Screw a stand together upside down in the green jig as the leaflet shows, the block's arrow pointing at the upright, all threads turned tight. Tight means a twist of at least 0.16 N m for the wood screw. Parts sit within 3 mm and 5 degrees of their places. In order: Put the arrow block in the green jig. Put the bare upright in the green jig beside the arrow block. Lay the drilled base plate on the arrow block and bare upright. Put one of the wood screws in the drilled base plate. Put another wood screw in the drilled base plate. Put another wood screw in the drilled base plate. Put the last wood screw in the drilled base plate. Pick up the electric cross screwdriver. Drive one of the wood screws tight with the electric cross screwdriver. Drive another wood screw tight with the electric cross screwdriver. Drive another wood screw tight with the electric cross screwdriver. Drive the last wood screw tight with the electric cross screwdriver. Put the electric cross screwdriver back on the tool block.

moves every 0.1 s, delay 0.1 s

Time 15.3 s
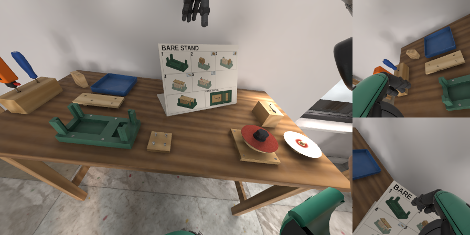C543 R512503356500600500467500594096t515488623i521606624m504606625r487607622l472604602e582505301 L412518295500600500532500405096t515512623i521394624m504394625r487393622l472396602e379515211

hold
R509505501500505500500
R524514503500513500500
R539523506500520500500
R548528508500525500500
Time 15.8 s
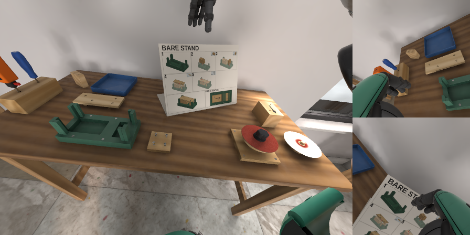C543 R518507357500600500478500598096t515488623i521606624m504606625r487607622l472604602e585506301 L412518295500600500533500405096t515512623i521394624m504394625r487393622l472396602e379515211

R551530508500528500500
R551530508500529500500
R550530509499529500500
R550530509499530499500
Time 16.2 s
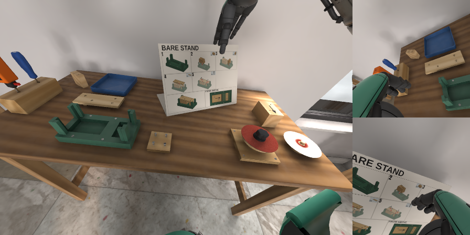C543 R538519360499600500517500599096t515488623i521606624m504606625r487607622l472604602e596513296 L412518295500600500533500405096t515512623i521394624m504394625r487393622l472396602e379515211

R549529509500531499500
R549529509500531499500
R549529509500531500500
R550529508499531499500
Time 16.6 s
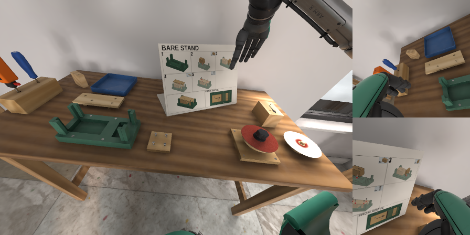C543 R559531364500600500557500582096t515488623i521606624m504606625r487607622l472604602e602518293 L412518295500600500533500405096t515512623i521394624m504394625r487393622l472396602e379515211

R550528507500531499500
R551528506500530499500e508507495
R552528504500528500500e508506493
R554527502500527500500
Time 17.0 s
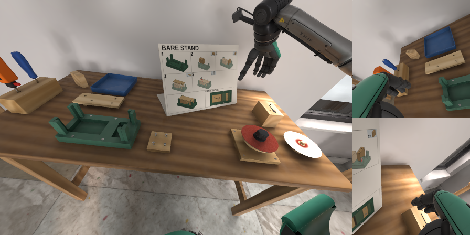C543 R579543367500600500586500551096t515488623i521606624m504606625r487607622l472604602e606522290 L412518295500600500533500405096t515512623i521394624m504394625r487393622l472396602e379515211

R555528500500526499500
R556529498500524499500
R555531497500522499500
R555533495500520500500
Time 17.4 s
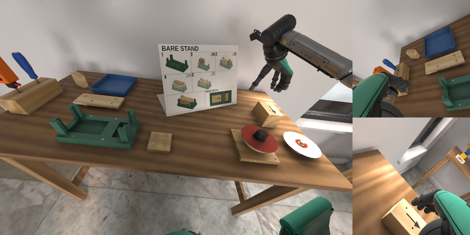C543 R601555367500600500598500517096t515488623i521606624m504606625r487607622l472604602e609526287 L412518295500600500533500405096t515512623i521394624m504394625r487393622l472396602e379515211

R547534495500516500500
R535534496501512499500
R519526497501507499500
R508512498
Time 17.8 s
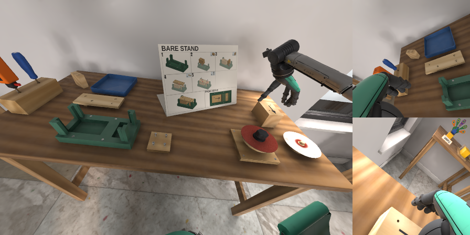C543 R619569366500600500600500496096t515488623i521606624m504606625r487607622l472604602e612530284 L412518295500600500533500405096t515512623i521394624m504394625r487393622l472396602e379515211

R501502499
L500499499
hold
hold
R498510495t500503501i500497501m500497500r500497500l500498501
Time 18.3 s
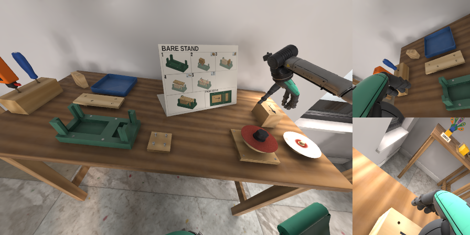C543 R620571366500600500600500495096t515488623i521606624m504606625r487607622l472604602e613530284 L412518295500600500533500405096t515512623i521394624m504394625r487393622l472396602e379515211

R497521490t500505501i500495501m500495500r500495500l500497502
R498527490m500495500r500495500
R499525495t500505500i500495500m500495500r500495500
R500516499t500505501i500498500m500499500r500496500l500496502
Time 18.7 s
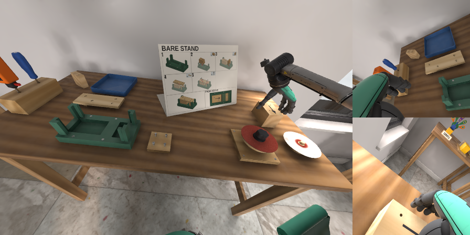C543 R619576363500600500600500495095t515492624i521601625m504602625r488603622l472602604e615532281 L412518295500600500533500405096t515512623i521394624m504394625r487393622l472396602e379515211

Rt500518502i500491501m500496500
Rt500504500i500498500m500499500
Rt500511501i500494501m500496500
Rt500491498i500504499m500499500
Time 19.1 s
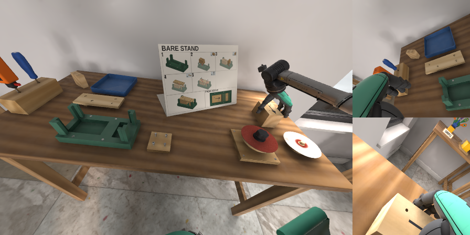C543 R619582363500600500600500495076t515505626i521593626m504598625r488598622l472598606e615533281 L412518295500600500533500405096t515512623i521394624m504394625r487393622l472396602e379515211

Rt500492499
Rt500494499i500498499m500495500r500495500l500498501
Ri500489500m500489500r500489500l501494503
Rt500499500i500487500m500488500r500488500l501492503
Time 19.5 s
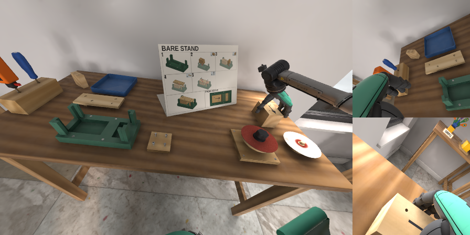C543 R619582363500600500600500495082t515498625i521595625m504595625r488597622l472597606e615533281 L412518295500600500533500405096t515512623i521394624m504394625r487393622l472396602e379515211

Rt500499500i500489500m500488500r500488500l501490502
Rt500512501i500497500m500499500r500495500l500493501
Rt501529499i500491499m500498499r500498500l499502499
Rt503544493i500482497m500493498r500498500l499505499
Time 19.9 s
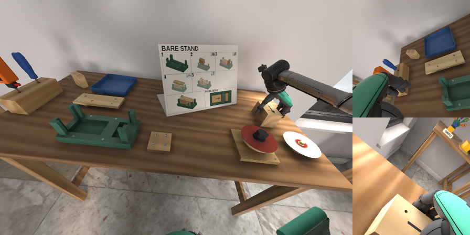C543 R619582363500600500600500495067t515500625i521582625m504582625r488582622l473584611e615533281 L412518295500600500533500405096t515512623i521394624m504394625r487393622l472396602e379515211

Rt502544490i499478496m500490498l499503499
R495492500500498500500t502543489i499473495m500487498r500494499l500499500
R486479501500494500500t501543489i500471495m500486498r500493499l500501500
R471469502500488500500l500499500
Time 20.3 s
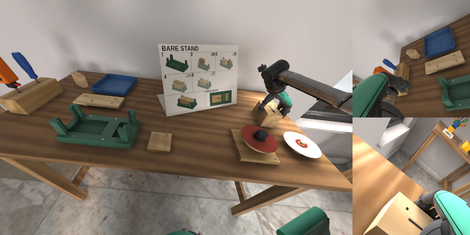C543 R618581362500600500600500496060t516509625i520583625m504583625r487582622l473587610e615533281 L412518295500600500533500405096t515512623i521394624m504394625r487393622l472396602e379515211

R456466502500483500500t501542490i500473495l500499500
R445470502500480500500t501539492i499475496m501488498l500500499
R441474501500479500500t500536493i499477496m501489498l500501500
R441479498499480501500t500533494i500478497m500490498r500495500l500499500e493491510
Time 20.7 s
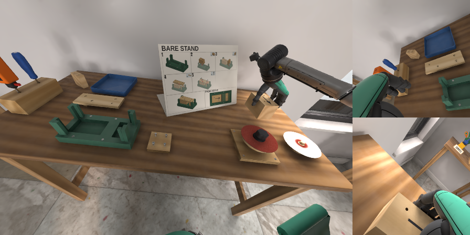C543 R602569363500600500598500518060t516508625i521583625m504582625r487581621l473586610e614531282 L412518295500600500533500405096t515512623i521394624m504394625r487393622l472396602e379515211

R440480496500482501500t499532495i500479497l500499500
R440480491500484501500t499531495i500480497m500491498
R441481484500485500500
R444483476500485500500t500532495l500499500
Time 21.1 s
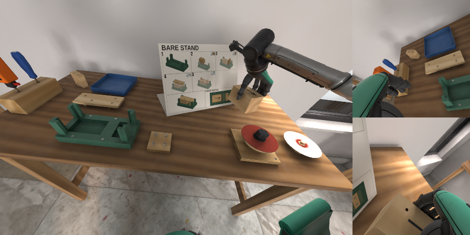C543 R578561361500600500591500542060t515507625i521582625m504582625r487581622l473586609e610527287 L412518295500600500533500405096t515512623i521394624m504394625r487393622l472396602e379515211

R448486467499484501500t501539492i499476496m500489498r501494499
R454489459499483501500t501542491i499475496m500488498e500493500
R459491453499481501500i500475495l500499500e503491496
R465493451499481500500
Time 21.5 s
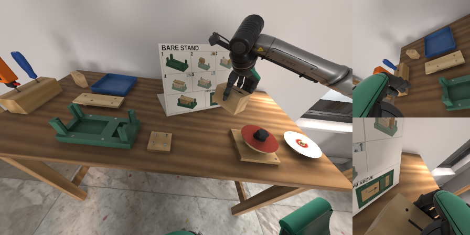C543 R557556349500600500579500562060t515507625i520582625m504582625r488581622l473585609e608525289 L412518295500600500533500405096t515512623i521394624m504394625r487393622l472396602e379515211

R471495452499481500500
R480498464499486501500
R491499481499493501500t501540492i499476496m501489498l500499500
R498499495499498501500
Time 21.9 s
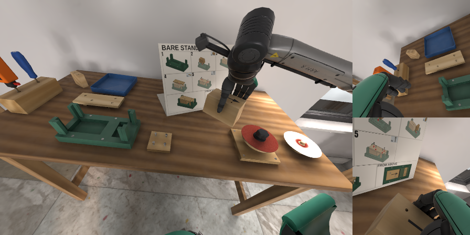C543 R545554332501600501562499578060t515507625i521582625m504582625r488581622l473584610e609523287 L412518295500600500533500405096t515512623i521394624m504394625r487393622l472396602e379515211

hold
hold
B501502498
B504510493
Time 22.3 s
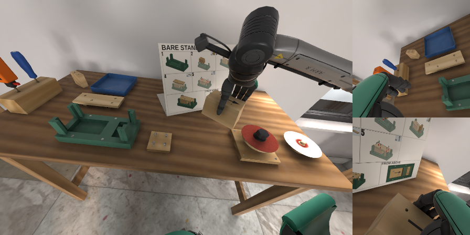C543 R544554330500600500559500580060t515507625i521582625m504582625r488581622l473583610e609523287 L412518295500600500533500405096t515512623i521394624m504394625r487393622l472396602e379515211

B509520484
B514531476
B519541468
B523549462
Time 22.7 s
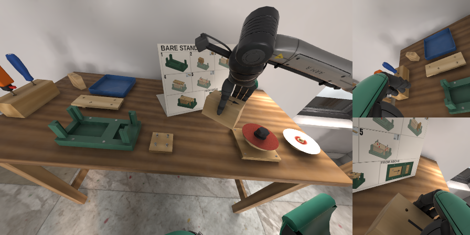C543 R544554330499600500560500580060t515507625i521582625m504582625r488581622l473583610e609524287 L412517295499600500533500405096t515512623i521394624m504394625r487393622l472396602e379515211

B526555456
B528560452
B530563449
B531564449
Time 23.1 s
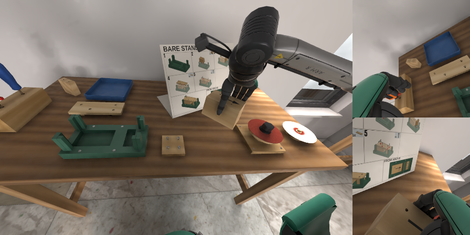C543 R544554330500600500559500580060t515507625i521582625m504582625r488581622l473583610e609524287 L412518295499600500533500405096t515512623i521394624m504394625r487393622l472396602e379515211

B530562451
B528559453
B526554457
B522547463
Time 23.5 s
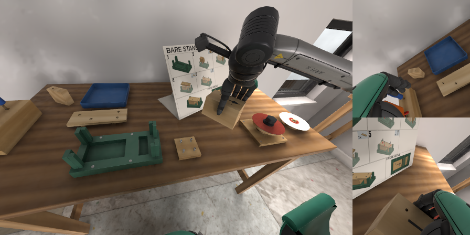C543 R544554330500600500559500580060t515507625i521582625m504582625r488581622l473583610e610523287 L412518295500600500533500405096t515512623i521394624m504394625r487393622l472396602e380515211

B517538470
Rt502539492i500477496l500499500 B512528478
B508518486
hold
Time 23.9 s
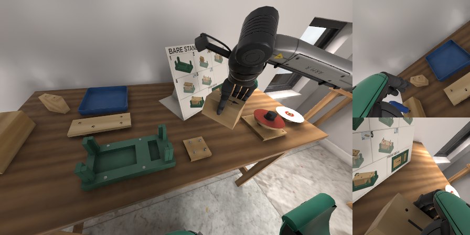C543 R544554330500600500559500580060t515507625i521582625m504582625r488581622l473582610e610523287 L412518295500600500533500405096t515512623i521394624m504394625r487393622l472396602e380515211

hold
hold
hold
hold
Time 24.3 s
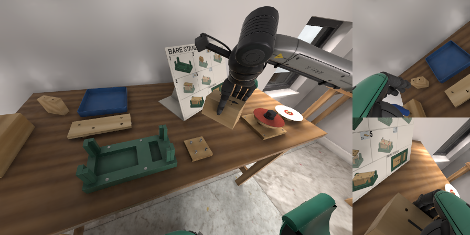C543 R544554330500600500560500580060t515507625i521582625m504582625r488581622l473582610e609523287 L412518295500600500533500405096t515512623i521394624m504394625r487393622l472396602e379515211

hold
hold
hold
R479498494500490500500
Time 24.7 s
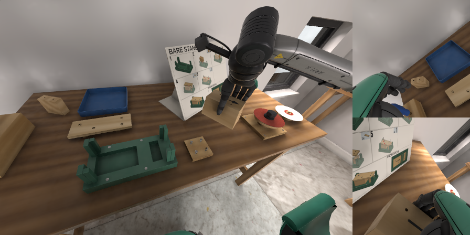C543 R544554330500600500560500580060t515507625i521582625m504582625r488581622l473582610e609523287 L412518295500600500533500405096t515512623i521394624m504394625r487393622l472396602e379515211

R457498489500480500500
R443498486500474500500
R441498485500474500500
R441497485500475501500e468487523
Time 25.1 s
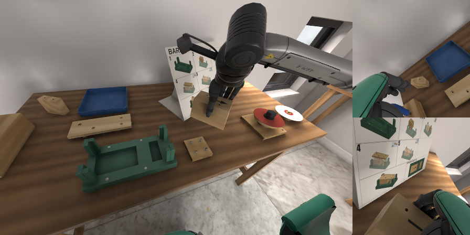C543 R531554327500600500541500591060t515507625i521582625m504582625r488581622l473582610e603521293 L412518295500600500533500405096t515512623i521394624m504394625r487393622l472396602e379515211

R441496486501477501500e465486522
R440496485501479501500
R440499483500480501500
R441501479500481501500
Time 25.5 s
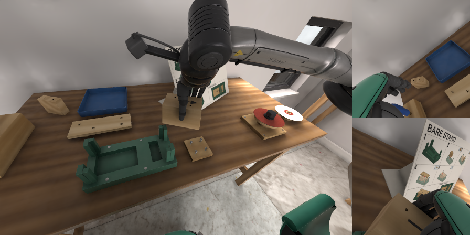C543 R507553321500600501509499600060t515507625i521582625m504582625r488581622l473582610e589516302 L412518295499600500533500405096t515512623i521394624m504394625r487393622l472396602e379515211

R444503474500482501500
R448507468500482501500
R452512464500482502500e460496508
R459520464500483502500
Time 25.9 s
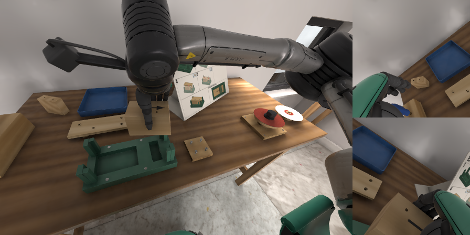C543 R484555311500600500483500599060t515507625i521582625m504582625r488581622l473582610e570514309 L412518295500600500533500405096t515512623i521394624m504394625r487393622l472396602e379515211

R467526467500485501500
R479529477500490501500
R490526487500495501500
R497516495
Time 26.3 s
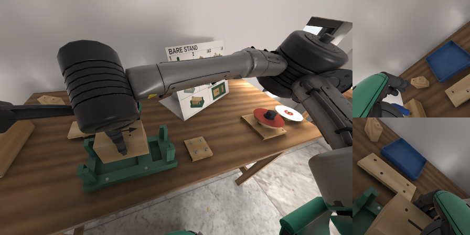C543 R470565298499600500464499593060t515507625i521582625m504582625r488581622l473582610e558516311 L412518295500600500533500405096t515512623i521394624m504394625r487393622l472396602e379515211

hold
hold
hold
hold
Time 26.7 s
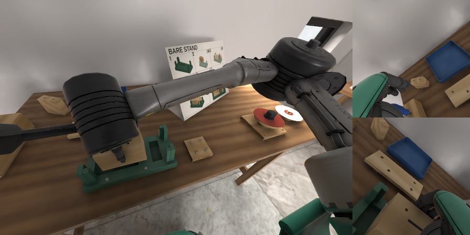C543 R469569297498600500462499593060t515507625i521582625m504582625r488581622l473582610e556518311 L412518295500600500533500405096t515512623i521394624m504394625r487393622l472396602e379515211

R494502498502499501500
R489505497504499502500
R485507495504500502500
R486506494504500502500
R490506495
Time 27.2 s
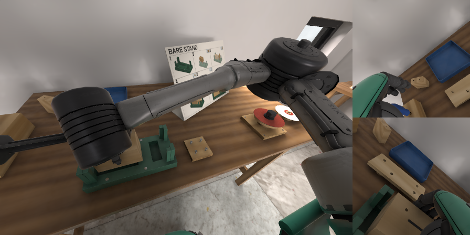C543 R465571296496600504462495592060t515507625i521582625m504582625r488581622l473582610e552518311 L412518295500600500533500405096t515512623i521394624m504394625r487393622l472396602e379515211

R496505497501500501500t503539492r499495499
R499503498
R500501498
R501500497
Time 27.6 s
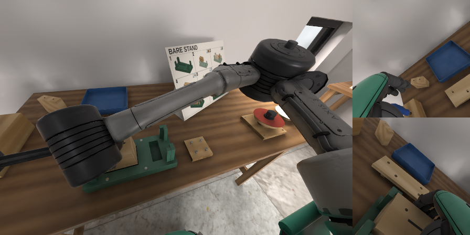C543 R462573295495600506462492592060t516507625i521582625m504582625r487581621l473582610e548519311 L412518295500600500533500405096t515512623i521394624m504394625r487393622l472396602e379515211

R501500497
R500502499499500499500
R499504500497500499500
R499506501496500498500
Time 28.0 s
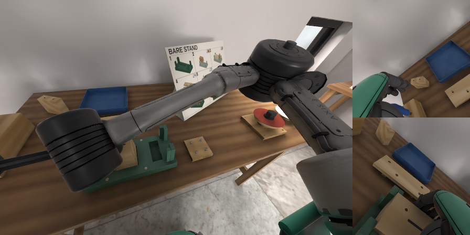C543 R463574294496600506462493592060t516507625i521582625m504582625r487581621l473582610e548519311 L412518295500600500533500405096t515512623i521394624m504394625r487393622l472396602e379515211

R499507501496500498500t502537493i499478496r501495500
R499508500
R499506500t502535494i500479497m500490498
hold
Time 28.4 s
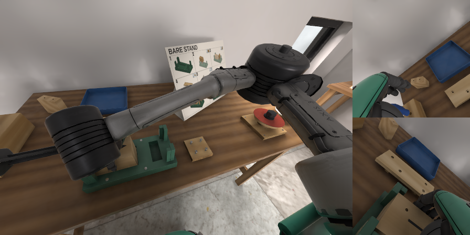C543 R462577295498600501462498592060t515507625i521582625m504582625r487581621l473582610e548521312 L412518295500600500533500405096t515512623i521394624m504394625r487393622l472396602e379515211

R500500499t502538493i500477496
Rt502539492m500489497
hold
R500500499t502530495i499482497m500492498r500496500 L499501502500499500500
Rt500510500i500494500m500497500r500499500 L494509513500493500500
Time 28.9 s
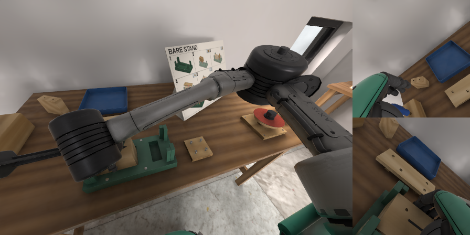C543 R462578295498600501462498592060t515507625i521582625m504582625r488581622l473582610e548521312 L412518295500600500533500405096t515512623i521394624m504394625r487393622l472396602e379515211

R500499499t500499500i500501500m500501500r500501500l500501500 L487519526500485500500
Rt500499500m500501500r500501500l500502500 L481528537500479500500
R500498499t500499500i500501500m500502500r500502500l500502500 L478533543500476500500
R500497500t500498500i500502500m500502500r500502500l500503500 L476535545500475500500e508501531
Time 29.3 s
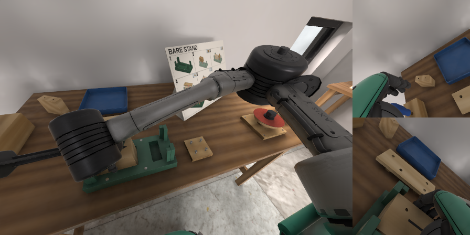C543 R462578295498600501462498592064t515505625i521584625m504584625r487583622l473583610e548521312 L407524304500600499549499413096t515512623i521394624m504394625r487393622l472396602e380515217

R500494500t500495500i500505500m500506500r500507500l501504500 L475536546501474501500e510501533
R503479502t500492500i500511500m500510500r500512500l500509498 L475535545501474501500e513502536
R508463505500501500500t500491500i500513500m500513500r500514500l500511496 L475536545501475501500e516504539
R525458513500502500500l499510496 L474534545501475501500
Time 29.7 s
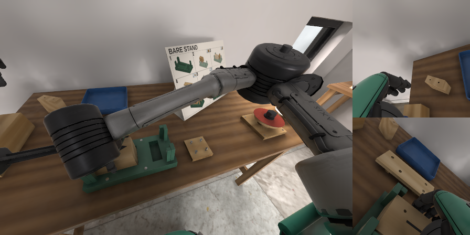C543 R463575295498600501462498592076t515500625i521591626m504590625r487591622l473589609e549520312 L397539322501600499576499435096t515512623i521394624m504394625r487393622l472396602e384516230

R542463521499503499500i500503500 L474535545501474501500
R554469528499504499500 L476536545501474501500
R557474530500505500500 L478538542501476501500
R559478530500505500500t500501500 L482539532501481501500
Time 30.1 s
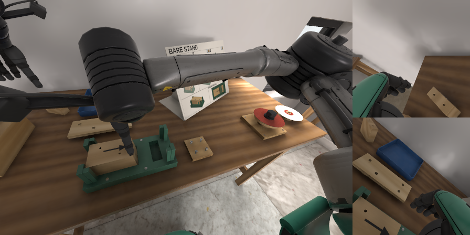C543 R477559302498600501465498594091t515494625i521600626m504599625r487600622l472599605e566515310 L387553341501600499594499466096t515512623i521394624m504394625r487393622l472396602e394519248

R559478529500505499500 L488536520501487501500
R560479527500504499500 L494523510
R561479525500504499500 L498509503501498501500
R562479524500504499500
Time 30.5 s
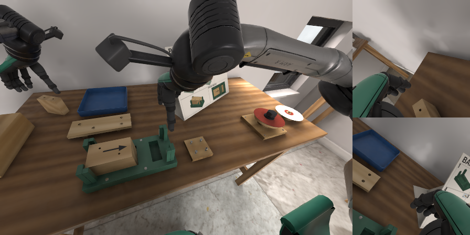C543 R501551314498600501471498596090t515495625i521599626m504599625r487600622l472599605e593518300 L382567350501600499599499485096t515512623i521394624m504394625r487393622l472396602e405525260

R562479523500505499500
R561479522500505499500
R561478521500505499500
R562477518500504499500
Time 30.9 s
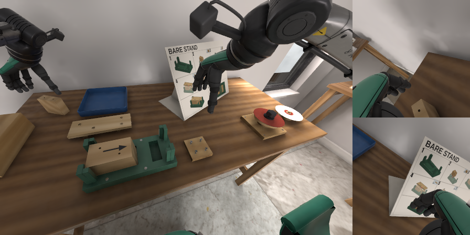C543 R526542324499600501478499597090t515495625i521599626m504599625r487600622l472599605e611524285 L381567350500600500599500485096t515512623i521394624m504394625r487393622l472396602e405525260

R563476516500505499500 L500499500
R563474515500506499500
R562473515500507500500
R561472514500508499500
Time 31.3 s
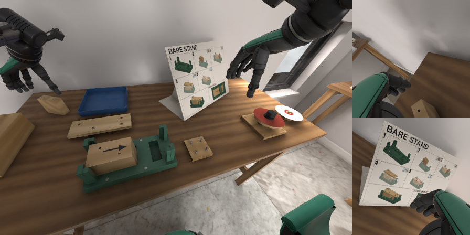C543 R548534330499600501483499599090t515495625i521599626m504599625r487600622l472599605e620528271 L381567350500600500599500485096t515512623i521394624m504394625r487393622l472396602e405525260

R560471513500509499500
R556471511500509499500
R548473509500509499500
R529483505500506499500
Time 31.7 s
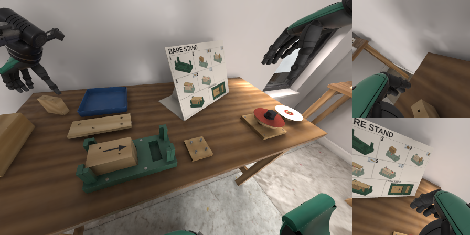C543 R576521336499600500496500600090t515495625i521599626m504599625r487600622l472599605e622529266 L381567350500600500599500485096t515512623i521394624m504394625r487393622l472396602e405525260

R510493502
hold
hold
hold
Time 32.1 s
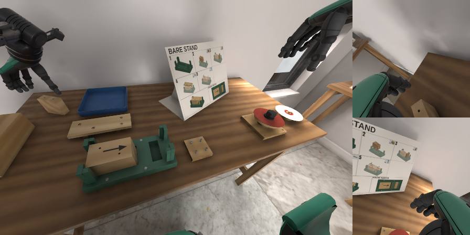C543 R583517337500600500501500600090t515495625i521599626m504599625r487600622l472599605e622528267 L381567350500600500599500485096t515512623i521394624m504394625r487393622l472396602e405525260

hold
L501517499t500496501i500505501m500505500r500505500l500503502
L502533498
L501538498t500496501m500504500r500504500l500503502
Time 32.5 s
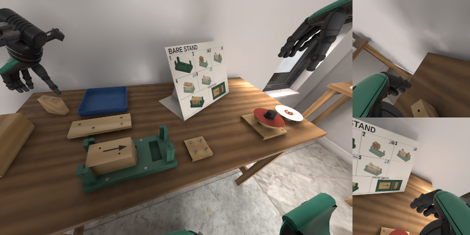C543 R583517337500600500501500600090t515495625i521599626m504599625r487600622l472599605e622528267 L381568350500600500599500485096t515512623i521395624m504394625r487393622l472396602e404526260

L501527499
L501514499
hold
L500500499
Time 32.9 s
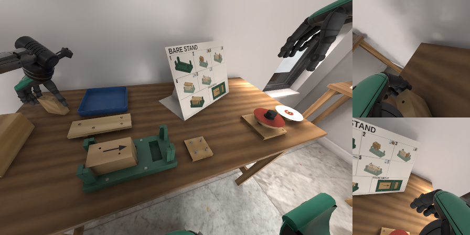C543 R583517337500600500501500600090t515495625i521599626m504599625r487600622l472599605e622528267 L382581350500600500599500485093t515507624i521399625m504399625r488398622l472399604e403532259

hold
hold
hold
Lt500494500i500506500m500506500r500506500l500504502
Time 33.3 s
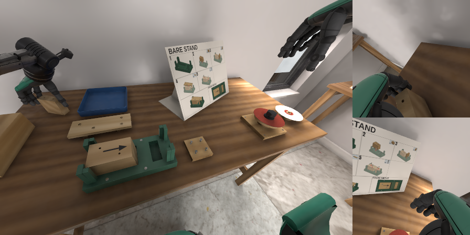C543 R583517337500600500501500600090t515495625i521599626m504599625r487600622l472599605e622528267 L382581350500600500599500485093t515507624i521399625m504399625r488398622l472399604e403532259

Lt500489500i500512500m500511500r500511500l501509504
Lt500489500i500512500m500512500r500512500l501509504
Lt500489500i500511500m500512500r500512500l500510503
Lt500499500i500501500m500505500r500505500l500504501
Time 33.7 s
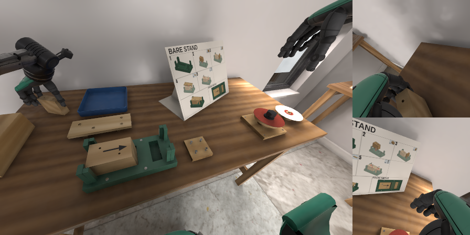C543 R583517337500600500501500600090t515495625i521599626m504599625r487600622l472599605e622528267 L382581350500600500599500485071t515497625i521411625m504411625r488411622l473408608e403532259

Lt500492500i500504500m500501500r500504500l500504500
Lt501473498i500512500m500504499
Lt502457493i499521499m500510499
L507492497500502500500t503455490i499525497m500513498
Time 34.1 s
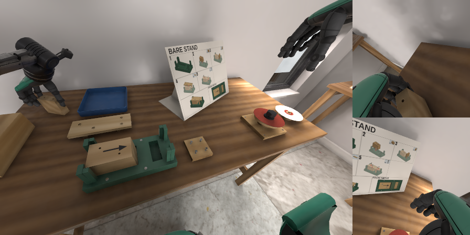C543 R583517337500600500501500600090t515495625i521599626m504599625r487600622l472599605e622528267 L382581350500600500599500485068t515494625i521411625m504411625r488416622l473414609e403532259

L518479492500506500500t503456490i499528497m500516498r500501500l500501500
L533470485500511500500r500502500e482484483
L547470479500516500500l500501500e480484479
L557476475500519500500e482488480
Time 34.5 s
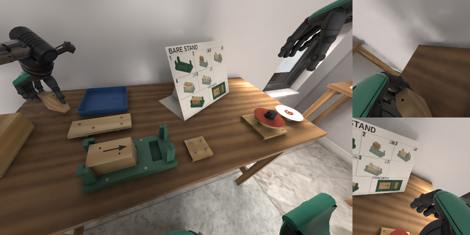C543 R583517337500600500501500600090t515495625i521599626m504599625r487600622l472599605e622528267 L391573345500600500597501475067t515492625i521411625m504410625r488418622l473415609e399528255

L561480474500519499500t503460491i500527497m501515498e487492484
L562484473499519499500t503462492i500525497e492492489
L563484474499519499500t502464493i500524498m500514498
L563485474499518500500t502465494i499523498
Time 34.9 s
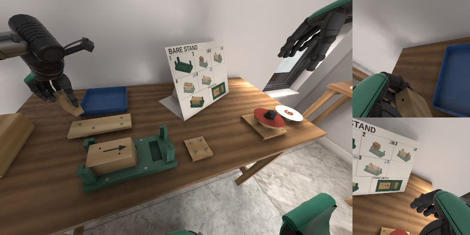C543 R583517337500600500501500600090t515495625i521599626m504599625r487600622l472599605e622528267 L412566336500600501588501453067t515492625i521411625m504410625r488418622l473416609e393524248

L564486474499516500500t502467494i499522498m500513498
L565486474499516499500t502467495
L565488474499516499500t502468495e512492512
L565489474499516499500i500521499m500512499e517488515
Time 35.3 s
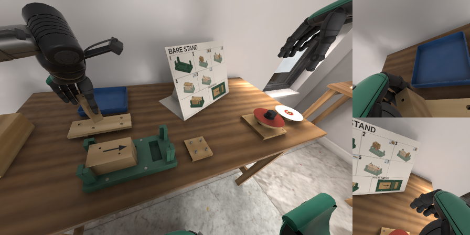C543 R583517337500600500501500600090t515495625i521599626m504599625r487600622l472599605e622528267 L441560324500600501573501432067t515493625i521411625m504411625r488418622l473416609e394522250

L565491474499516500500t502465494i500522498e520484516
L565492474499517499500t502463493i500524498m500513498e522480515
L564496473499518499500t502461492m500514498e524484516
L561504473500519500500i499525497e524492517
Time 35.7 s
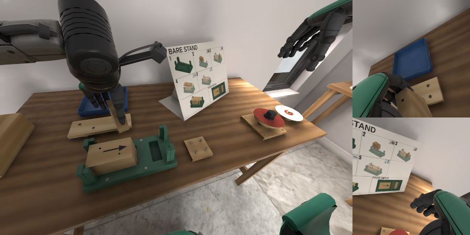C543 R583517338500600500501500600090t515495625i521599626m504599625r487600622l472599605e622528267 L467557314500600500556500417067t515493625i521411625m504411625r488418622l473416609e402516256

L558514474500519500500e525501519
L546522479499515499500e520506516
L528527487499509499500
L511522495500505499500t502463493i500524498m501514498
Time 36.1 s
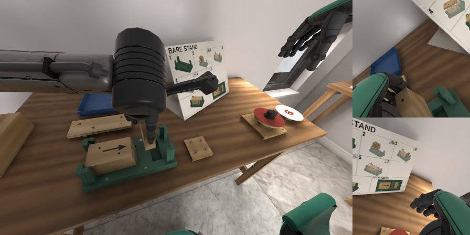C543 R583517337500600500501500600090t515495625i521599626m504599625r487600622l472599605e622528267 L488563304499600500535500406067t515493625i521411625m504411625r488418622l473416609e411515263

L503512498
L500502500500500500500
hold
L500499500
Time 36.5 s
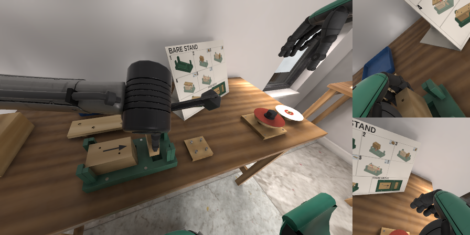C543 R583517337500600500501500600090t515495625i521599626m504599625r487600622l472599605e622528267 L489568304500600500533500406067t515493625i521411625m504411625r488418622l473416609e413517264

L501502499502500498500
L503507497504500496500
L503510496506500495500
L502509496506500495500
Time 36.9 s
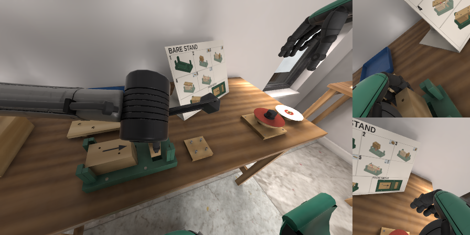C543 R583517337500600500501500600090t515495625i521599626m504599625r487600622l472599605e622528267 L490569303503600503533502406067t515493625i521411625m504411625r488418622l473416609e412518264

L501506497504500496500
L500505499
L499504499
L499503498
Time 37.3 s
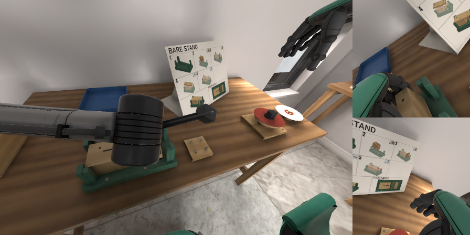C543 R583517337500600500501500600090t515495625i521599626m504599625r487600622l472599605e622528267 L491572303508599508533505406067t515493625i521411625m504411625r488418622l473416609e410521263

L499501497
L499500497
L499501498499500501500
L501504500497500503500t503464493
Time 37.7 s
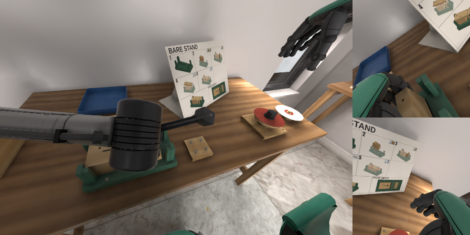C543 R583517337500600500501500600090t515495625i521599626m504599625r487600622l472599605e622528267 L490573302508599508533505406067t515493625i521411625m504411625r488418622l473416609e409521263

L503507502495500505500
L504509503493500506500
L503509503494500505500
L502508501496500503500
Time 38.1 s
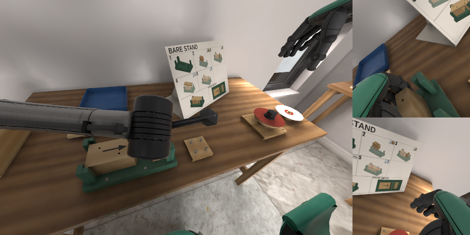C543 R583517337500600500501500600090t515495625i521599626m504599625r487600622l472599605e622528267 L491576302501600501533501406067t515493625i521411625m505411625r488418622l473416609e413522265

L500505499t503466494i499522498m500513498
Lt503467495
L500500499t503468495
Li499521498
hold
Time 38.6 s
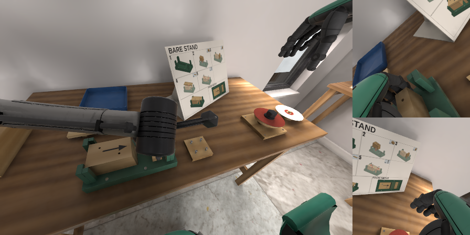C543 R583517337500600500501500600090t515495625i521599626m504599625r487600622l472599605e622528267 L491578303499600499533500405067t515493625i521411625m505411625r488418622l473416609e415522266

R492500507500499500500t500494499i500506499m500506500r500506500l500505497 Lt501484499i499511500m500506500
R478501519500496500500t500493498m500507500r500507500 L500501499t500501500i500500501m500501500e499496499
R463501527500494500500 Li500499500m500499500r500499500l500499500e499496499
R454500527500494500500i500501500 L500500500t500502500i500499500m500499500r500498500l500498500
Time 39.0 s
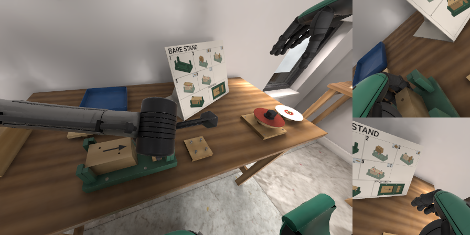C543 R578517342500600500497500600096t515489623i521605624m504605625r487606622l472603603e620527271 L491578303499600499533500406070t515494625i521409625m505409625r488418622l473416609e415522266

R460499519500496500500t500499500 L500499500t500502500i500499500m500499500r500497500l500497500
R478499509l500499501 Lt500502500i500498500m500498500r500496500l500497500
L500497499t500509499i500493500m500492500r500488500l500490497
Rl500501500 L500496499t500513499i500489499m500487500r500486500l500487495
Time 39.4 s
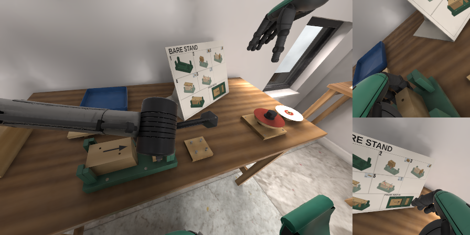C543 R565517349500600500493500600096t515487623i521605625m504606625r487607622l472604602e614524281 L491578303499600499533499406075t515497624i521407625m505407625r488414622l472411609e415522266

L499487500t500512499i500491499r500485500l500488495
L497471501t500506500i500497500m500496500
L485459501m500501500
L466458501
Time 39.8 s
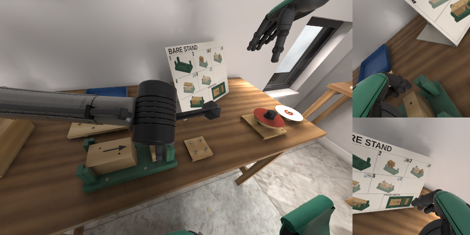C543 R565517349500600500493500600096t515488623i521605625m504606625r487607622l472603603e614524281 L490570303499600499533499406096t515510624i521397625m504395625r488397622l472398603e414520265

L450463501t500499500
L442467501e455494460
L439471501500500500500e456497455
L439473500e460501453
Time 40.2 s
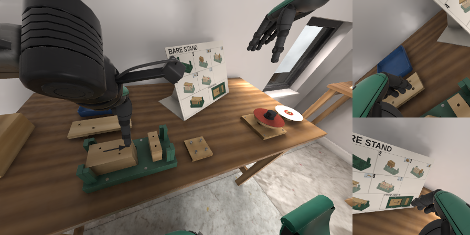C543 R565517349500600500493500600096t515488623i521605625m504606625r487607622l472603603e614524281 L470556304499600499533499406096t515509624i521397625m504397625r488397622l472397603e400516254

L439475498500500500500e466505453
L439474497e471504452
L439475495e476505453
L439476492e481507455
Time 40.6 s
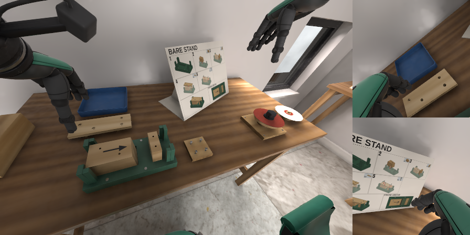C543 R565517349500600500493500600096t515488623i521604625m504606625r487607622l472603603e614524281 L445545303500600499533500406096t515509624i521397625m504397625r488397622l472397603e385517234

R500499500 L440475489e484507456
L440475485e488507456
L442475480500500500500e492507458
L443475476e494508459
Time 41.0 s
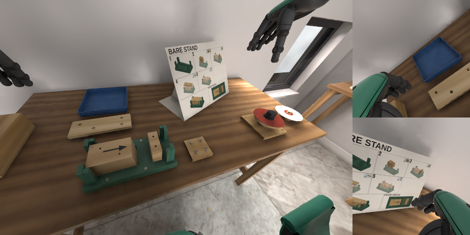C543 R565517349500600500493500600096t515488623i521604625m504606625r487607622l472603603e614524281 L420536298500600499533500406096t515509624i521397625m504397625r488397622l472397603e379520216

L444477473e497508460
L446478469
L447481466500500500500
L448481463
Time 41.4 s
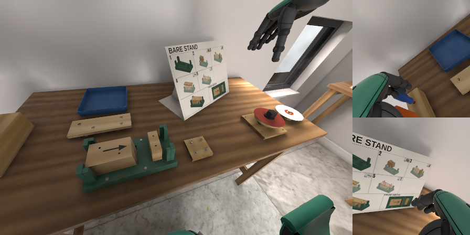C543 R565517349500600500493500600096t515488623i521604625m504606625r487607622l472603603e614524281 L398526286500600500533500405096t515509624i521397625m504397625r488397622l472397603e377523199

L449483461
L450485460
L452488460
L456489462
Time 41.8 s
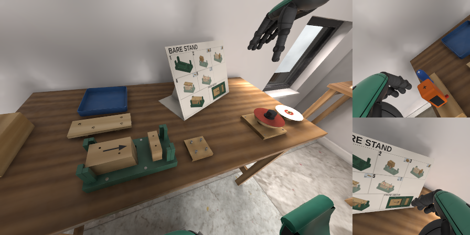C543 R565517349500600500493500600096t515488623i521604625m504606625r487607622l472603603e614524281 L377519271500600500533500405096t515509624i521397625m504397625r488397622l472397603e379527186

L467492471
L484496486
L496499497500500500500
hold
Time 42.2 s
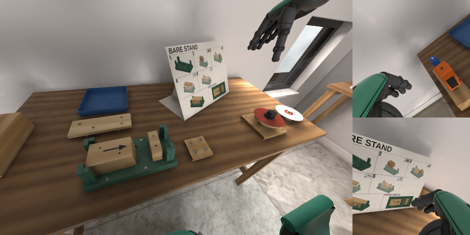C543 R565517349500600500493500600096t515488623i521604625m504606625r487607622l472603603e614524281 L366517261500600500533500405096t515509624i521397625m504397625r488397622l472397603e380529180

hold
B500502500
B498507500
B496514500
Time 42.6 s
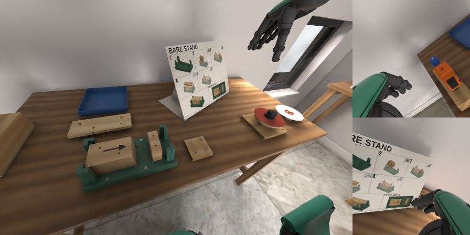C543 R565517349500600500493500600096t515488623i521604625m504606625r487607622l472603603e614524281 L366516261500600500533500406096t515509624i521397625m504397625r488397622l472397603e380529180

B494521500
B492529500
B489536501
B488541501
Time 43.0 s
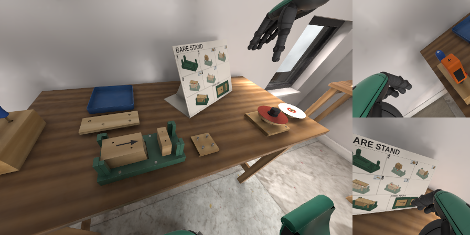C543 R565517349500600500493500600096t515488623i521604625m504606625r487607622l472603603e614524281 L366516261500600500533500406096t515509624i521397625m504397625r488397622l472397603e380529180

L499500498 B487546501
B486551500
B484554500
B483556500
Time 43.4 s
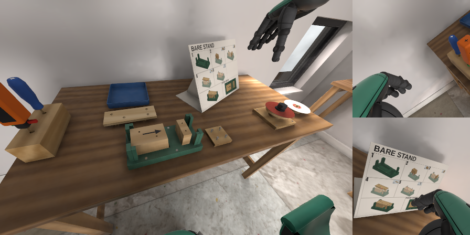C543 R565517349500600500493500600096t515488623i521604625m504606625r487607622l472603603e616524282 L366517261500600500533500406096t515509624i521397625m504397625r488397622l472397603e382529181

B483558501
B483558501
B484557501
B484555501
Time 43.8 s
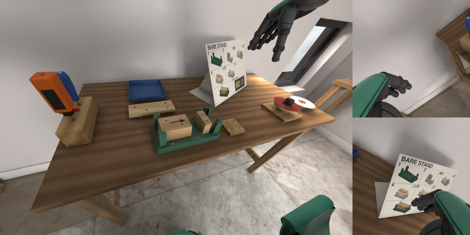C543 R565517349500600500493500600096t515488623i521604625m504606625r487607622l472603603e617524283 L366517261500600500533500406096t515509624i521397625m504397625r488397622l472397603e383529182

B485552500
B486547500
B488542500
B490537501
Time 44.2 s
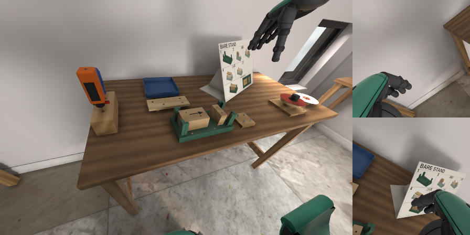C543 R565517349500600500493500600096t515488623i521604625m504606625r487607622l472603603e616524282 L366517261500600500533500406096t515509624i521397625m504397625r488397622l472397603e382529182

B491531501
B493523501
B495516500
hold
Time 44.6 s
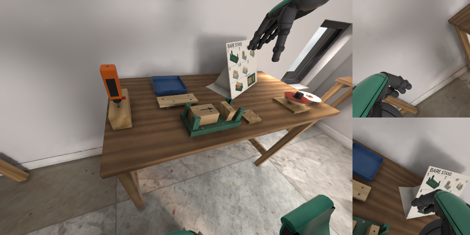C543 R565516349500600500493500600096t515488623i521604625m504606625r487607622l472603603e615524282 L366517261501600500533500406096t515509624i521397625m504397625r488397622l472397603e382529181

hold
hold
hold
hold
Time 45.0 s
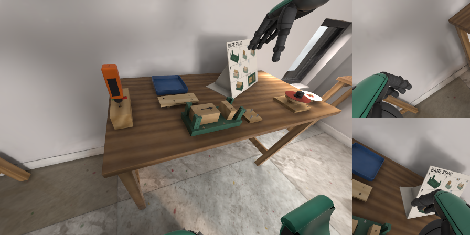C543 R565517349500600500493500600096t515488623i521604625m504606625r487607622l472603603e614524280 L366516261500600500533500406096t515509624i521397625m504397625r488397622l472397603e380529180

R483515508500498500500
R467532519500495500500
R457544526500493500500
R456543527500494500500
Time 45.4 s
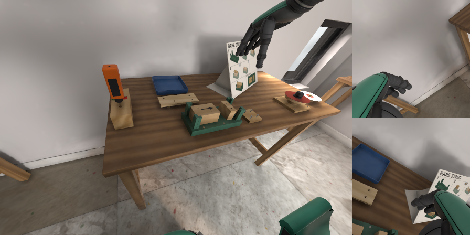C543 R557525354500600500489500599096t515488623i521604625m504606625r487607622l472603603e613524283 L366517261500600500533500406096t515509624i521397625m504397625r488397622l472397603e380529180

R456543526500494500500
R456543525501494500500
R455543525501494501500
R455543526501495501500
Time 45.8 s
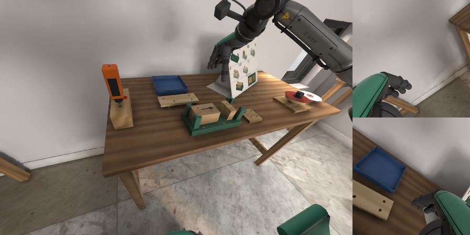C543 R539542364501600500480501598096t515488623i521604625m504606625r487607622l472603603e606527291 L366517261500600500533500406096t515509624i521397625m504397625r488397622l472397603e380529180

R455542527501495501500e473507523
R455541527501495500500
R456542526501494500500
R458544524501494500500
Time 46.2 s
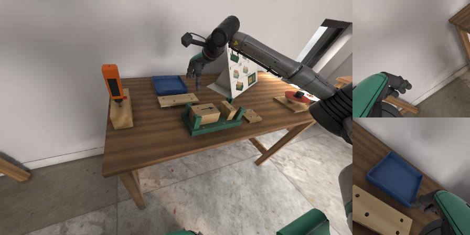C543 R521559375501600499473501596096t515488623i521604625m504606625r487607622l472603603e595530300 L366517261500600500533500406096t515509624i521397625m504397625r488397622l472397603e380529180

R468544519501496501500
R479539512501498501500
R491525505
R497509502
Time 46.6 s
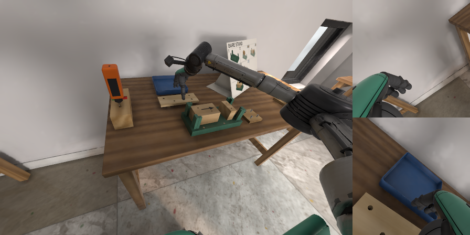C543 R509576382500600499468501595096t515488623i521604625m504606625r487607622l472603603e585536306 L366517261500600500533500406096t515509624i521397625m504397625r488397622l472397603e380529180

hold
hold
R500512499t500503501i500498501m500497500r500497500l500498501
R500524499t500505501i500497501m500498500r500496500
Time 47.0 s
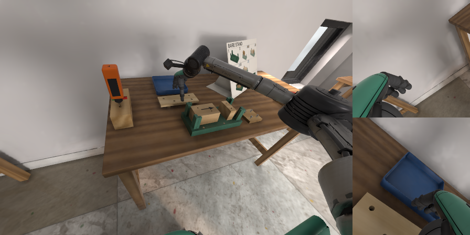C543 R509577382500600500468500595096t515488623i521604625m504606625r487607622l472603603e584537307 L366517261500600500533500406096t515509624i521397625m504397625r488397622l472397603e380529180

R501527499t500519504i500490503m500495501
R500519500t500503501i500499500m500499500
R500511500t500496499m500499500
hold
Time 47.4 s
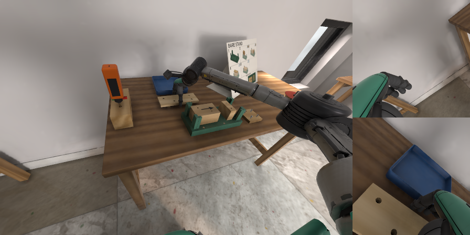C543 R509586382500600500468500595085t515500626i521597627m504602626r487603622l473599605e584540306 L366517261500600500533500406096t515509624i521397625m504397625r488397622l472397603e380529180

hold
Ri500501500
Rt500504500i500497500m500498500r500498500l500497502
Rt500509500i500491500m500492500r500493500l500492503
Rt500513500i500489500m500488500r500489500l500490504
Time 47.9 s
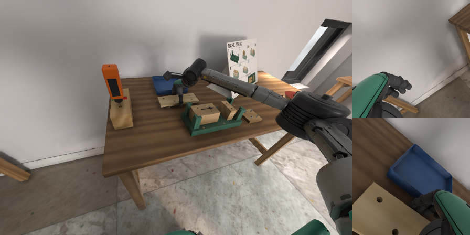C543 R509587382500600500468500595090t515495624i521599626m504601625r487601622l473597606e584541306 L366517261500600500533500406096t515509624i521397625m504397625r488397622l472397603e380529180

Rt500512500i500489500m500488500r500489500l500492502
Rt500502500i500496500m500489500r500489500l500495501
Rt500503500i500501500m500501500r500495500l500499500
Rt500522499i500493500m500499499r500500499
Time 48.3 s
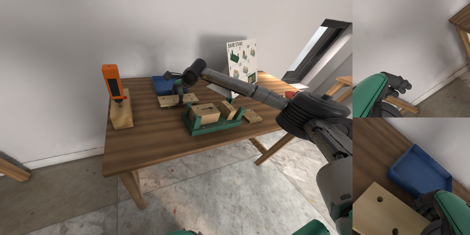C543 R509587382500600500468500595072t515501624i521589626m504588626r487588622l473587609e584541306 L366517261500600500533500406096t515509624i521397625m504397625r488397622l472397603e380529180

Rt501540495i500484500m500495499r500498500
R501496499t503547490i499476498m501487498r501493500
R506483497t503544490i499474498m501485498r501491500
R513467494t503544489i499473497m500484498l500499500
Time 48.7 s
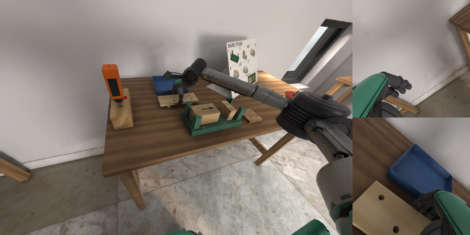C543 R509586382500600500468500595069t516507625i521591625m504591625r487591622l473588609e584541306 L366517261500600500533500406096t515509624i521397625m504397625r488397622l472397603e380529180

R526458487
R536458479t500542490i500474498m500486499
R542461471t499537493i500479499m501488499
R542466464t498531496i500483500m501491500r500494500
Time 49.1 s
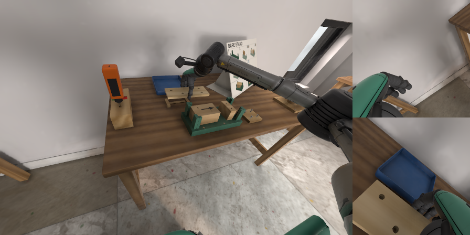C543 R520571376500600501468499595068t517507624i520590625m503590625r487589622l473587609e593536302 L366517261500600500533500406096t515509624i521397625m504397625r488397622l472397603e380529180

R540469459t498525497i500486500m501493500r500495500
R539472457t497521498i500488500
R539478458
R537487461t499528497i500484500m500491499
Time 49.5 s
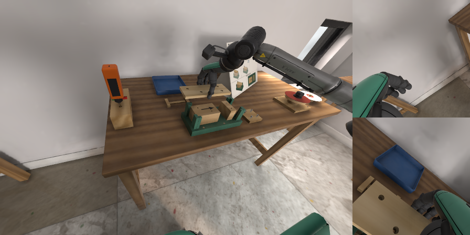C543 R537559359500600501468499595070t516506624i521590625m504590625r487590622l473587609e609532288 L366517261500600500533500406096t515509624i521397625m504397625r488397622l472397603e380529180

R527503473t501541492i500477499m500487499r501493500
R515516485t502546490i500475498m500486498r501492500
R505515495t502547489i500474498m501486498l500499500
hold
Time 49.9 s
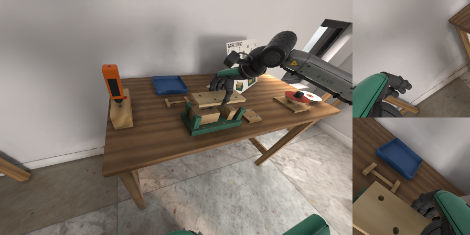C543 R546561350500600501468499595069t515506624i521589625m504589625r487589622l473587609e618531275 L366517261500600500533500406096t515509624i521397625m504397625r488397622l472397603e380529180

Rt502546489i499475498
Rt501542491i499477498m500487498
R500501499500499500500t500536494i500481499m500489499r500494500
R502506499503498500500t500531495i500484499m500490499
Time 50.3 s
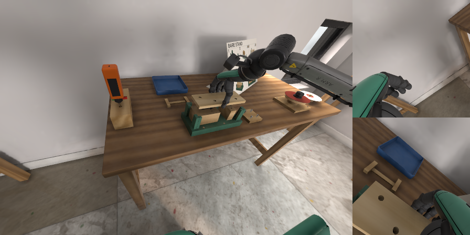C543 R546561350500600500468500595069t515506624i521589625m504590625r487589622l473586609e619532274 L366517261500600500533500406096t515509624i521397625m504397625r488397622l472397603e380529180

R503512499507497500500t500528497i500485500m500491500r501495500
R503512498508498500500t500526497i500486500m500492499
R501509498507499500500
R500507498t500529497i500484500m500491499r500495500
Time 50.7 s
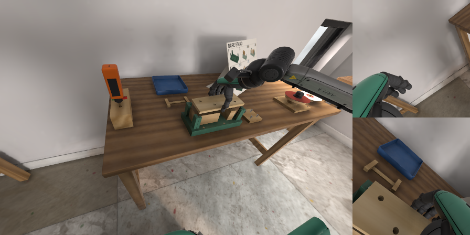C543 R547566350500600508465492593069t515505624i521590625m504590625r488590622l473586609e621532270 L366517261500600500533500406096t515509624i521397625m504397625r488397622l472397603e380529180

R500507499t501537494i499480499m501489499r500494500
R498504499t502542492i499478499m501487499r500493500
R496501499t502545490i499476498
R497501499500500502500m500487498
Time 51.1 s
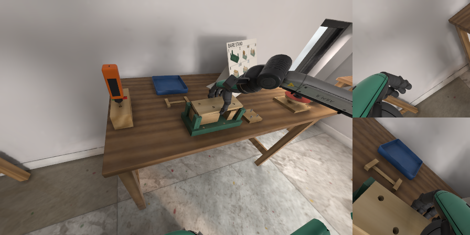C543 R547568349500599511465490593069t515506624i521589625m504589625r487589622l473586609e622532268 L366517261500600500533500406096t515509624i521397625m504397625r488397622l472397603e380529180

R500502499500500503500t502544490
R502502497499500503500t502541492i500478499
R502501496t501537494i500481499m500489499
R501502498497500499500t501533495i500483499m500490499r501494500
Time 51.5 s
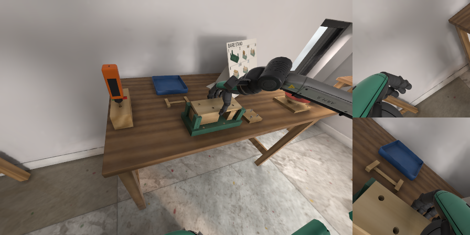C543 R547569349497599510466490593069t515506624i521590625m504590625r487590622l473586609e622532267 L366517261500600500533500406096t515509624i521397625m504397625r488397622l472397603e380529180

R499503499494500498500t500529496i500484499r501494500
R499504499493500498500t500527497m501490499r501494500
R499504499494500498500t500525497i500484500
Rr501495500
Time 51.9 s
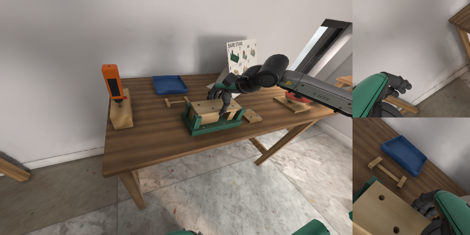C543 R547570349499600504466496594069t515506624i521590625m503591625r487590622l473586609e621532270 L366517261500600500533500406096t515509624i521397625m504397625r488397622l472397603e380529180

Rt500527497i500483500r501494500
Rt501531496i500481500m500489499
Rt501533495i500479499m500488499
Rt501526497i500484500m500491499r500495500
R500502498t500509500i500495500m500497500r500498500
Rt500499500i500501500m500501500r500501500
Rt500499500i500501500m500501500r500501500l500502500
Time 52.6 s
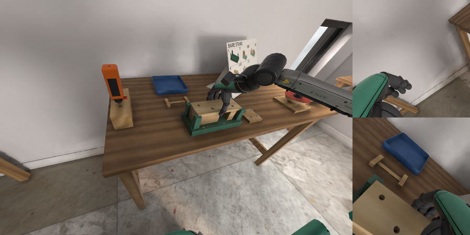C543 R547570349500600501466499594070t515506624i521591625m503591625r487591622l473586609e620532271 L366517261500600500533500406096t515509624i521397625m504397625r488397622l472397603e380529180

R500500499t500498500i500501500m500501500r500502500l500503500
Rt500498500i500501500m500502500r500502500
R500498499t500494500i500505500m500505500r501505500l500505499
R500497499t500488500i500508501m501511500r501509500l500510496
R500494500t500486499i500511499m501511500r500512500l500512495
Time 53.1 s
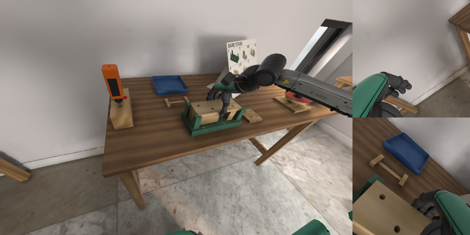C543 R547570348500600501465499594078t515502624i521595625m503595625r487595622l472590609e620532271 L366517261500600500533500406096t515509624i521397625m504397625r488397622l472397603e380529180

R500481500t500490499l500510495
R500469500i500503499
R500474500l499504498
R500489500
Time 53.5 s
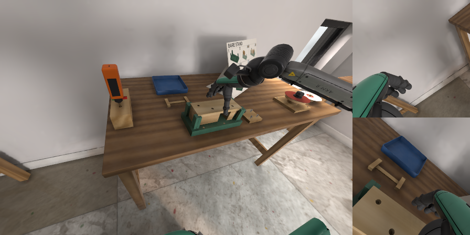C543 R547563348500600501465499594096t515488623i521606624m504606625r487607622l472603603e620532272 L366517261500600500533500406096t515509624i521397625m504397625r488397622l472397603e380529180

hold
hold
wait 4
Ri501500500r500496501
Ri502500500m501500500r500476499l501488505
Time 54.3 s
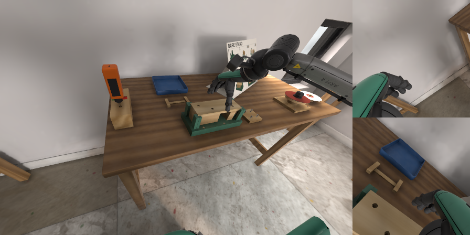C543 R547561348500600501465499594096t515488623i521606624m504606625r487607622l472604602e620531273 L366517261500600500533500406096t515509624i521397625m504397625r488397622l472397603e380529180

Ri502500500r501442481l505457504
Ri502500500m502500500r502442455l507438480
Rr503465451l505453456
Rl502481459
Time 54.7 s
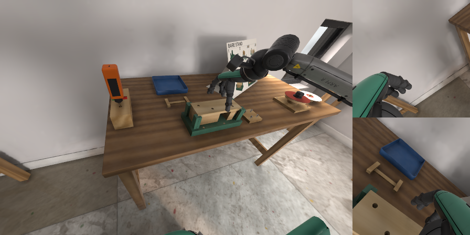C543 R547561348500600501465499594096t515488623i523606624m506606625r489548600l476557603e620531273 L366517261500600500533500406096t515509624i521397625m504397625r488397622l472397603e380529180

Rl501499480
Rl500501493
Rr500501496l500501497
Rl500500498
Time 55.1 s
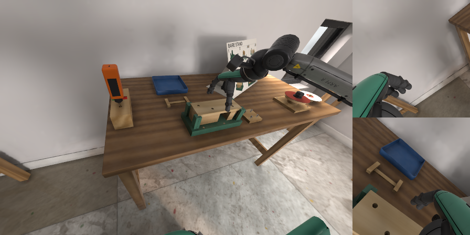C543 R547561348500600501465499594096t515488623i524606624m506606625r490539570l479539562e620531273 L366517261500600500533500406096t515509624i521397625m504397625r488397622l472397603e380529180

Rr500500498l501500499
Rr500500499l501500499
hold
hold
R514494505500504500500t500510501i500490501m500494500
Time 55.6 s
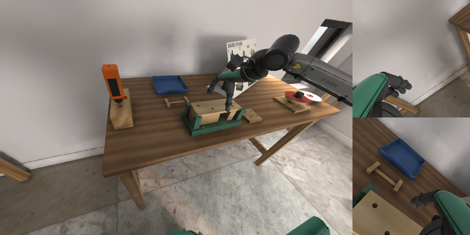C543 R547561348500600501465499594096t515488623i524606624m506606625r490540566l479539560e620531273 L366517261500600500533500406096t515509624i521397625m504397625r488397622l472397603e380529180

R529490510500508500500t500516501i500485501m500489500
R545495515500513500500t500515501i500486501m500488500
R554506518500515500500t500513500i500488500m500488500
R560515519500516500500t500513500i500488500m500488500
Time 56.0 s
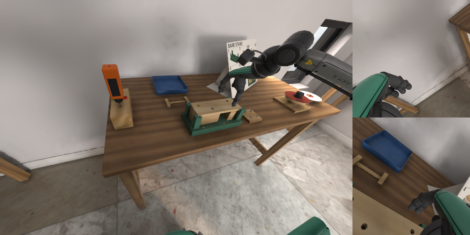C543 R559559353500600501478499598073t515504624i524590626m506594625r490540566l479539560e621531269 L366517261500600500533500406096t515509624i521397625m504397625r488397622l472397603e380529180

R560518519500516500500t500514500i500489500m500488500e507501485
R559518519500516499500t500512500i500488500m500488500e504503489
R558518520500515499500t500510500i500488500m500488500e503503494
R557521520500515499500t500508500i500494500m500488500
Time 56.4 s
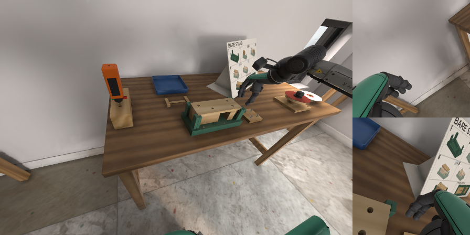C543 R580565360499600500497500600045t515518624i524577626m506580625r490540566l479539560e624531263 L366516261500600500533500406096t515509624i521397625m504397625r488397622l472397603e380529180

R553523519500514500500t500502500i500495500m500495500
R541526515500511500500t500503500m500495500
R526525510500507499500t500508498i499494499m500496499r500500499l500500499
R512516505501504499500t500501500i500499500m500498500r500501500l500500499
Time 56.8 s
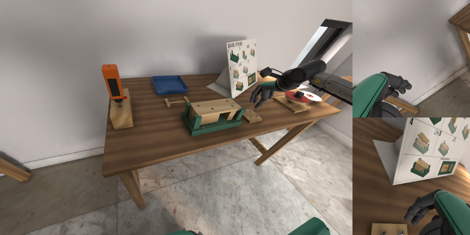C543 R603576368499600500517501599028t515525624i524567625m506569625r490540566l479539560e624531263 L366517261500600500533500406096t515509624i521397625m504397625r488397622l472397603e380529180

Rt500499500l500499500
Rr500500501l500500501
Ri500501500
hold
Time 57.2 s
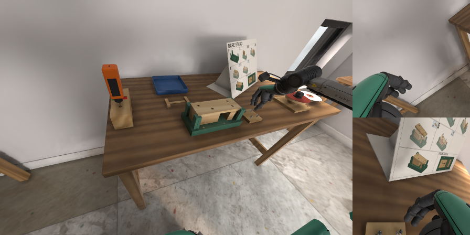C543 R605579369500600500520500598026t515526624i524567625m506568625r490540566l479539560e624532263 L366517261500600500533500406096t515509624i521397625m504397625r488397622l472397603e380529180

hold
R498505501i500499500m500499500
R498509501t500501500r500500498l500500499
R498512501i500498500m500498500r500500499
R500511500
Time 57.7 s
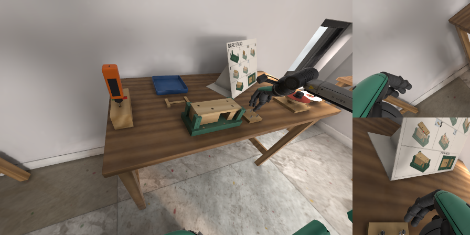C543 R604581369500600500520500598025t515527624i524566625m506567625r490540566l478539559e624532263 L366517261500600500533500406096t515509624i521397625m504397625r488397622l472397603e380529180

R500509499t500501500r500500499l501500499
R500506499t500499500r500500501l501500500
R500503500t500501500i500499500m500499500r500500499
Rr500500501l500500501
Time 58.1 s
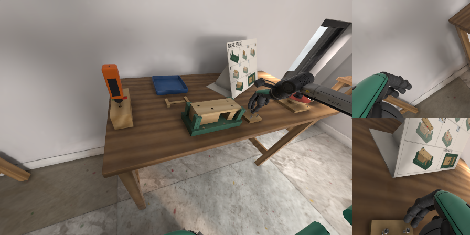C543 R604584369500600500520500598023t515527624i524565625m506566625r490540565l479539559e624532263 L366517261500600500533500406096t515509624i521397625m504397625r488397622l472397603e380529180

Rr500501500
Rt500501500i500499500m500499500r500500499l500500499
Rt500504500i500497500m500497500r500500501l501500500
Ri500495500m500495500r500500501l500500501
Rt500504500i500495500m500495500l500500501
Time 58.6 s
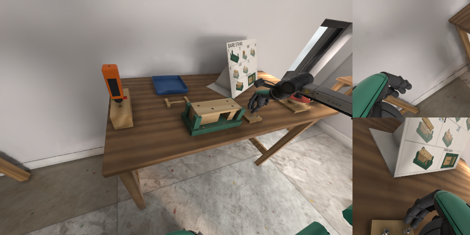C543 R604585369500600500520500598017t516530624i524562625m506563625r490540566l479539559e624532263 L366517261500600500533500406096t515509624i521397625m504397625r488397622l472397603e380529180

R500500500t499503500i500495500m500495500
Rt499503500i500495500m500495500
Rt500503500i500494500m500495500
Rt500504500i500494500m500495500
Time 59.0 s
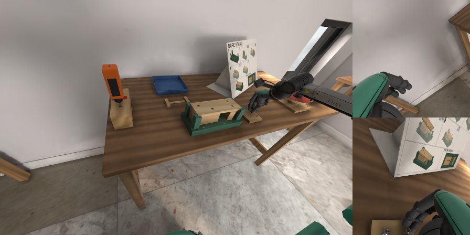C543 R604585369500600500520500598007t515534624i524556626m506556626r490540566l479539560e624532263 L366517261500600500533500406096t515509624i521397625m504397625r488397622l472397603e380529180

Rm500495500
Rt500501500i500498499m500499499
Rr500500499l500500499
Rr500500498l500500498
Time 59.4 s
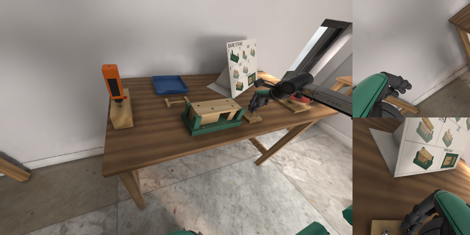C543 R604585369500600500520500598002t515535625i524552626m506553625r490540566l479539560e624532263 L366517261500600500533500406096t515509624i521397625m504397625r488397622l472397603e380529180

R500497500t500503499i500499500m500498500r500500498
R500493500m500498500r500500498
R500488500
R498483499i499498499
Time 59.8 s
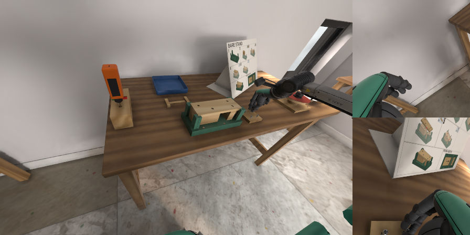C543 R604583369500600500520500598001t515536624i524552626m507553626r490540564l478539558e624532263 L366517261500600500533500406096t515509624i521397625m504397625r488397622l472397603e380529180

R488475496l501500499
R475467491
R458465486
R447467483
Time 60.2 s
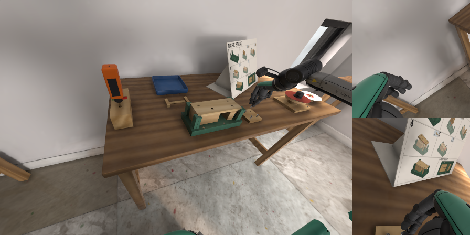C543 R597572367500600501520499598001t515536624i524552625m507553626r490540563l479539557e624531263 L366517261500600500533500406096t515509624i521397625m504397625r488397622l472397603e380529180

R439472481
R437475481
R435480482
R434483483
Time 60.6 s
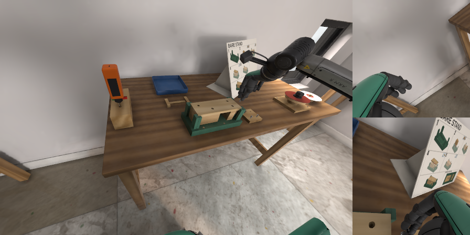C543 R573561359500600501520499598001t515536624i524552625m507553626r490540563l479539557e622531268 L366517261500600500533500406096t515509624i521397625m504397625r488397622l472397603e380529180

R432488483e480499538
R432492482
R434497483499499500500
R438502484
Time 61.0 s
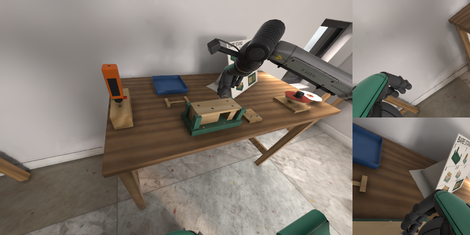C543 R546557352500600501520499598001t515536624i524552625m507553626r490540563l479539557e614531282 L366517261500600500533500406096t515509624i521397625m504397625r488397622l472397603e380529180

R451508487
R466511491
R483508495
R495503498
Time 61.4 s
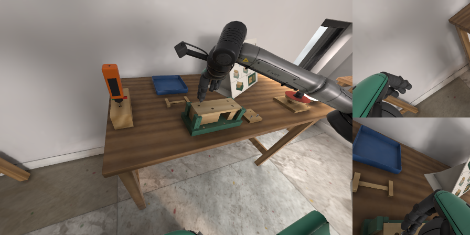C543 R528560347500600500519500598001t515536624i524552625m507553626r490540563l479539557e603532295 L366517261500600500533500406096t515509624i521397625m504397625r488397622l472397603e380529180

hold
hold
R501502500501500499500
R501505499502500498500
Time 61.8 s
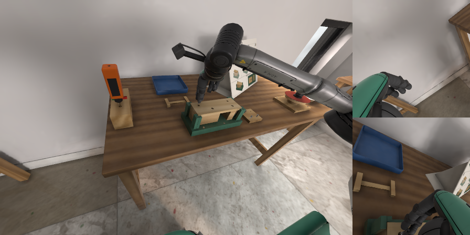C543 R528560347500600500519500598001t515536624i524552625m507553626r490540563l479539557e602532295 L366517261500600500533500406096t515509624i521397625m504397625r488397622l472397603e380529180

R501506499
R501505499
R501504500
R500504500
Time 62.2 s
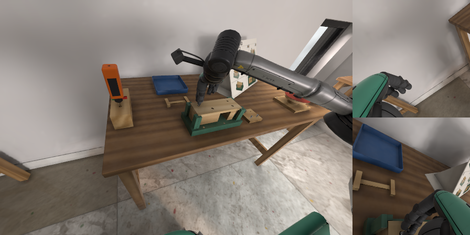C543 R528562347502600502519498598001t515536624i524552625m507553626r490540563l479539557e602532295 L366517261500600500533500406096t515509624i521397625m504397625r488397622l472397603e380529180

R500504500
R500504500
R501505500
R500504499
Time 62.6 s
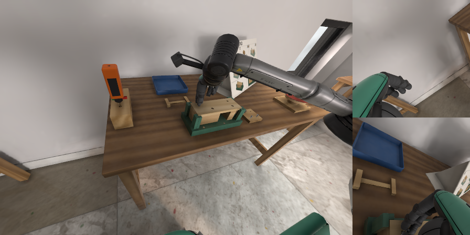C543 R528564347502600502519498598001t515536624i524552625m507553626r490540563l479539557e602533295 L366517261500600500533500406096t515509624i521397625m504397625r488397622l472397603e380529180

R500502499
hold
R500500500
hold
Rt501502500i500499500
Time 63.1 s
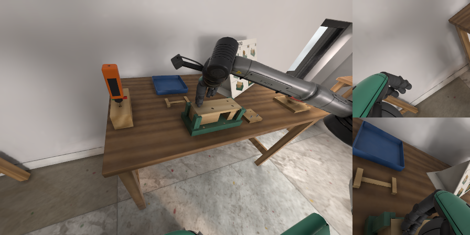C543 R528565347502600502519498598001t515536624i524552625m507553626r490540563l479539557e603533295 L366517261500600500533500406096t515509624i521397625m504397625r488397622l472397603e380529180

R500499500t500501500i500499500m500499500
R500498500t500499500i500501500m500501500
Rm500501500
R500498500t500498500i500502500m500502500
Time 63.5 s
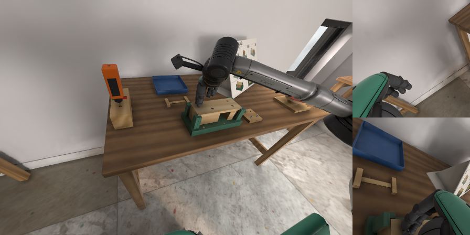C543 R528565347502600502519498598003t515535624i524552626m507554626r490540563l479539557e603533295 L366517261500600500533500406096t515509624i521397625m504397625r488397622l472397603e380529180

R500498500t500497500i500503500m500503500
R500497500t500494500i500508500m500507500
R500497500t500490500i500513500m500512500r500500502l500500501
R502495500t500493500m500510499l500500502
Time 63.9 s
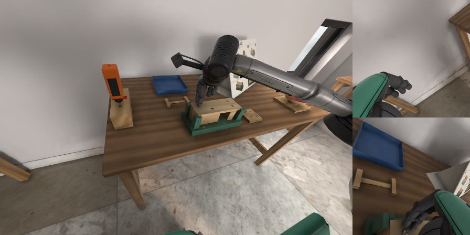C543 R528564347502600502519498598013t515530624i524558625m507560626r490540563l479539557e603533295 L366517261500600500533500406096t515509624i521397625m504397625r488397622l472397603e380529180

R513485501t500498500r500500502
R528477503
R548480505
R562490507
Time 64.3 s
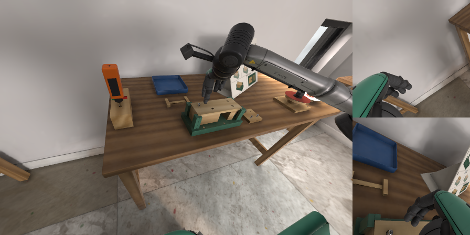C543 R536558348502600502519498598026t515526624i524567625m507568625r490540566l479539559e606532292 L366517261500600500533500406096t515509624i521397625m504397625r488397622l472397603e380529180

R570500507
R571505507499501501500
R570510507
R569514507
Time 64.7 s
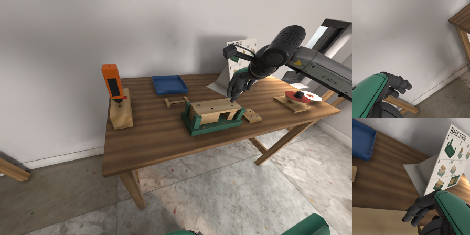C543 R563558351501600501520499598026t515527624i524567625m507568625r490540566l479539559e619531274 L366517261500600500533500406096t515509624i521397625m504397625r488397622l472397603e380529180

R568520509500500500500e514500461
R566523511e509502469
R563528513
R558532514500500500500
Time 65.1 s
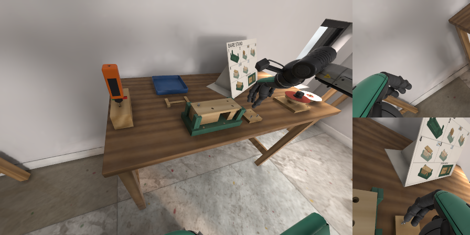C543 R590566355501600500519500598026t515527624i524567625m507568625r490540566l479539559e625531258 L366517261500600500533500406096t515509624i521397625m504397625r488397622l472397603e380529180

R545534512
R530532508
R514521504
hold
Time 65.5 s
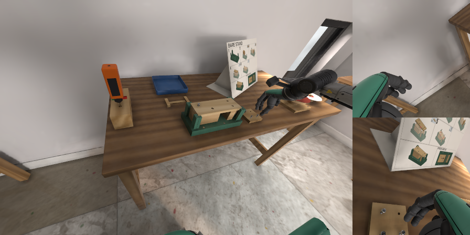C543 R607580359500600500519500598026t515527624i524567625m507568625r490540566l479539559e626530254 L366516261500600500533500406096t515509624i521397625m504397625r488397622l472397603e380529180

hold
hold
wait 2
R499500500
hold
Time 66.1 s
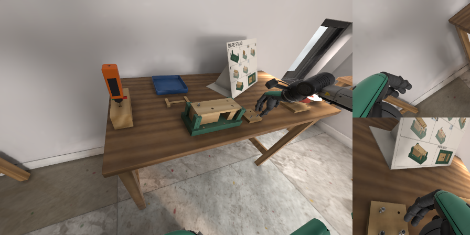C543 R607580360501600500519500598026t515527624i524567625m507568625r490540566l479539559e626530254 L366516261500600500533500406096t515509624i521397625m504397625r488397622l472397603e380529180

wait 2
R500505500t500502500i500499500
R501509500t500503500r500500499
R501511499i500498500m500498500r500500501
R501508500t500502500m500499500r499500500
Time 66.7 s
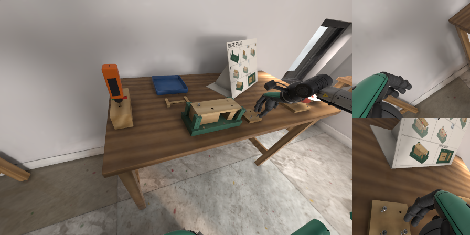C543 R607582360501600500519500598024t515528624i524566625m507568625r490540565l479539559e626530254 L366517261500600500533500406096t515509624i521397625m504397625r488397622l472397603e380529180

Rt500502500r500500499l500500499
R500501500t500501500r500500501l500500501
Rt500499500m500498500r500500501l500500501
hold
hold
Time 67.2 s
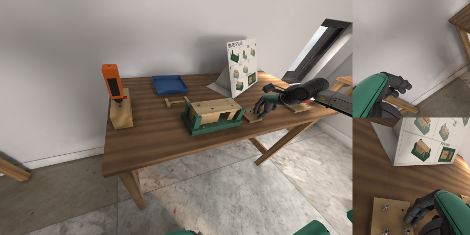C543 R607584360501600500519500598020t515530624i524565625m507566625r490540566l479539560e626530254 L366517261500600500533500406096t515509624i521397625m504397625r488397622l472397603e380529180

hold
hold
R501499500
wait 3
Rt500505500i500495500m500496500
hold
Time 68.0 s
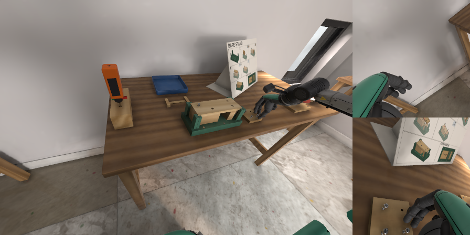C543 R608584360501600500519500598020t515529624i524565625m507564625r490540566l478539560e626530254 L366517261500600500533500406096t515509624i521397625m504397625r488397622l472397603e380529180

Rt500505500i500494500m500496500
Rt500505500i500494500m500496500
Rt500505500i500494500m500496500
Rt500505500i500494500m500495500
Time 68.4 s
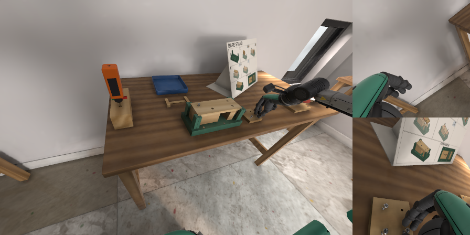C543 R608584360501600500519500598007t515536625i524557626m507559625r490540566l478539560e626530254 L366517261500600500533500406096t515509624i521397625m504397625r488397622l472397603e380529180

Rt500505500i500494500m500495501
Rt500500499m500498500
Rt500503499i499498499m500500499r500500499l500500499
Ri499500499r500500498
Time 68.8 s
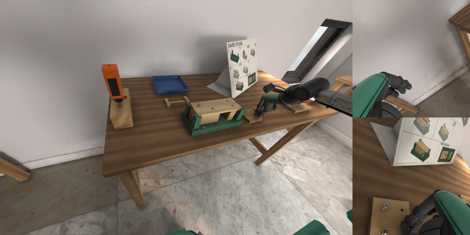C543 R608584360501600500519500598001t515538625i525552626m507555626r490540566l478539560e626530254 L366517261500600500533500406096t515509624i521397625m504397625r488397622l472397603e380529180

R500499500i499501499l501500498
R500496500i500503500m499499499r500500498
R500491500
R500486499
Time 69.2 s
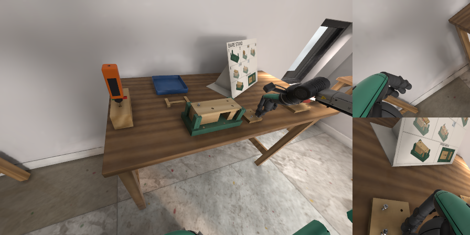C543 R608583360501600500519500598000t514538625i523549625m506557625r490540564l479539558e626530254 L366517261500600500533500406096t515509624i521397625m504397625r488397622l472397603e380529180

R494481498
R484474495500500501500
R471470491e500502501
R460468487e499503505
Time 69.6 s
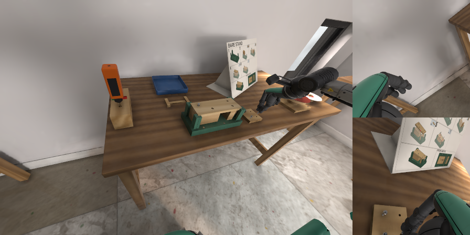C543 R603575358500600500519500598000t514538625i523549625m506557625r490540564l479539558e626530253 L366516261500600500533500406096t515509624i521397625m504397625r488397622l472397603e380529180

R451469484e498502509
R448472481e497500512
R447477480
R445481480
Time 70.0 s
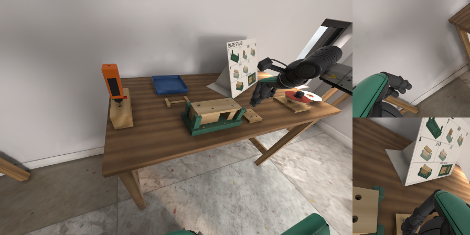C543 R584563351500600501520499598000t514538625i523549625m506557625r490540564l479539558e626530256 L366516261500600500533500406096t515509624i521397625m504397625r488397622l472397603e380529180

R442486482
R440491485
R441496490
R443500494499500500500
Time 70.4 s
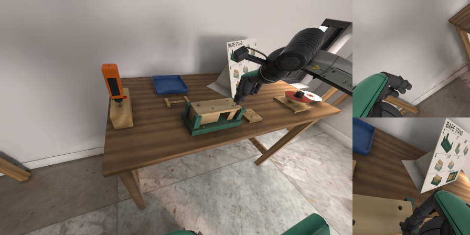C543 R561558344500600501520499598000t514538625i523549625m506557625r490540564l479539558e622530266 L366516261500600500533500406096t515509624i521397625m504397625r488397622l472397603e380529180

R451505497e478500540
R464509498
R480508499
R492506499
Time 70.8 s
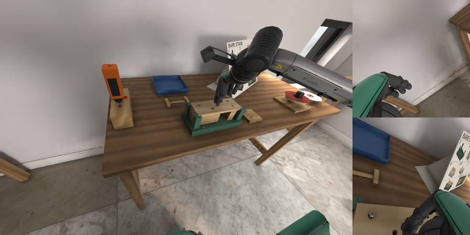C543 R543560343500600500520500598000t514538625i523549625m506557625r490540564l479539558e614531281 L366517261500600500533500406096t515509624i521397625m504397625r488397622l472397603e380529180

hold
R500500500
hold
R499500500499500500500
R499501501498500501500
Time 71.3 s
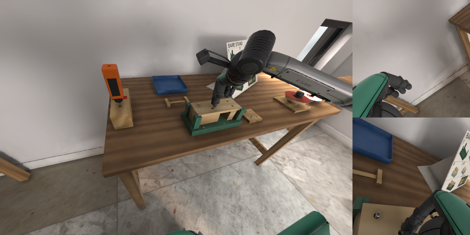C543 R542561343500600500520500598000t514538625i523549625m506557625r490540564l479539558e613531283 L366517261500600500533500406096t515509624i521397625m504397625r488397622l472397603e380529180

R499502501498500501500
R499503501
R500504500
R500504500
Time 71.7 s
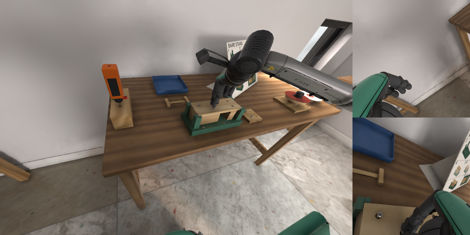C543 R542562343499600498520502598000t514538625i523549625m506557625r490540564l479539558e613532284 L366517261500600500533500406096t515509624i521397625m504397625r488397622l472397603e380529180

R500504500
R500504500
R500504500
R501504499
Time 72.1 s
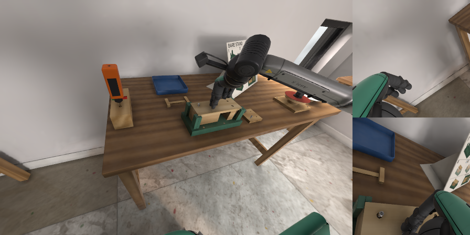C543 R542564344499600498520502598000t514538625i523549625m506557625r490540564l479539558e613532284 L366517261500600500533500406096t515509624i521397625m504397625r488397622l472397603e380529180

R500503499
R500502500
hold
hold
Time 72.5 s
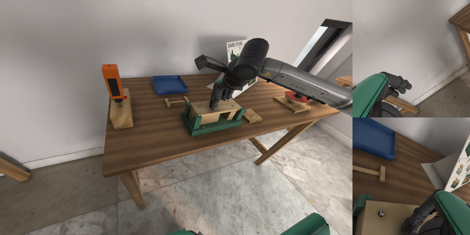C543 R542565344499600498520502598000t514538625i523549625m506557625r490540564l479539558e613532283 L366517261500600500533500406096t515509624i521397625m504397625r488397622l472397603e380529180

hold
Rt500502500i501502501m500499500
R500498500t500501500i500501500m500499500
Rt500499500i500501500m500501500
R500498500t500498500i500501501m500502500
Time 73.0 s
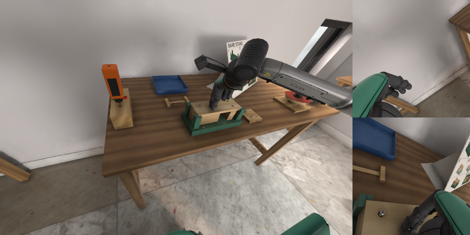C543 R542565344499600498520502598001t514538625i523550626m506557625r490540564l479539558e613532283 L366517261500600500533500406096t515509624i521397625m504397625r488397622l472397603e380529180

R500498500t500497500i500502501m500503500
R500497500t500497500i499503500m500503500
R500497499t501493499i499513500m500509500r500500501l500500501
R502494500t501491499i500514499m500511500r500500502
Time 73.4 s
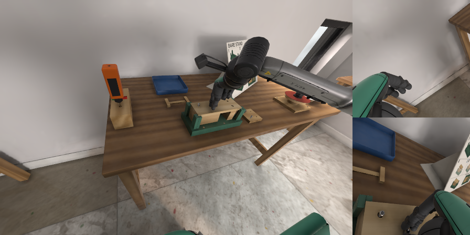C543 R542564344499600498520502598005t514535625i523552626m506559625r490540564l479539558e613532283 L366517261500600500533500406096t515509624i521397625m504397625r488397622l472397603e380529180

R511485503i501510498m500508500l500500501
R523477507i501507499m500502500l500500501
R541483512t500499500m501498500
R555494517501500500500
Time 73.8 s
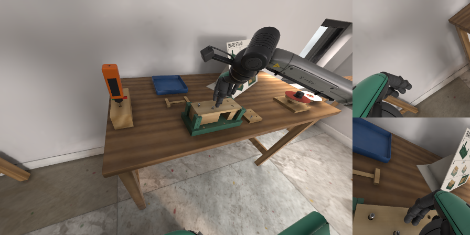C543 R546559345499600498520502598026t515526624i523565625m506570625r490540565l479539559e614531281 L366517261500600500533500406096t515509624i521397625m504397625r488397622l472397603e380529180

R563504520m500499500
R563508521
R560515523501500499500
R557522524
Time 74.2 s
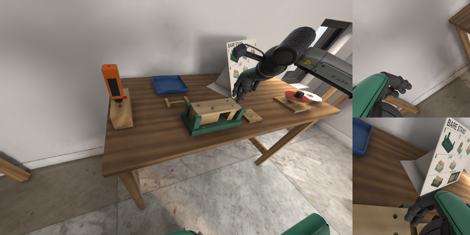C543 R569559353499600498520502598026t515526624i523568625m506568625r490540566l479539559e621531268 L366517261500600500533500406096t515509624i521397625m504397625r488397622l472397603e380529180

R551531525
R544538524501500500500
R530540518
R517536511
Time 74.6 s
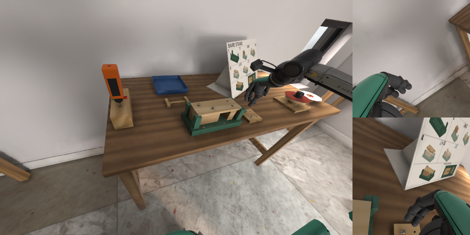C543 R590570363500600499519501598026t515526624i523568625m506568625r490540566l479539559e624531263 L366517261500600500533500406096t515509624i521397625m504397625r488397622l472397603e380529180

R506522504
R501508501
R500501500
hold
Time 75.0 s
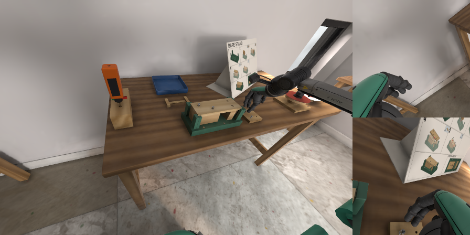C543 R595580366500600499519501598026t515526624i523568625m506568625r490540566l479539559e624531263 L366517261500600500533500406096t515509624i521397625m504397625r488397622l472397603e380529180

R500501500t500503500i500498500m500498500
R500505500501500500500t500502500i501500500m500499500
R500510500t500502500i501500500r500500499l500500499
R500511500t500499500r500500501l501500500
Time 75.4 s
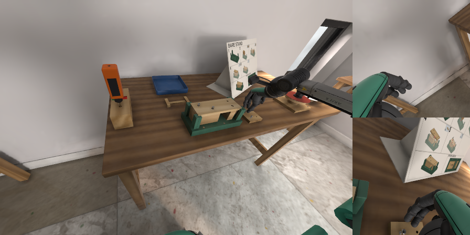C543 R595582366500600500519500598023t515528624i524567625m506566625r490540566l479539559e624531263 L366517261500600500533500406096t515509624i521397625m504397625r488397622l472397603e380529180

R500508500t500501500i500499500m500499500r500500499
R500504500i500498500m500498500r500500501l500500501
Rt500502500i499500500m500499500
Ri499500500r500500499l500500499
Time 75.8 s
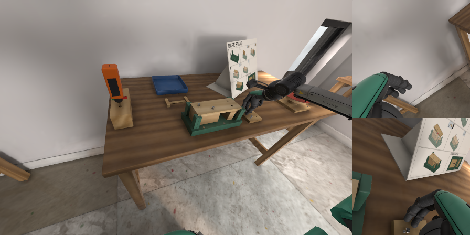C543 R595585366500600500519500598021t515529624i524566625m506565625r490540566l478539560e624531263 L366517261500600500533500406096t515509624i521397625m504397625r488397622l472397603e380529180

R500500500r500501500l501500500
Rt500501500i500498500m500498500r500500501
Rt500504500i501496500m500495500r500500501l500500501
Rt500504500i501496500
Rt500504500i500496500m500495500
Rt500504500i500495500m500495500
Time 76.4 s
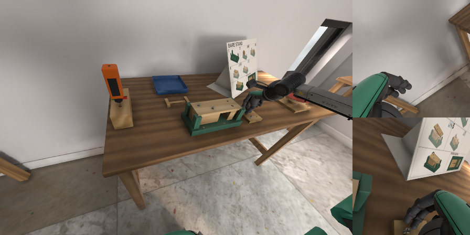C543 R595585366500600500519500598014t515533624i524563625m506561625r490540566l479539560e624531263 L366517261500600500533500406096t515509624i521397625m504397625r488397622l472397603e380529180

Rt500504500i500495500m500495500
Rt500504500i500495500m500495500
Rt500504500i500495500m500495500
Rt500504500i500495500m500495500
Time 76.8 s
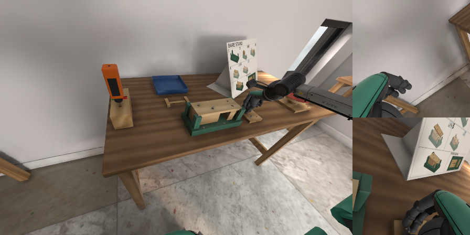C543 R595585366500600500519500598004t515537624i524557625m506555625r490540566l479539560e624531263 L366517261500600500533500406096t515509624i521397625m504397625r488397622l472397603e380529180

Rt500502499i499499499m500500499
Rr500500499l500500499
R500497500m500501500r500500498l500500498
R500493500i500499500r500500498
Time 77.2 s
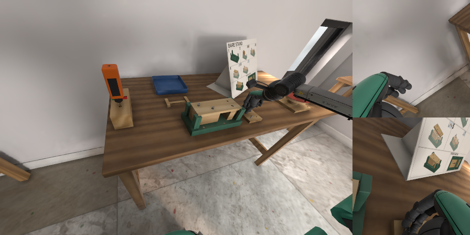C543 R595585366500600500519500598001t515538624i524556625m506553625r490540566l478539560e624531263 L366517261500600500533500406096t515509624i521397625m504397625r488397622l472397603e380529180

R500488500
R498483499r500500499
R490474494m500499499l501501499
R479465488e501501500
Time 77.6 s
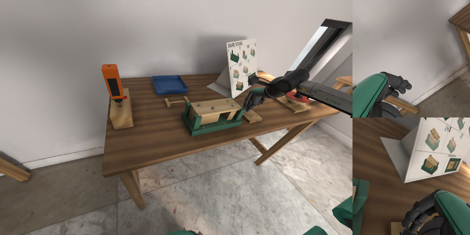C543 R595580366500600500519500598001t515538624i524556626m506554626r490540564l478539558e624531263 L366517261500600500533500406096t515509624i521397625m504397625r488397622l472397603e380529180

R466458481e500502501
R457457476
R451463474
R450474475i499498499
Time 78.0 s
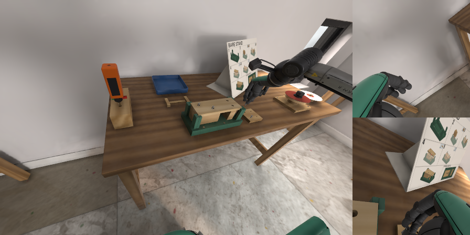C543 R585567360500600501520499598001t515538624i524556626m506553625r490540564l479540557e624531263 L366516261500600500533500406096t515509624i521397625m504397625r488397622l472397603e380529180

R459491481
R471506488
R485510494
hold
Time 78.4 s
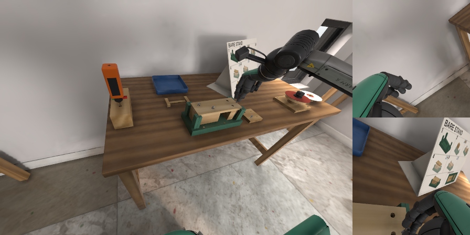C543 R567560351500600501520499598001t515538624i523556625m506553625r490540564l479540557e622531268 L366516261500600500533500406096t515509624i521397625m504397625r488397622l472397603e380529180

hold
hold
R499501499502500501500
R499502498504500503500
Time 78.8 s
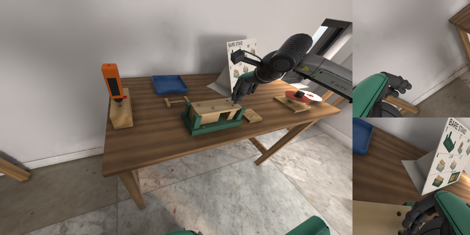C543 R565561350500600501520499598001t515538624i523556625m506553625r490540564l479540557e622531268 L366516261500600500533500406096t515509624i521397625m504397625r488397622l472397603e380529180

R500503497
R500504498
R500504500
R500504501
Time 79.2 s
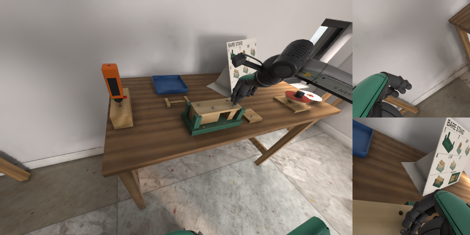C543 R565562350497600504520496598001t515538624i523556625m506553625r490540564l479540557e623531266 L366516261500600500533500406096t515509624i521397625m504397625r488397622l472397603e380529180

R500504500
R500504499
R501504499
R501505500
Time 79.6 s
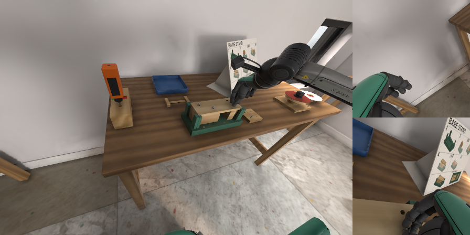C543 R565564350497600504520496598001t515538624i523556625m506553625r490540564l479540557e623531265 L366516261500600500533500406096t515509624i521397625m504397625r488397622l472397603e380529180

hold
hold
hold
R500497500t500503501i501497501m500498501r500500502l500499502
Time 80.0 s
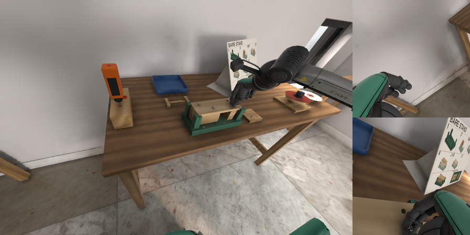C543 R565565350497600504520497598000t515539624i523555625m506553625r490540564l479540557e623531265 L366516261500600500533500406096t515509624i521397625m504397625r488397622l472397603e380529180

R500496500
R500495501498500498500i500497500m501500500
R500496502496500497500t500503499m500498499
Ri499498499m500497499r500500499l500500499
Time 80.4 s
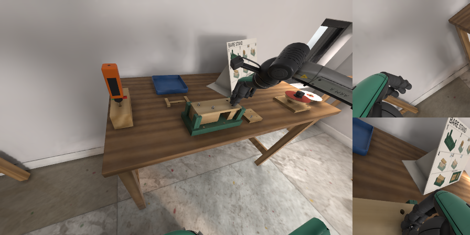C543 R565564350499600502520498598000t515541625i524552626m507552625r490540566l479539559e623531266 L366516261500600500533500406096t515509624i521397625m504397625r488397622l472397603e380529180

R499499501r500500498
hold
Rl500501499
R500500500499499500500
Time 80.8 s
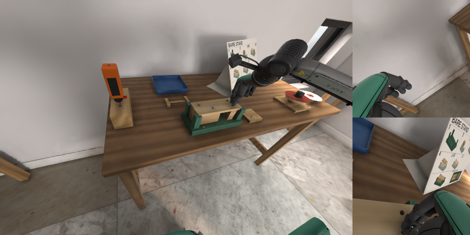C543 R565563350500600501520499598000t515541625i523552625m506550625r490540564l479539558e622531268 L366516261500600500533500406096t515509624i521397625m504397625r488397622l472397603e380529180

R500500500496495499500
R501499500492490498500
R500499501490486498500
R500499501490485498500
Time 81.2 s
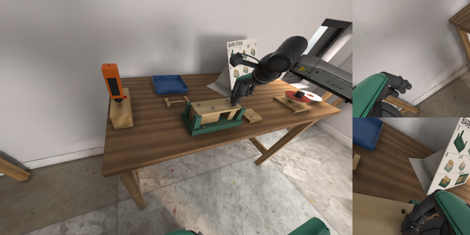C543 R565563350502600493510507599000t515541625i523552625m506550625r490540564l478540557e621531269 L366516261500600500533500406096t515509624i521397625m504397625r488397622l472397603e380529180

R500499500490486498500
R500499500492489498500
R500500500494492499500
R500500500496494499500
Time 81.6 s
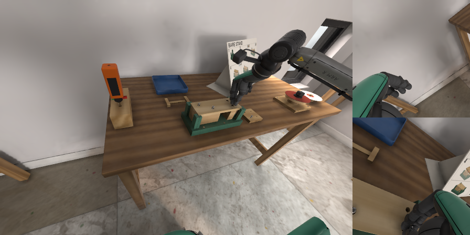C543 R565563350506598482494518598000t515541625i523552625m506550625r490540564l478540557e619531273 L366516261500600500533500406096t515509624i521397625m504397625r488397622l472397603e380529180

hold
hold
hold
R500501500
R500503500
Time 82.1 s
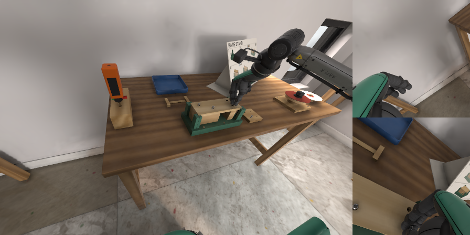C543 R565563350508597479489522597000t515541625i523552625m506550625r490540564l478540557e619532274 L366516261500600500533500406096t515509624i521397625m504397625r488397622l472397603e380529180

R500504500
R500503500
R501502500
hold
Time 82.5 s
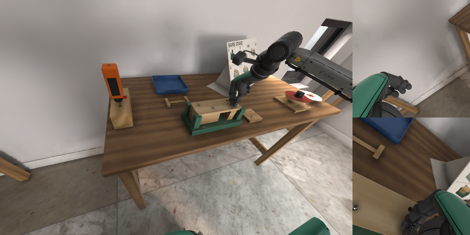C543 R565565350508597479489522597000t515541625i523552625m506550625r490540564l478540557e619532274 L366516261500600500533500406096t515509624i521397625m504397625r488397622l472397603e380529180

R500501500
hold
hold
hold
Rt500501499i500501500m500500499
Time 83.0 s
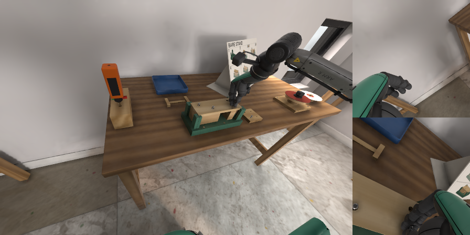C543 R565565350508597479489522597000t515541625i523552625m506550625r490540564l478540557e619532274 L366516261500600500533500406096t515509624i521397625m504397625r488397622l472397603e380529180

R500499499t500495500i501506500m500507500r500500501l501499501
Rt500488500i502513501m500514500r500500502l500500501
Rt500486500i501512500m500515500l500500502
Ri501512500m500510500
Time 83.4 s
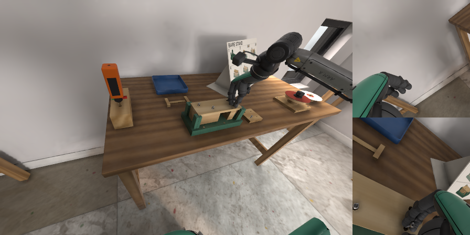C543 R565565350508597479489522597011t515533625i524559625m507561625r490540565l479539558e619532274 L366516261500600500533500406096t515509624i521397625m504397625r488397622l472397603e380529180

Ri500510500
Ri499509500
hold
Ri499506501
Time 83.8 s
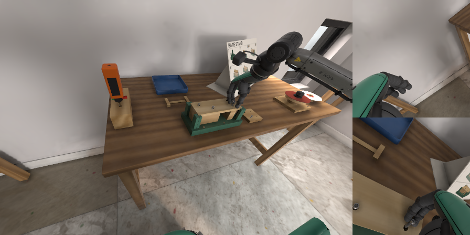C543 R565565350508597479489522597026t515527624i524568624m507567625r490540566l478539559e619532274 L366516261500600500533500406096t515509624i521397625m504397625r488397622l472397603e380529180

R501500501
R501499501
R501498500i500503501
R500497500i500502501
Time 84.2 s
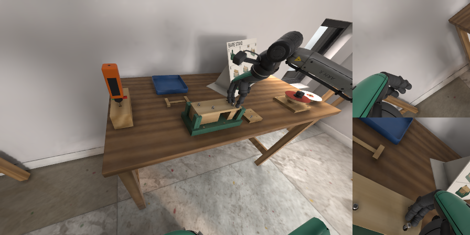C543 R565564350508597479489522597028t515526624i523570625m507567625r490540566l478539559e619532274 L366516261500600500533500406096t515509624i521397625m504397625r488397622l472397603e380529180

R500496500i501500501
R505490500501502501500i501497500
R516480501503505501500i500496500
R532485503506509502500
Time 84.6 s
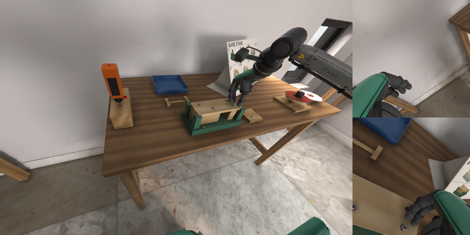C543 R566562350508598479490521597028t515526624i524571626m507567625r490540566l478539559e619531274 L366516261500600500533500406096t515509624i521397625m504397625r488397622l472397603e380529180

R549507504509513503500i500498500
R558529506511515503500e517499456
R559539509512515502500e513501458
R549540510510513501500
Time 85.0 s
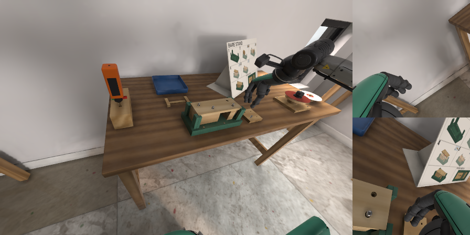C543 R586566353501600491508508599026t515526624i524567626m507567625r490540566l478539559e624530262 L366516261500600500533500406096t515509624i521397625m504397625r488397622l472397603e380529180

R534541508507509500500
R518531505504505500500
R507516502
hold
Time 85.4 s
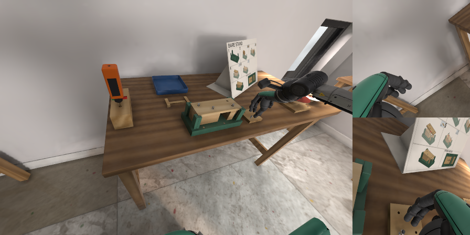C543 R598580356500600500519500598026t515526624i524567626m507567625r490540566l478539559e626530253 L366517261500600500533500406096t515509624i521397625m504397625r488397622l472397603e380529180

hold
R500505500t500502500i500497500m500498500
R500511501m500499500
R500512501r500500499l501500499
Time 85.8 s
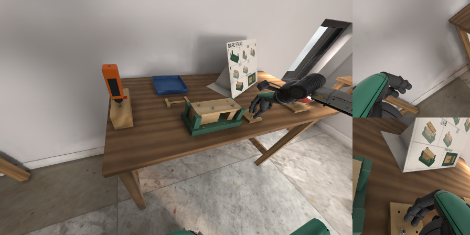C543 R598582356500600500519500598024t515527624i524566626m507566625r490540566l478539559e626530253 L366517261500600500533500406096t515509624i521397625m504397625r488397622l472397603e380529180

R500509500r500500501l501500500
Rt500501500i500499500m500499500r500500499l500500499
Rm500498500r500500501l500500501
Rt500502500m500499500r499500500l500499500
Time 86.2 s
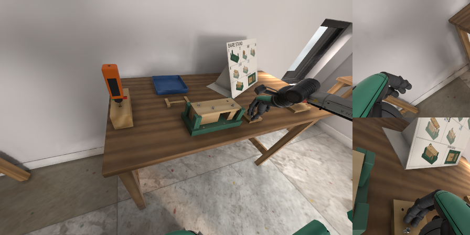C543 R598585356500600500519500598021t516528624i524564626m506565625r490540565l479539559e626530254 L366517261500600500533500406096t515509624i521397625m504397625r488397622l472397603e380529180

Rt499501500m500499500r500500501
Rt499502500i500496500m500498500
Rt500504500i500494500m500495500
R500500500t500504500i500494499
Rt500504500i500493499m500495500
Rt500504500m500495500
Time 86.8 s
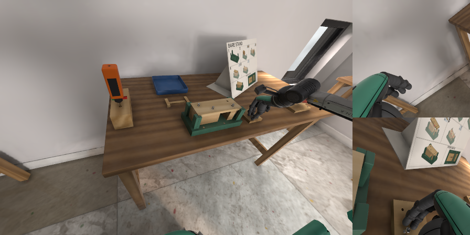C543 R598585356500600500519500598012t515533624i524558626m506561625r490540566l479539559e626530254 L366517261500600500533500406096t515509624i521397625m504397625r488397622l472397603e380529180

Rt500504500i500496500m500495500
Rt500504500i500496500m500495500
Rt500504500m500495500
Rt500502499i499500500m500499499
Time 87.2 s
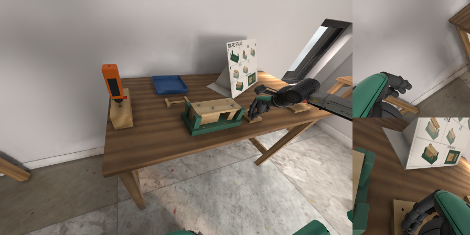C543 R598585357500600500519500598002t515536625i524553625m507555626r490540566l479539559e626530254 L366517261500600500533500406096t515509624i521397625m504397625r488397622l472397603e380529180

Rr500500498l500501499
R500499500
R500497500
R500493500
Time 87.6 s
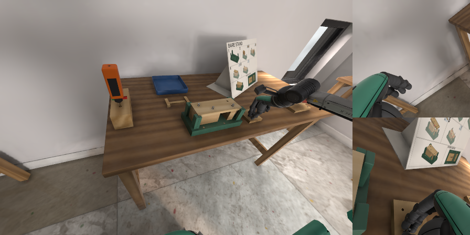C543 R598585356500600500519500598002t515537624i523553625m507555625r490540565l479539558e626530254 L366517261500600500533500406096t515509624i521397625m504397625r488397622l472397603e380529180

R500488500
R499483500
R493476501
R485469502
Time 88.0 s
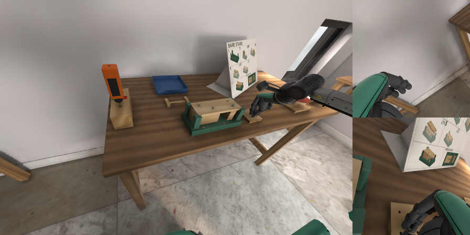C543 R598581357500600500519500598002t515537624i523553625m507555625r490540564l479540558e626530253 L366517261500600500533500406096t515509624i521397625m504397625r488397622l472397603e380529180

R473463503
R463460504
R455463504
R452470505
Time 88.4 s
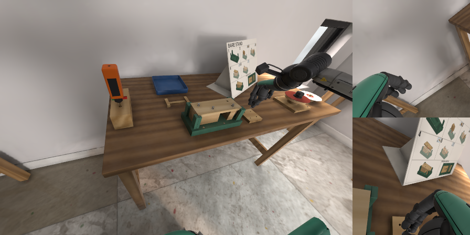C543 R590569357500600500519500598002t515537624i523553625m507555625r490540564l479540558e625530259 L366517261500600500533500406096t515509624i521397625m504397625r488397622l472397603e380529180

R450482504
R451492503
R462503501
R476509500
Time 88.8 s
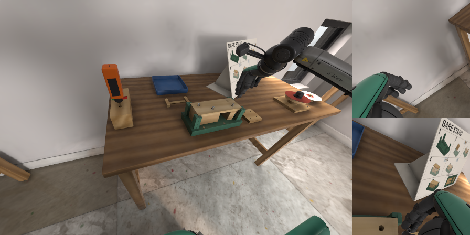C543 R571558359500600500519500598002t515537624i523553625m507555625r490540564l479540558e619531273 L366517261500600500533500406096t515509624i521397625m504397625r488397622l472397603e380529180

R489509500
hold
hold
hold
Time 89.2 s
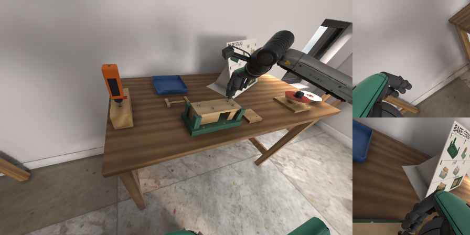C543 R562561359500600500519500598002t515537624i523553625m507555625r490540564l479540558e617532277 L366517261500600500533500406096t515509624i521397625m504397625r488397622l472397603e380529180

R500502499503500500500
R499504499505500501500
R499504498505500501500
R500502499
R500502500502500500500
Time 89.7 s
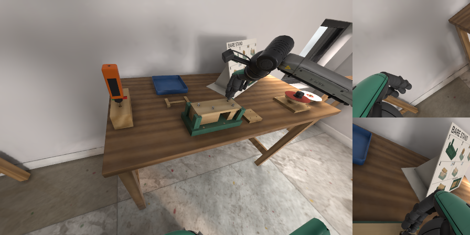C543 R562562359499600505520495598002t515537624i523553625m507555625r490540564l479540558e619532275 L366517261500600500533500406096t515509624i521397625m504397625r488397622l472397603e380529180

R500503500
R500504500
R500504500
R500504500
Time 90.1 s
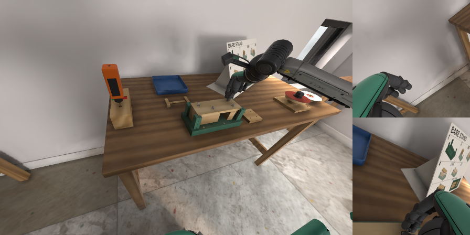C543 R562563359499600507520493598002t515537624i523553625m507555625r490540564l479540558e619532274 L366517261500600500533500406096t515509624i521397625m504397625r488397622l472397603e380529180

R500504499
R500504499
R500504500
hold
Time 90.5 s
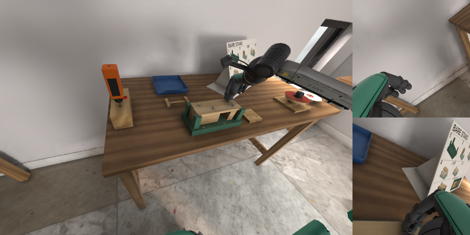C543 R562565359499600507520493598002t515537624i523553625m507555625r490540564l479540558e619532273 L366517261500600500533500406096t515509624i521397625m504397625r488397622l472397603e380529180

hold
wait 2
R501500500t499501500r500501499l500500499
R501499500t500501500m500499500r500500499
Rt500499500i500501500m500501500r500499500l500500501
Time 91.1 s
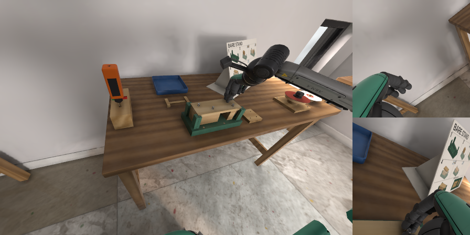C543 R562566359499600507520493598002t515537624i523553625m507555625r490540564l479540558e619532274 L366517261500600500533500406096t515509624i521397625m504397625r488397622l472397603e380529180

R500498500t500498500i500502500m500502500r500500501l500500501
Rt500498500i500503500m500502500
R499497500t500497500i500503500m500503500
R500497500t500493500i500510500m500507500
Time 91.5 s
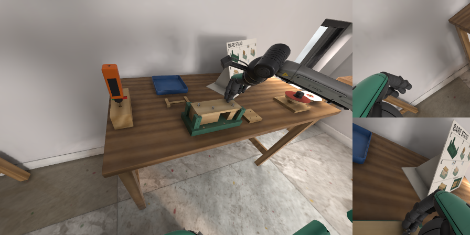C543 R562565359499600507520493598006t515535624i523555625m507557625r491540564l478540558e619532273 L366517261500600500533500406096t515509624i521397625m504397625r488397622l472397603e380529180

R499494499t500491500i500511500m500509500r500500501l500500501
R493482498500499500500t500494500
R482469497499497500500
R465466496499495500500e484494527
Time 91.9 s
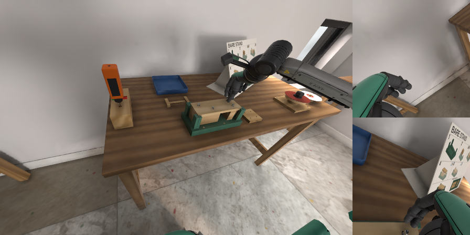C543 R561562359499600507519493598024t515527624i523566625m507566625r491540565l478540559e619532274 L366517261500600500533500406096t515509624i521397625m504397625r488397622l472397603e380529180

R449470493499493500500
R440475492499492499500
R438480490499492499500
R437482490499492500500
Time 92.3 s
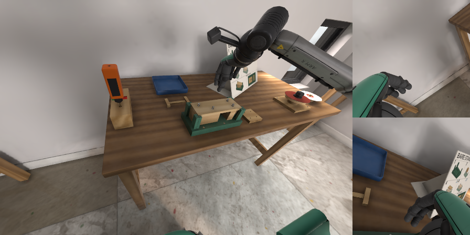C543 R543550356499600506511495599026t515526624i523567625m507567625r491540565l478540559e610530287 L366517261500600500533500406096t515509624i521397625m504397625r488397622l472397603e380529180

R437482490499492500500
R437482490499491500500e456487531
R438482490499492500500
R438482490499492500500
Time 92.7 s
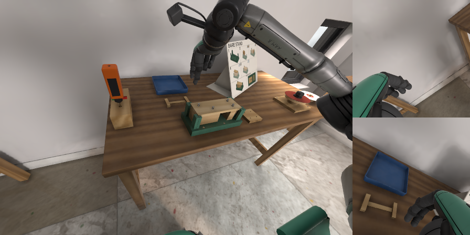C543 R517542352499600504499496600026t515526624i523567625m507567625r491540565l478540559e594527301 L366517261500600500533500406096t515509624i521397625m504397625r488397622l472397603e380529180

R438482490499492500500
R438480490499492500500
R439480490500492500500
R439479490500492500500
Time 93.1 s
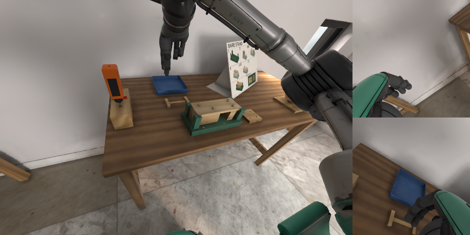C543 R492535348500600502488498599026t515526624i523567625m507567625r491540565l478540559e573521309 L366517261500600500533500406096t515509624i521397625m504397625r488397622l472397603e380529180

R439478491500491500500
R438479491500491500500
R439483492500491501500
R448495493500493501500
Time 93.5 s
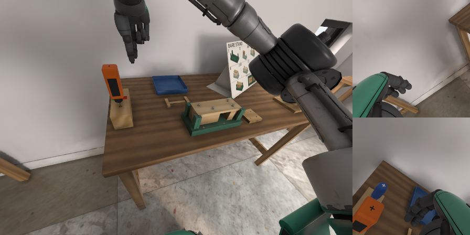C543 R467526344500600501476499597026t515526624i523567625m507567625r491540565l478540559e550513310 L366517261500600500533500406096t515509624i521397625m504397625r488397622l472397603e380529180

R461506495500495501500
R480508498500497500500
R494504500
hold
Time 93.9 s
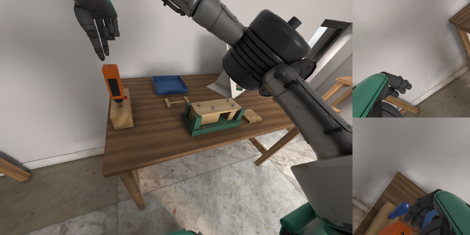C543 R450527342501600500468501595026t515526624i523567625m507567625r491540565l478540559e536511307 L366517261500600500533500406096t515509624i521397625m504397625r488397622l472397603e380529180

hold
hold
Rt500496501i501506501m500503500r500500502
Rt500485502i500518502m499513502r499498513l501498506
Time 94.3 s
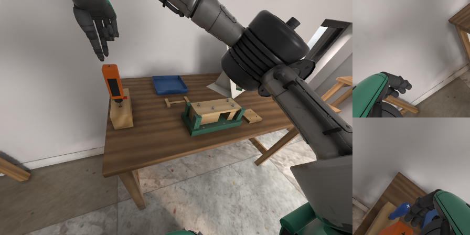C543 R450527342501600500468500595026t515526624i523567625m507567625r491540566l478540559e536511307 L366517261500600500533500406096t515509624i521397625m504397625r488397622l472397603e380529180

Rt500472501i499529501m499526502r498510539l501500527
Rt500468498i497527498m498532500r497547553l497525546
Rt500477497i498519497m498525498r498564538l492559536
Ri499510497r499546514l490561512
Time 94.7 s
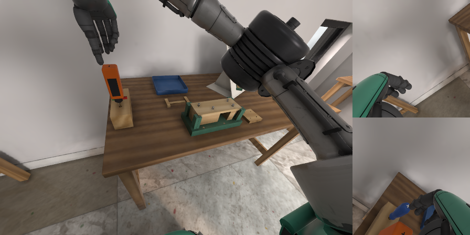C543 R450527342500600500468500595089t515495625i522599626m505598627r488568619l477552602e536512307 L366517261500600500533500406096t515509624i521397625m504397625r488397622l472397603e380529180

Rr500521499l497537495
Rr500510498l501513495
Rl501504498
Rl500502499
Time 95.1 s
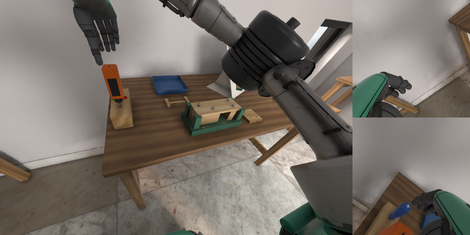C543 R450527342500600500468500595096t515488623i521606624m504606625r487605622l472603603e536512307 L366517261500600500533500406096t515509624i521397625m504397625r488397622l472397603e380529180

hold
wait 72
R500521501t500505501i500497501m500499500r500499500l500499500
R501542502t500511502i500488502m500494500r500493500l501495503
R501548503t500516501i500484501m500488500r500488500l501492504
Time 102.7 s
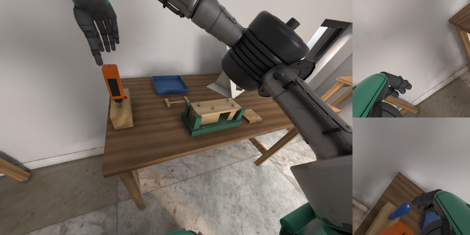C543 R450529342500600500468500595096t515489623i521605624m504606625r487606622l472604602e537513308 L366517261500600500533500406096t515509624i521397625m504397625r488397622l472397603e380529180

R501536503t500513500i500487500m500488500r500488500
R501520501t500503500i500497500m500488500r500489500l500493503
Rt500502500i500498500m500495500r500495500l500494503
R500500499t500502500i500499500m500501500r500496500l500494502
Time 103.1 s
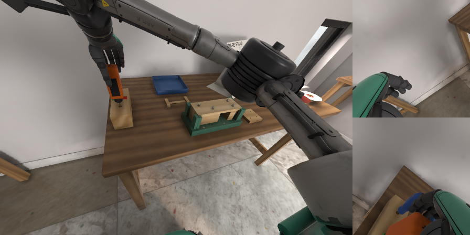C543 R450545343500600500468500595071t515505625i521589625m504591625r487591622l473595607e540520310 L366517261500600500533500406096t515509624i521397625m504397625r488397622l472397603e380529180

Rt500511500i500495500m500501500
Rt500501500i500498500m500497500r500498500l500495501
Rt500504500i500493500m500490500r500493500l500491500
Rt500507500i500489500m500488500r500488500l500487500
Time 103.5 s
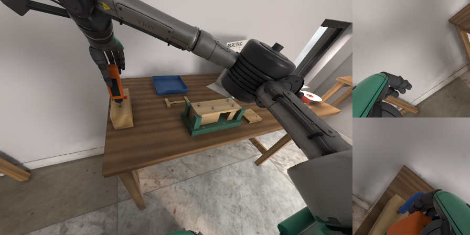C543 R450545343500600500468500595062t515510625i521586625m504590625r488588622l472588609e540520310 L366517261500600500533500406096t515509624i521397625m504397625r488397622l472397603e380529180

Rt500510500i500488500m500488500r500488500l500489500
Rt500510500i500488500m500488500r500488500l500489500
Rt500510500i500495500m500488500r500493500l500495500
Rt500498500i500500499m500495500r500495500l500496500
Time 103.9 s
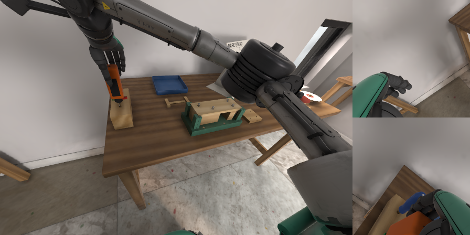C543 R450545343500600500468500595040t515518625i521573626m504574626r487573622l472573609e540520310 L366517261500600500533500406096t515509624i521397625m504397625r488397622l472397603e380529180

Rt500511498i500493499m500498499r500498499l500498500
Rt502529491i499485496m500495497r500497499
Rt504543484i499478494m500490496r500495499
R500496500t504542483i499477493m500489496
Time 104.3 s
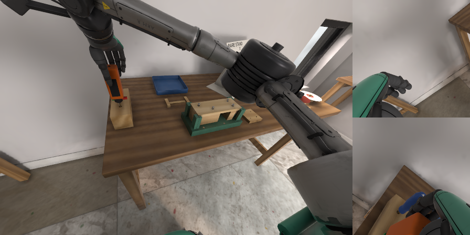C543 R450545343500600500468500595037t516520625i521571625m504572625r487571622l472569609e540520310 L366517261500600500533500406096t515509624i521397625m504397625r488397622l472397603e380529180

R500480500t503542483i499474492m501486496l500498500
R501460500r501494498
R507444500i500473491r501493498l500498500
R516441500t502541483
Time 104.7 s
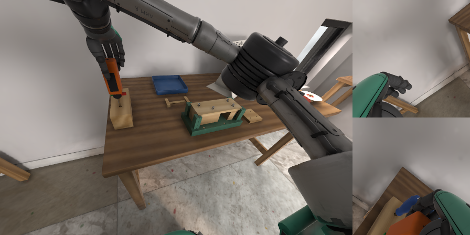C543 R450538343500600500468500595035t517521624i520572625m504572626r487571622l472567609e539517309 L366517261500600500533500406096t515509624i521397625m504397625r488397622l472397603e380529180

R537455502t501540484i499474492m500487495r501494499
R556474503t501538485i498476492r501495499
R568488504t501537486i499476493m500488496e556510507
R570491503t501536487i500477493e557511503
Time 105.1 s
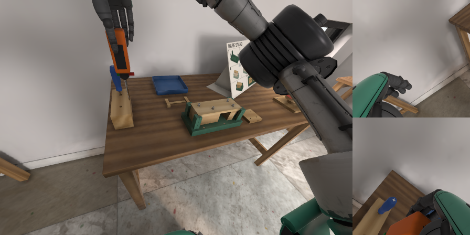C543 R464520344500600500468500595035t516521624i520572625m504571625r487570622l472566609e548510309 L366517261500600500533500406096t515509624i521397625m504397625r488397622l472397603e381529180

R569492503t500536487
R568489502
R568489502
R569488502
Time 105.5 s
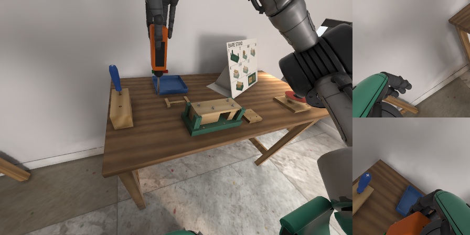C543 R491517345500600501468499595036t516521624i521572626m504572626r487570622l472566609e570514308 L366517261500600500533500406096t515509624i521397625m504397625r488397622l472397603e380529180

R568489503
R563492504t500535487m500489496
R548500503
R532507502
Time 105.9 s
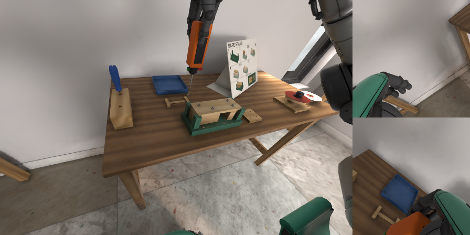C543 R518513346500600500468500595036t516521624i521571625m504572626r487570622l472566609e589517302 L366517261500600500533500406096t515509624i521397625m504397625r488397622l472397603e380529180

R515507501
R505502500500500500500t501537487
R500499499
hold
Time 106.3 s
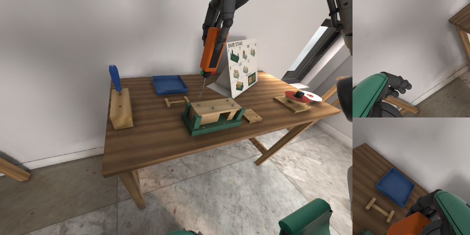C543 R527515347500600500468500595036t515520624i521571625m504571625r487571622l472566609e596520298 L366517261500600500533500406096t515509624i521397625m504397625r488397622l472397603e380529180

hold
R501502499499500499500
R501506498
R501505498499500499500
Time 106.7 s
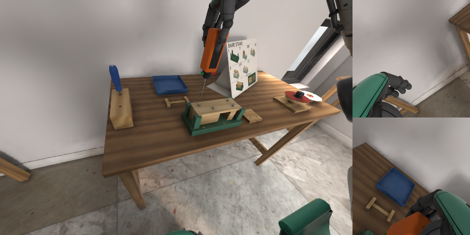C543 R527516347501600500468501595036t515520624i521571625m504571625r487571622l472566609e596520298 L366517261500600500533500406096t515509624i521397625m504397625r488397622l472397603e380529180

hold
hold
hold
R500501499
R500504499499500501500
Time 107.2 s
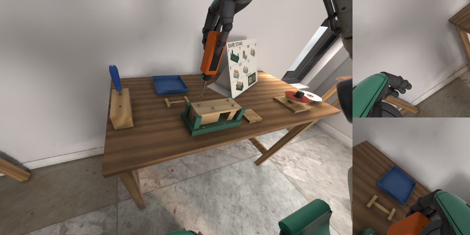C543 R527517347501600499468501595036t515520624i521571625m504571625r487571622l472566609e597520298 L366517261500600500533500406096t515509624i521397625m504397625r488397622l472397603e380529180

R501506499
R500505499
R500504499
R500503499
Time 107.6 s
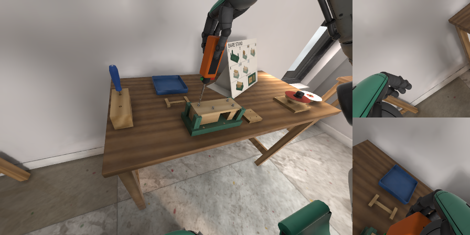C543 R527520346500600498468502595036t515520624i521571625m504571625r487571622l472566609e598522297 L366517261500600500533500406096t515509624i521397625m504397625r488397622l472397603e380529180

R501504500
R500506500
R500508500
R500509500
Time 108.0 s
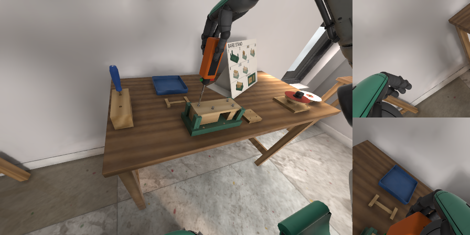C543 R527521347500600499468501595036t514520624i521571625m504571625r487571622l472566609e598522298 L366517261500600500533500406096t515509624i521397625m504397625r488397622l472397603e380529180

Rt502538486i499477493
R500509501499500499500
Rt503540485i499476492m501488496
R500510501
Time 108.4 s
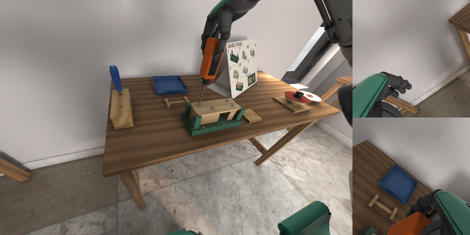C543 R527521347500600499468501595036t514520624i521571625m504571625r487571622l472566609e599523298 L366517261500600500533500406096t515509624i521397625m504397625r488397622l472397603e380529180

hold
Rt505541484i499476493
R501510502
hold
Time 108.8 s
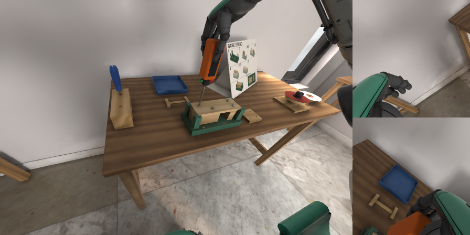C543 R527522346500600499468501595036t514520624i521570625m505572625r487571622l472566609e599523297 L366517261500600500533500406096t515509624i521397625m504397625r488397622l472397603e380529180

hold
R501509501t511541484i499480493
Rt513541485i499481494
Rt514540485
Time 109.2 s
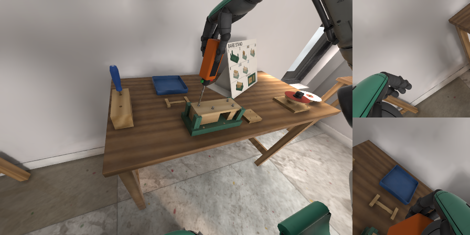C543 R527522346500600499467501594035t508520624i521568625m505572625r488573622l472566609e599523297 L366517261500600500533500406096t515509624i521397625m504397625r488397622l472397603e380529180

R502509502
Rt515541485
hold
R501509500t517542485r500493498
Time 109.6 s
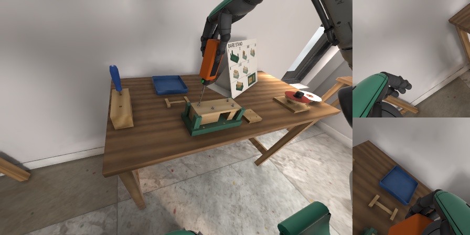C543 R527522347500600500466500594035t508519624i522568625m505572625r488573622l472566609e599523297 L366517261500600500533500406096t515509624i521397625m504397625r488397622l472397603e380529180

hold
R501509502
Rt517541485m499488497
hold
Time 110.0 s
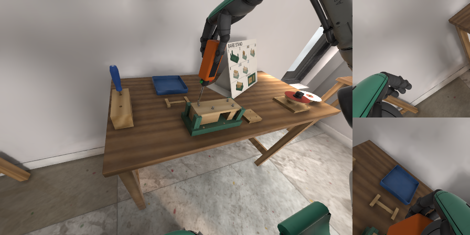C543 R527522346500600499466501594036t510519624i522568625m505572625r487572622l472566609e599523297 L366517261500600500533500406096t515509624i521397625m504397625r488397622l472397603e380529180

R502509501t517541484r500495499
hold
hold
R501509502
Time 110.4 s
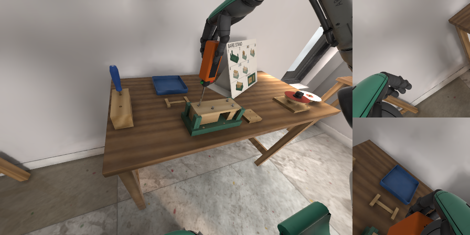C543 R527523346500600499466501594036t513520624i522570625m505572625r487572621l472566609e599523297 L366517261500600500533500406096t515509624i521397625m504397625r488397622l472397603e380529181

hold
Rt515540485i498478493m499487496
R501509500
hold
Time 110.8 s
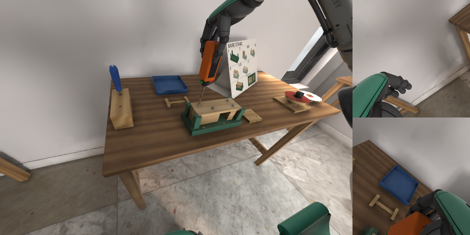C543 R527523347500600500466500594036t515520624i521570625m504572625r487571621l472566609e599524297 L366517261500600500533500406096t515509624i521397625m504397625r488397622l472397603e380529180

Rt513541484
hold
hold
R502508501
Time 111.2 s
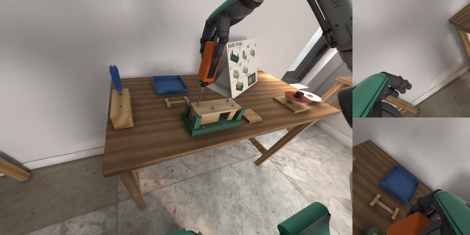C543 R527523347500600499466501594036t515520624i521570625m504572625r487571621l472566609e599524297 L366517261500600500533500406096t515509624i521397625m504397625r488397622l472397603e380529180

R501508500
R501508500
Rt514542483i499477493
hold
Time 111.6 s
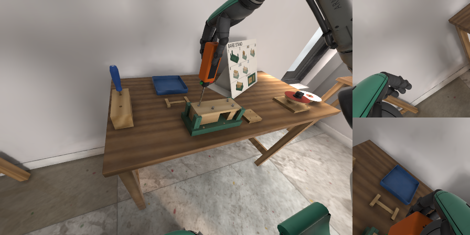C543 R527524347500600500466500594036t515520624i521570625m504572625r487571621l472566609e600524297 L366517261500600500533500406096t515509624i521397625m504397625r488397622l472397603e380529180

hold
R501504501
R501499501
R501495501
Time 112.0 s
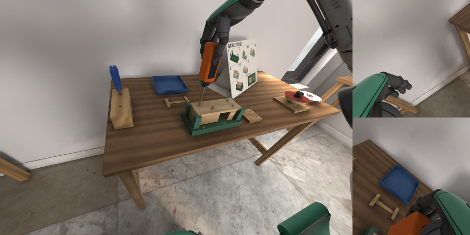C543 R527524346500600500466500594036t516520624i522570625m504572625r487571621l472566609e600524297 L366517261500600500533500406096t515509624i521397625m504397625r488397622l472397603e380529180

R501491501499503500500
R501488500500508500500t511541484
R501485500500515500500t510540485
R500486500500519500500t510539486i498478493
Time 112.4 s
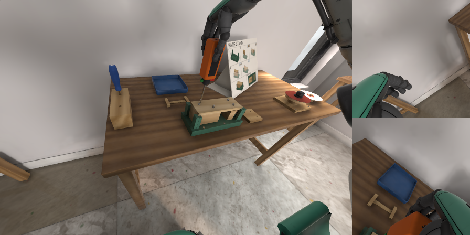C543 R527521347500600499472501596036t516520624i522571626m504572625r487571621l472566609e598522297 L366516261500600500533500406096t515509624i521397625m504397625r488397622l472397603e380529180

R500489501500521500500t511537486m500488496
R500492501499518499500t511536488i498479494e491487504
R501494500499514499500t511535488i499480494m500489497
R501495499500508500500r501497500
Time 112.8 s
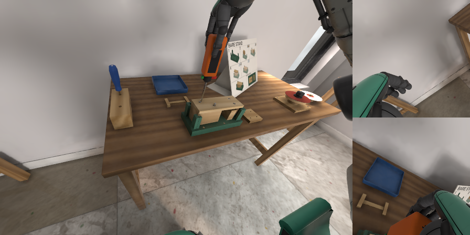C543 R528519347500600498495502600036t516520624i521571626m504572625r487571621l472566609e595519299 L366516261500600500533500406096t515509624i521397625m504397625r488397622l472397603e380529180

Rt510534489i499481495
hold
R499496499
Rt510532490m500490497r501496499
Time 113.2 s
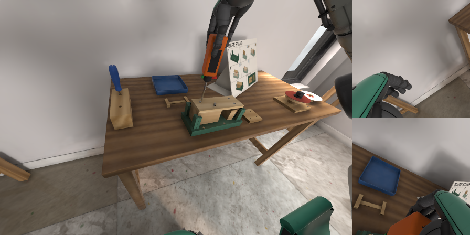C543 R528519348500600499499501600036t516520625i521571626m504572626r487571622l472566609e594518299 L366516261500600500533500406096t515509624i521397625m504397625r488397622l472397603e380529180

R499498499t509531490i499481495
R499499498500499499500t508531490
R498500498500497499500
R497501497500496498500t506533489i499480494m500490497
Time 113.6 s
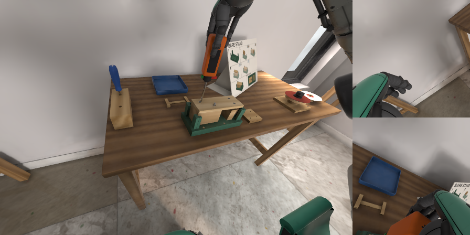C543 R528519348500600499498501600036t518520625i521571626m504571625r487570622l472566609e594518299 L366517261500600500533500406096t515509624i521397625m504397625r488397622l472397603e380529180

R496501497500496498500
R496500497500496498500t504534489i500479494
R497501498499497499500t499534488i500478493r500498500
R499501499499498500500t497534488i500477493m501491497
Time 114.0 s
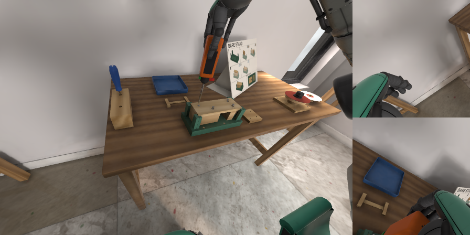C543 R526520347503600500492501600035t523521624i520572626m503570625r488568621l472566609e594518299 L366517261500600500533500406096t515509624i521397625m504397625r488397622l472397603e380529180

R500500500500499500500t497534488
Rt497534488r500497500
Rt497534488
hold
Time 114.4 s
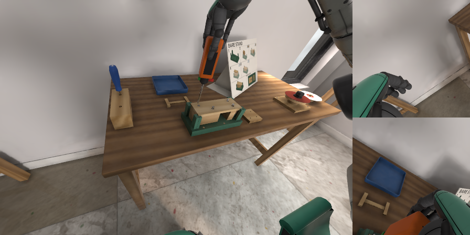C543 R526520347503600499490501600035t521521624i520572626m504570626r487568622l472566609e594519299 L366517261500600500533500406096t515509624i521397625m504397625r488397622l472397603e380529180

Rt496534488r501495499
R501497500500505500500
R502496500500511500500t496533489i501478493e497491500
R503496501501517499500e496484498 Le500500500
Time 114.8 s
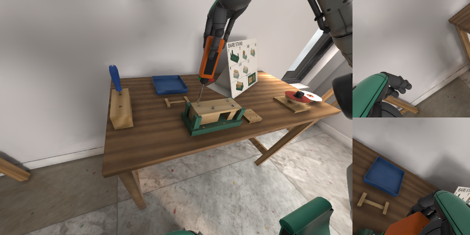C543 R526520347503600499495501600035t519520624i520571626m504570626r488569622l472566609e594519299 L366517261500600500533500406096t515509624i521397625m504397625r488397622l472397603e380529180

R504496501501519499500e495480497
R504498501500518499500e494483498
R503497501500516500500e497486497
R503498501501511500500t498535488i499480494
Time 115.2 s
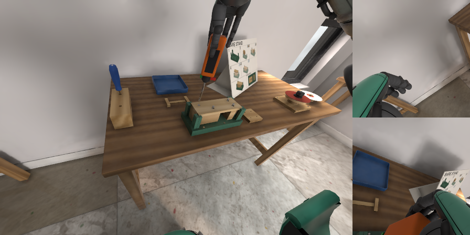C543 R528519347503600499517500599036t517520625i521570625m504570626r488569623l472566609e592512298 L366516261500600500533500406096t515509624i521397625m504397625r488397622l472397603e380529180

R502498500501507500500e499493498
hold
hold
hold
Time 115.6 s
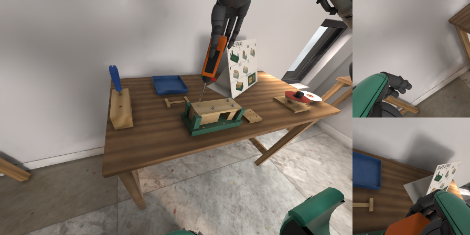C543 R528519348503600499528500596036t516520624i521570625m504571626r488570623l472566609e592509298 L366517261500600500533500406096t515509624i521397625m504397625r488397622l472397603e380529180

hold
R499501500499500499500
R498504500498500499500e499496499
R498504501498500499500t498535488e499494498
R499502500e499494498
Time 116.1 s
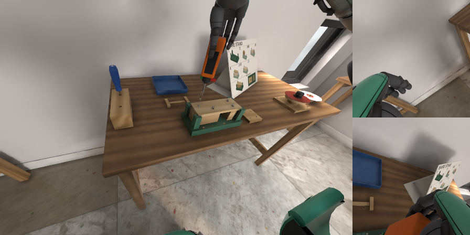C543 R528520348504600498528501596036t516520624i521570625m504571626r488570623l472566609e591508298 L366517261500600500533500406096t515509624i521397625m504397625r488397622l472397603e380529180

R500502500499500499500e500496498
R500502499e502496497
R500503500e502496497
R500501499e502496497
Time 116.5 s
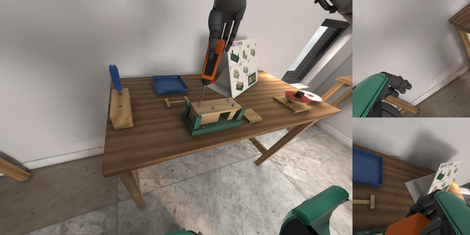C543 R528522348505600496528502596036t514520624i521570625m504571626r488570623l472566609e591506297 L366517261500600500533500406096t515509624i521397625m504397625r488397622l472397603e380529180

R500501499e503498497
hold
hold
hold
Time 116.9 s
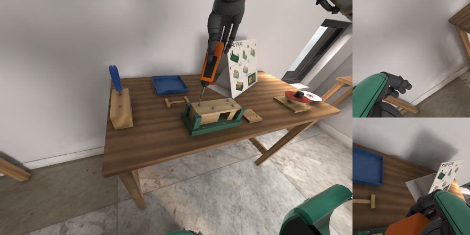C543 R527523348505600497528502596036t514520624i521570625m504571626r488570623l472566609e592505296 L366517261500600500533500406096t515509624i521397625m504397625r488397622l472397603e380529180

R500499499
R500501500
R500504500
R500506500
R500507499
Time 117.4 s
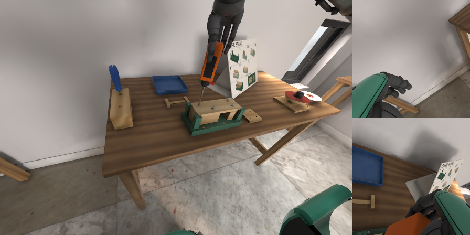C543 R527523348505600497528502596036t514520624i521570625m504571626r488570623l472566609e592506296 L366517261500600500533500406096t515509624i521397625m504397625r488397622l472397603e380529180

R500508500t501537487m501489495r500492498
R500509501
Rt503540486i499480494
Rt507543484i499480494m500488496r501492497
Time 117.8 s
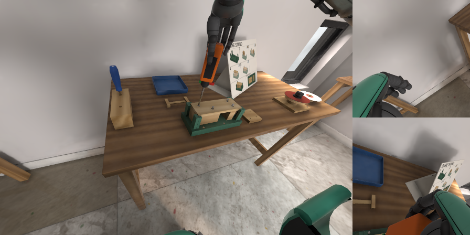C543 R527524348505600498528501596036t510519624i521568625m505571625r487571623l472566609e592506297 L366517261500600500533500406096t515509624i521397625m504397625r488397622l472397603e380529180

Rt509544483m500487496r501491497
R502508501t511544484i499480494r501491497
Rt514544484i499481494r501492498
Rt515543484i499482494m499487496
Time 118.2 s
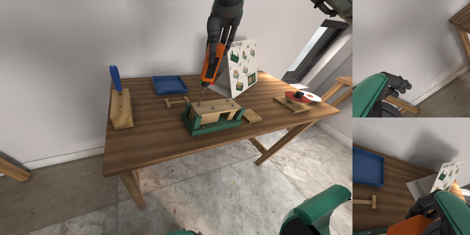C543 R527524348505600498527501596035t506519623i521567625m505571625r487573622l472566609e592506297 L366517261500600500533500406096t515509624i521397625m504397625r488397622l472397603e380529180

R501508501t516541486i499484495m499488497r500493498
Rt516540487
R502508501t517539487i498485496
R502509501t511538487i498482495m499489497r500496499
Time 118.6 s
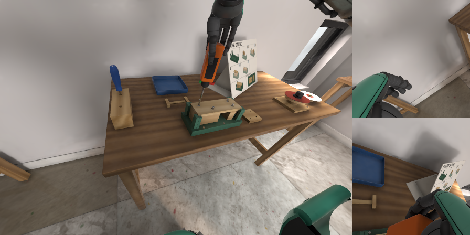C543 R527524348504600498527501596036t512519624i522569625m505571625r487571621l472566609e593506297 L366517261500600500533500406096t515509624i521397625m504397625r488397622l472397603e380529180

Rt505539486i499479494r500497500
Rt502541485i500476492m500489496r500497500
Rt502542484i500475492m501488496r501496499
Rt504543483r501495499
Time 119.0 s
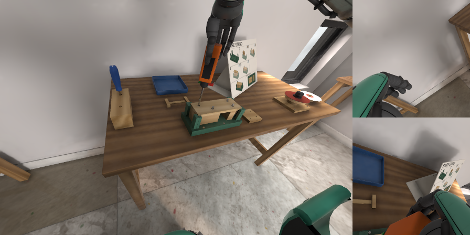C543 R527524348504600498528501596035t517520624i521571625m504571625r487570621l472566609e593506296 L366517261500600500533500406096t515509624i521397625m504397625r488397622l472397603e380529180

Rt512543483i498479493
Rt521543485i498485495r500493498
R503506501499500500500t522539487i498487496m499488496
R502504500499491500500t523538488i498488497m499489497
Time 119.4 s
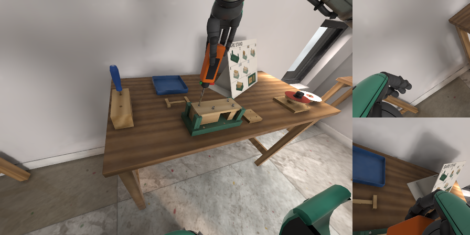C543 R527525348505600498526501597035t504519623i522566624m506572625r487574622l472566609e593507296 L366517261500600500533500406096t515509624i521397625m504397625r488397622l472397603e380529180

R501501500498480500500t523537489r500494499
R501499500499473500500t522536488m498489497
R500498499499472500500t518536489
R499497499500476500500t513535489i499483495
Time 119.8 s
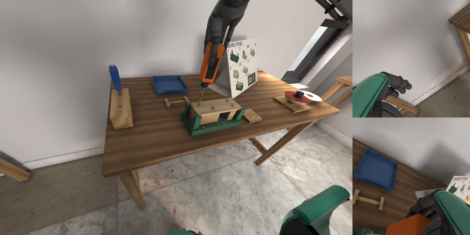C543 R527524348505600498500502600036t514519624i521569626m505571625r487571621l472566609e597509294 L366516261500600500533500406096t515509624i521397625m504397625r488397622l472397603e380529180

R498496499500481500500t508536487i499479493r501497499
R499495499500484500500t504535488
R500494498500486500500t500534488i500477493
R500491498500488501500
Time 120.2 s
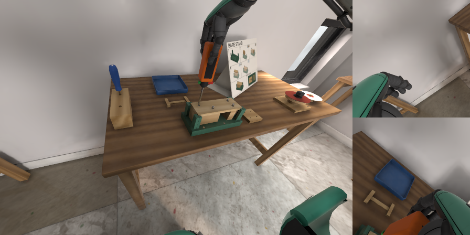C543 R527524348506600499470503595034t524521624i519572626m503570625r487567620l472566609e601512292 L366516261500600500533500406096t515509624i521397625m504397625r488397622l472397603e380529180

R499491498500490501500t497534488i501476493m501491497r500499500
R500494500t496534488
R500498500500498500500
Rt495534488m501490496
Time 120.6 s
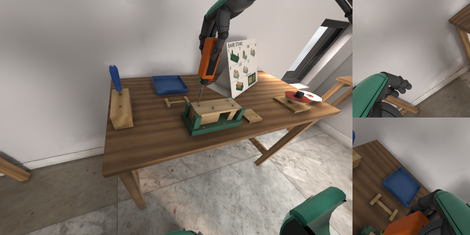C543 R527521347505600500457502590035t523521624i520572626m503570625r487568621l472566609e601513292 L366516261500600500533500406096t515509624i521397625m504397625r488397622l472397603e380529180

R500499499
R502497499500501500500t496533489i500477493
R512491501500506500500
R523485503500513500500
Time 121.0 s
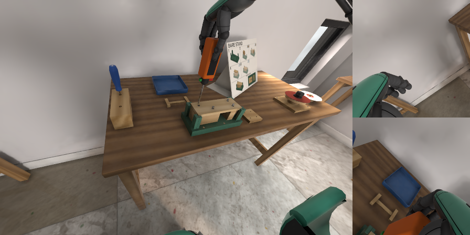C543 R527521347505600500457502590035t519521624i521572626m504571626r487569621l472566609e602513292 L366517261500600500533500406096t515509624i521397625m504397625r488397622l472397603e380529180

R536486504500520500500t498534488e509497490
R544492505500524499500e512500488
R548497506500526499500e513504488
R547498506500526499500t499536488m501488496e511505490
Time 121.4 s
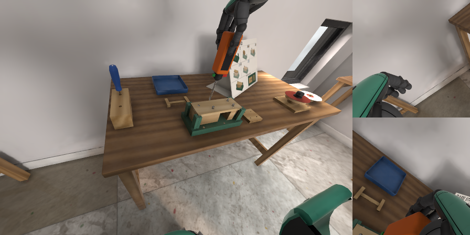C543 R540517349505600499480502598036t517520625i522571626m504571626r487570621l472566609e605512288 L366517261500600500533500406096t515509624i521397625m504397625r488397622l472397603e380529180

R546499506500525499500
R542498505500523499500
R534498504500519499500
R525499502500514500500
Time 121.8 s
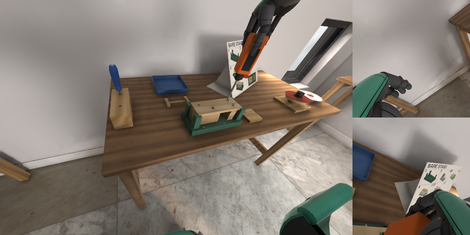C543 R558516351505600497515502599036t515520625i522571626m505571626r487570621l472566609e609514285 L366516261500600500533500406096t515509624i521397625m504397625r488397622l472397603e380529180

R513499501500508500500t500535488i498480494r501496499
hold
hold
hold
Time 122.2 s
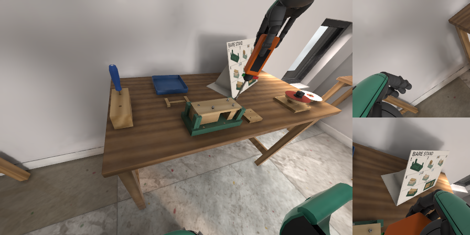C543 R565516352504600496528502596036t514520625i521571625m505571626r487571621l472566609e610515284 L366516261500600500533500406096t515509624i521397625m504397625r488397622l472397603e380529180

R497500483505502498500
R495502466509505498500
R494507456511506500500
R494513456511506502500
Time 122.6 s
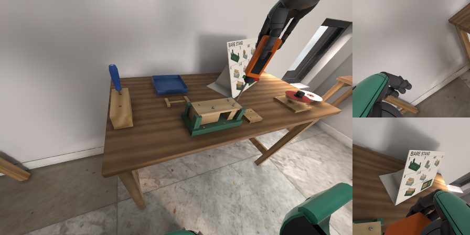C543 R564517348505600501530498595036t514520625i520571625m505571626r487571621l472566609e612517281 L366516261500600500533500406096t515509624i521397625m504397625r488397622l472397603e380529180

R495522463510506503500
R496528473510506503500
R497532484509506503500
R498531493508506503500
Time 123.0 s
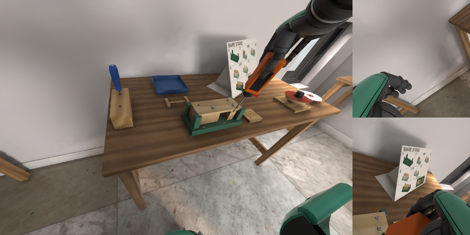C543 R562526332503598518539482590036t514520624i520570625m505571626r487571621l472566609e619525273 L366516261500600500533500406096t515509624i521397625m504397625r488397622l472397603e380529180

R499526501506504502500
R501520506503502501500
R504511506
R507504505
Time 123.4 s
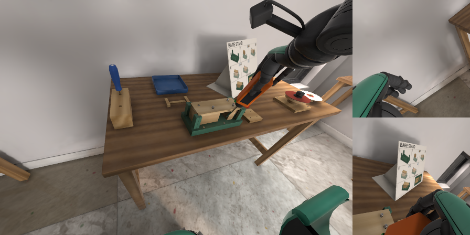C543 R561537332502596527545475586036t514520624i520570625m505571626r487571621l472566609e622530268 L366516261500600500533500406096t515509624i521397625m504397625r488397622l472397603e380529180

R508499503
R507498502
R505498502
R505499501501500500500
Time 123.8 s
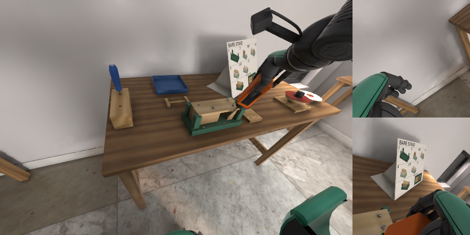C543 R564538334502596527545476586036t514520624i520570625m505571626r487571621l472566609e623532266 L366516261500600500533500406096t515509624i521397625m504397625r488397622l472397603e380529180

hold
R502498500
R500498500
hold
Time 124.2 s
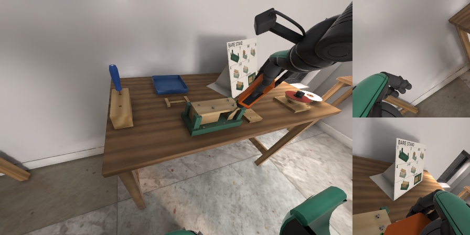C543 R565538334501596527545475586036t514520624i520570625m505571626r487571622l472566609e623532264 L366516261500600500533500406096t515509624i521397625m504397625r488397622l472397603e380529180

R499498499t503535488i500480494m500488495r501496499
R496498497
R492497495
R491491492499500499500
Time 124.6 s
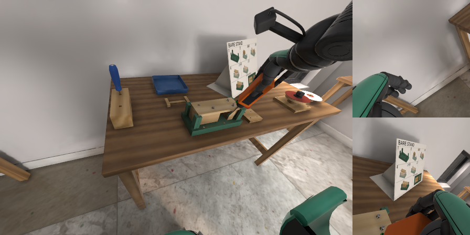C543 R565538334501596527545475586036t514520624i521570626m505571626r488572622l472566609e623532265 L366516261500600500533500406096t515509624i521397625m504397625r488397622l472397603e380529180

R493484491498499499500
R497475494496497498500t503537487
R499468500493496498500
R500465509490495497500
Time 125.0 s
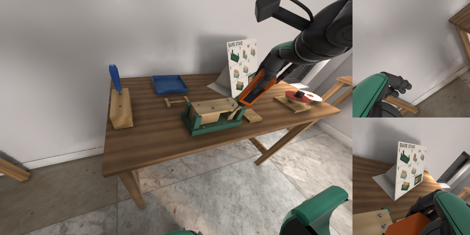C543 R562534331502597525544476586036t514520624i521570626m505571625r488571621l472566609e621529269 L366516261500600500533500406096t515509624i521397625m504397625r488397622l472397603e380529180

R501466519489494497500e486477521
R502472530489493497500e485477520
R505477537490494497500e483478520
R505488540490494497500e483483519
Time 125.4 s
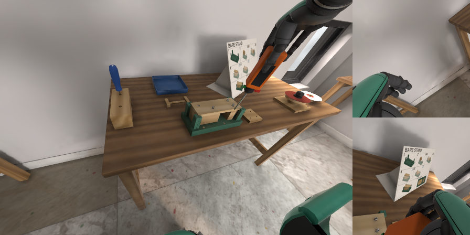C543 R562520338504599510536489593036t514520624i521570626m505571625r488571621l472566609e616520277 L366517261500600500533500406096t515509624i521397625m504397625r488397622l472397603e380529180

R505495537492495498500
R503500526495497498500
R501500514497498499500
R500500505
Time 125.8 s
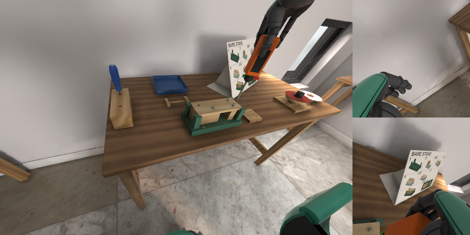C543 R564517350507600498529500596036t514520624i521570626m505572625r488571621l472566609e609514284 L366517261500600500533500406096t515509624i521397625m504397625r488397622l472397603e380529180

hold
hold
hold
R500502498501500500500
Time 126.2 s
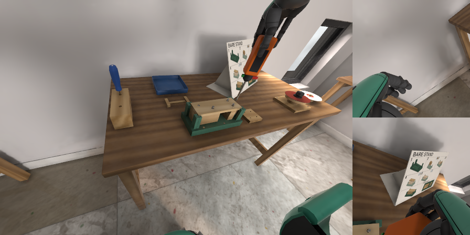C543 R564517353508600496528501596036t514520624i521570626m505572625r488571621l472566609e609514285 L366516261500600500533500406096t515509624i521397625m504397625r488397622l472397603e380529180

R499506497
R499507497
R499505498
R500503499
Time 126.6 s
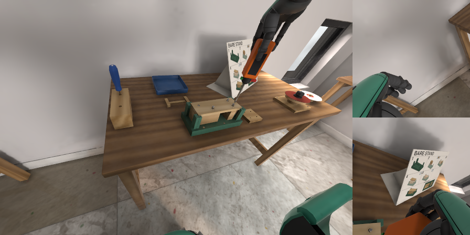C543 R564520352507600497528501596036t514520624i521570626m505572625r488571621l472566609e610515284 L366516261500600500533500406096t515509624i521397625m504397625r488397622l472397603e380529180

R500502500
hold
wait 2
R499499499
R498499498
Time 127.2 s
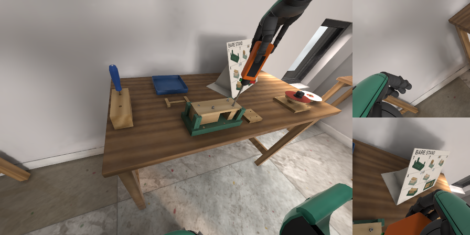C543 R564521352507600497528501596036t514520624i521570626m505572625r488571621l472566609e610516284 L366516261500600500533500406096t515509624i521397625m504397625r488397622l472397603e380529180

R498500498
R499501499
R500503500
R501506500
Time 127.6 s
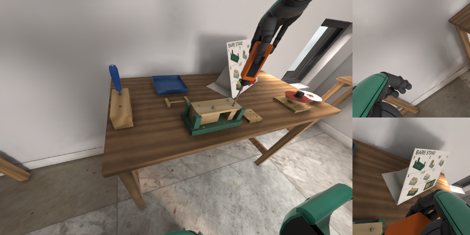C543 R563521352508600497528500596036t514520624i521570626m505571625r488571621l472566609e610516284 L366516261500600500533500406096t515509624i521397625m504397625r488397622l472397603e380529180

R501507500t504537487i499479493m500487495r500497500
R501508500t504538486i499478493
R501509501t505539486
R501508501t505540485i499478493r501496500
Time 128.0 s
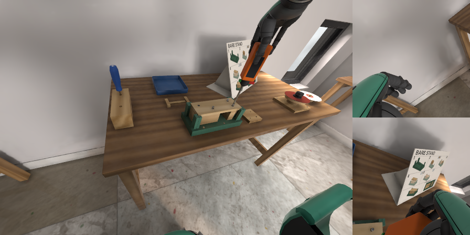C543 R563522352508600498528500596036t514520624i521570625m504571625r487571621l472566609e611517284 L366517261500600500533500406096t515509624i521397625m504397625r488397622l472397603e380529180

Rt507541485i499478493m500486495
Rt508542484i499477493
R501509501m500485495r500494499
Rt512542484i499479493
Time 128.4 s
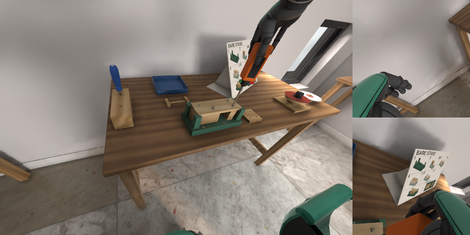C543 R563522352508600498527500596036t510520624i521569625m505572625r488573622l472566609e611517284 L366517261500600500533500406096t515509624i521397625m504397625r488397622l472397603e380529180

R502509501
Rt514541485i498480494m500486495
R502509501
Rt515540485i499481494
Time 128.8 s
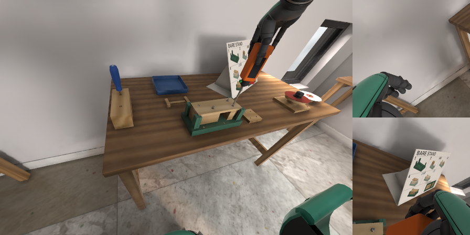C543 R563522352508600498527500596036t509520624i522568625m505572625r487573622l472566609e611517284 L366517261500600500533500406096t515509624i521397625m504397625r488397622l472397603e380529180

R501509501
Rt516541485
R501509501t517542484i498481494
R502509501t517543483i498480493m499485495
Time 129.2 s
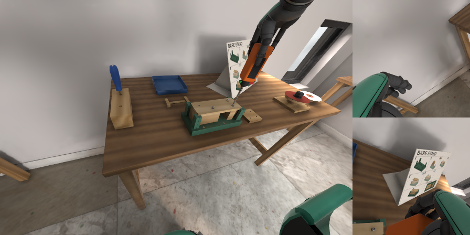C543 R563522352508600498526500597036t509519624i522568625m506572625r487573622l472566609e611517284 L366517261500600500533500406096t515509624i521397625m504397625r488397622l472397603e380529180

R502509501
Rt517544482i498479493r500493499
R501509501
hold
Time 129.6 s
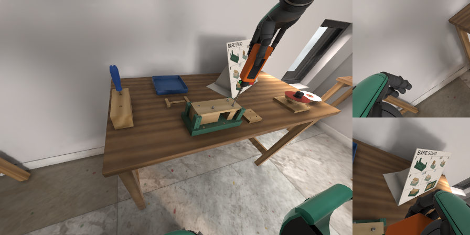C543 R563523352507600498526500597036t511519624i522568625m505572625r487572622l472566609e611517283 L366517261500600500533500406096t515509624i521397625m504397625r488397622l472397603e380529180

R501509502
Rt517544482
R502509501
hold
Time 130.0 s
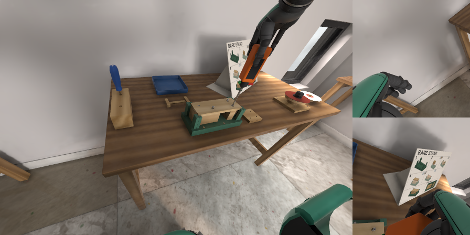C543 R563523352507600498526500597036t512519624i522569625m505572625r487571622l472566609e611518283 L366517261500600500533500406096t515509624i521397625m504397625r488397622l472397603e380529180

R501509501
hold
R501509502499502500500t514543483m499487496r501494499
hold
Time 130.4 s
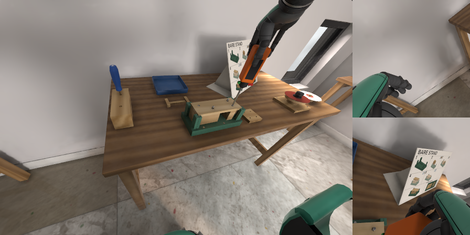C543 R563523352507600498526500597036t515519624i522569625m505571624r487570622l472566609e611518283 L366517261500600500533500406096t515509624i521397625m504397625r488397622l472397603e380529181

R502509501
hold
hold
R500510501
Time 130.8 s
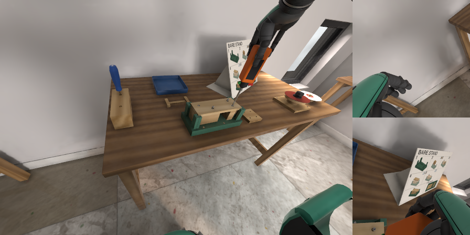C543 R563524352507600498526500597036t513520624i522569625m504572625r487571623l472566609e611518283 L366517261500600500533500406096t515509624i521397625m504397625r488397622l472397603e380529180

hold
hold
R501511501t506541485m500487497r501492498
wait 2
R501510501499507500500
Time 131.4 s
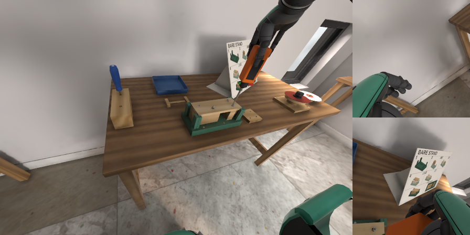C543 R563524352507600498526500596036t510520624i521569625m504572625r487571623l472566609e612518283 L366517261500600500533500406096t515509624i521397625m504397625r488397622l472397603e380529181

R502509501499512500500
R502508502498516500500t509540486i499479494r501492498
R502508502498517500500
R502508502498518500500t513540487i499482495m499487497r501492498
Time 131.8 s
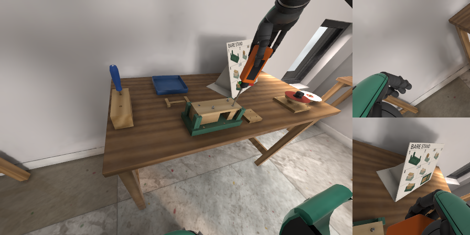C543 R563524352507600497540500592035t505519623i522567625m505572625r487573623l472566609e610517285 L366517261500600500533500406096t515509624i521397625m504397625r488397622l472397603e380529180

R502508501499517500500t516539487i498485495m499488496
Rt519537489i498487496m499488497r501492498
R502507500498506500500t521535490i498489497m499489497
Rt523535490
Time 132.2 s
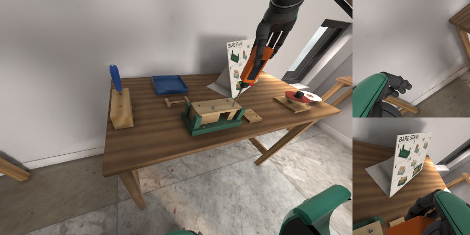C543 R564524352506600497554499584035t501519623i522565624m506573625r487574622l472566609e608515287 L366517261500600500533500406096t515509624i521397625m504397625r488397622l472397603e380529180

Rt524535490
R502507500498502500500t525535490r500493498
R501505500498495500500
R501503500498488500500t526536489m498488497
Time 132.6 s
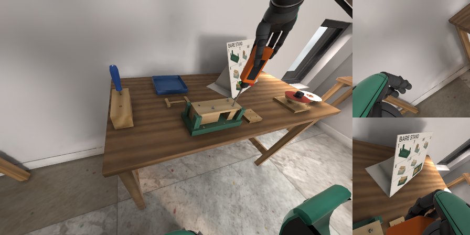C543 R564524352506600497554499584035t502519623i522565625m506573625r487573622l472566609e607515287 L366517261500600500533500406096t515509624i521397625m504397625r488397622l472397603e380529180

R501502499499484500500
R501501499499483500500i498486496r501495499
R500501499499483500500t520539487i498483495
R500500499499483500500t516540486i498481494m499487497r501495499
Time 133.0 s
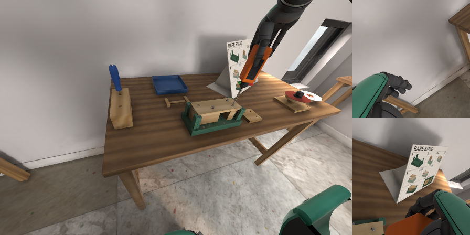C543 R563523352507600498530500595036t512519624i522569625m505572625r486570622l472566609e610517284 L366516261500600500533500406096t515509624i521397625m504397625r488397622l472397603e380529180

R499500499500483500500t513540485i498479493
R499500499500484500500t510539486
R499500499500486499500t507537487m500489497
R500500499500488500500t503536487
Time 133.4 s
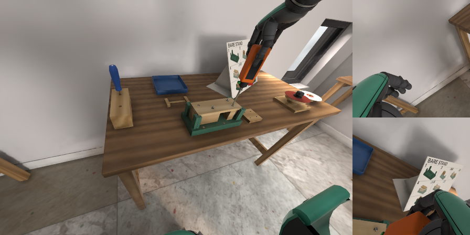C543 R563523351507600499506501600035t520520625i520571626m504571625r486567621l472566609e613520281 L366516261500600500533500406096t515509624i521397625m504397625r488397622l472397603e380529180

R500500500500493500500t500535488m500491497r501499500
Rt498534488i500478493
Rt497534488
Rt496534489
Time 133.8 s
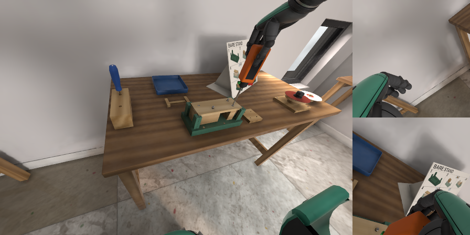C543 R563523351508600500497501600035t521520624i520571626m503570625r487567621l472566609e614521280 L366516261500600500533500406096t515509624i521397625m504397625r488397622l472397603e380529180

R500500500500500500500
R500499500500497500500t496534489r501498500
R500497499500494500500
R500496499500493500500t496534489
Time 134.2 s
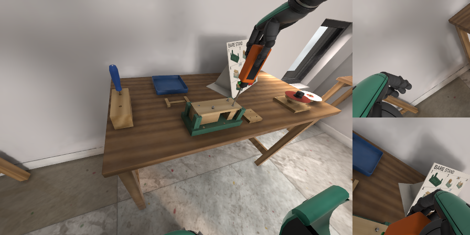C543 R563523351508600500494501600036t517520625i520571626m503571626r487569622l472566609e614521280 L366516261500600500533500406096t515509624i521397625m504397625r488397622l472397603e380529180

R500494499500493500500
R500493499500494500500t498534488i501480494r501495499e501496497
R500492499500495500500
R500494499500497500500
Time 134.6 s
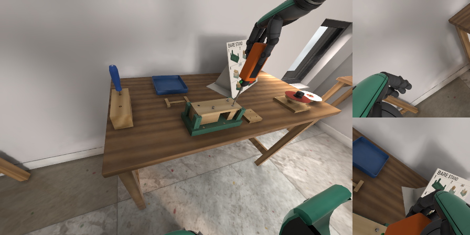C543 R563522351508600500485501599036t512520624i521570625m503572626r486571623l472566609e615521279 L366517261500600500533500406096t515509624i521397625m504397625r488397622l472397603e380529180

Rt500536488i499480494m501489496
hold
hold
R500498499 L500499499
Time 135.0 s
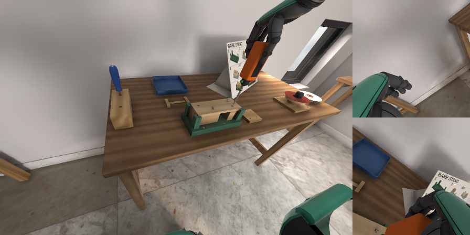C543 R563521351508600500483501599036t510519624i522569625m504572626r487571623l472566609e615520279 L366517261500600500533500406096t515509624i521397625m504397625r488397622l472397603e380529180

R500493499501500500500 L500495498e500496499
R500486498e499493501 L501488498e501488497
R500479497e499486501 L501480497501500500500e502478494
R501475497e499479499 L501475497e503471492
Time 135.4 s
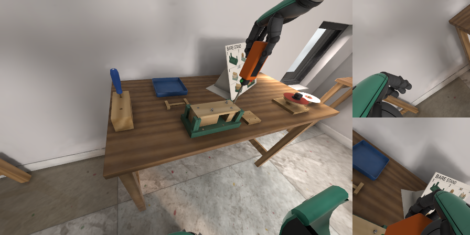C542 R563521352508600501483500599036t510519624i522569625m504572626r487571623l472566609e614522281 L366517262500600500533500406096t515509624i521397625m504397625r488397622l472397603e380530181

R501469498e498474499 L500471498501500501500e502468495
R500468499501500500500e496474500 L500470499e501469499
R499473500e497476500 L500473500e501472499
R499477501500500500500e498478499 L500477500e501474498
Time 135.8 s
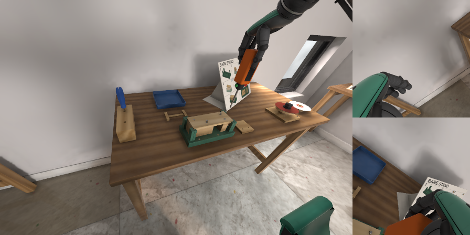C539 R561521357507600502483500598036t510519624i522569625m504572626r487571623l472566609e611524287 L364518266500600501533501406096t515509624i521397625m504397625r488397622l472397603e379530184

R500478500e498478499 L500479501e501476498
R500479499e499479498 L500480500e501477498
R500479500e498481499 L499481500e501478499
R499481500e498482500 L499482500e501480499
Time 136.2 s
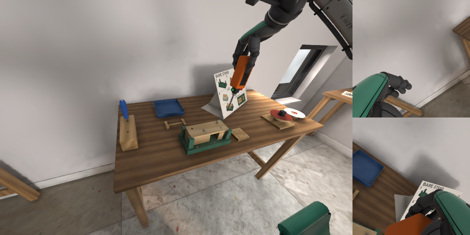C537 R558524362507600501482500598036t510520624i522569625m504572626r487572623l472566609e608527291 L362519271500600501533501406096t515509624i521397625m504397625r488397622l472397603e378531188

R499482500e498483500 L500483500e501481500
R500485500e499485499 L500486500499500500500e501483499
R500485500e498486499 L500486500e501483499
R500485500e498486500 L500485500e500483498
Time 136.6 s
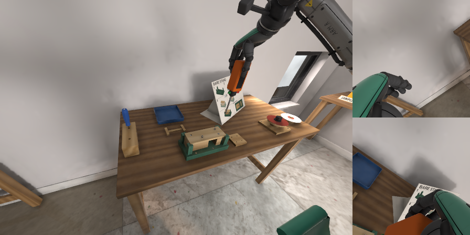C535 R557524365507600501482500598036t510520624i522569625m504572626r487572623l472566609e606527294 L361520274500600501534501406096t515509624i521397625m504397625r488397622l472397603e377531190

R499484500e497485501 L500484500e500483498
R500484500e497485501 L499485500e500483499
R500486500499500500500e497487501 L499487501e500484499
R500491501e499488499 L500491501e500486497
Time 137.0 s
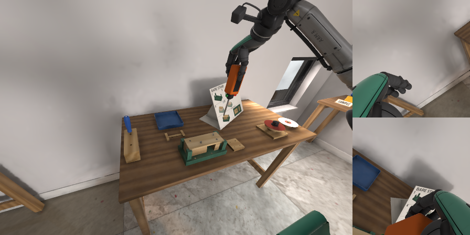C534 R556526369507600501482500598036t510520624i522569625m504572626r487572623l472566609e605530297 L360522277500600500534500406096t515509624i521397625m504397625r488397622l472397603e377532193

R499497501e499494499 L500497501e500492497
hold
L500501499499500500500
hold
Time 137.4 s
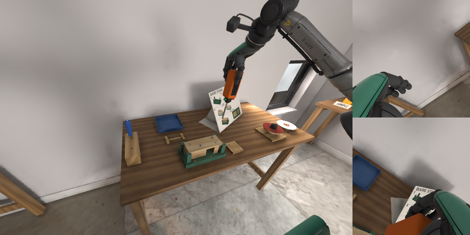C533 R555529371507600500482501598036t510520624i522569625m504572626r487572623l472566609e604531298 L359525279500600500534500406096t515509624i521397625m504397625r488397622l472397603e376532193

L500499500500500500500
R500501499500506500500
R502508500500520500500 L500499499
R502516500500533499500
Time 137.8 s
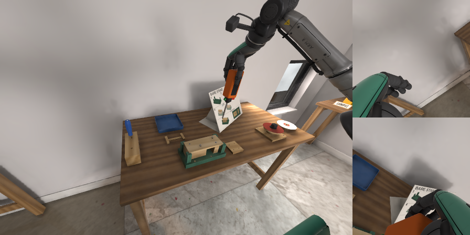C533 R555530371507600500488501599036t510520624i522569625m504572626r487572623l472566609e604531298 L360525279500600500534500406096t515509624i521397625m504397625r488397622l472397603e376532193

R502519501500538499500
R502518501500538499500
R502517501500535500500
R502516501500532500500e489492509
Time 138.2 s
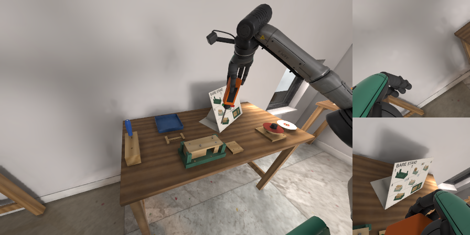C533 R556538371507600496539501592036t510520624i522569625m505572626r487572623l472566609e601532301 L359525279500600500534500406096t515509624i521397625m504397625r488397622l472397603e377532193

R502516500500531499500e492477503 Le500500499
R502515500500532499500e491465500 L500499499
R503517500500534500500e488463500
R503518501500537500500e482464502
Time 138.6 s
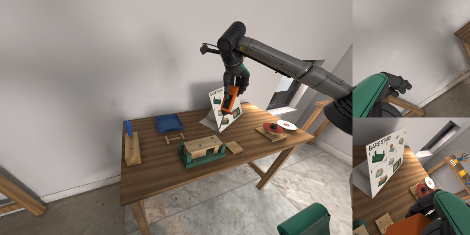C533 R557545371504600494575501566036t510520624i522569625m505572626r487572623l472566609e597525303 L359525279500600500534500406096t515509624i521397625m504397625r488397622l472397603e376532193

R504520501500539500500e477469505
R505521501500539499500e473475508
R504522500500538499500e473482508
R503522500500537500500e473489510
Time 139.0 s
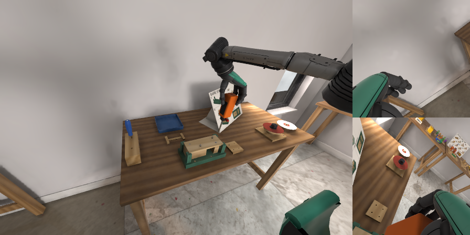C533 R558554372501600492598501518036t510520624i522569625m505572626r487572623l472566609e588512305 L359525279500600500534500406096t515509624i521397625m504397625r488397622l472397603e376532193

R502521500500531500500t504536488m500488496r502492498e478497510
R501519500500521500500e487503507
R501513499500511500500
R500505499
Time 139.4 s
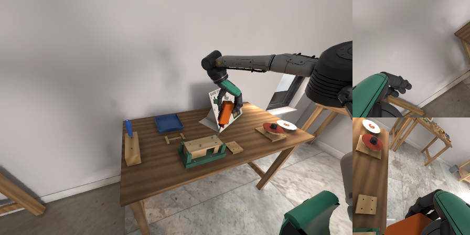C533 R559563372498600493598501480036t510519624i522569625m505572626r487572623l472566609e580510308 L359525279500600500534500406096t515509624i521397625m504397625r488397622l472397603e377532193

R500499499500501500500
hold
hold
R499504500499499500500
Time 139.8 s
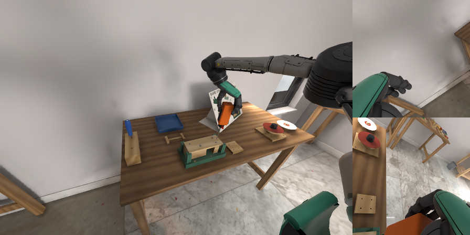C533 R559564372498600493598501478036t510519624i522569625m505572626r488572623l472566609e579511309 L359524279500600500534500406096t515509624i521397625m504397625r488397622l472397603e376532194

R498509501498500499500
R499509500498500499500
R499505500
R500503499
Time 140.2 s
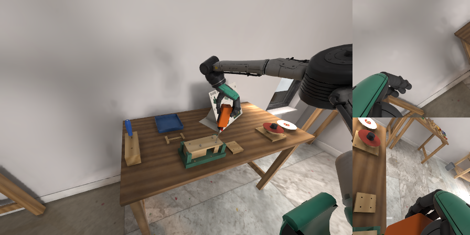C533 R558567372499600491598499478036t510519624i522569625m505572626r488572623l472566609e578512310 L359524279500600500534500406096t515509624i521397625m504397625r488397622l472397603e376532193

R500502499
hold
hold
R500498500
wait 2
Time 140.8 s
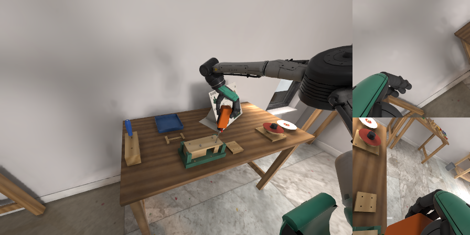C533 R558568372499600491598499478036t510519624i522569625m505572626r488572623l472566609e578512310 L359524279500600500534500406096t515509624i521397625m504397625r488397622l472397603e376532193

R500499500500498500500
R500501500500495500500
R499501500500487500500
R498499500499479500500
R498499500499470500500
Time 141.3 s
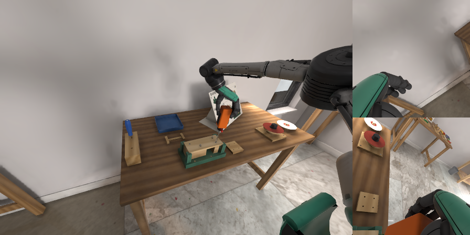C533 R558569372500600491599499487036t510519624i522569625m505572626r488572623l472566609e579512309 L359524279500600500534500406096t515509624i521397625m504397625r488397622l472397603e376532193

R498499500500464500500
R497500499500460500500r500494498
R497500499500458500500t497536487r500496499
R497500498499457500500e533513482
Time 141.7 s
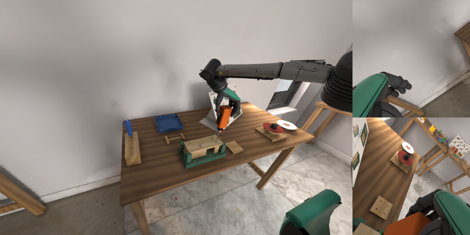C533 R557569372504600491594499533036t516520624i522570626m504571625r487569622l472566609e588511305 L359524279500600500534500406096t515509624i521397625m504397625r488397622l472397603e377532194

R497500498500460500500t495537487i499478493m501489496e533522483
R498500499500474500500
R500500500500489500500t494537486i499477492m501488495r501496499
R500500500
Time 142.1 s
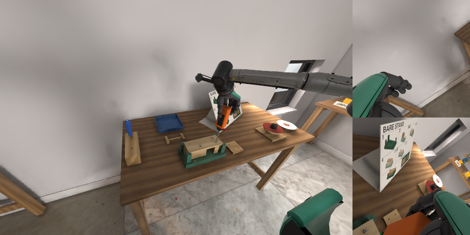C533 R556569372508600494567499575036t516520624i521571626m505571626r487569622l472566609e599518299 L359524279500600500534500406096t515509624i521397625m504397625r488397622l472397603e376532194

Rt493538486
Rt494539485i499477492r502495499
Rt494541484i499476492m500487495
hold
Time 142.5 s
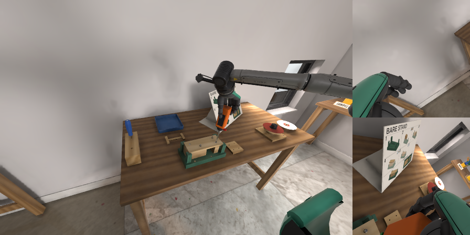C533 R556569372508600494566499575036t514520624i521570625m505571625r487570622l472566609e600518298 L359525279500600500534500406096t515509624i521397625m504397625r488397622l472397603e377532193

R500500500500500500500
R499500500500505499500t495540484
R498500499501512498500
R498500499501518497500t495539485
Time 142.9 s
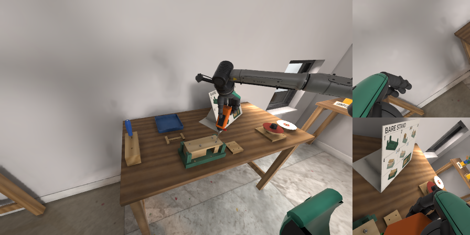C533 R556569372508600494568499573036t512520624i521570625m505571625r487571623l472566609e599517299 L359524279500600500534500406096t515509624i521397625m504397625r488397622l472397603e376532194

R498500500501522498500i500478493
R498500500501525498500
R499499499502526498500t504538487i499482494m500487495r501491498
R500499499501524499500t507537488i498485495m500488496
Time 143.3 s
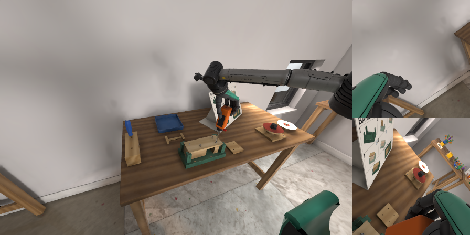C533 R556569372509599493587495550035t502519623i522566625m505572625r488574623l472566609e591515304 L359524279500600500534500406096t515509624i521397625m504397625r488397622l472397603e376532193

R501499499501521500500t508536489i499486495r501491498
R501499500501516501500t509535490i499486496
R501499500500511501500t510535490i499487496m499489496
R500499500500506501500t512535490r500492498
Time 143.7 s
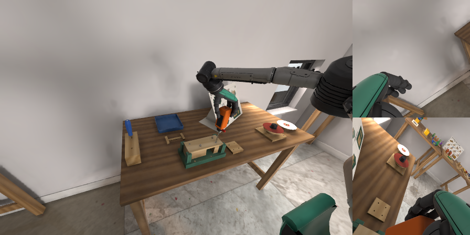C533 R556569372508599493597494522034t501519623i522565624m506572625r488575623l472566609e585515308 L359525279500600500534500406096t515509624i521397625m504397625r488397622l472397603e376532193

Rt514535491
hold
R500499499t515535490r500493498
R500499499499500500500t516536490m499489497
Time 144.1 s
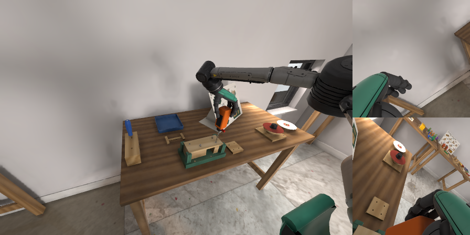C533 R556569372508599493598494518035t502519623i522565624m505572625r488574622l472566609e584515308 L359524279500600500534500406096t515509624i521397625m504397625r488397622l472397603e376532193

R500499499499493500500
R500499499500484500500t516538489i499486496r500494499
R501500498500477501500
R501500497500473500500t513539487i499483495m500488496
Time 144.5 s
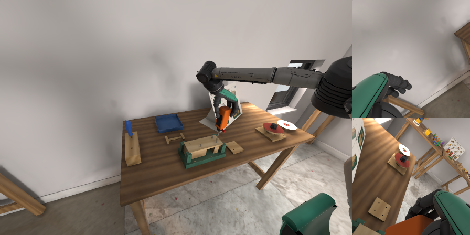C533 R556569372508599493596494529036t507519624i522567625m505572625r488573622l472566609e587515307 L359525279500600500534500406096t515509624i521397625m504397625r488397622l472397603e377532193

R501500497500473500500t509538488i498481494
R501500498500476500500t504537488i498479493
R501501498500481500500t503538486i499477492r500496499e516503488
R501501499500486499500
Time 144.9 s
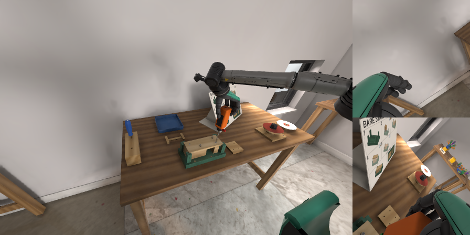C533 R556569371509600497579495561036t515520624i521570626m505572625r487571622l472566609e596517301 L359525279500600500534500406096t515509624i521397625m504397625r488397622l472397603e376532194

R500500499500492499500t502539486m500487496
Rt501541484i498475491m500486495
R500500500500499500500
Rt500541484
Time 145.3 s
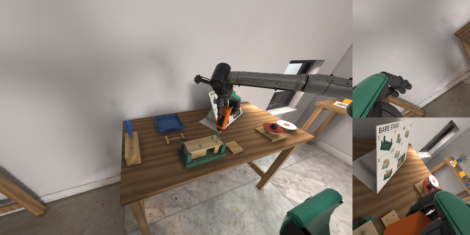C533 R556569371510599498570494571036t516521624i521571626m505571625r487570622l472566609e599518299 L359524279500600500534500406096t515509624i521397625m504397625r488397622l472397603e377532194

Rt500541484i500474491r501496500
R501501500
R501504500t499540485i500475491
R500507500t498540485r501495499
R500508500
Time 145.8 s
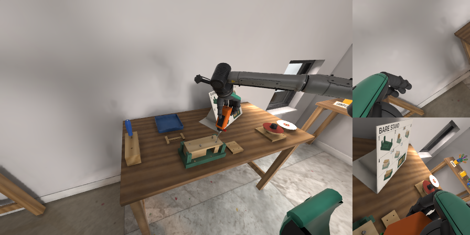C533 R556569371510599498570494571035t515520624i520571626m504571625r487570622l472566609e599518299 L359524279500600500534500406096t515509624i521397625m504397625r488397622l472397603e377532194

R501508500
Rt499541484r501494499
R501508501
R501508500t513542486i500483495r501491498
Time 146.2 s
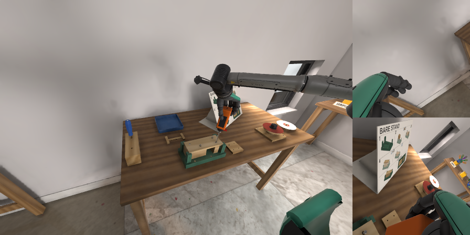C533 R556569371510599499570494571035t502519623i521566624m505571625r487574623l472566609e600518299 L359525279500600500534500406096t515509624i521397625m504397625r488397622l472397603e377532194

Rt518541487i500486496m499488496
R501507498t521540488i499487497
hold
R501508499t521539488i498487496m498487497r501492498
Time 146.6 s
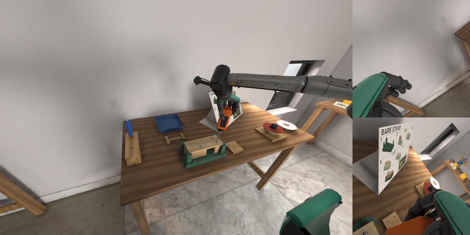C533 R556570371511599499569493572034t499519622i522564624m506572624r487574623l472566609e600518299 L359525279500600500534500406096t515509624i521397625m504397625r488397622l472397603e377532194

hold
Rt520539489m498488497
Rt520538489r501493498
Rt520538488
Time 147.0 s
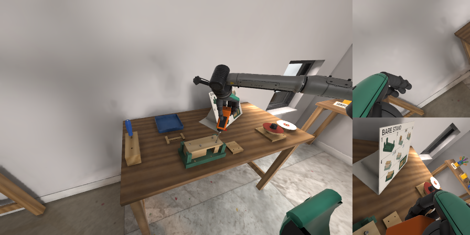C533 R555570371510599499569493572035t503519623i521566625m505572624r487573623l472566609e599518299 L359525279500600500534500406096t515509624i521397625m504397625r488397622l472397603e377532194

R503508499t520538488r501494499
Rt516541485i499482494
Rt512544484i499478493m500486496r501495499
R502509500t511544483i499477492r501494499
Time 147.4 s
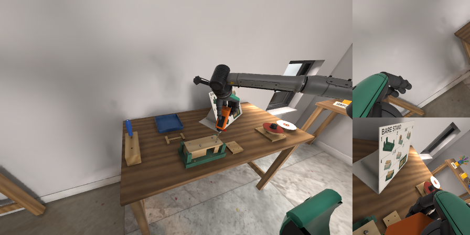C533 R555570371510599499569494572036t511519624i521569625m504572625r487571622l472566609e600518299 L359524279500600500534500406096t515509624i521397625m504397625r488397622l472397603e377532194

hold
Rt513544483
hold
R503508500499501500500
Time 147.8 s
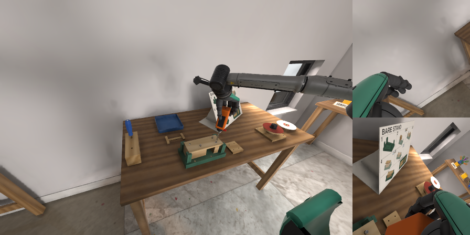C533 R555570371510599499569494572036t510520624i522568625m505572625r486571623l472566609e600518299 L359525279500600500534500406096t515509624i521397625m504397625r488397622l472397603e377532194

R503506499499495500500
R503503499499488500500
R503502499499482500500
R503500498499478500500
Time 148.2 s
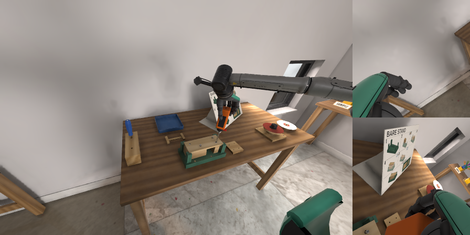C533 R555570371510599499562494578036t510520624i522568625m505572625r486571623l472566609e602519297 L359525279500600500534500406096t515509624i521397625m504397625r488397622l472397603e377532194

R503500498500477500500
R503499498500477500500r501493498
R503499499501481500500t507543483i498476492
R502499500501486500500
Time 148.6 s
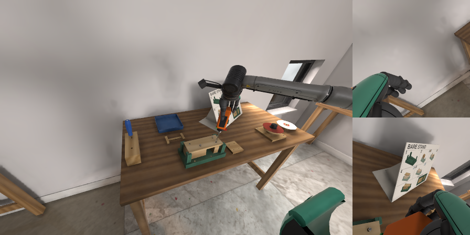C533 R556569370510599501538495592036t515520624i522570625m505571625r487569623l472566609e609524291 L359524279500600500534500406096t515509624i521397625m504397625r488397622l472397603e376532194

R501499500501493500500t505542484r501495499
hold
Rt503541485i499476492m500487496
R500500500500500499500
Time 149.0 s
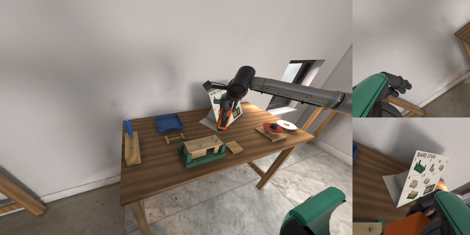C533 R556569370509600503521495598036t516520624i521570625m504571625r486568623l472566609e612527288 L359524279500600500534500406096t515509624i521397625m504397625r488397622l472397603e376532194

Rt502540485r501494498
hold
R501500500501499500500t502539486i498477492
R501500500501492500500
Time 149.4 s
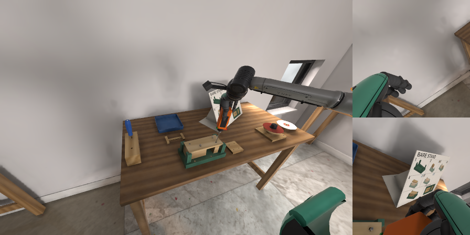C533 R556569370510599503521495598036t515520624i522570625m505571625r486568623l472566609e612527288 L359524279500600500534500406096t515509624i521397625m504397625r488397622l472397603e377532194

R501500499500485500500t501539487m500488496
R502500499500480500500
R502500499501479500500
R502500499501482499500t501539486
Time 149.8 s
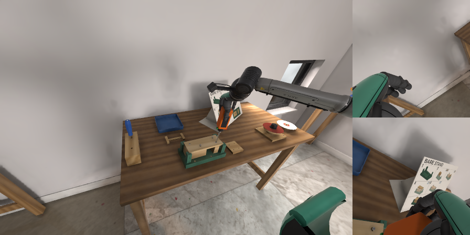C533 R557569370509600505504495600036t514520624i521570625m505571625r486568623l472566609e614530285 L359524279500600500534500406096t515509624i521397625m504397625r488397622l472397603e377532194

R501500499501486499500
R501500500500492500500t497539486r502495499
Rt496542483i500474491m500488495r502496499
hold
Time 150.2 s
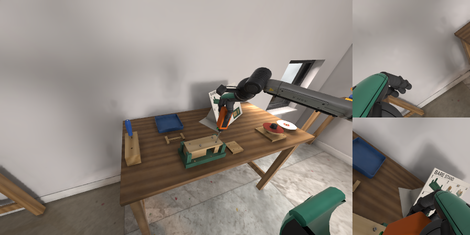C533 R557569369508599506485495599035t517520624i520571625m504571625r486567623l472566609e616534281 L359524279500600500534500406096t515509624i521397625m504397625r488397622l472397603e376532194

Rt495543482m500487495r502498499
hold
R498500500501503499500t494542483r502496499
R497499499501508499500r502493498
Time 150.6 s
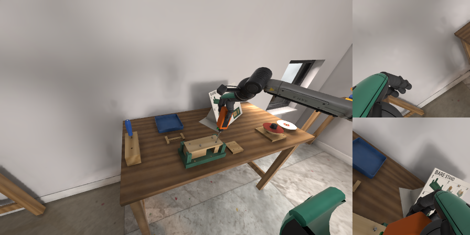C533 R557569369508600506485495599035t516520624i521571625m504571625r486568623l472566609e616534281 L359524279500600500534500406096t515509624i521397625m504397625r488397622l472397603e376532194

R496499499500512500500
R496498499500513500500t496541484i499475492
R497497499500512500500t497540485i499477493m501487496r502490497
R498496499500510499500t499539486i499479493r502490497
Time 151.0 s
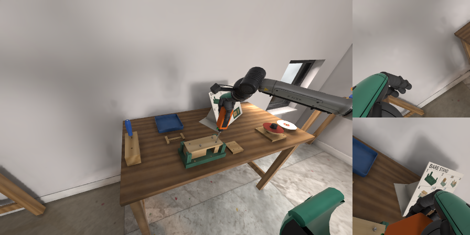C533 R556569369509599505500495600035t509520624i521569625m504572625r486570623l472566609e615531284 L359524279500600500534500406096t515509624i521397625m504397625r488397622l472397603e376532193

R499495499500507499500t501537487i499481494m500488496r502490497
R499494499t502536489i500483495r502490497
R499492499500502500500t503534490i500484495m500489497r502491497
R500492500500502500500t504534490i499485495
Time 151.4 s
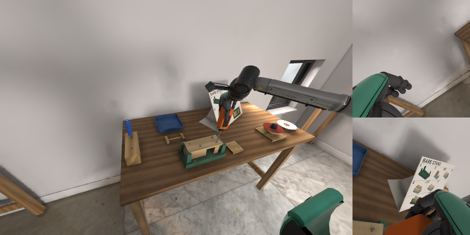C533 R556568369510599505511494599035t505519624i521567625m505572625r486571623l472566609e613529286 L359524279500600500534500406096t515509624i521397625m504397625r488397622l472397603e376532193

R500493500t504533491i499487496m500490497r502492498
Rt505532491r501493498
Rt506534490i499486496r501492498
Rt506536490
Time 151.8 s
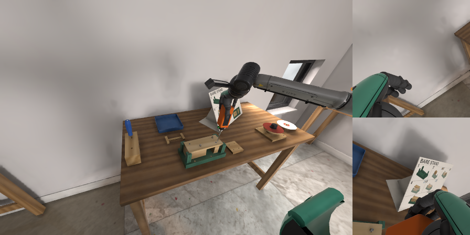C533 R555566369510599505513494599036t505518624i522567625m505571625r487572623l472566609e613529286 L359524279500600500534500406096t515509624i521397625m504397625r488397622l472397603e376532193

R500499500500503500500t507538488i498483495m499489497
R501496501499516500500i498483494m499488496
R502494503499530500500t507538488
R502494504499539500500e473474526
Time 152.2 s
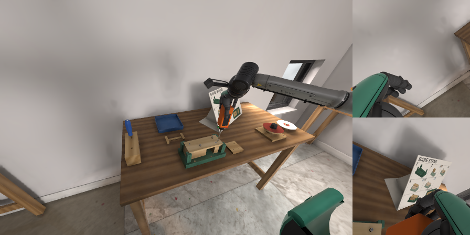C533 R556566369510599503521495598036t507519624i521568625m505572625r487572623l472566609e611527288 L359524279500600500534500406096t515509624i521397625m504397625r488397622l472397603e376532194

R502496504499543500500
R503497503499544500500
R504499503498544500500t507539487
R504498503498544500500
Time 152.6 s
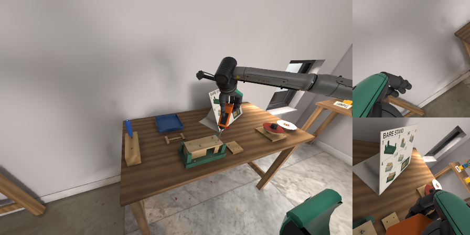C533 R557565370509600497565496576036t507519624i521568625m504571625r487571623l472566609e600519298 L359524279500600500534500406096t515509624i521397625m504397625r488397622l472397603e377532193

R504498503499543501500
R504499503500543501500e469495518
R504499503500540501500t507539487i499481494e469489514
R502497502500526500500e478490508
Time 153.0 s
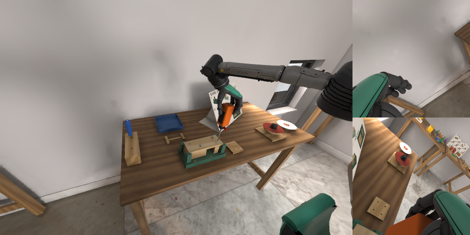C533 R558565371503600491598499517036t508519624i521568625m504571625r487571623l472566609e587516307 L359524279500600500534500406096t515509624i521397625m504397625r488397622l472397603e376532193

R501496500500511500500
hold
hold
hold
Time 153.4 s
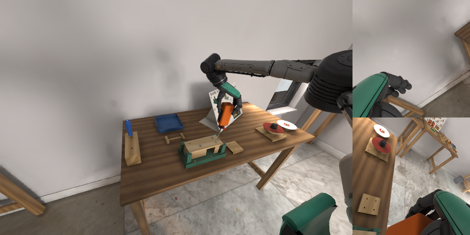C533 R559565372500600491600499493036t509519624i521568625m504571625r487571623l472566609e582513309 L359524279500600500534500406096t515509624i521397625m504397625r488397622l472397603e377532193

hold
R499501501500502499500
R498504502500504498500
R497504502500504498500e491498503
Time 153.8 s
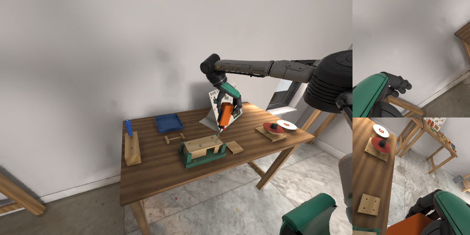C533 R559565372501600491600498492036t509519624i521568625m504571625r487571623l472566609e581514309 L359524279500600500534500406096t515509624i521397625m504397625r488397622l472397603e376532193

R497503501501503499500
R498501501501502499500
R500501500
R500501500500501500500
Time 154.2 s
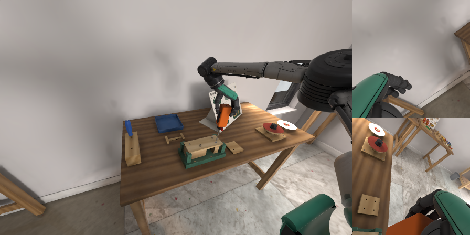C533 R558567373502600491599497488036t509519624i521568625m504571625r487571623l472566609e579514310 L359525279500600500534500406096t515509624i521397625m504397625r488397622l472397603e377532193

R500503499
R500503500
R500502500
hold
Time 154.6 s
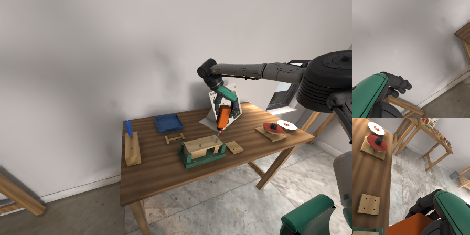C533 R558569373502600491599497487036t509519624i521568625m504571625r487571623l472566609e578514311 L359525279500600500534500406096t515509624i521397625m504397625r488397622l472397603e376532193

R500499499t507539487
hold
hold
R500500500500499500500
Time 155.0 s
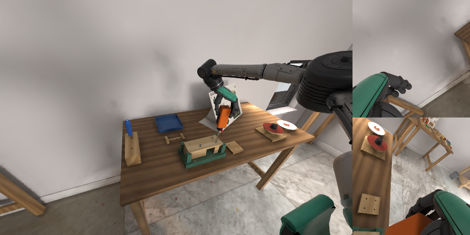C533 R558569373502600491599497487036t511519624i521568625m504571625r487570623l472566609e579514311 L359525279500600500534500406096t515509624i521397625m504397625r488397622l472397603e376532193

R499501499500497500500
R498501498500492499500
R497499497501486498500
R496499496502478498500
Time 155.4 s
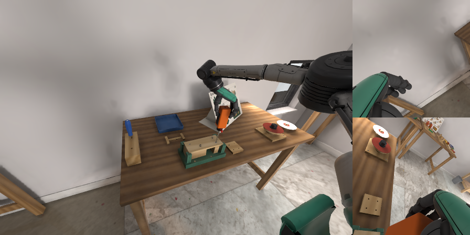C533 R557570373504600492600496495036t511519624i521569625m504571625r487570623l472566609e579514310 L359525279500600500534500406096t515509624i521397625m504397625r488397622l472397603e377532193

R495500495502473497500
R495500494502471497500
R495500494501471496500t498538487i500477493
R496500496501474497500t494537487i500475492
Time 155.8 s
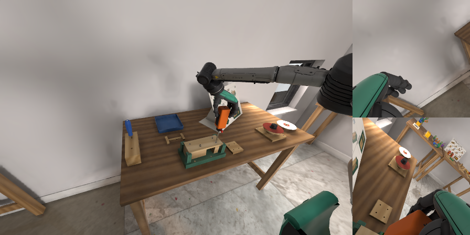C533 R556569371509600498595492530035t519521624i520572626m504571625r487567622l472566609e586513307 L359525279500600500534500406096t515509624i521397625m504397625r488397622l472397603e377532193

R497500497500478497500t492536486i500474491e514499490
R498500498500487498500t491536486
R499500499500494499500
Rt492537486m501488496
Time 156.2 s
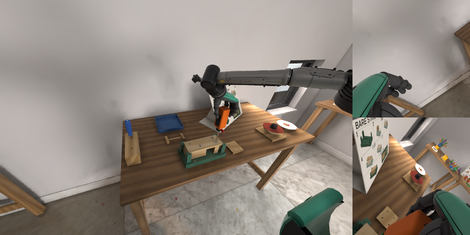C533 R554569370512599501585489552035t517521624i522571626m504571625r487568622l472566609e592513303 L359524279500600500534500406096t515509624i521397625m504397625r488397622l472397603e376532194

Rt493539485r501495499
Rt493540484i499474491
Rm500487496
Rt494539485i498475491r502493498
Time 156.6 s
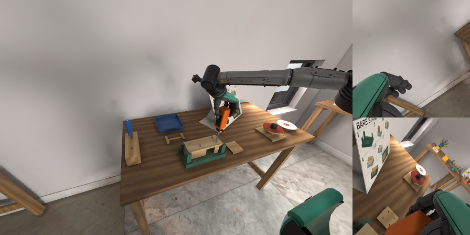C533 R554569370512599501584490553035t513521624i522571626m505572625r486569623l472566609e592513302 L359524279500600500534500406096t515509624i521397625m504397625r488397622l472397603e376532193

hold
R500500499500498499500t495538486i499476492
R500500499500491499500
R500500499499483499500
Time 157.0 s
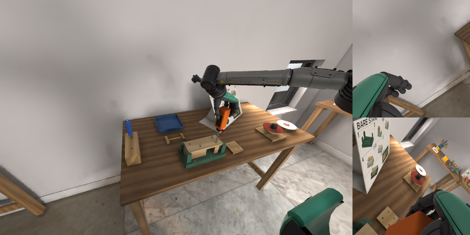C533 R554569370513599501584489554036t511520624i522570626m504572626r487570623l472566609e592513302 L359524279500600500534500406096t515509624i521397625m504397625r488397622l472397603e377532193

R500500498499477499500t495537487i498477493m501487496e519511489
R499500498499474498500
R499500498499474498500e522519487
R500500498499476498500t496536487i500479493m500488496
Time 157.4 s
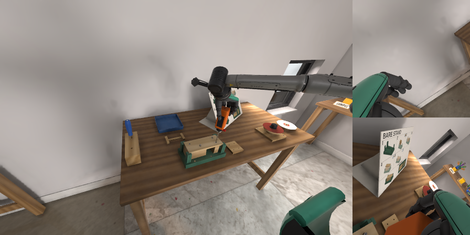C533 R554569370514599503563489577036t510520624i521570626m505572626r487570623l472566609e599516299 L359524279500600500534500406096t515509624i521397625m504397625r488397622l472397603e376532194

R500500499499481499500m500489496
R500499499500487499500t496535488
R499499499500493499500t496536487
Rt497538486m500488496
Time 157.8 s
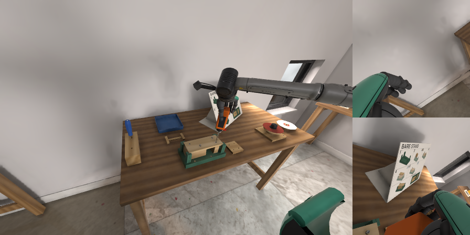C533 R554569370514599505544489589036t510519624i522569625m505572625r487570623l472566609e605521294 L359524279500600500534500406096t515509624i521397625m504397625r488397622l472397603e376532194

hold
R500499500
hold
R498500500501499499500
R496500499501499498500
R495500498501498497500
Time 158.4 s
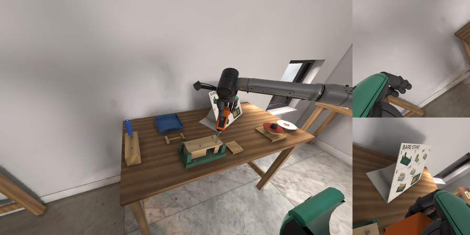C533 R554569370514599506544488589036t509520624i522569625m505572625r487570623l472566609e605522294 L359524279500600500534500406096t515509624i521397625m504397625r488397622l472397603e376532194

R495501499501498497500
R497501499501499498500t499538487i498479493
hold
R500504500
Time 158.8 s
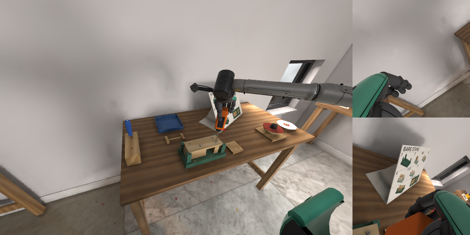C533 R552570369518598507543486589036t509520624i522569625m505572625r487571623l472566609e604521295 L359524279500600500534500406096t515509624i521397625m504397625r488397622l472397603e376532194

R500508501
R500509500
Rt503538487i499481493
Rt510538489i499484495r501490497
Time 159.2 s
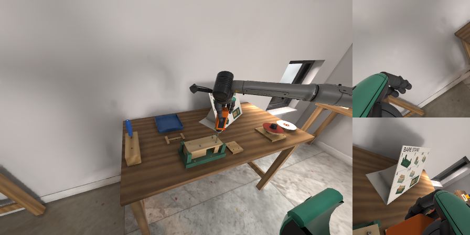C533 R552570370518598508542485589034t502519623i522566625m505571625r487573623l472566609e604521296 L359525279500600500534500406096t515509624i521397625m504397625r488397622l472397603e377532194

R503507500t519537490i499488496
Rt522536491i498490497m498488497r501490497
R503507498t523535491r501491498
R502507498t523536491r501492498
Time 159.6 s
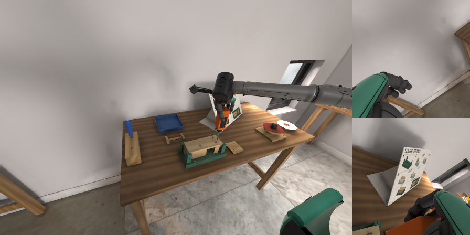C533 R552570370518598509541484590033t496520622i522563624m507572625r487573623l472566609e605521295 L359525279500600500534500406096t515509624i521397625m504397625r488397622l472397603e377532194

R502508498t523536490i499488496
Rt523536490m498488497
Rt524537490
Rt517539487i498482494
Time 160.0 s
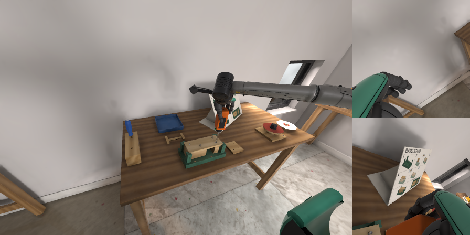C533 R552570369518598509541485590035t505519623i522567625m506572625r487571622l472566609e605521296 L359525279500600500534500406096t515509624i521397625m504397625r488397622l472397603e377532194

Rt510542484i498476492m499486496r501494499
Rt505542484i498474491
Ri498473491m499486496
Rt504542484r501495499
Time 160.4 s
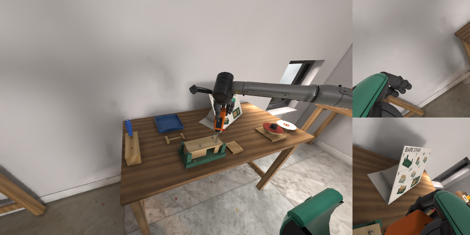C533 R551571369517598508542485590036t515521624i522571625m505572625r487568622l472566609e604521296 L359525279500600500534500406096t515509624i521397625m504397625r488397622l472397603e377532194

hold
Rt511542484i498475491m499484495r502492498
Rt516540486i498477492r502490497
Rt519539487i498480493
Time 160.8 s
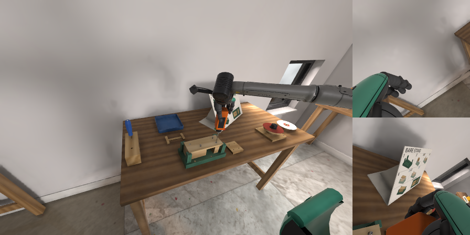C533 R552571369518598508541485590034t503521623i523567625m505574626r486572623l472566609e604521295 L359525279500600500534500406096t515509624i521397625m504397625r488397622l472397603e377532194

Rt520537488i497481493m499484495r502490497
R502506498499501500500t521535489i497482494m499485496r502491497
R503504498499496501500t521535489i498483494
R505502498498491502500t521535489r501492498e512513490
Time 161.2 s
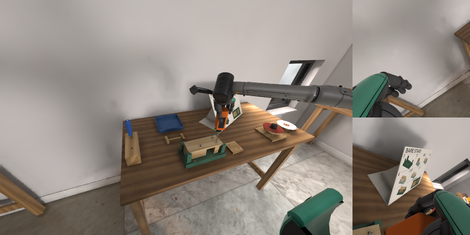C533 R552571369518598508540485591035t504521623i522567625m505574625r487572623l472566609e605521295 L359525279500600500534500406096t515509624i521397625m504397625r488397622l472397603e377532194

R507500498497486502500t522536488i498482494e517519485
R508498499496482503500
R507498501495480503500
R506498503495480503500
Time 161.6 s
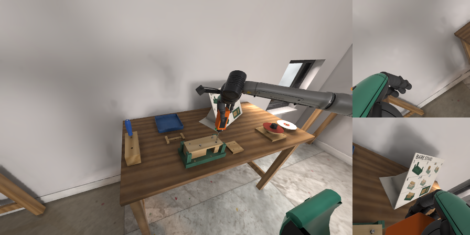C533 R553570369514599508520490597036t511519624i522569625m505572625r486569622l472566609e611527289 L359524279500600500534500406096t515509624i521397625m504397625r488397622l472397603e376532194

R504497504496481502500t508540486i499477492m499488496
R503497503497482502500t504540485
R501497502499484501500t500540486i499476492m500491497r501499500
R501496500500487501500t498538486
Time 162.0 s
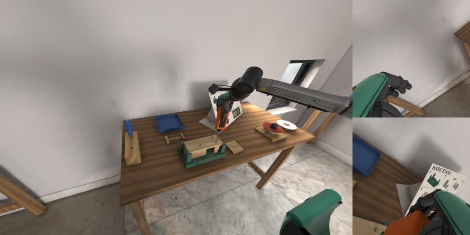C533 R555570369509599504492496600035t522520624i521571625m503569625r487565621l472566609e614531284 L359524279500600500534500406096t515509624i521397625m504397625r488397622l472397603e376532194

R500494499500490500500t497538486
R500493499500492500500
R500493499500494500500t497538486r501497499
R501493499500495501500t497537487i500476492
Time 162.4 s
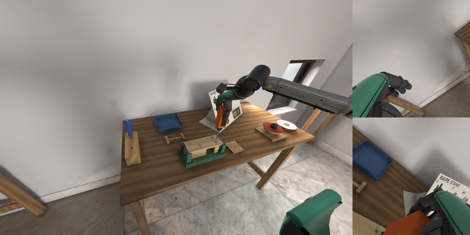C533 R555568370508600505476497597035t519520624i520571625m503570625r487566622l472566609e615533283 L359524279500600500534500406096t515509624i521397625m504397625r488397622l472397603e376532194

hold
R500496500500499500500t498537487m501489496
hold
Rt498536487
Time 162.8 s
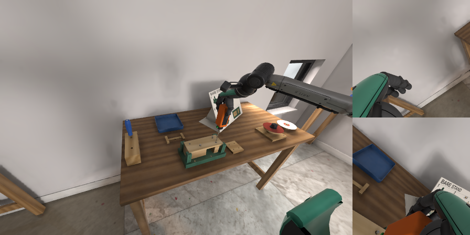C533 R555567370507600505472497596036t515520624i521570625m504571625r487568622l472566609e616533282 L359524279500600500534500406096t515509624i521397625m504397625r488397622l472397603e376532194

R500498500500501500500i500478493
R499492503500508500500
R498486507500516500500
R497487512500524500500
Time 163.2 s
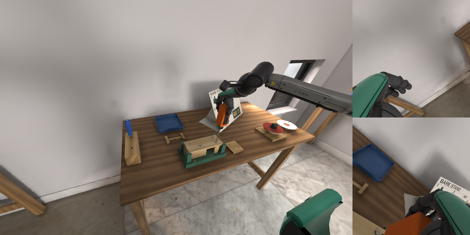C533 R555566370508600505476497597036t511519624i522569625m504571625r487569623l472566609e615532283 L359524279500600500534500406096t515509624i521397625m504397625r488397622l472397603e376532194

R497493515500530499500e481478523
R496497516500533499500e476475526
R496498515500533499500e473477526
R497499514500531499500e473482524
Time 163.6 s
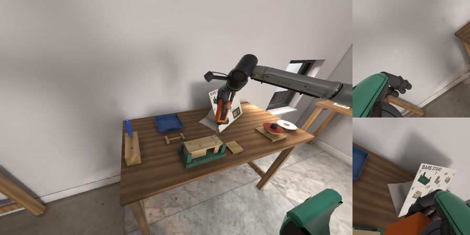C533 R554563376509600502514497599036t511519624i522569625m504571625r487570623l472566609e608524292 L359524279500600500534500406096t515509624i521397625m504397625r488397622l472397603e376532193

R498499512501527499500e474486521
R498497508501516500500e483491513
R499499502500506500500t501537488e493496505
hold
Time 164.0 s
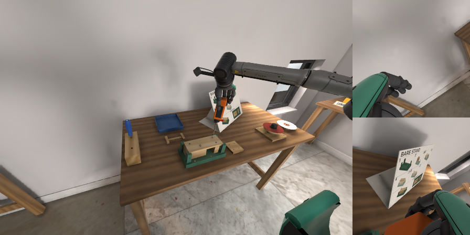C533 R553562380509600499548497588036t511519624i522569625m504571625r487570623l472566609e599518299 L359524279500600500534500406096t515509624i521397625m504397625r488397622l472397603e377532193

hold
Rt503536488i498481494
hold
R499501500
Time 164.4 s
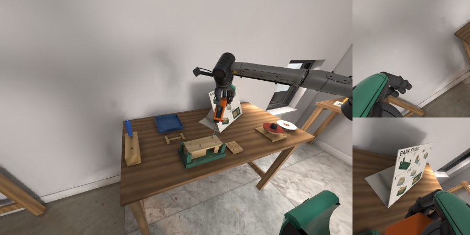C533 R553563380509600498549497587036t509519624i522568625m504571625r487570623l472566609e598518300 L359524279500600500534500406096t515509624i521397625m504397625r488397622l472397603e376532193

R499505500500500499500
R499508500
R500507500
R500504500
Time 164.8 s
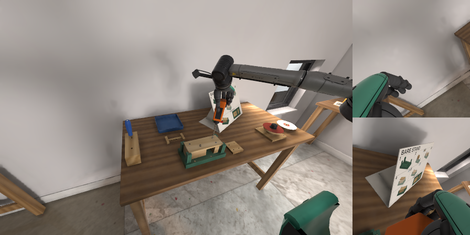C533 R552565381510599498549497587036t509519624i522568625m504571625r487570623l472566609e598519300 L359525279500600500534500406096t515509624i521397625m504397625r488397622l472397603e376532193

R501503499
R500501499
Rt505536489i499482494m500489496r502494498
hold
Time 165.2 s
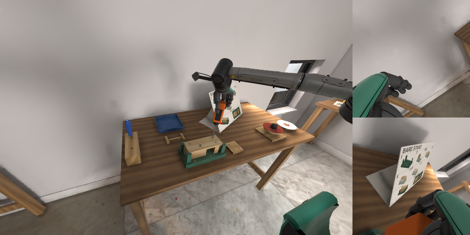C533 R553567380510599498549497587036t509519624i522568625m504571625r487570623l472566609e598519300 L359524279500600500534500406096t515509624i521397625m504397625r488397622l472397603e376532193

hold
hold
R499499500t504537488r501495499
R499500499
R500502499
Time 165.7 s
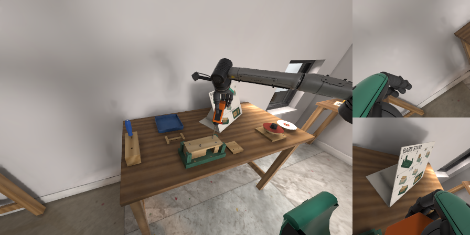C533 R552567381510599498549497587036t510519624i522568625m505571625r488570622l472566609e598519300 L359524279500600500534500406096t515509624i521397625m504397625r488397622l472397603e376532193

R500504499
R500505500
R500506500t505538488i498481494
R501507500
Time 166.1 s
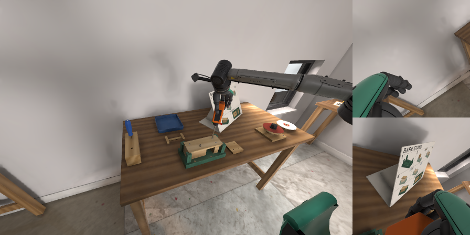C533 R552568381510599499549496587036t508519624i522568625m505572625r488571623l472566609e598520301 L359525279500600500534500406096t515509624i521397625m504397625r488397622l472397603e377532194

R501508500t508539487m500488496r501493498
hold
Rt512539488r501493498
R502508499t515538488m499487496
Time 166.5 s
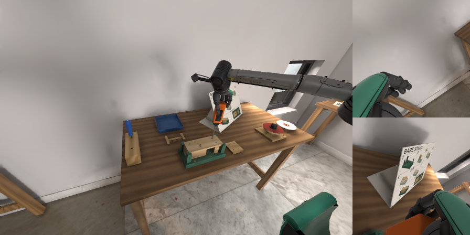C533 R552568381510599500548495588035t502519623i521566625m505572625r487573622l472566609e598520301 L359525279500600500534500406096t515509624i521397625m504397625r488397622l472397603e377532194

R502508499t517538488r501493498
hold
Rt518538488r500494499
R501509500t519538488
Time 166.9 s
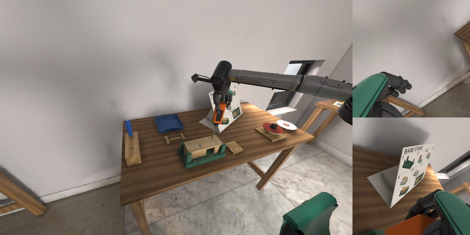C533 R552568381510599500548495588035t502519623i521566625m505572625r487574622l472566609e598520301 L359525279500600500534500406096t515509624i521397625m504397625r488397622l472397603e377532194

hold
Rt520538488i499484495
R502509500t521539488
hold
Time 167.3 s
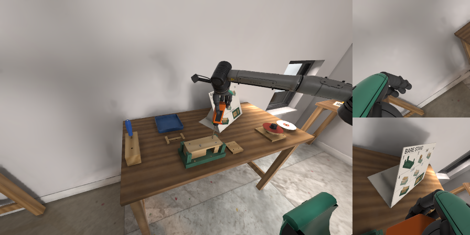C533 R552568381510599500547496588035t504519623i521567625m505572625r487573622l472566609e598520301 L359525279500600500534500406096t515509624i521397625m504397625r488397622l472397603e377532194

R502509500
hold
R502509500t520540486i499482494
hold
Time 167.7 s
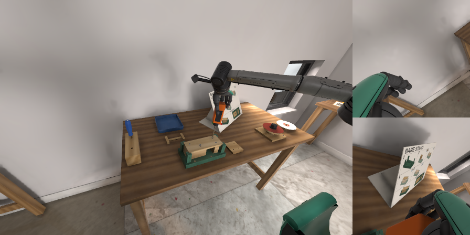C533 R552569381510599499547496588035t505519624i521567625m505572625r487573622l472566609e598520301 L359525279500600500534500406096t515509624i521397625m504397625r488397622l472397603e377532194

R501509500
R501509500t521541486
hold
R502509500
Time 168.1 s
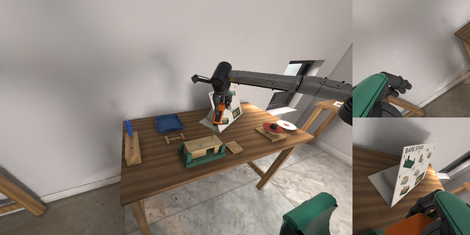C533 R552569381510600499547496588036t508519624i521568625m505572625r487572622l472566609e598520301 L359525279500600500534500406096t515509624i521397625m504397625r488397622l472397603e377532194

R502509500
R501509500t518542484i499480493
R501509500
R501509500
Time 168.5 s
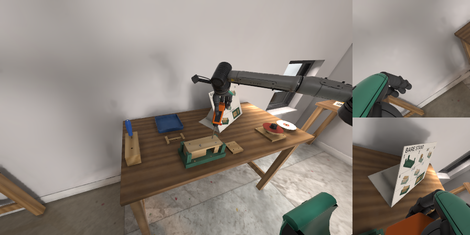C533 R552569381510600499547496588036t509519624i521568625m505572625r487572622l472566609e598520301 L359524279500600500534500406096t515509624i521397625m504397625r488397622l472397603e377532194

Rt518543484i499479493m499487496r500495499
R501509501t518543483m499486496
R501510501
hold
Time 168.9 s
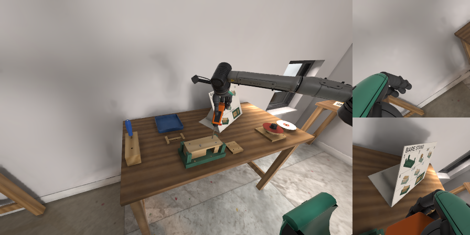C533 R552570381510600499547496588036t510519624i521568625m504572625r486571622l472566609e598520301 L359525279500600500534500406096t515509624i521397625m504397625r488397622l472397603e377532194

hold
hold
R501509500
R501509500t516542484m500487496
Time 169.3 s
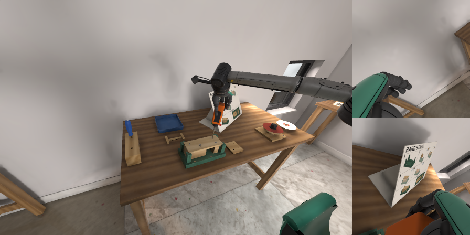C533 R552570381510600499547496588036t511519624i521569625m504572625r486571622l472566609e598521301 L359524279500600500534500406096t515509624i521397625m504397625r488397622l472397603e377532194

R501510500
hold
hold
Rt506541484i500474491r501499500
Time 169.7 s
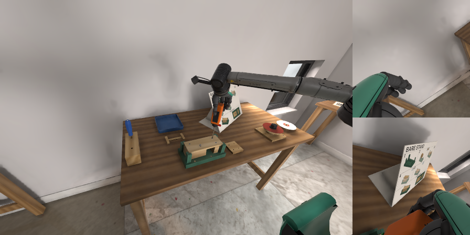C533 R552570381510600499548496588035t521521624i520572625m503571625r487568621l472566609e598521301 L359525279500600500534500406096t515509624i521397625m504397625r488397622l472397603e377532194

Rt499540484i500471490r500500501
Rt497540485r501496499
Rt497540484r501494499
R502507500
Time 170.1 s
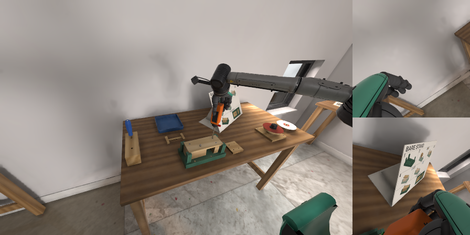C533 R552571381510600499549496587035t520521624i519572625m503571625r487567621l472566609e598521301 L359525279500600500534500406096t515509624i521397625m504397625r488397622l472397603e377532194

Rt501541484m502487496r501493498
Ri500475491r501491497
R502507499500502499500
R502507500500507499500
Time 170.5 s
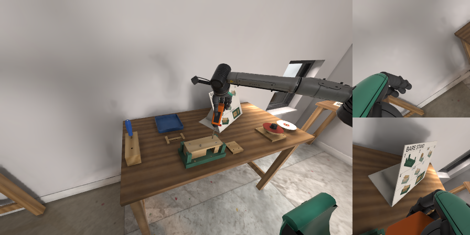C533 R552571381510600499548496588036t511520624i520569625m505572625r487570622l472566609e598521301 L359525279500600500534500406096t515509624i521397625m504397625r488397622l472397603e377532194

R502507500499512500500i500477492r501491497
R503507501499517500500
R503506500499518500500t515542485i499481493m499487496r501491497
R503506500499516500500t519541486i498483494r501493498
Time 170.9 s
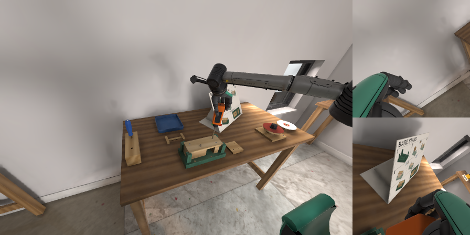C533 R552571381510600498561496579034t501520623i522566624m506573625r487571622l472566609e595520303 L359525279500600500534500406096t515509624i521397625m504397625r488397622l472397603e377532194

R503506499499511500500t521539488i498484495
R503506499499507500500t523537489i498485496r501493498
Rt524536489i498486496m498487497
Rt525535490i498487496r501494498
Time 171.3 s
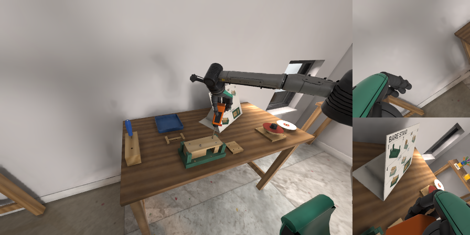C533 R553571382509600497569496572035t501520623i522565624m506573625r487571621l472566609e592519305 L359525279500600500534500406096t515509624i521397625m504397625r488397622l472397603e377532194

Rt525534490
R501506499499502500500t526533491i498488496m498488497
R501504498499496499500t526533491r500495499
R500502498499488499500t527537489i498486496m498487497
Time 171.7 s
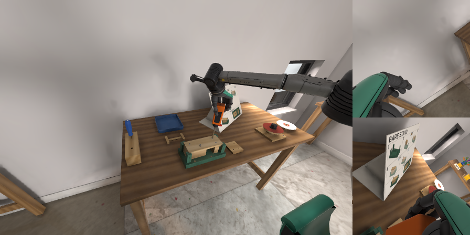C533 R553571381509600497568496573035t503519623i522566624m506573625r487571621l472566609e592519305 L359525279500600500534500406096t515509624i521397625m504397625r488397622l472397603e377532194

R500501498499481500500t526538488r500494499
R500500498499477500500t523541485i499482494m498486496e519505486
R499500498500476500500i499480493r501495499
R498500498500477500500t515539485i498478493r501495499
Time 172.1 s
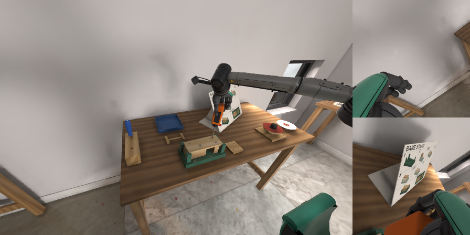C533 R552570381510599499543496590036t515520624i522570625m504573625r486567621l472566609e598521301 L359524279500600500534500406096t515509624i521397625m504397625r488397622l472397603e376532194

R499500498500479500500t510540485i498475492r501496499
R499499498500481500500t506541484i498473491m500487496r501496499
R499498499500484500500t502540484
R500497499500487500500t498538485
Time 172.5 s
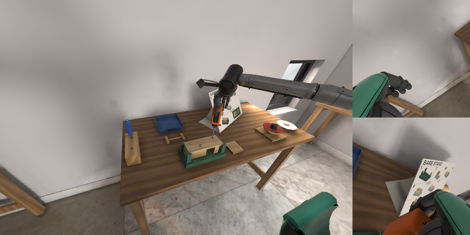C533 R552570380510599502515497599034t525522624i520572626m503570625r487562620l472566609e605524295 L359524279500600500534500406096t515509624i521397625m504397625r488397622l472397603e377532194

R500495499501490500500t495538486m501490496r501500500
R500494499501492500500t493537487i500473491m501490497
R500492499500494500500
R500492499500495500500t494535488i500475492r501498499
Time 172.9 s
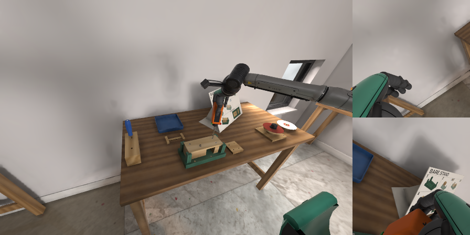C533 R552569380510599504501496600035t521521624i520572626m504571625r487564621l472566609e607526293 L359524279500600500534500406096t515509624i521397625m504397625r488397622l472397603e376532193

Rt495534488i500476492m500489496
Rt495532489i500478493m500490496
Rt497531490i499479494m500490497r502496499
Ri499481494
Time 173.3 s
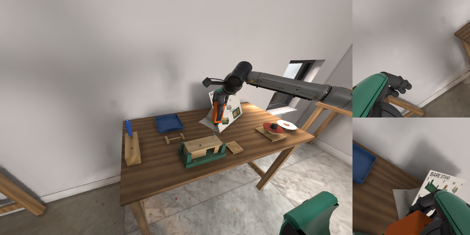C533 R552568379510599504497496600036t513520624i522570625m504572625r486566621l472566609e608526292 L359524279500600500534500406096t515509624i521397625m504397625r488397622l472397603e376532193

R499497498t501535489i499480494m500489497
R493490494500505500500
R485483489500510500500e492487506
R476485482500516500500e486483511
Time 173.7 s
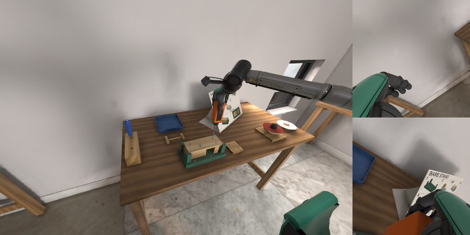C533 R550566378510599504502496600036t511519624i522569625m505572626r487566622l472566609e608526292 L359524279500600500534500406096t515509624i521397625m504397625r488397622l472397603e376532193

R470492477500521500500e480481515
R468498476500523500500
R470499478500521499500
R477499483499516499500
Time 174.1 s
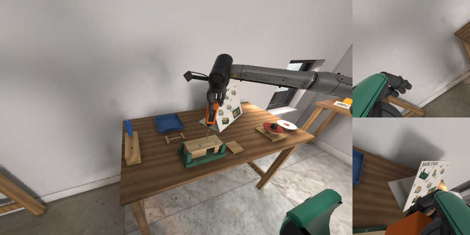C533 R539562369510600502529495595036t511519624i522569625m505572626r487567622l472566609e601518298 L359524279500600500534500406096t515509624i521397625m504397625r488397622l472397603e377532194

R484499487499512500500t501535489i498482494r502494498
R492499493
R497499497
hold
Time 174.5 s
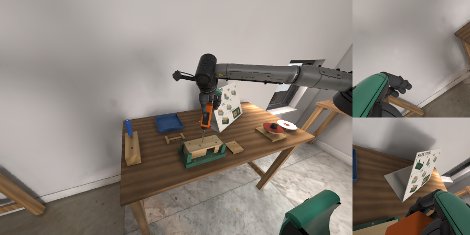C533 R533563365510599500543496590036t510519624i522569625m505572626r487567622l472566609e594515302 L359524279500600500534500406096t515509624i521397625m504397625r488397622l472397603e377532194

hold
R499502499501500501500
R499504497501500502500
R500505497501500502500
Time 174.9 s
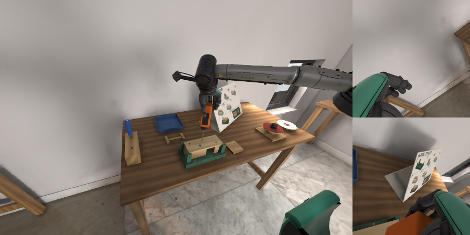C533 R533563365509600500542496590036t510519624i522569625m505572626r487567622l472566609e594515302 L359524279500600500534500406096t515509624i521397625m504397625r488397622l472397603e376532193

R500503499
R500503499501500501500
R500503499
R500503499500500500500
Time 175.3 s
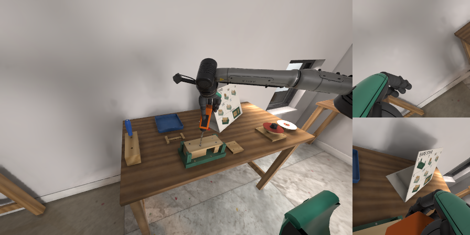C533 R533565364507600501543496590036t510519624i522569625m505572626r487567622l472566609e595516302 L359524279500600500534500406096t515509624i521397625m504397625r488397622l472397603e376532193

R500502500
hold
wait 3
R500499500
R499500500
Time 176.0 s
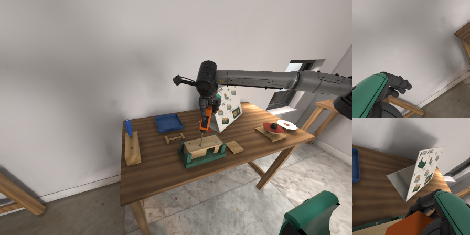C533 R533567364507600501543496590036t510519624i522569625m505572626r487567622l472566609e595516302 L359524279500600500534500406096t515509624i521397625m504397625r488397622l472397603e376532194

R499502500
R500503500
R500505499
R501507499
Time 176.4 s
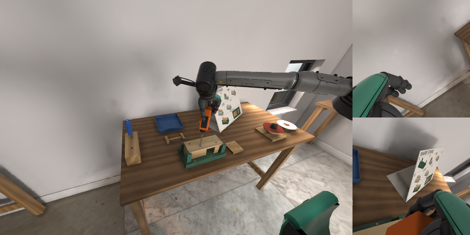C533 R532567365507600502543495590036t510519624i522569625m505572626r487567622l472566609e595517302 L359524279500600500534500406096t515509624i521397625m504397625r488397622l472397603e377532194

R501508499t504536489i499481494
R501509500t505536488m500488496r502493497
Rt506537488
Rr502493498
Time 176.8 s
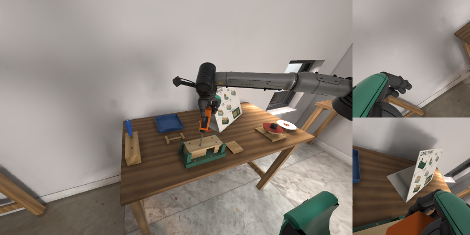C533 R532568365507600502542495590036t509519624i522568625m505572625r487568621l472566609e595517303 L359524279500600500534500406096t515509624i521397625m504397625r488397622l472397603e377532194

Rt508539487i498481494m499487496r502494498
R502508499t514539487i498483494
Rt517539488i498484495
R502508499t518538489i498485495r501493498
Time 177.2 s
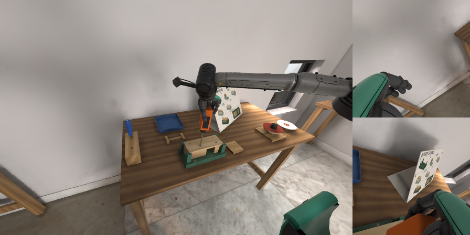C533 R532568365507600503542495591034t501519623i522565624m506573625r488570621l472566609e595517303 L359524279500600500534500406096t515509624i521397625m504397625r488397622l472397603e377532194

Rt519538489
R502509499
Rt520537489i499486495
Rt520537489m498488496r501494498
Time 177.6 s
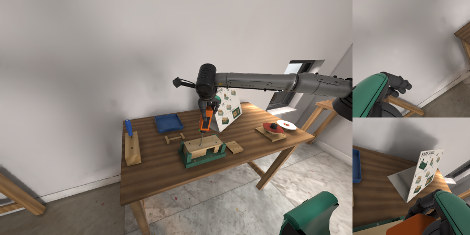C533 R532568365507600503541495591035t502519623i522566624m506572625r488570621l472566609e595517303 L359524279500600500534500406096t515509624i521397625m504397625r488397622l472397603e377532194

R501509500t521537489m498488497
Rt520539488i498485495
Rt520541487i498483495m499487497r501495499
R502509500t520541485i498483494
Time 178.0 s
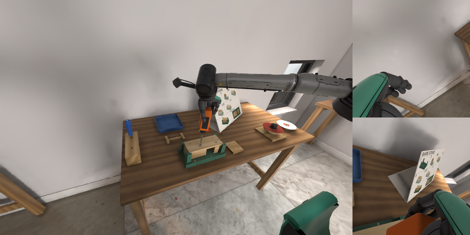C533 R532568365507600502541495591036t505519624i522566624m505573625r488570620l472566609e595517303 L359524279500600500534500406096t515509624i521397625m504397625r488397622l472397603e377532194

R502509500t520541486
hold
R501509500m499486496
hold
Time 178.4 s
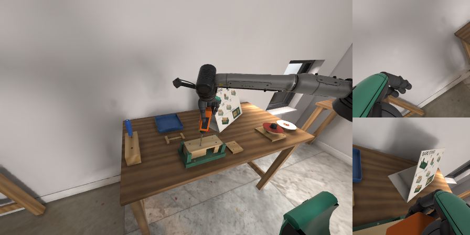C533 R532569365507600502541495591036t507519624i522567625m505573625r488570621l472566609e595517303 L359524279500600500534500406096t515509624i521397625m504397625r488397622l472397603e376532194

R501509501
Rt519541485i498481494
R502509500
R502509500t520542485
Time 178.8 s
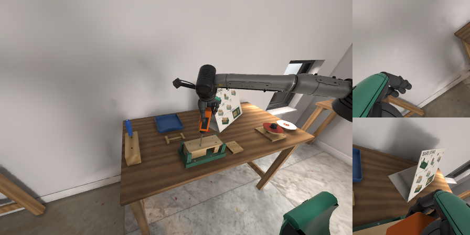C533 R532569365507600502541495591036t508519624i522568625m505573625r488569621l472566609e595517303 L359524279500600500534500406096t515509624i521397625m504397625r488397622l472397603e377532194

R501509500
R501509500
hold
R501509501
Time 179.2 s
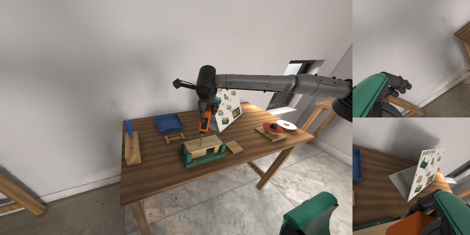C533 R532569365507600502541495591036t510519624i521568625m505573625r488569621l472566609e595518303 L359524279500600500534500406096t515509624i521397625m504397625r488397622l472397603e377532194

R501509501
hold
R502509500
R501509500
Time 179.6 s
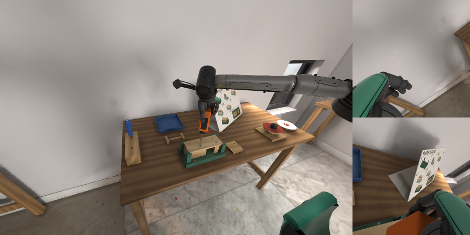C533 R532570365507600502541495591036t510519624i521568625m505573625r488569621l472566609e595518303 L359524279500600500534500406096t515509624i521397625m504397625r488397622l472397603e376532194

R501509500
hold
R501509501
hold
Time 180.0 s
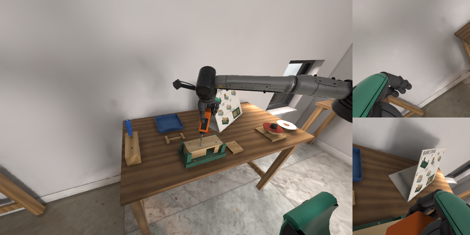C533 R532570365507600502541495591036t512519624i521569625m505572625r487568620l472566609e595518303 L359524279500600500534500406096t515509624i521397625m504397625r488397622l472397603e377532194

Rt507538486i499475492
Rt498536486i500471490r500500501
Rt494536487i500471490
Rt494536487r500499500
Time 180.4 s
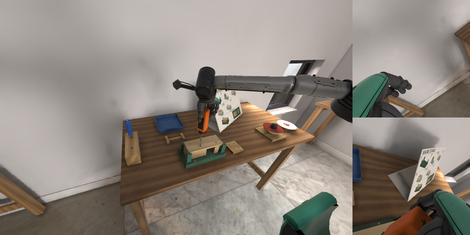C533 R532570365507600502542495591034t524522624i521573626m504571625r488564620l472566609e595518303 L359524279500600500534500406096t515509624i521397625m504397625r488397622l472397603e377532194

Rt495536487i499472491r501498500
Ri499474491
R502507499i498478493
Rt514539487i497481494
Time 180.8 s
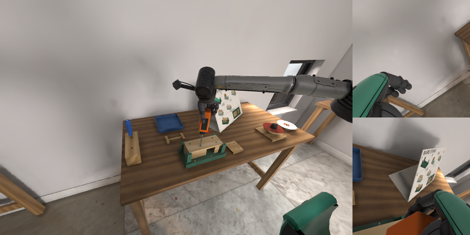C533 R532570365507600502542495591036t507520624i523567625m505573625r488569622l472566609e595518303 L359524279500600500534500406096t515509624i521397625m504397625r488397622l472397603e377532194

hold
hold
Rt515538488i499481494r501493498
hold
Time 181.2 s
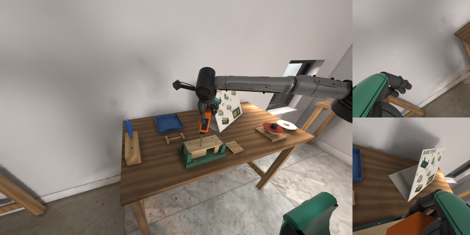C533 R532570365507600502541495591036t506519624i522568625m505573625r488569622l472566609e595518303 L359524279500600500534500406096t515509624i521397625m504397625r488397622l472397603e377532194

hold
Rt517538488i498482494m499486496r501494498
hold
Rt520537488i498484494
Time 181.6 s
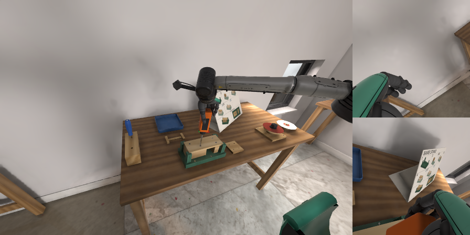C533 R532570365507600502541495591035t504519623i522566625m505573625r488569622l472566609e595518303 L359524279500600500534500406096t515509624i521397625m504397625r488397622l472397603e377532194

Rt522537488i498484495
R502506499499502500500t523537488
R501504499499495500500t523539487
R501503498499488500500t523539487
R501501498499482500500t522539487i498483494r500494498
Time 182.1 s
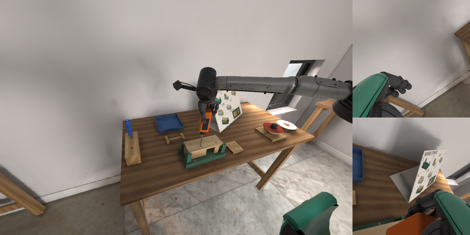C533 R532570365507600502537495593036t505519624i522567625m505573625r488569621l472566609e596518302 L359524279500600500534500406096t515509624i521397625m504397625r488397622l472397603e377532194

R501500498499479500500e517507487
R500500498500478500500
R499500499500479500500t512539486i498479493r501497499
R499499499501480500500t507538486i498477492m500488496r501498500
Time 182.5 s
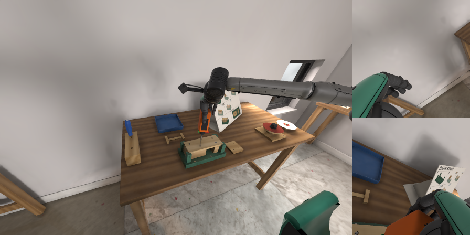C533 R532570364507600503508496600036t517520624i522570625m504572625r487565620l472566609e603522297 L359524279500600500534500406096t515509624i521397625m504397625r488397622l472397603e376532194

R500499499501481500500t503538486i498475492m500488496
R500498499500484501500t500538486i499474491r501499500
R500497499500487501500t497538486
R501495499500490500500t496538486r501499500
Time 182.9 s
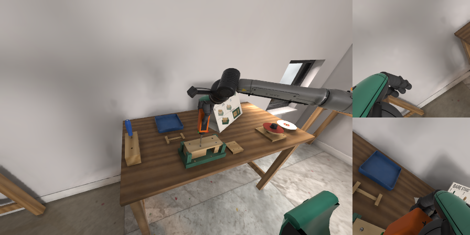C533 R532570363505600505481496598035t523521624i520571625m503570625r487562620l472566609e608525292 L359524279500600500534500406096t515509624i521397625m504397625r488397622l472397603e376532193

R500494499501492500500
R500492500501494500500t496538486m501488496
R500492500500495500500
R500493499500497500500t496537487i499475492r501497499
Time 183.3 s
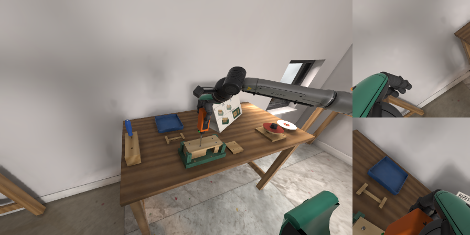C533 R532569363505600506469496595035t519521624i521571625m504571625r487563621l472566609e609527291 L359524279500600500534500406096t515509624i521397625m504397625r488397622l472397603e376532193

R500497499
hold
Rt499536488i499478493m500488496r501496499
R499497500t499535488i499479493
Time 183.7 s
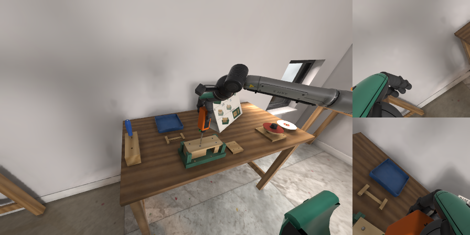C533 R532567363504600506466496594036t514520624i522570625m504572625r487565621l472566609e610527290 L359524279500600500534500406096t515509624i521397625m504397625r488397622l472397603e376532193

R490486500t499534489i499480493r501496499
R477476500500501500500i498481494m500489496e486480512
R457479499500502500500e472473523
R442491499500503500500e460471530
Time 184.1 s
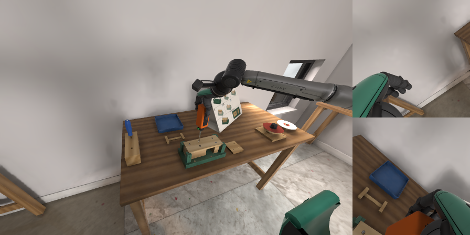C533 R530564363504600506467496594036t511519624i522569625m504572625r487566622l472566609e607523293 L359524279500600500534500406096t515509624i521397625m504397625r488397622l472397603e376532193

R433501498500503500500t502536488i499481494m500488496e450474533
R432503499500503500500e445476530
R433505498500504500500e441482527
R434504498501504500500e439487523
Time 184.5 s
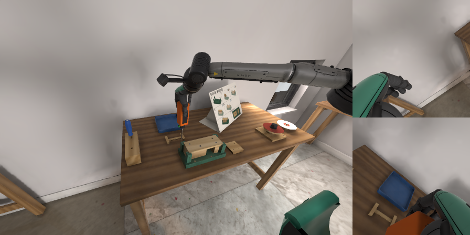C533 R503562363505600505471496596036t510519624i521569625m504572625r487566622l472566609e588512305 L359524279500600500534500406096t515509624i521397625m504397625r488397622l472397603e377532193

R434503498501504500500e437490518
R433502498501503501500e435494513
R433501498501504501500e433498508
R433502499501504500500e432503503
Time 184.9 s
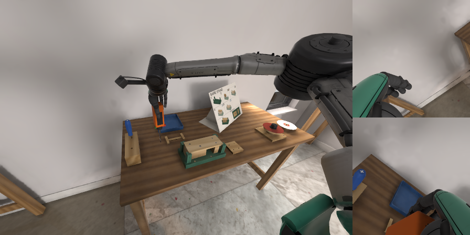C533 R476564362505600505476496597036t510519624i521569625m504572625r487566622l472566609e562508313 L359524279500600500534500406096t515509624i521397625m504397625r488397622l472397603e376532193

R435502500501504500500e431507498
R440504500501503501500e436511494
R455509500501503501500e451513493
R471512500e468511494
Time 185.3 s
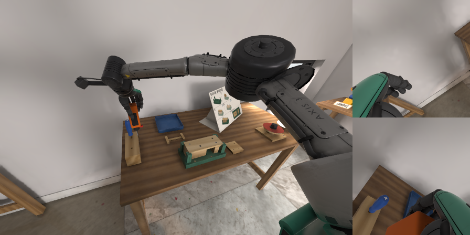C533 R450565362506600505481496598036t510519624i521569625m504572625r487566622l472566609e535511312 L359525279500600500534500406096t515509624i521397625m504397625r488397622l472397603e377532193

R488509500
hold
R501498501
hold
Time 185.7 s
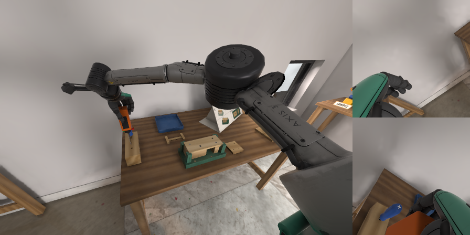C533 R442569361505600505483496598036t510519624i521569625m504572625r487566622l472566609e526514311 L359525279500600500534500406096t515509624i521397625m504397625r488397622l472397603e377532193

R500499500
R500500500
R501505501499500501500
R502510502498500502500
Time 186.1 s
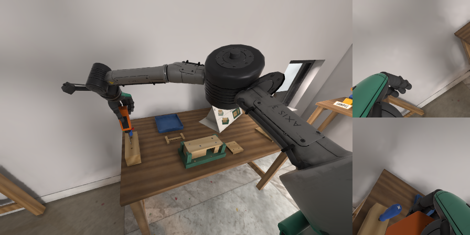C533 R442569362505600505483496598036t510519624i521569625m504572625r487566622l472566609e526514311 L359525279500600500534500406096t515509624i521397625m504397625r488397622l472397603e377532193

R502512502t503537488i499480494r502494498
R501510501
R500510500
R500510499t502536488
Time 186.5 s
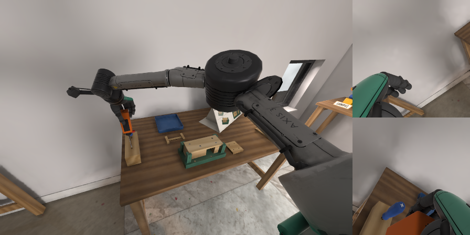C533 R442574362504600504483497598036t510519624i521569625m504572625r487566622l472566609e526516312 L359524279500600500534500406096t515509624i521397625m504397625r488397622l472397603e376532193

R500507499
Rt502535489i499481494
hold
hold
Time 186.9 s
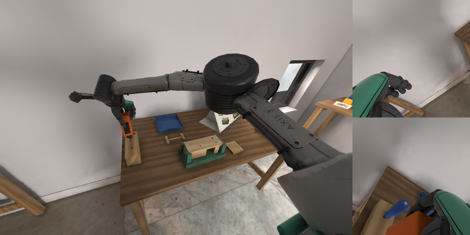C533 R442578362504600504483497598036t509519624i521568625m504572625r487567622l472566609e526518312 L359525279500600500534500406096t515509624i521397625m504397625r488397622l472397603e377532193

Rt503534489i499482494
R501499499
R501506500
R500514500t503535489
R500520500t504537488i499482494
R500522499
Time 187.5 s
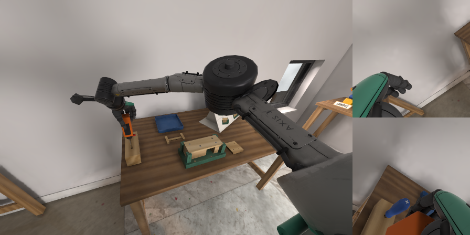C533 R442579362503600504483497598036t509519624i522568625m504572625r487567622l472566609e526519312 L359525279500600500534500406096t515509624i521397625m504397625r488397622l472397603e377532193

R501520499
R500517499
R500511499
R500507499
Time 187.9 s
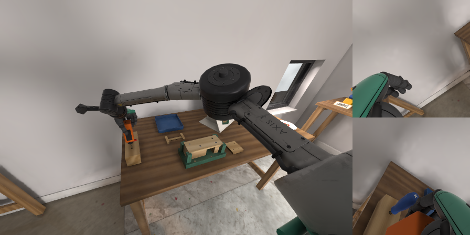C533 R442589362503600504483497598036t509519624i522568625m504572625r487567622l472566609e525523313 L359525279500600500534500406096t515509624i521397625m504397625r488397622l472397603e377532193

hold
R501500500
hold
hold
R500499499t503528493i499486496m500491498r501496499
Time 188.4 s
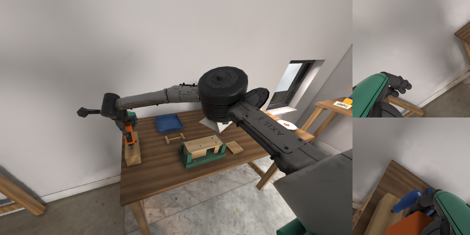C533 R442591362503600504483497598036t509519624i522568625m504572625r487567622l472566609e525524313 L359525279500600500534500406096t515509624i521397625m504397625r488397622l472397603e377532193

Rt501510499i499495499m500497499r500499500
R500498499t500499500i500501500m500501500r500501500l500501500
Rt500499500l500502500
R500497500t500499500i500502500m500502500r500502500l500503500
R500497500t500499500i500502500m500502500r500503500l500503500
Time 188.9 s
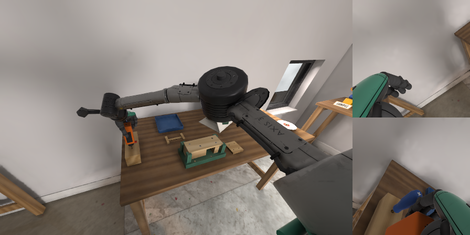C533 R442591362503600504483497598041t509516624i522570625m505574626r487568622l472568609e525524313 L359525279500600500534500406096t515509624i521397625m504397625r488397622l472397603e377532193

R501496500t501495499i500506500m500506500r500507500l500507500
R501495499t503492500i499511500m500510500r501513500l501513500
R500488500t504491500i499513500m500512500r501514500l501515500
R500479500t504495500m499507500r500511500l501510500
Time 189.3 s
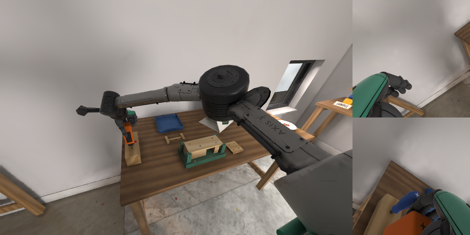C533 R442589362503600504483497598056t511510624i522579625m505583626r487579622l473579609e525523313 L359525279500600500534500406096t515509624i521397625m504397625r488397622l472397603e377532194

R500466500m499502500
R500458500l500502500
R500459500t501500500l499502500
R501467500l499502500
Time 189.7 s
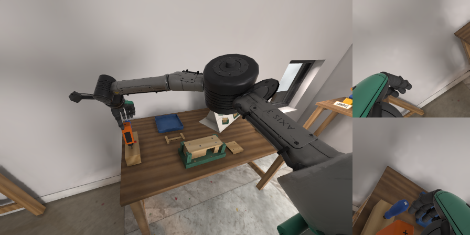C533 R442575362503600504483497598064t515507624i521586625m504587626r487587622l473587609e526518312 L359525279500600500534500406096t515509624i521397625m504397625r488397622l472397603e377532194

R500481500l500501500
hold
hold
hold
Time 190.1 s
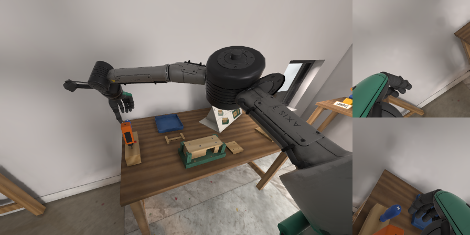C533 R442569362504600504483497598064t515507624i521586625m504587626r487587622l472589609e527515311 L359525279500600500534500406096t515509624i521397625m504397625r488397622l472397603e377532194

hold
hold
hold
hold
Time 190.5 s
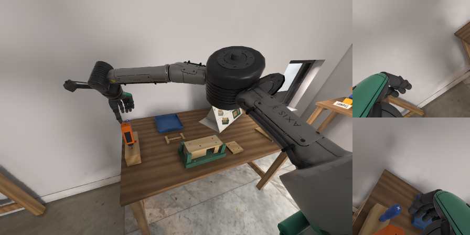C533 R442569362504600504483497598064t515507624i521586625m504587626r487587622l473589609e527515311 L359524279500600500534500406096t515509624i521397625m504397625r488397622l472397603e377532194

hold
hold
hold
hold
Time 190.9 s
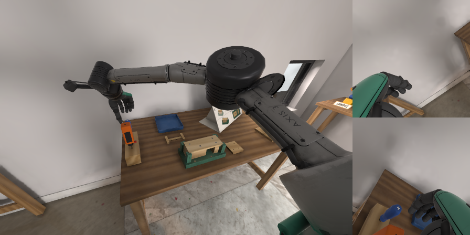C533 R442569362504600504483497598064t515507624i521586625m504587626r487587622l473589609e527515311 L359524279500600500534500406096t515509624i521397625m504397625r488397622l472397603e377532193

done
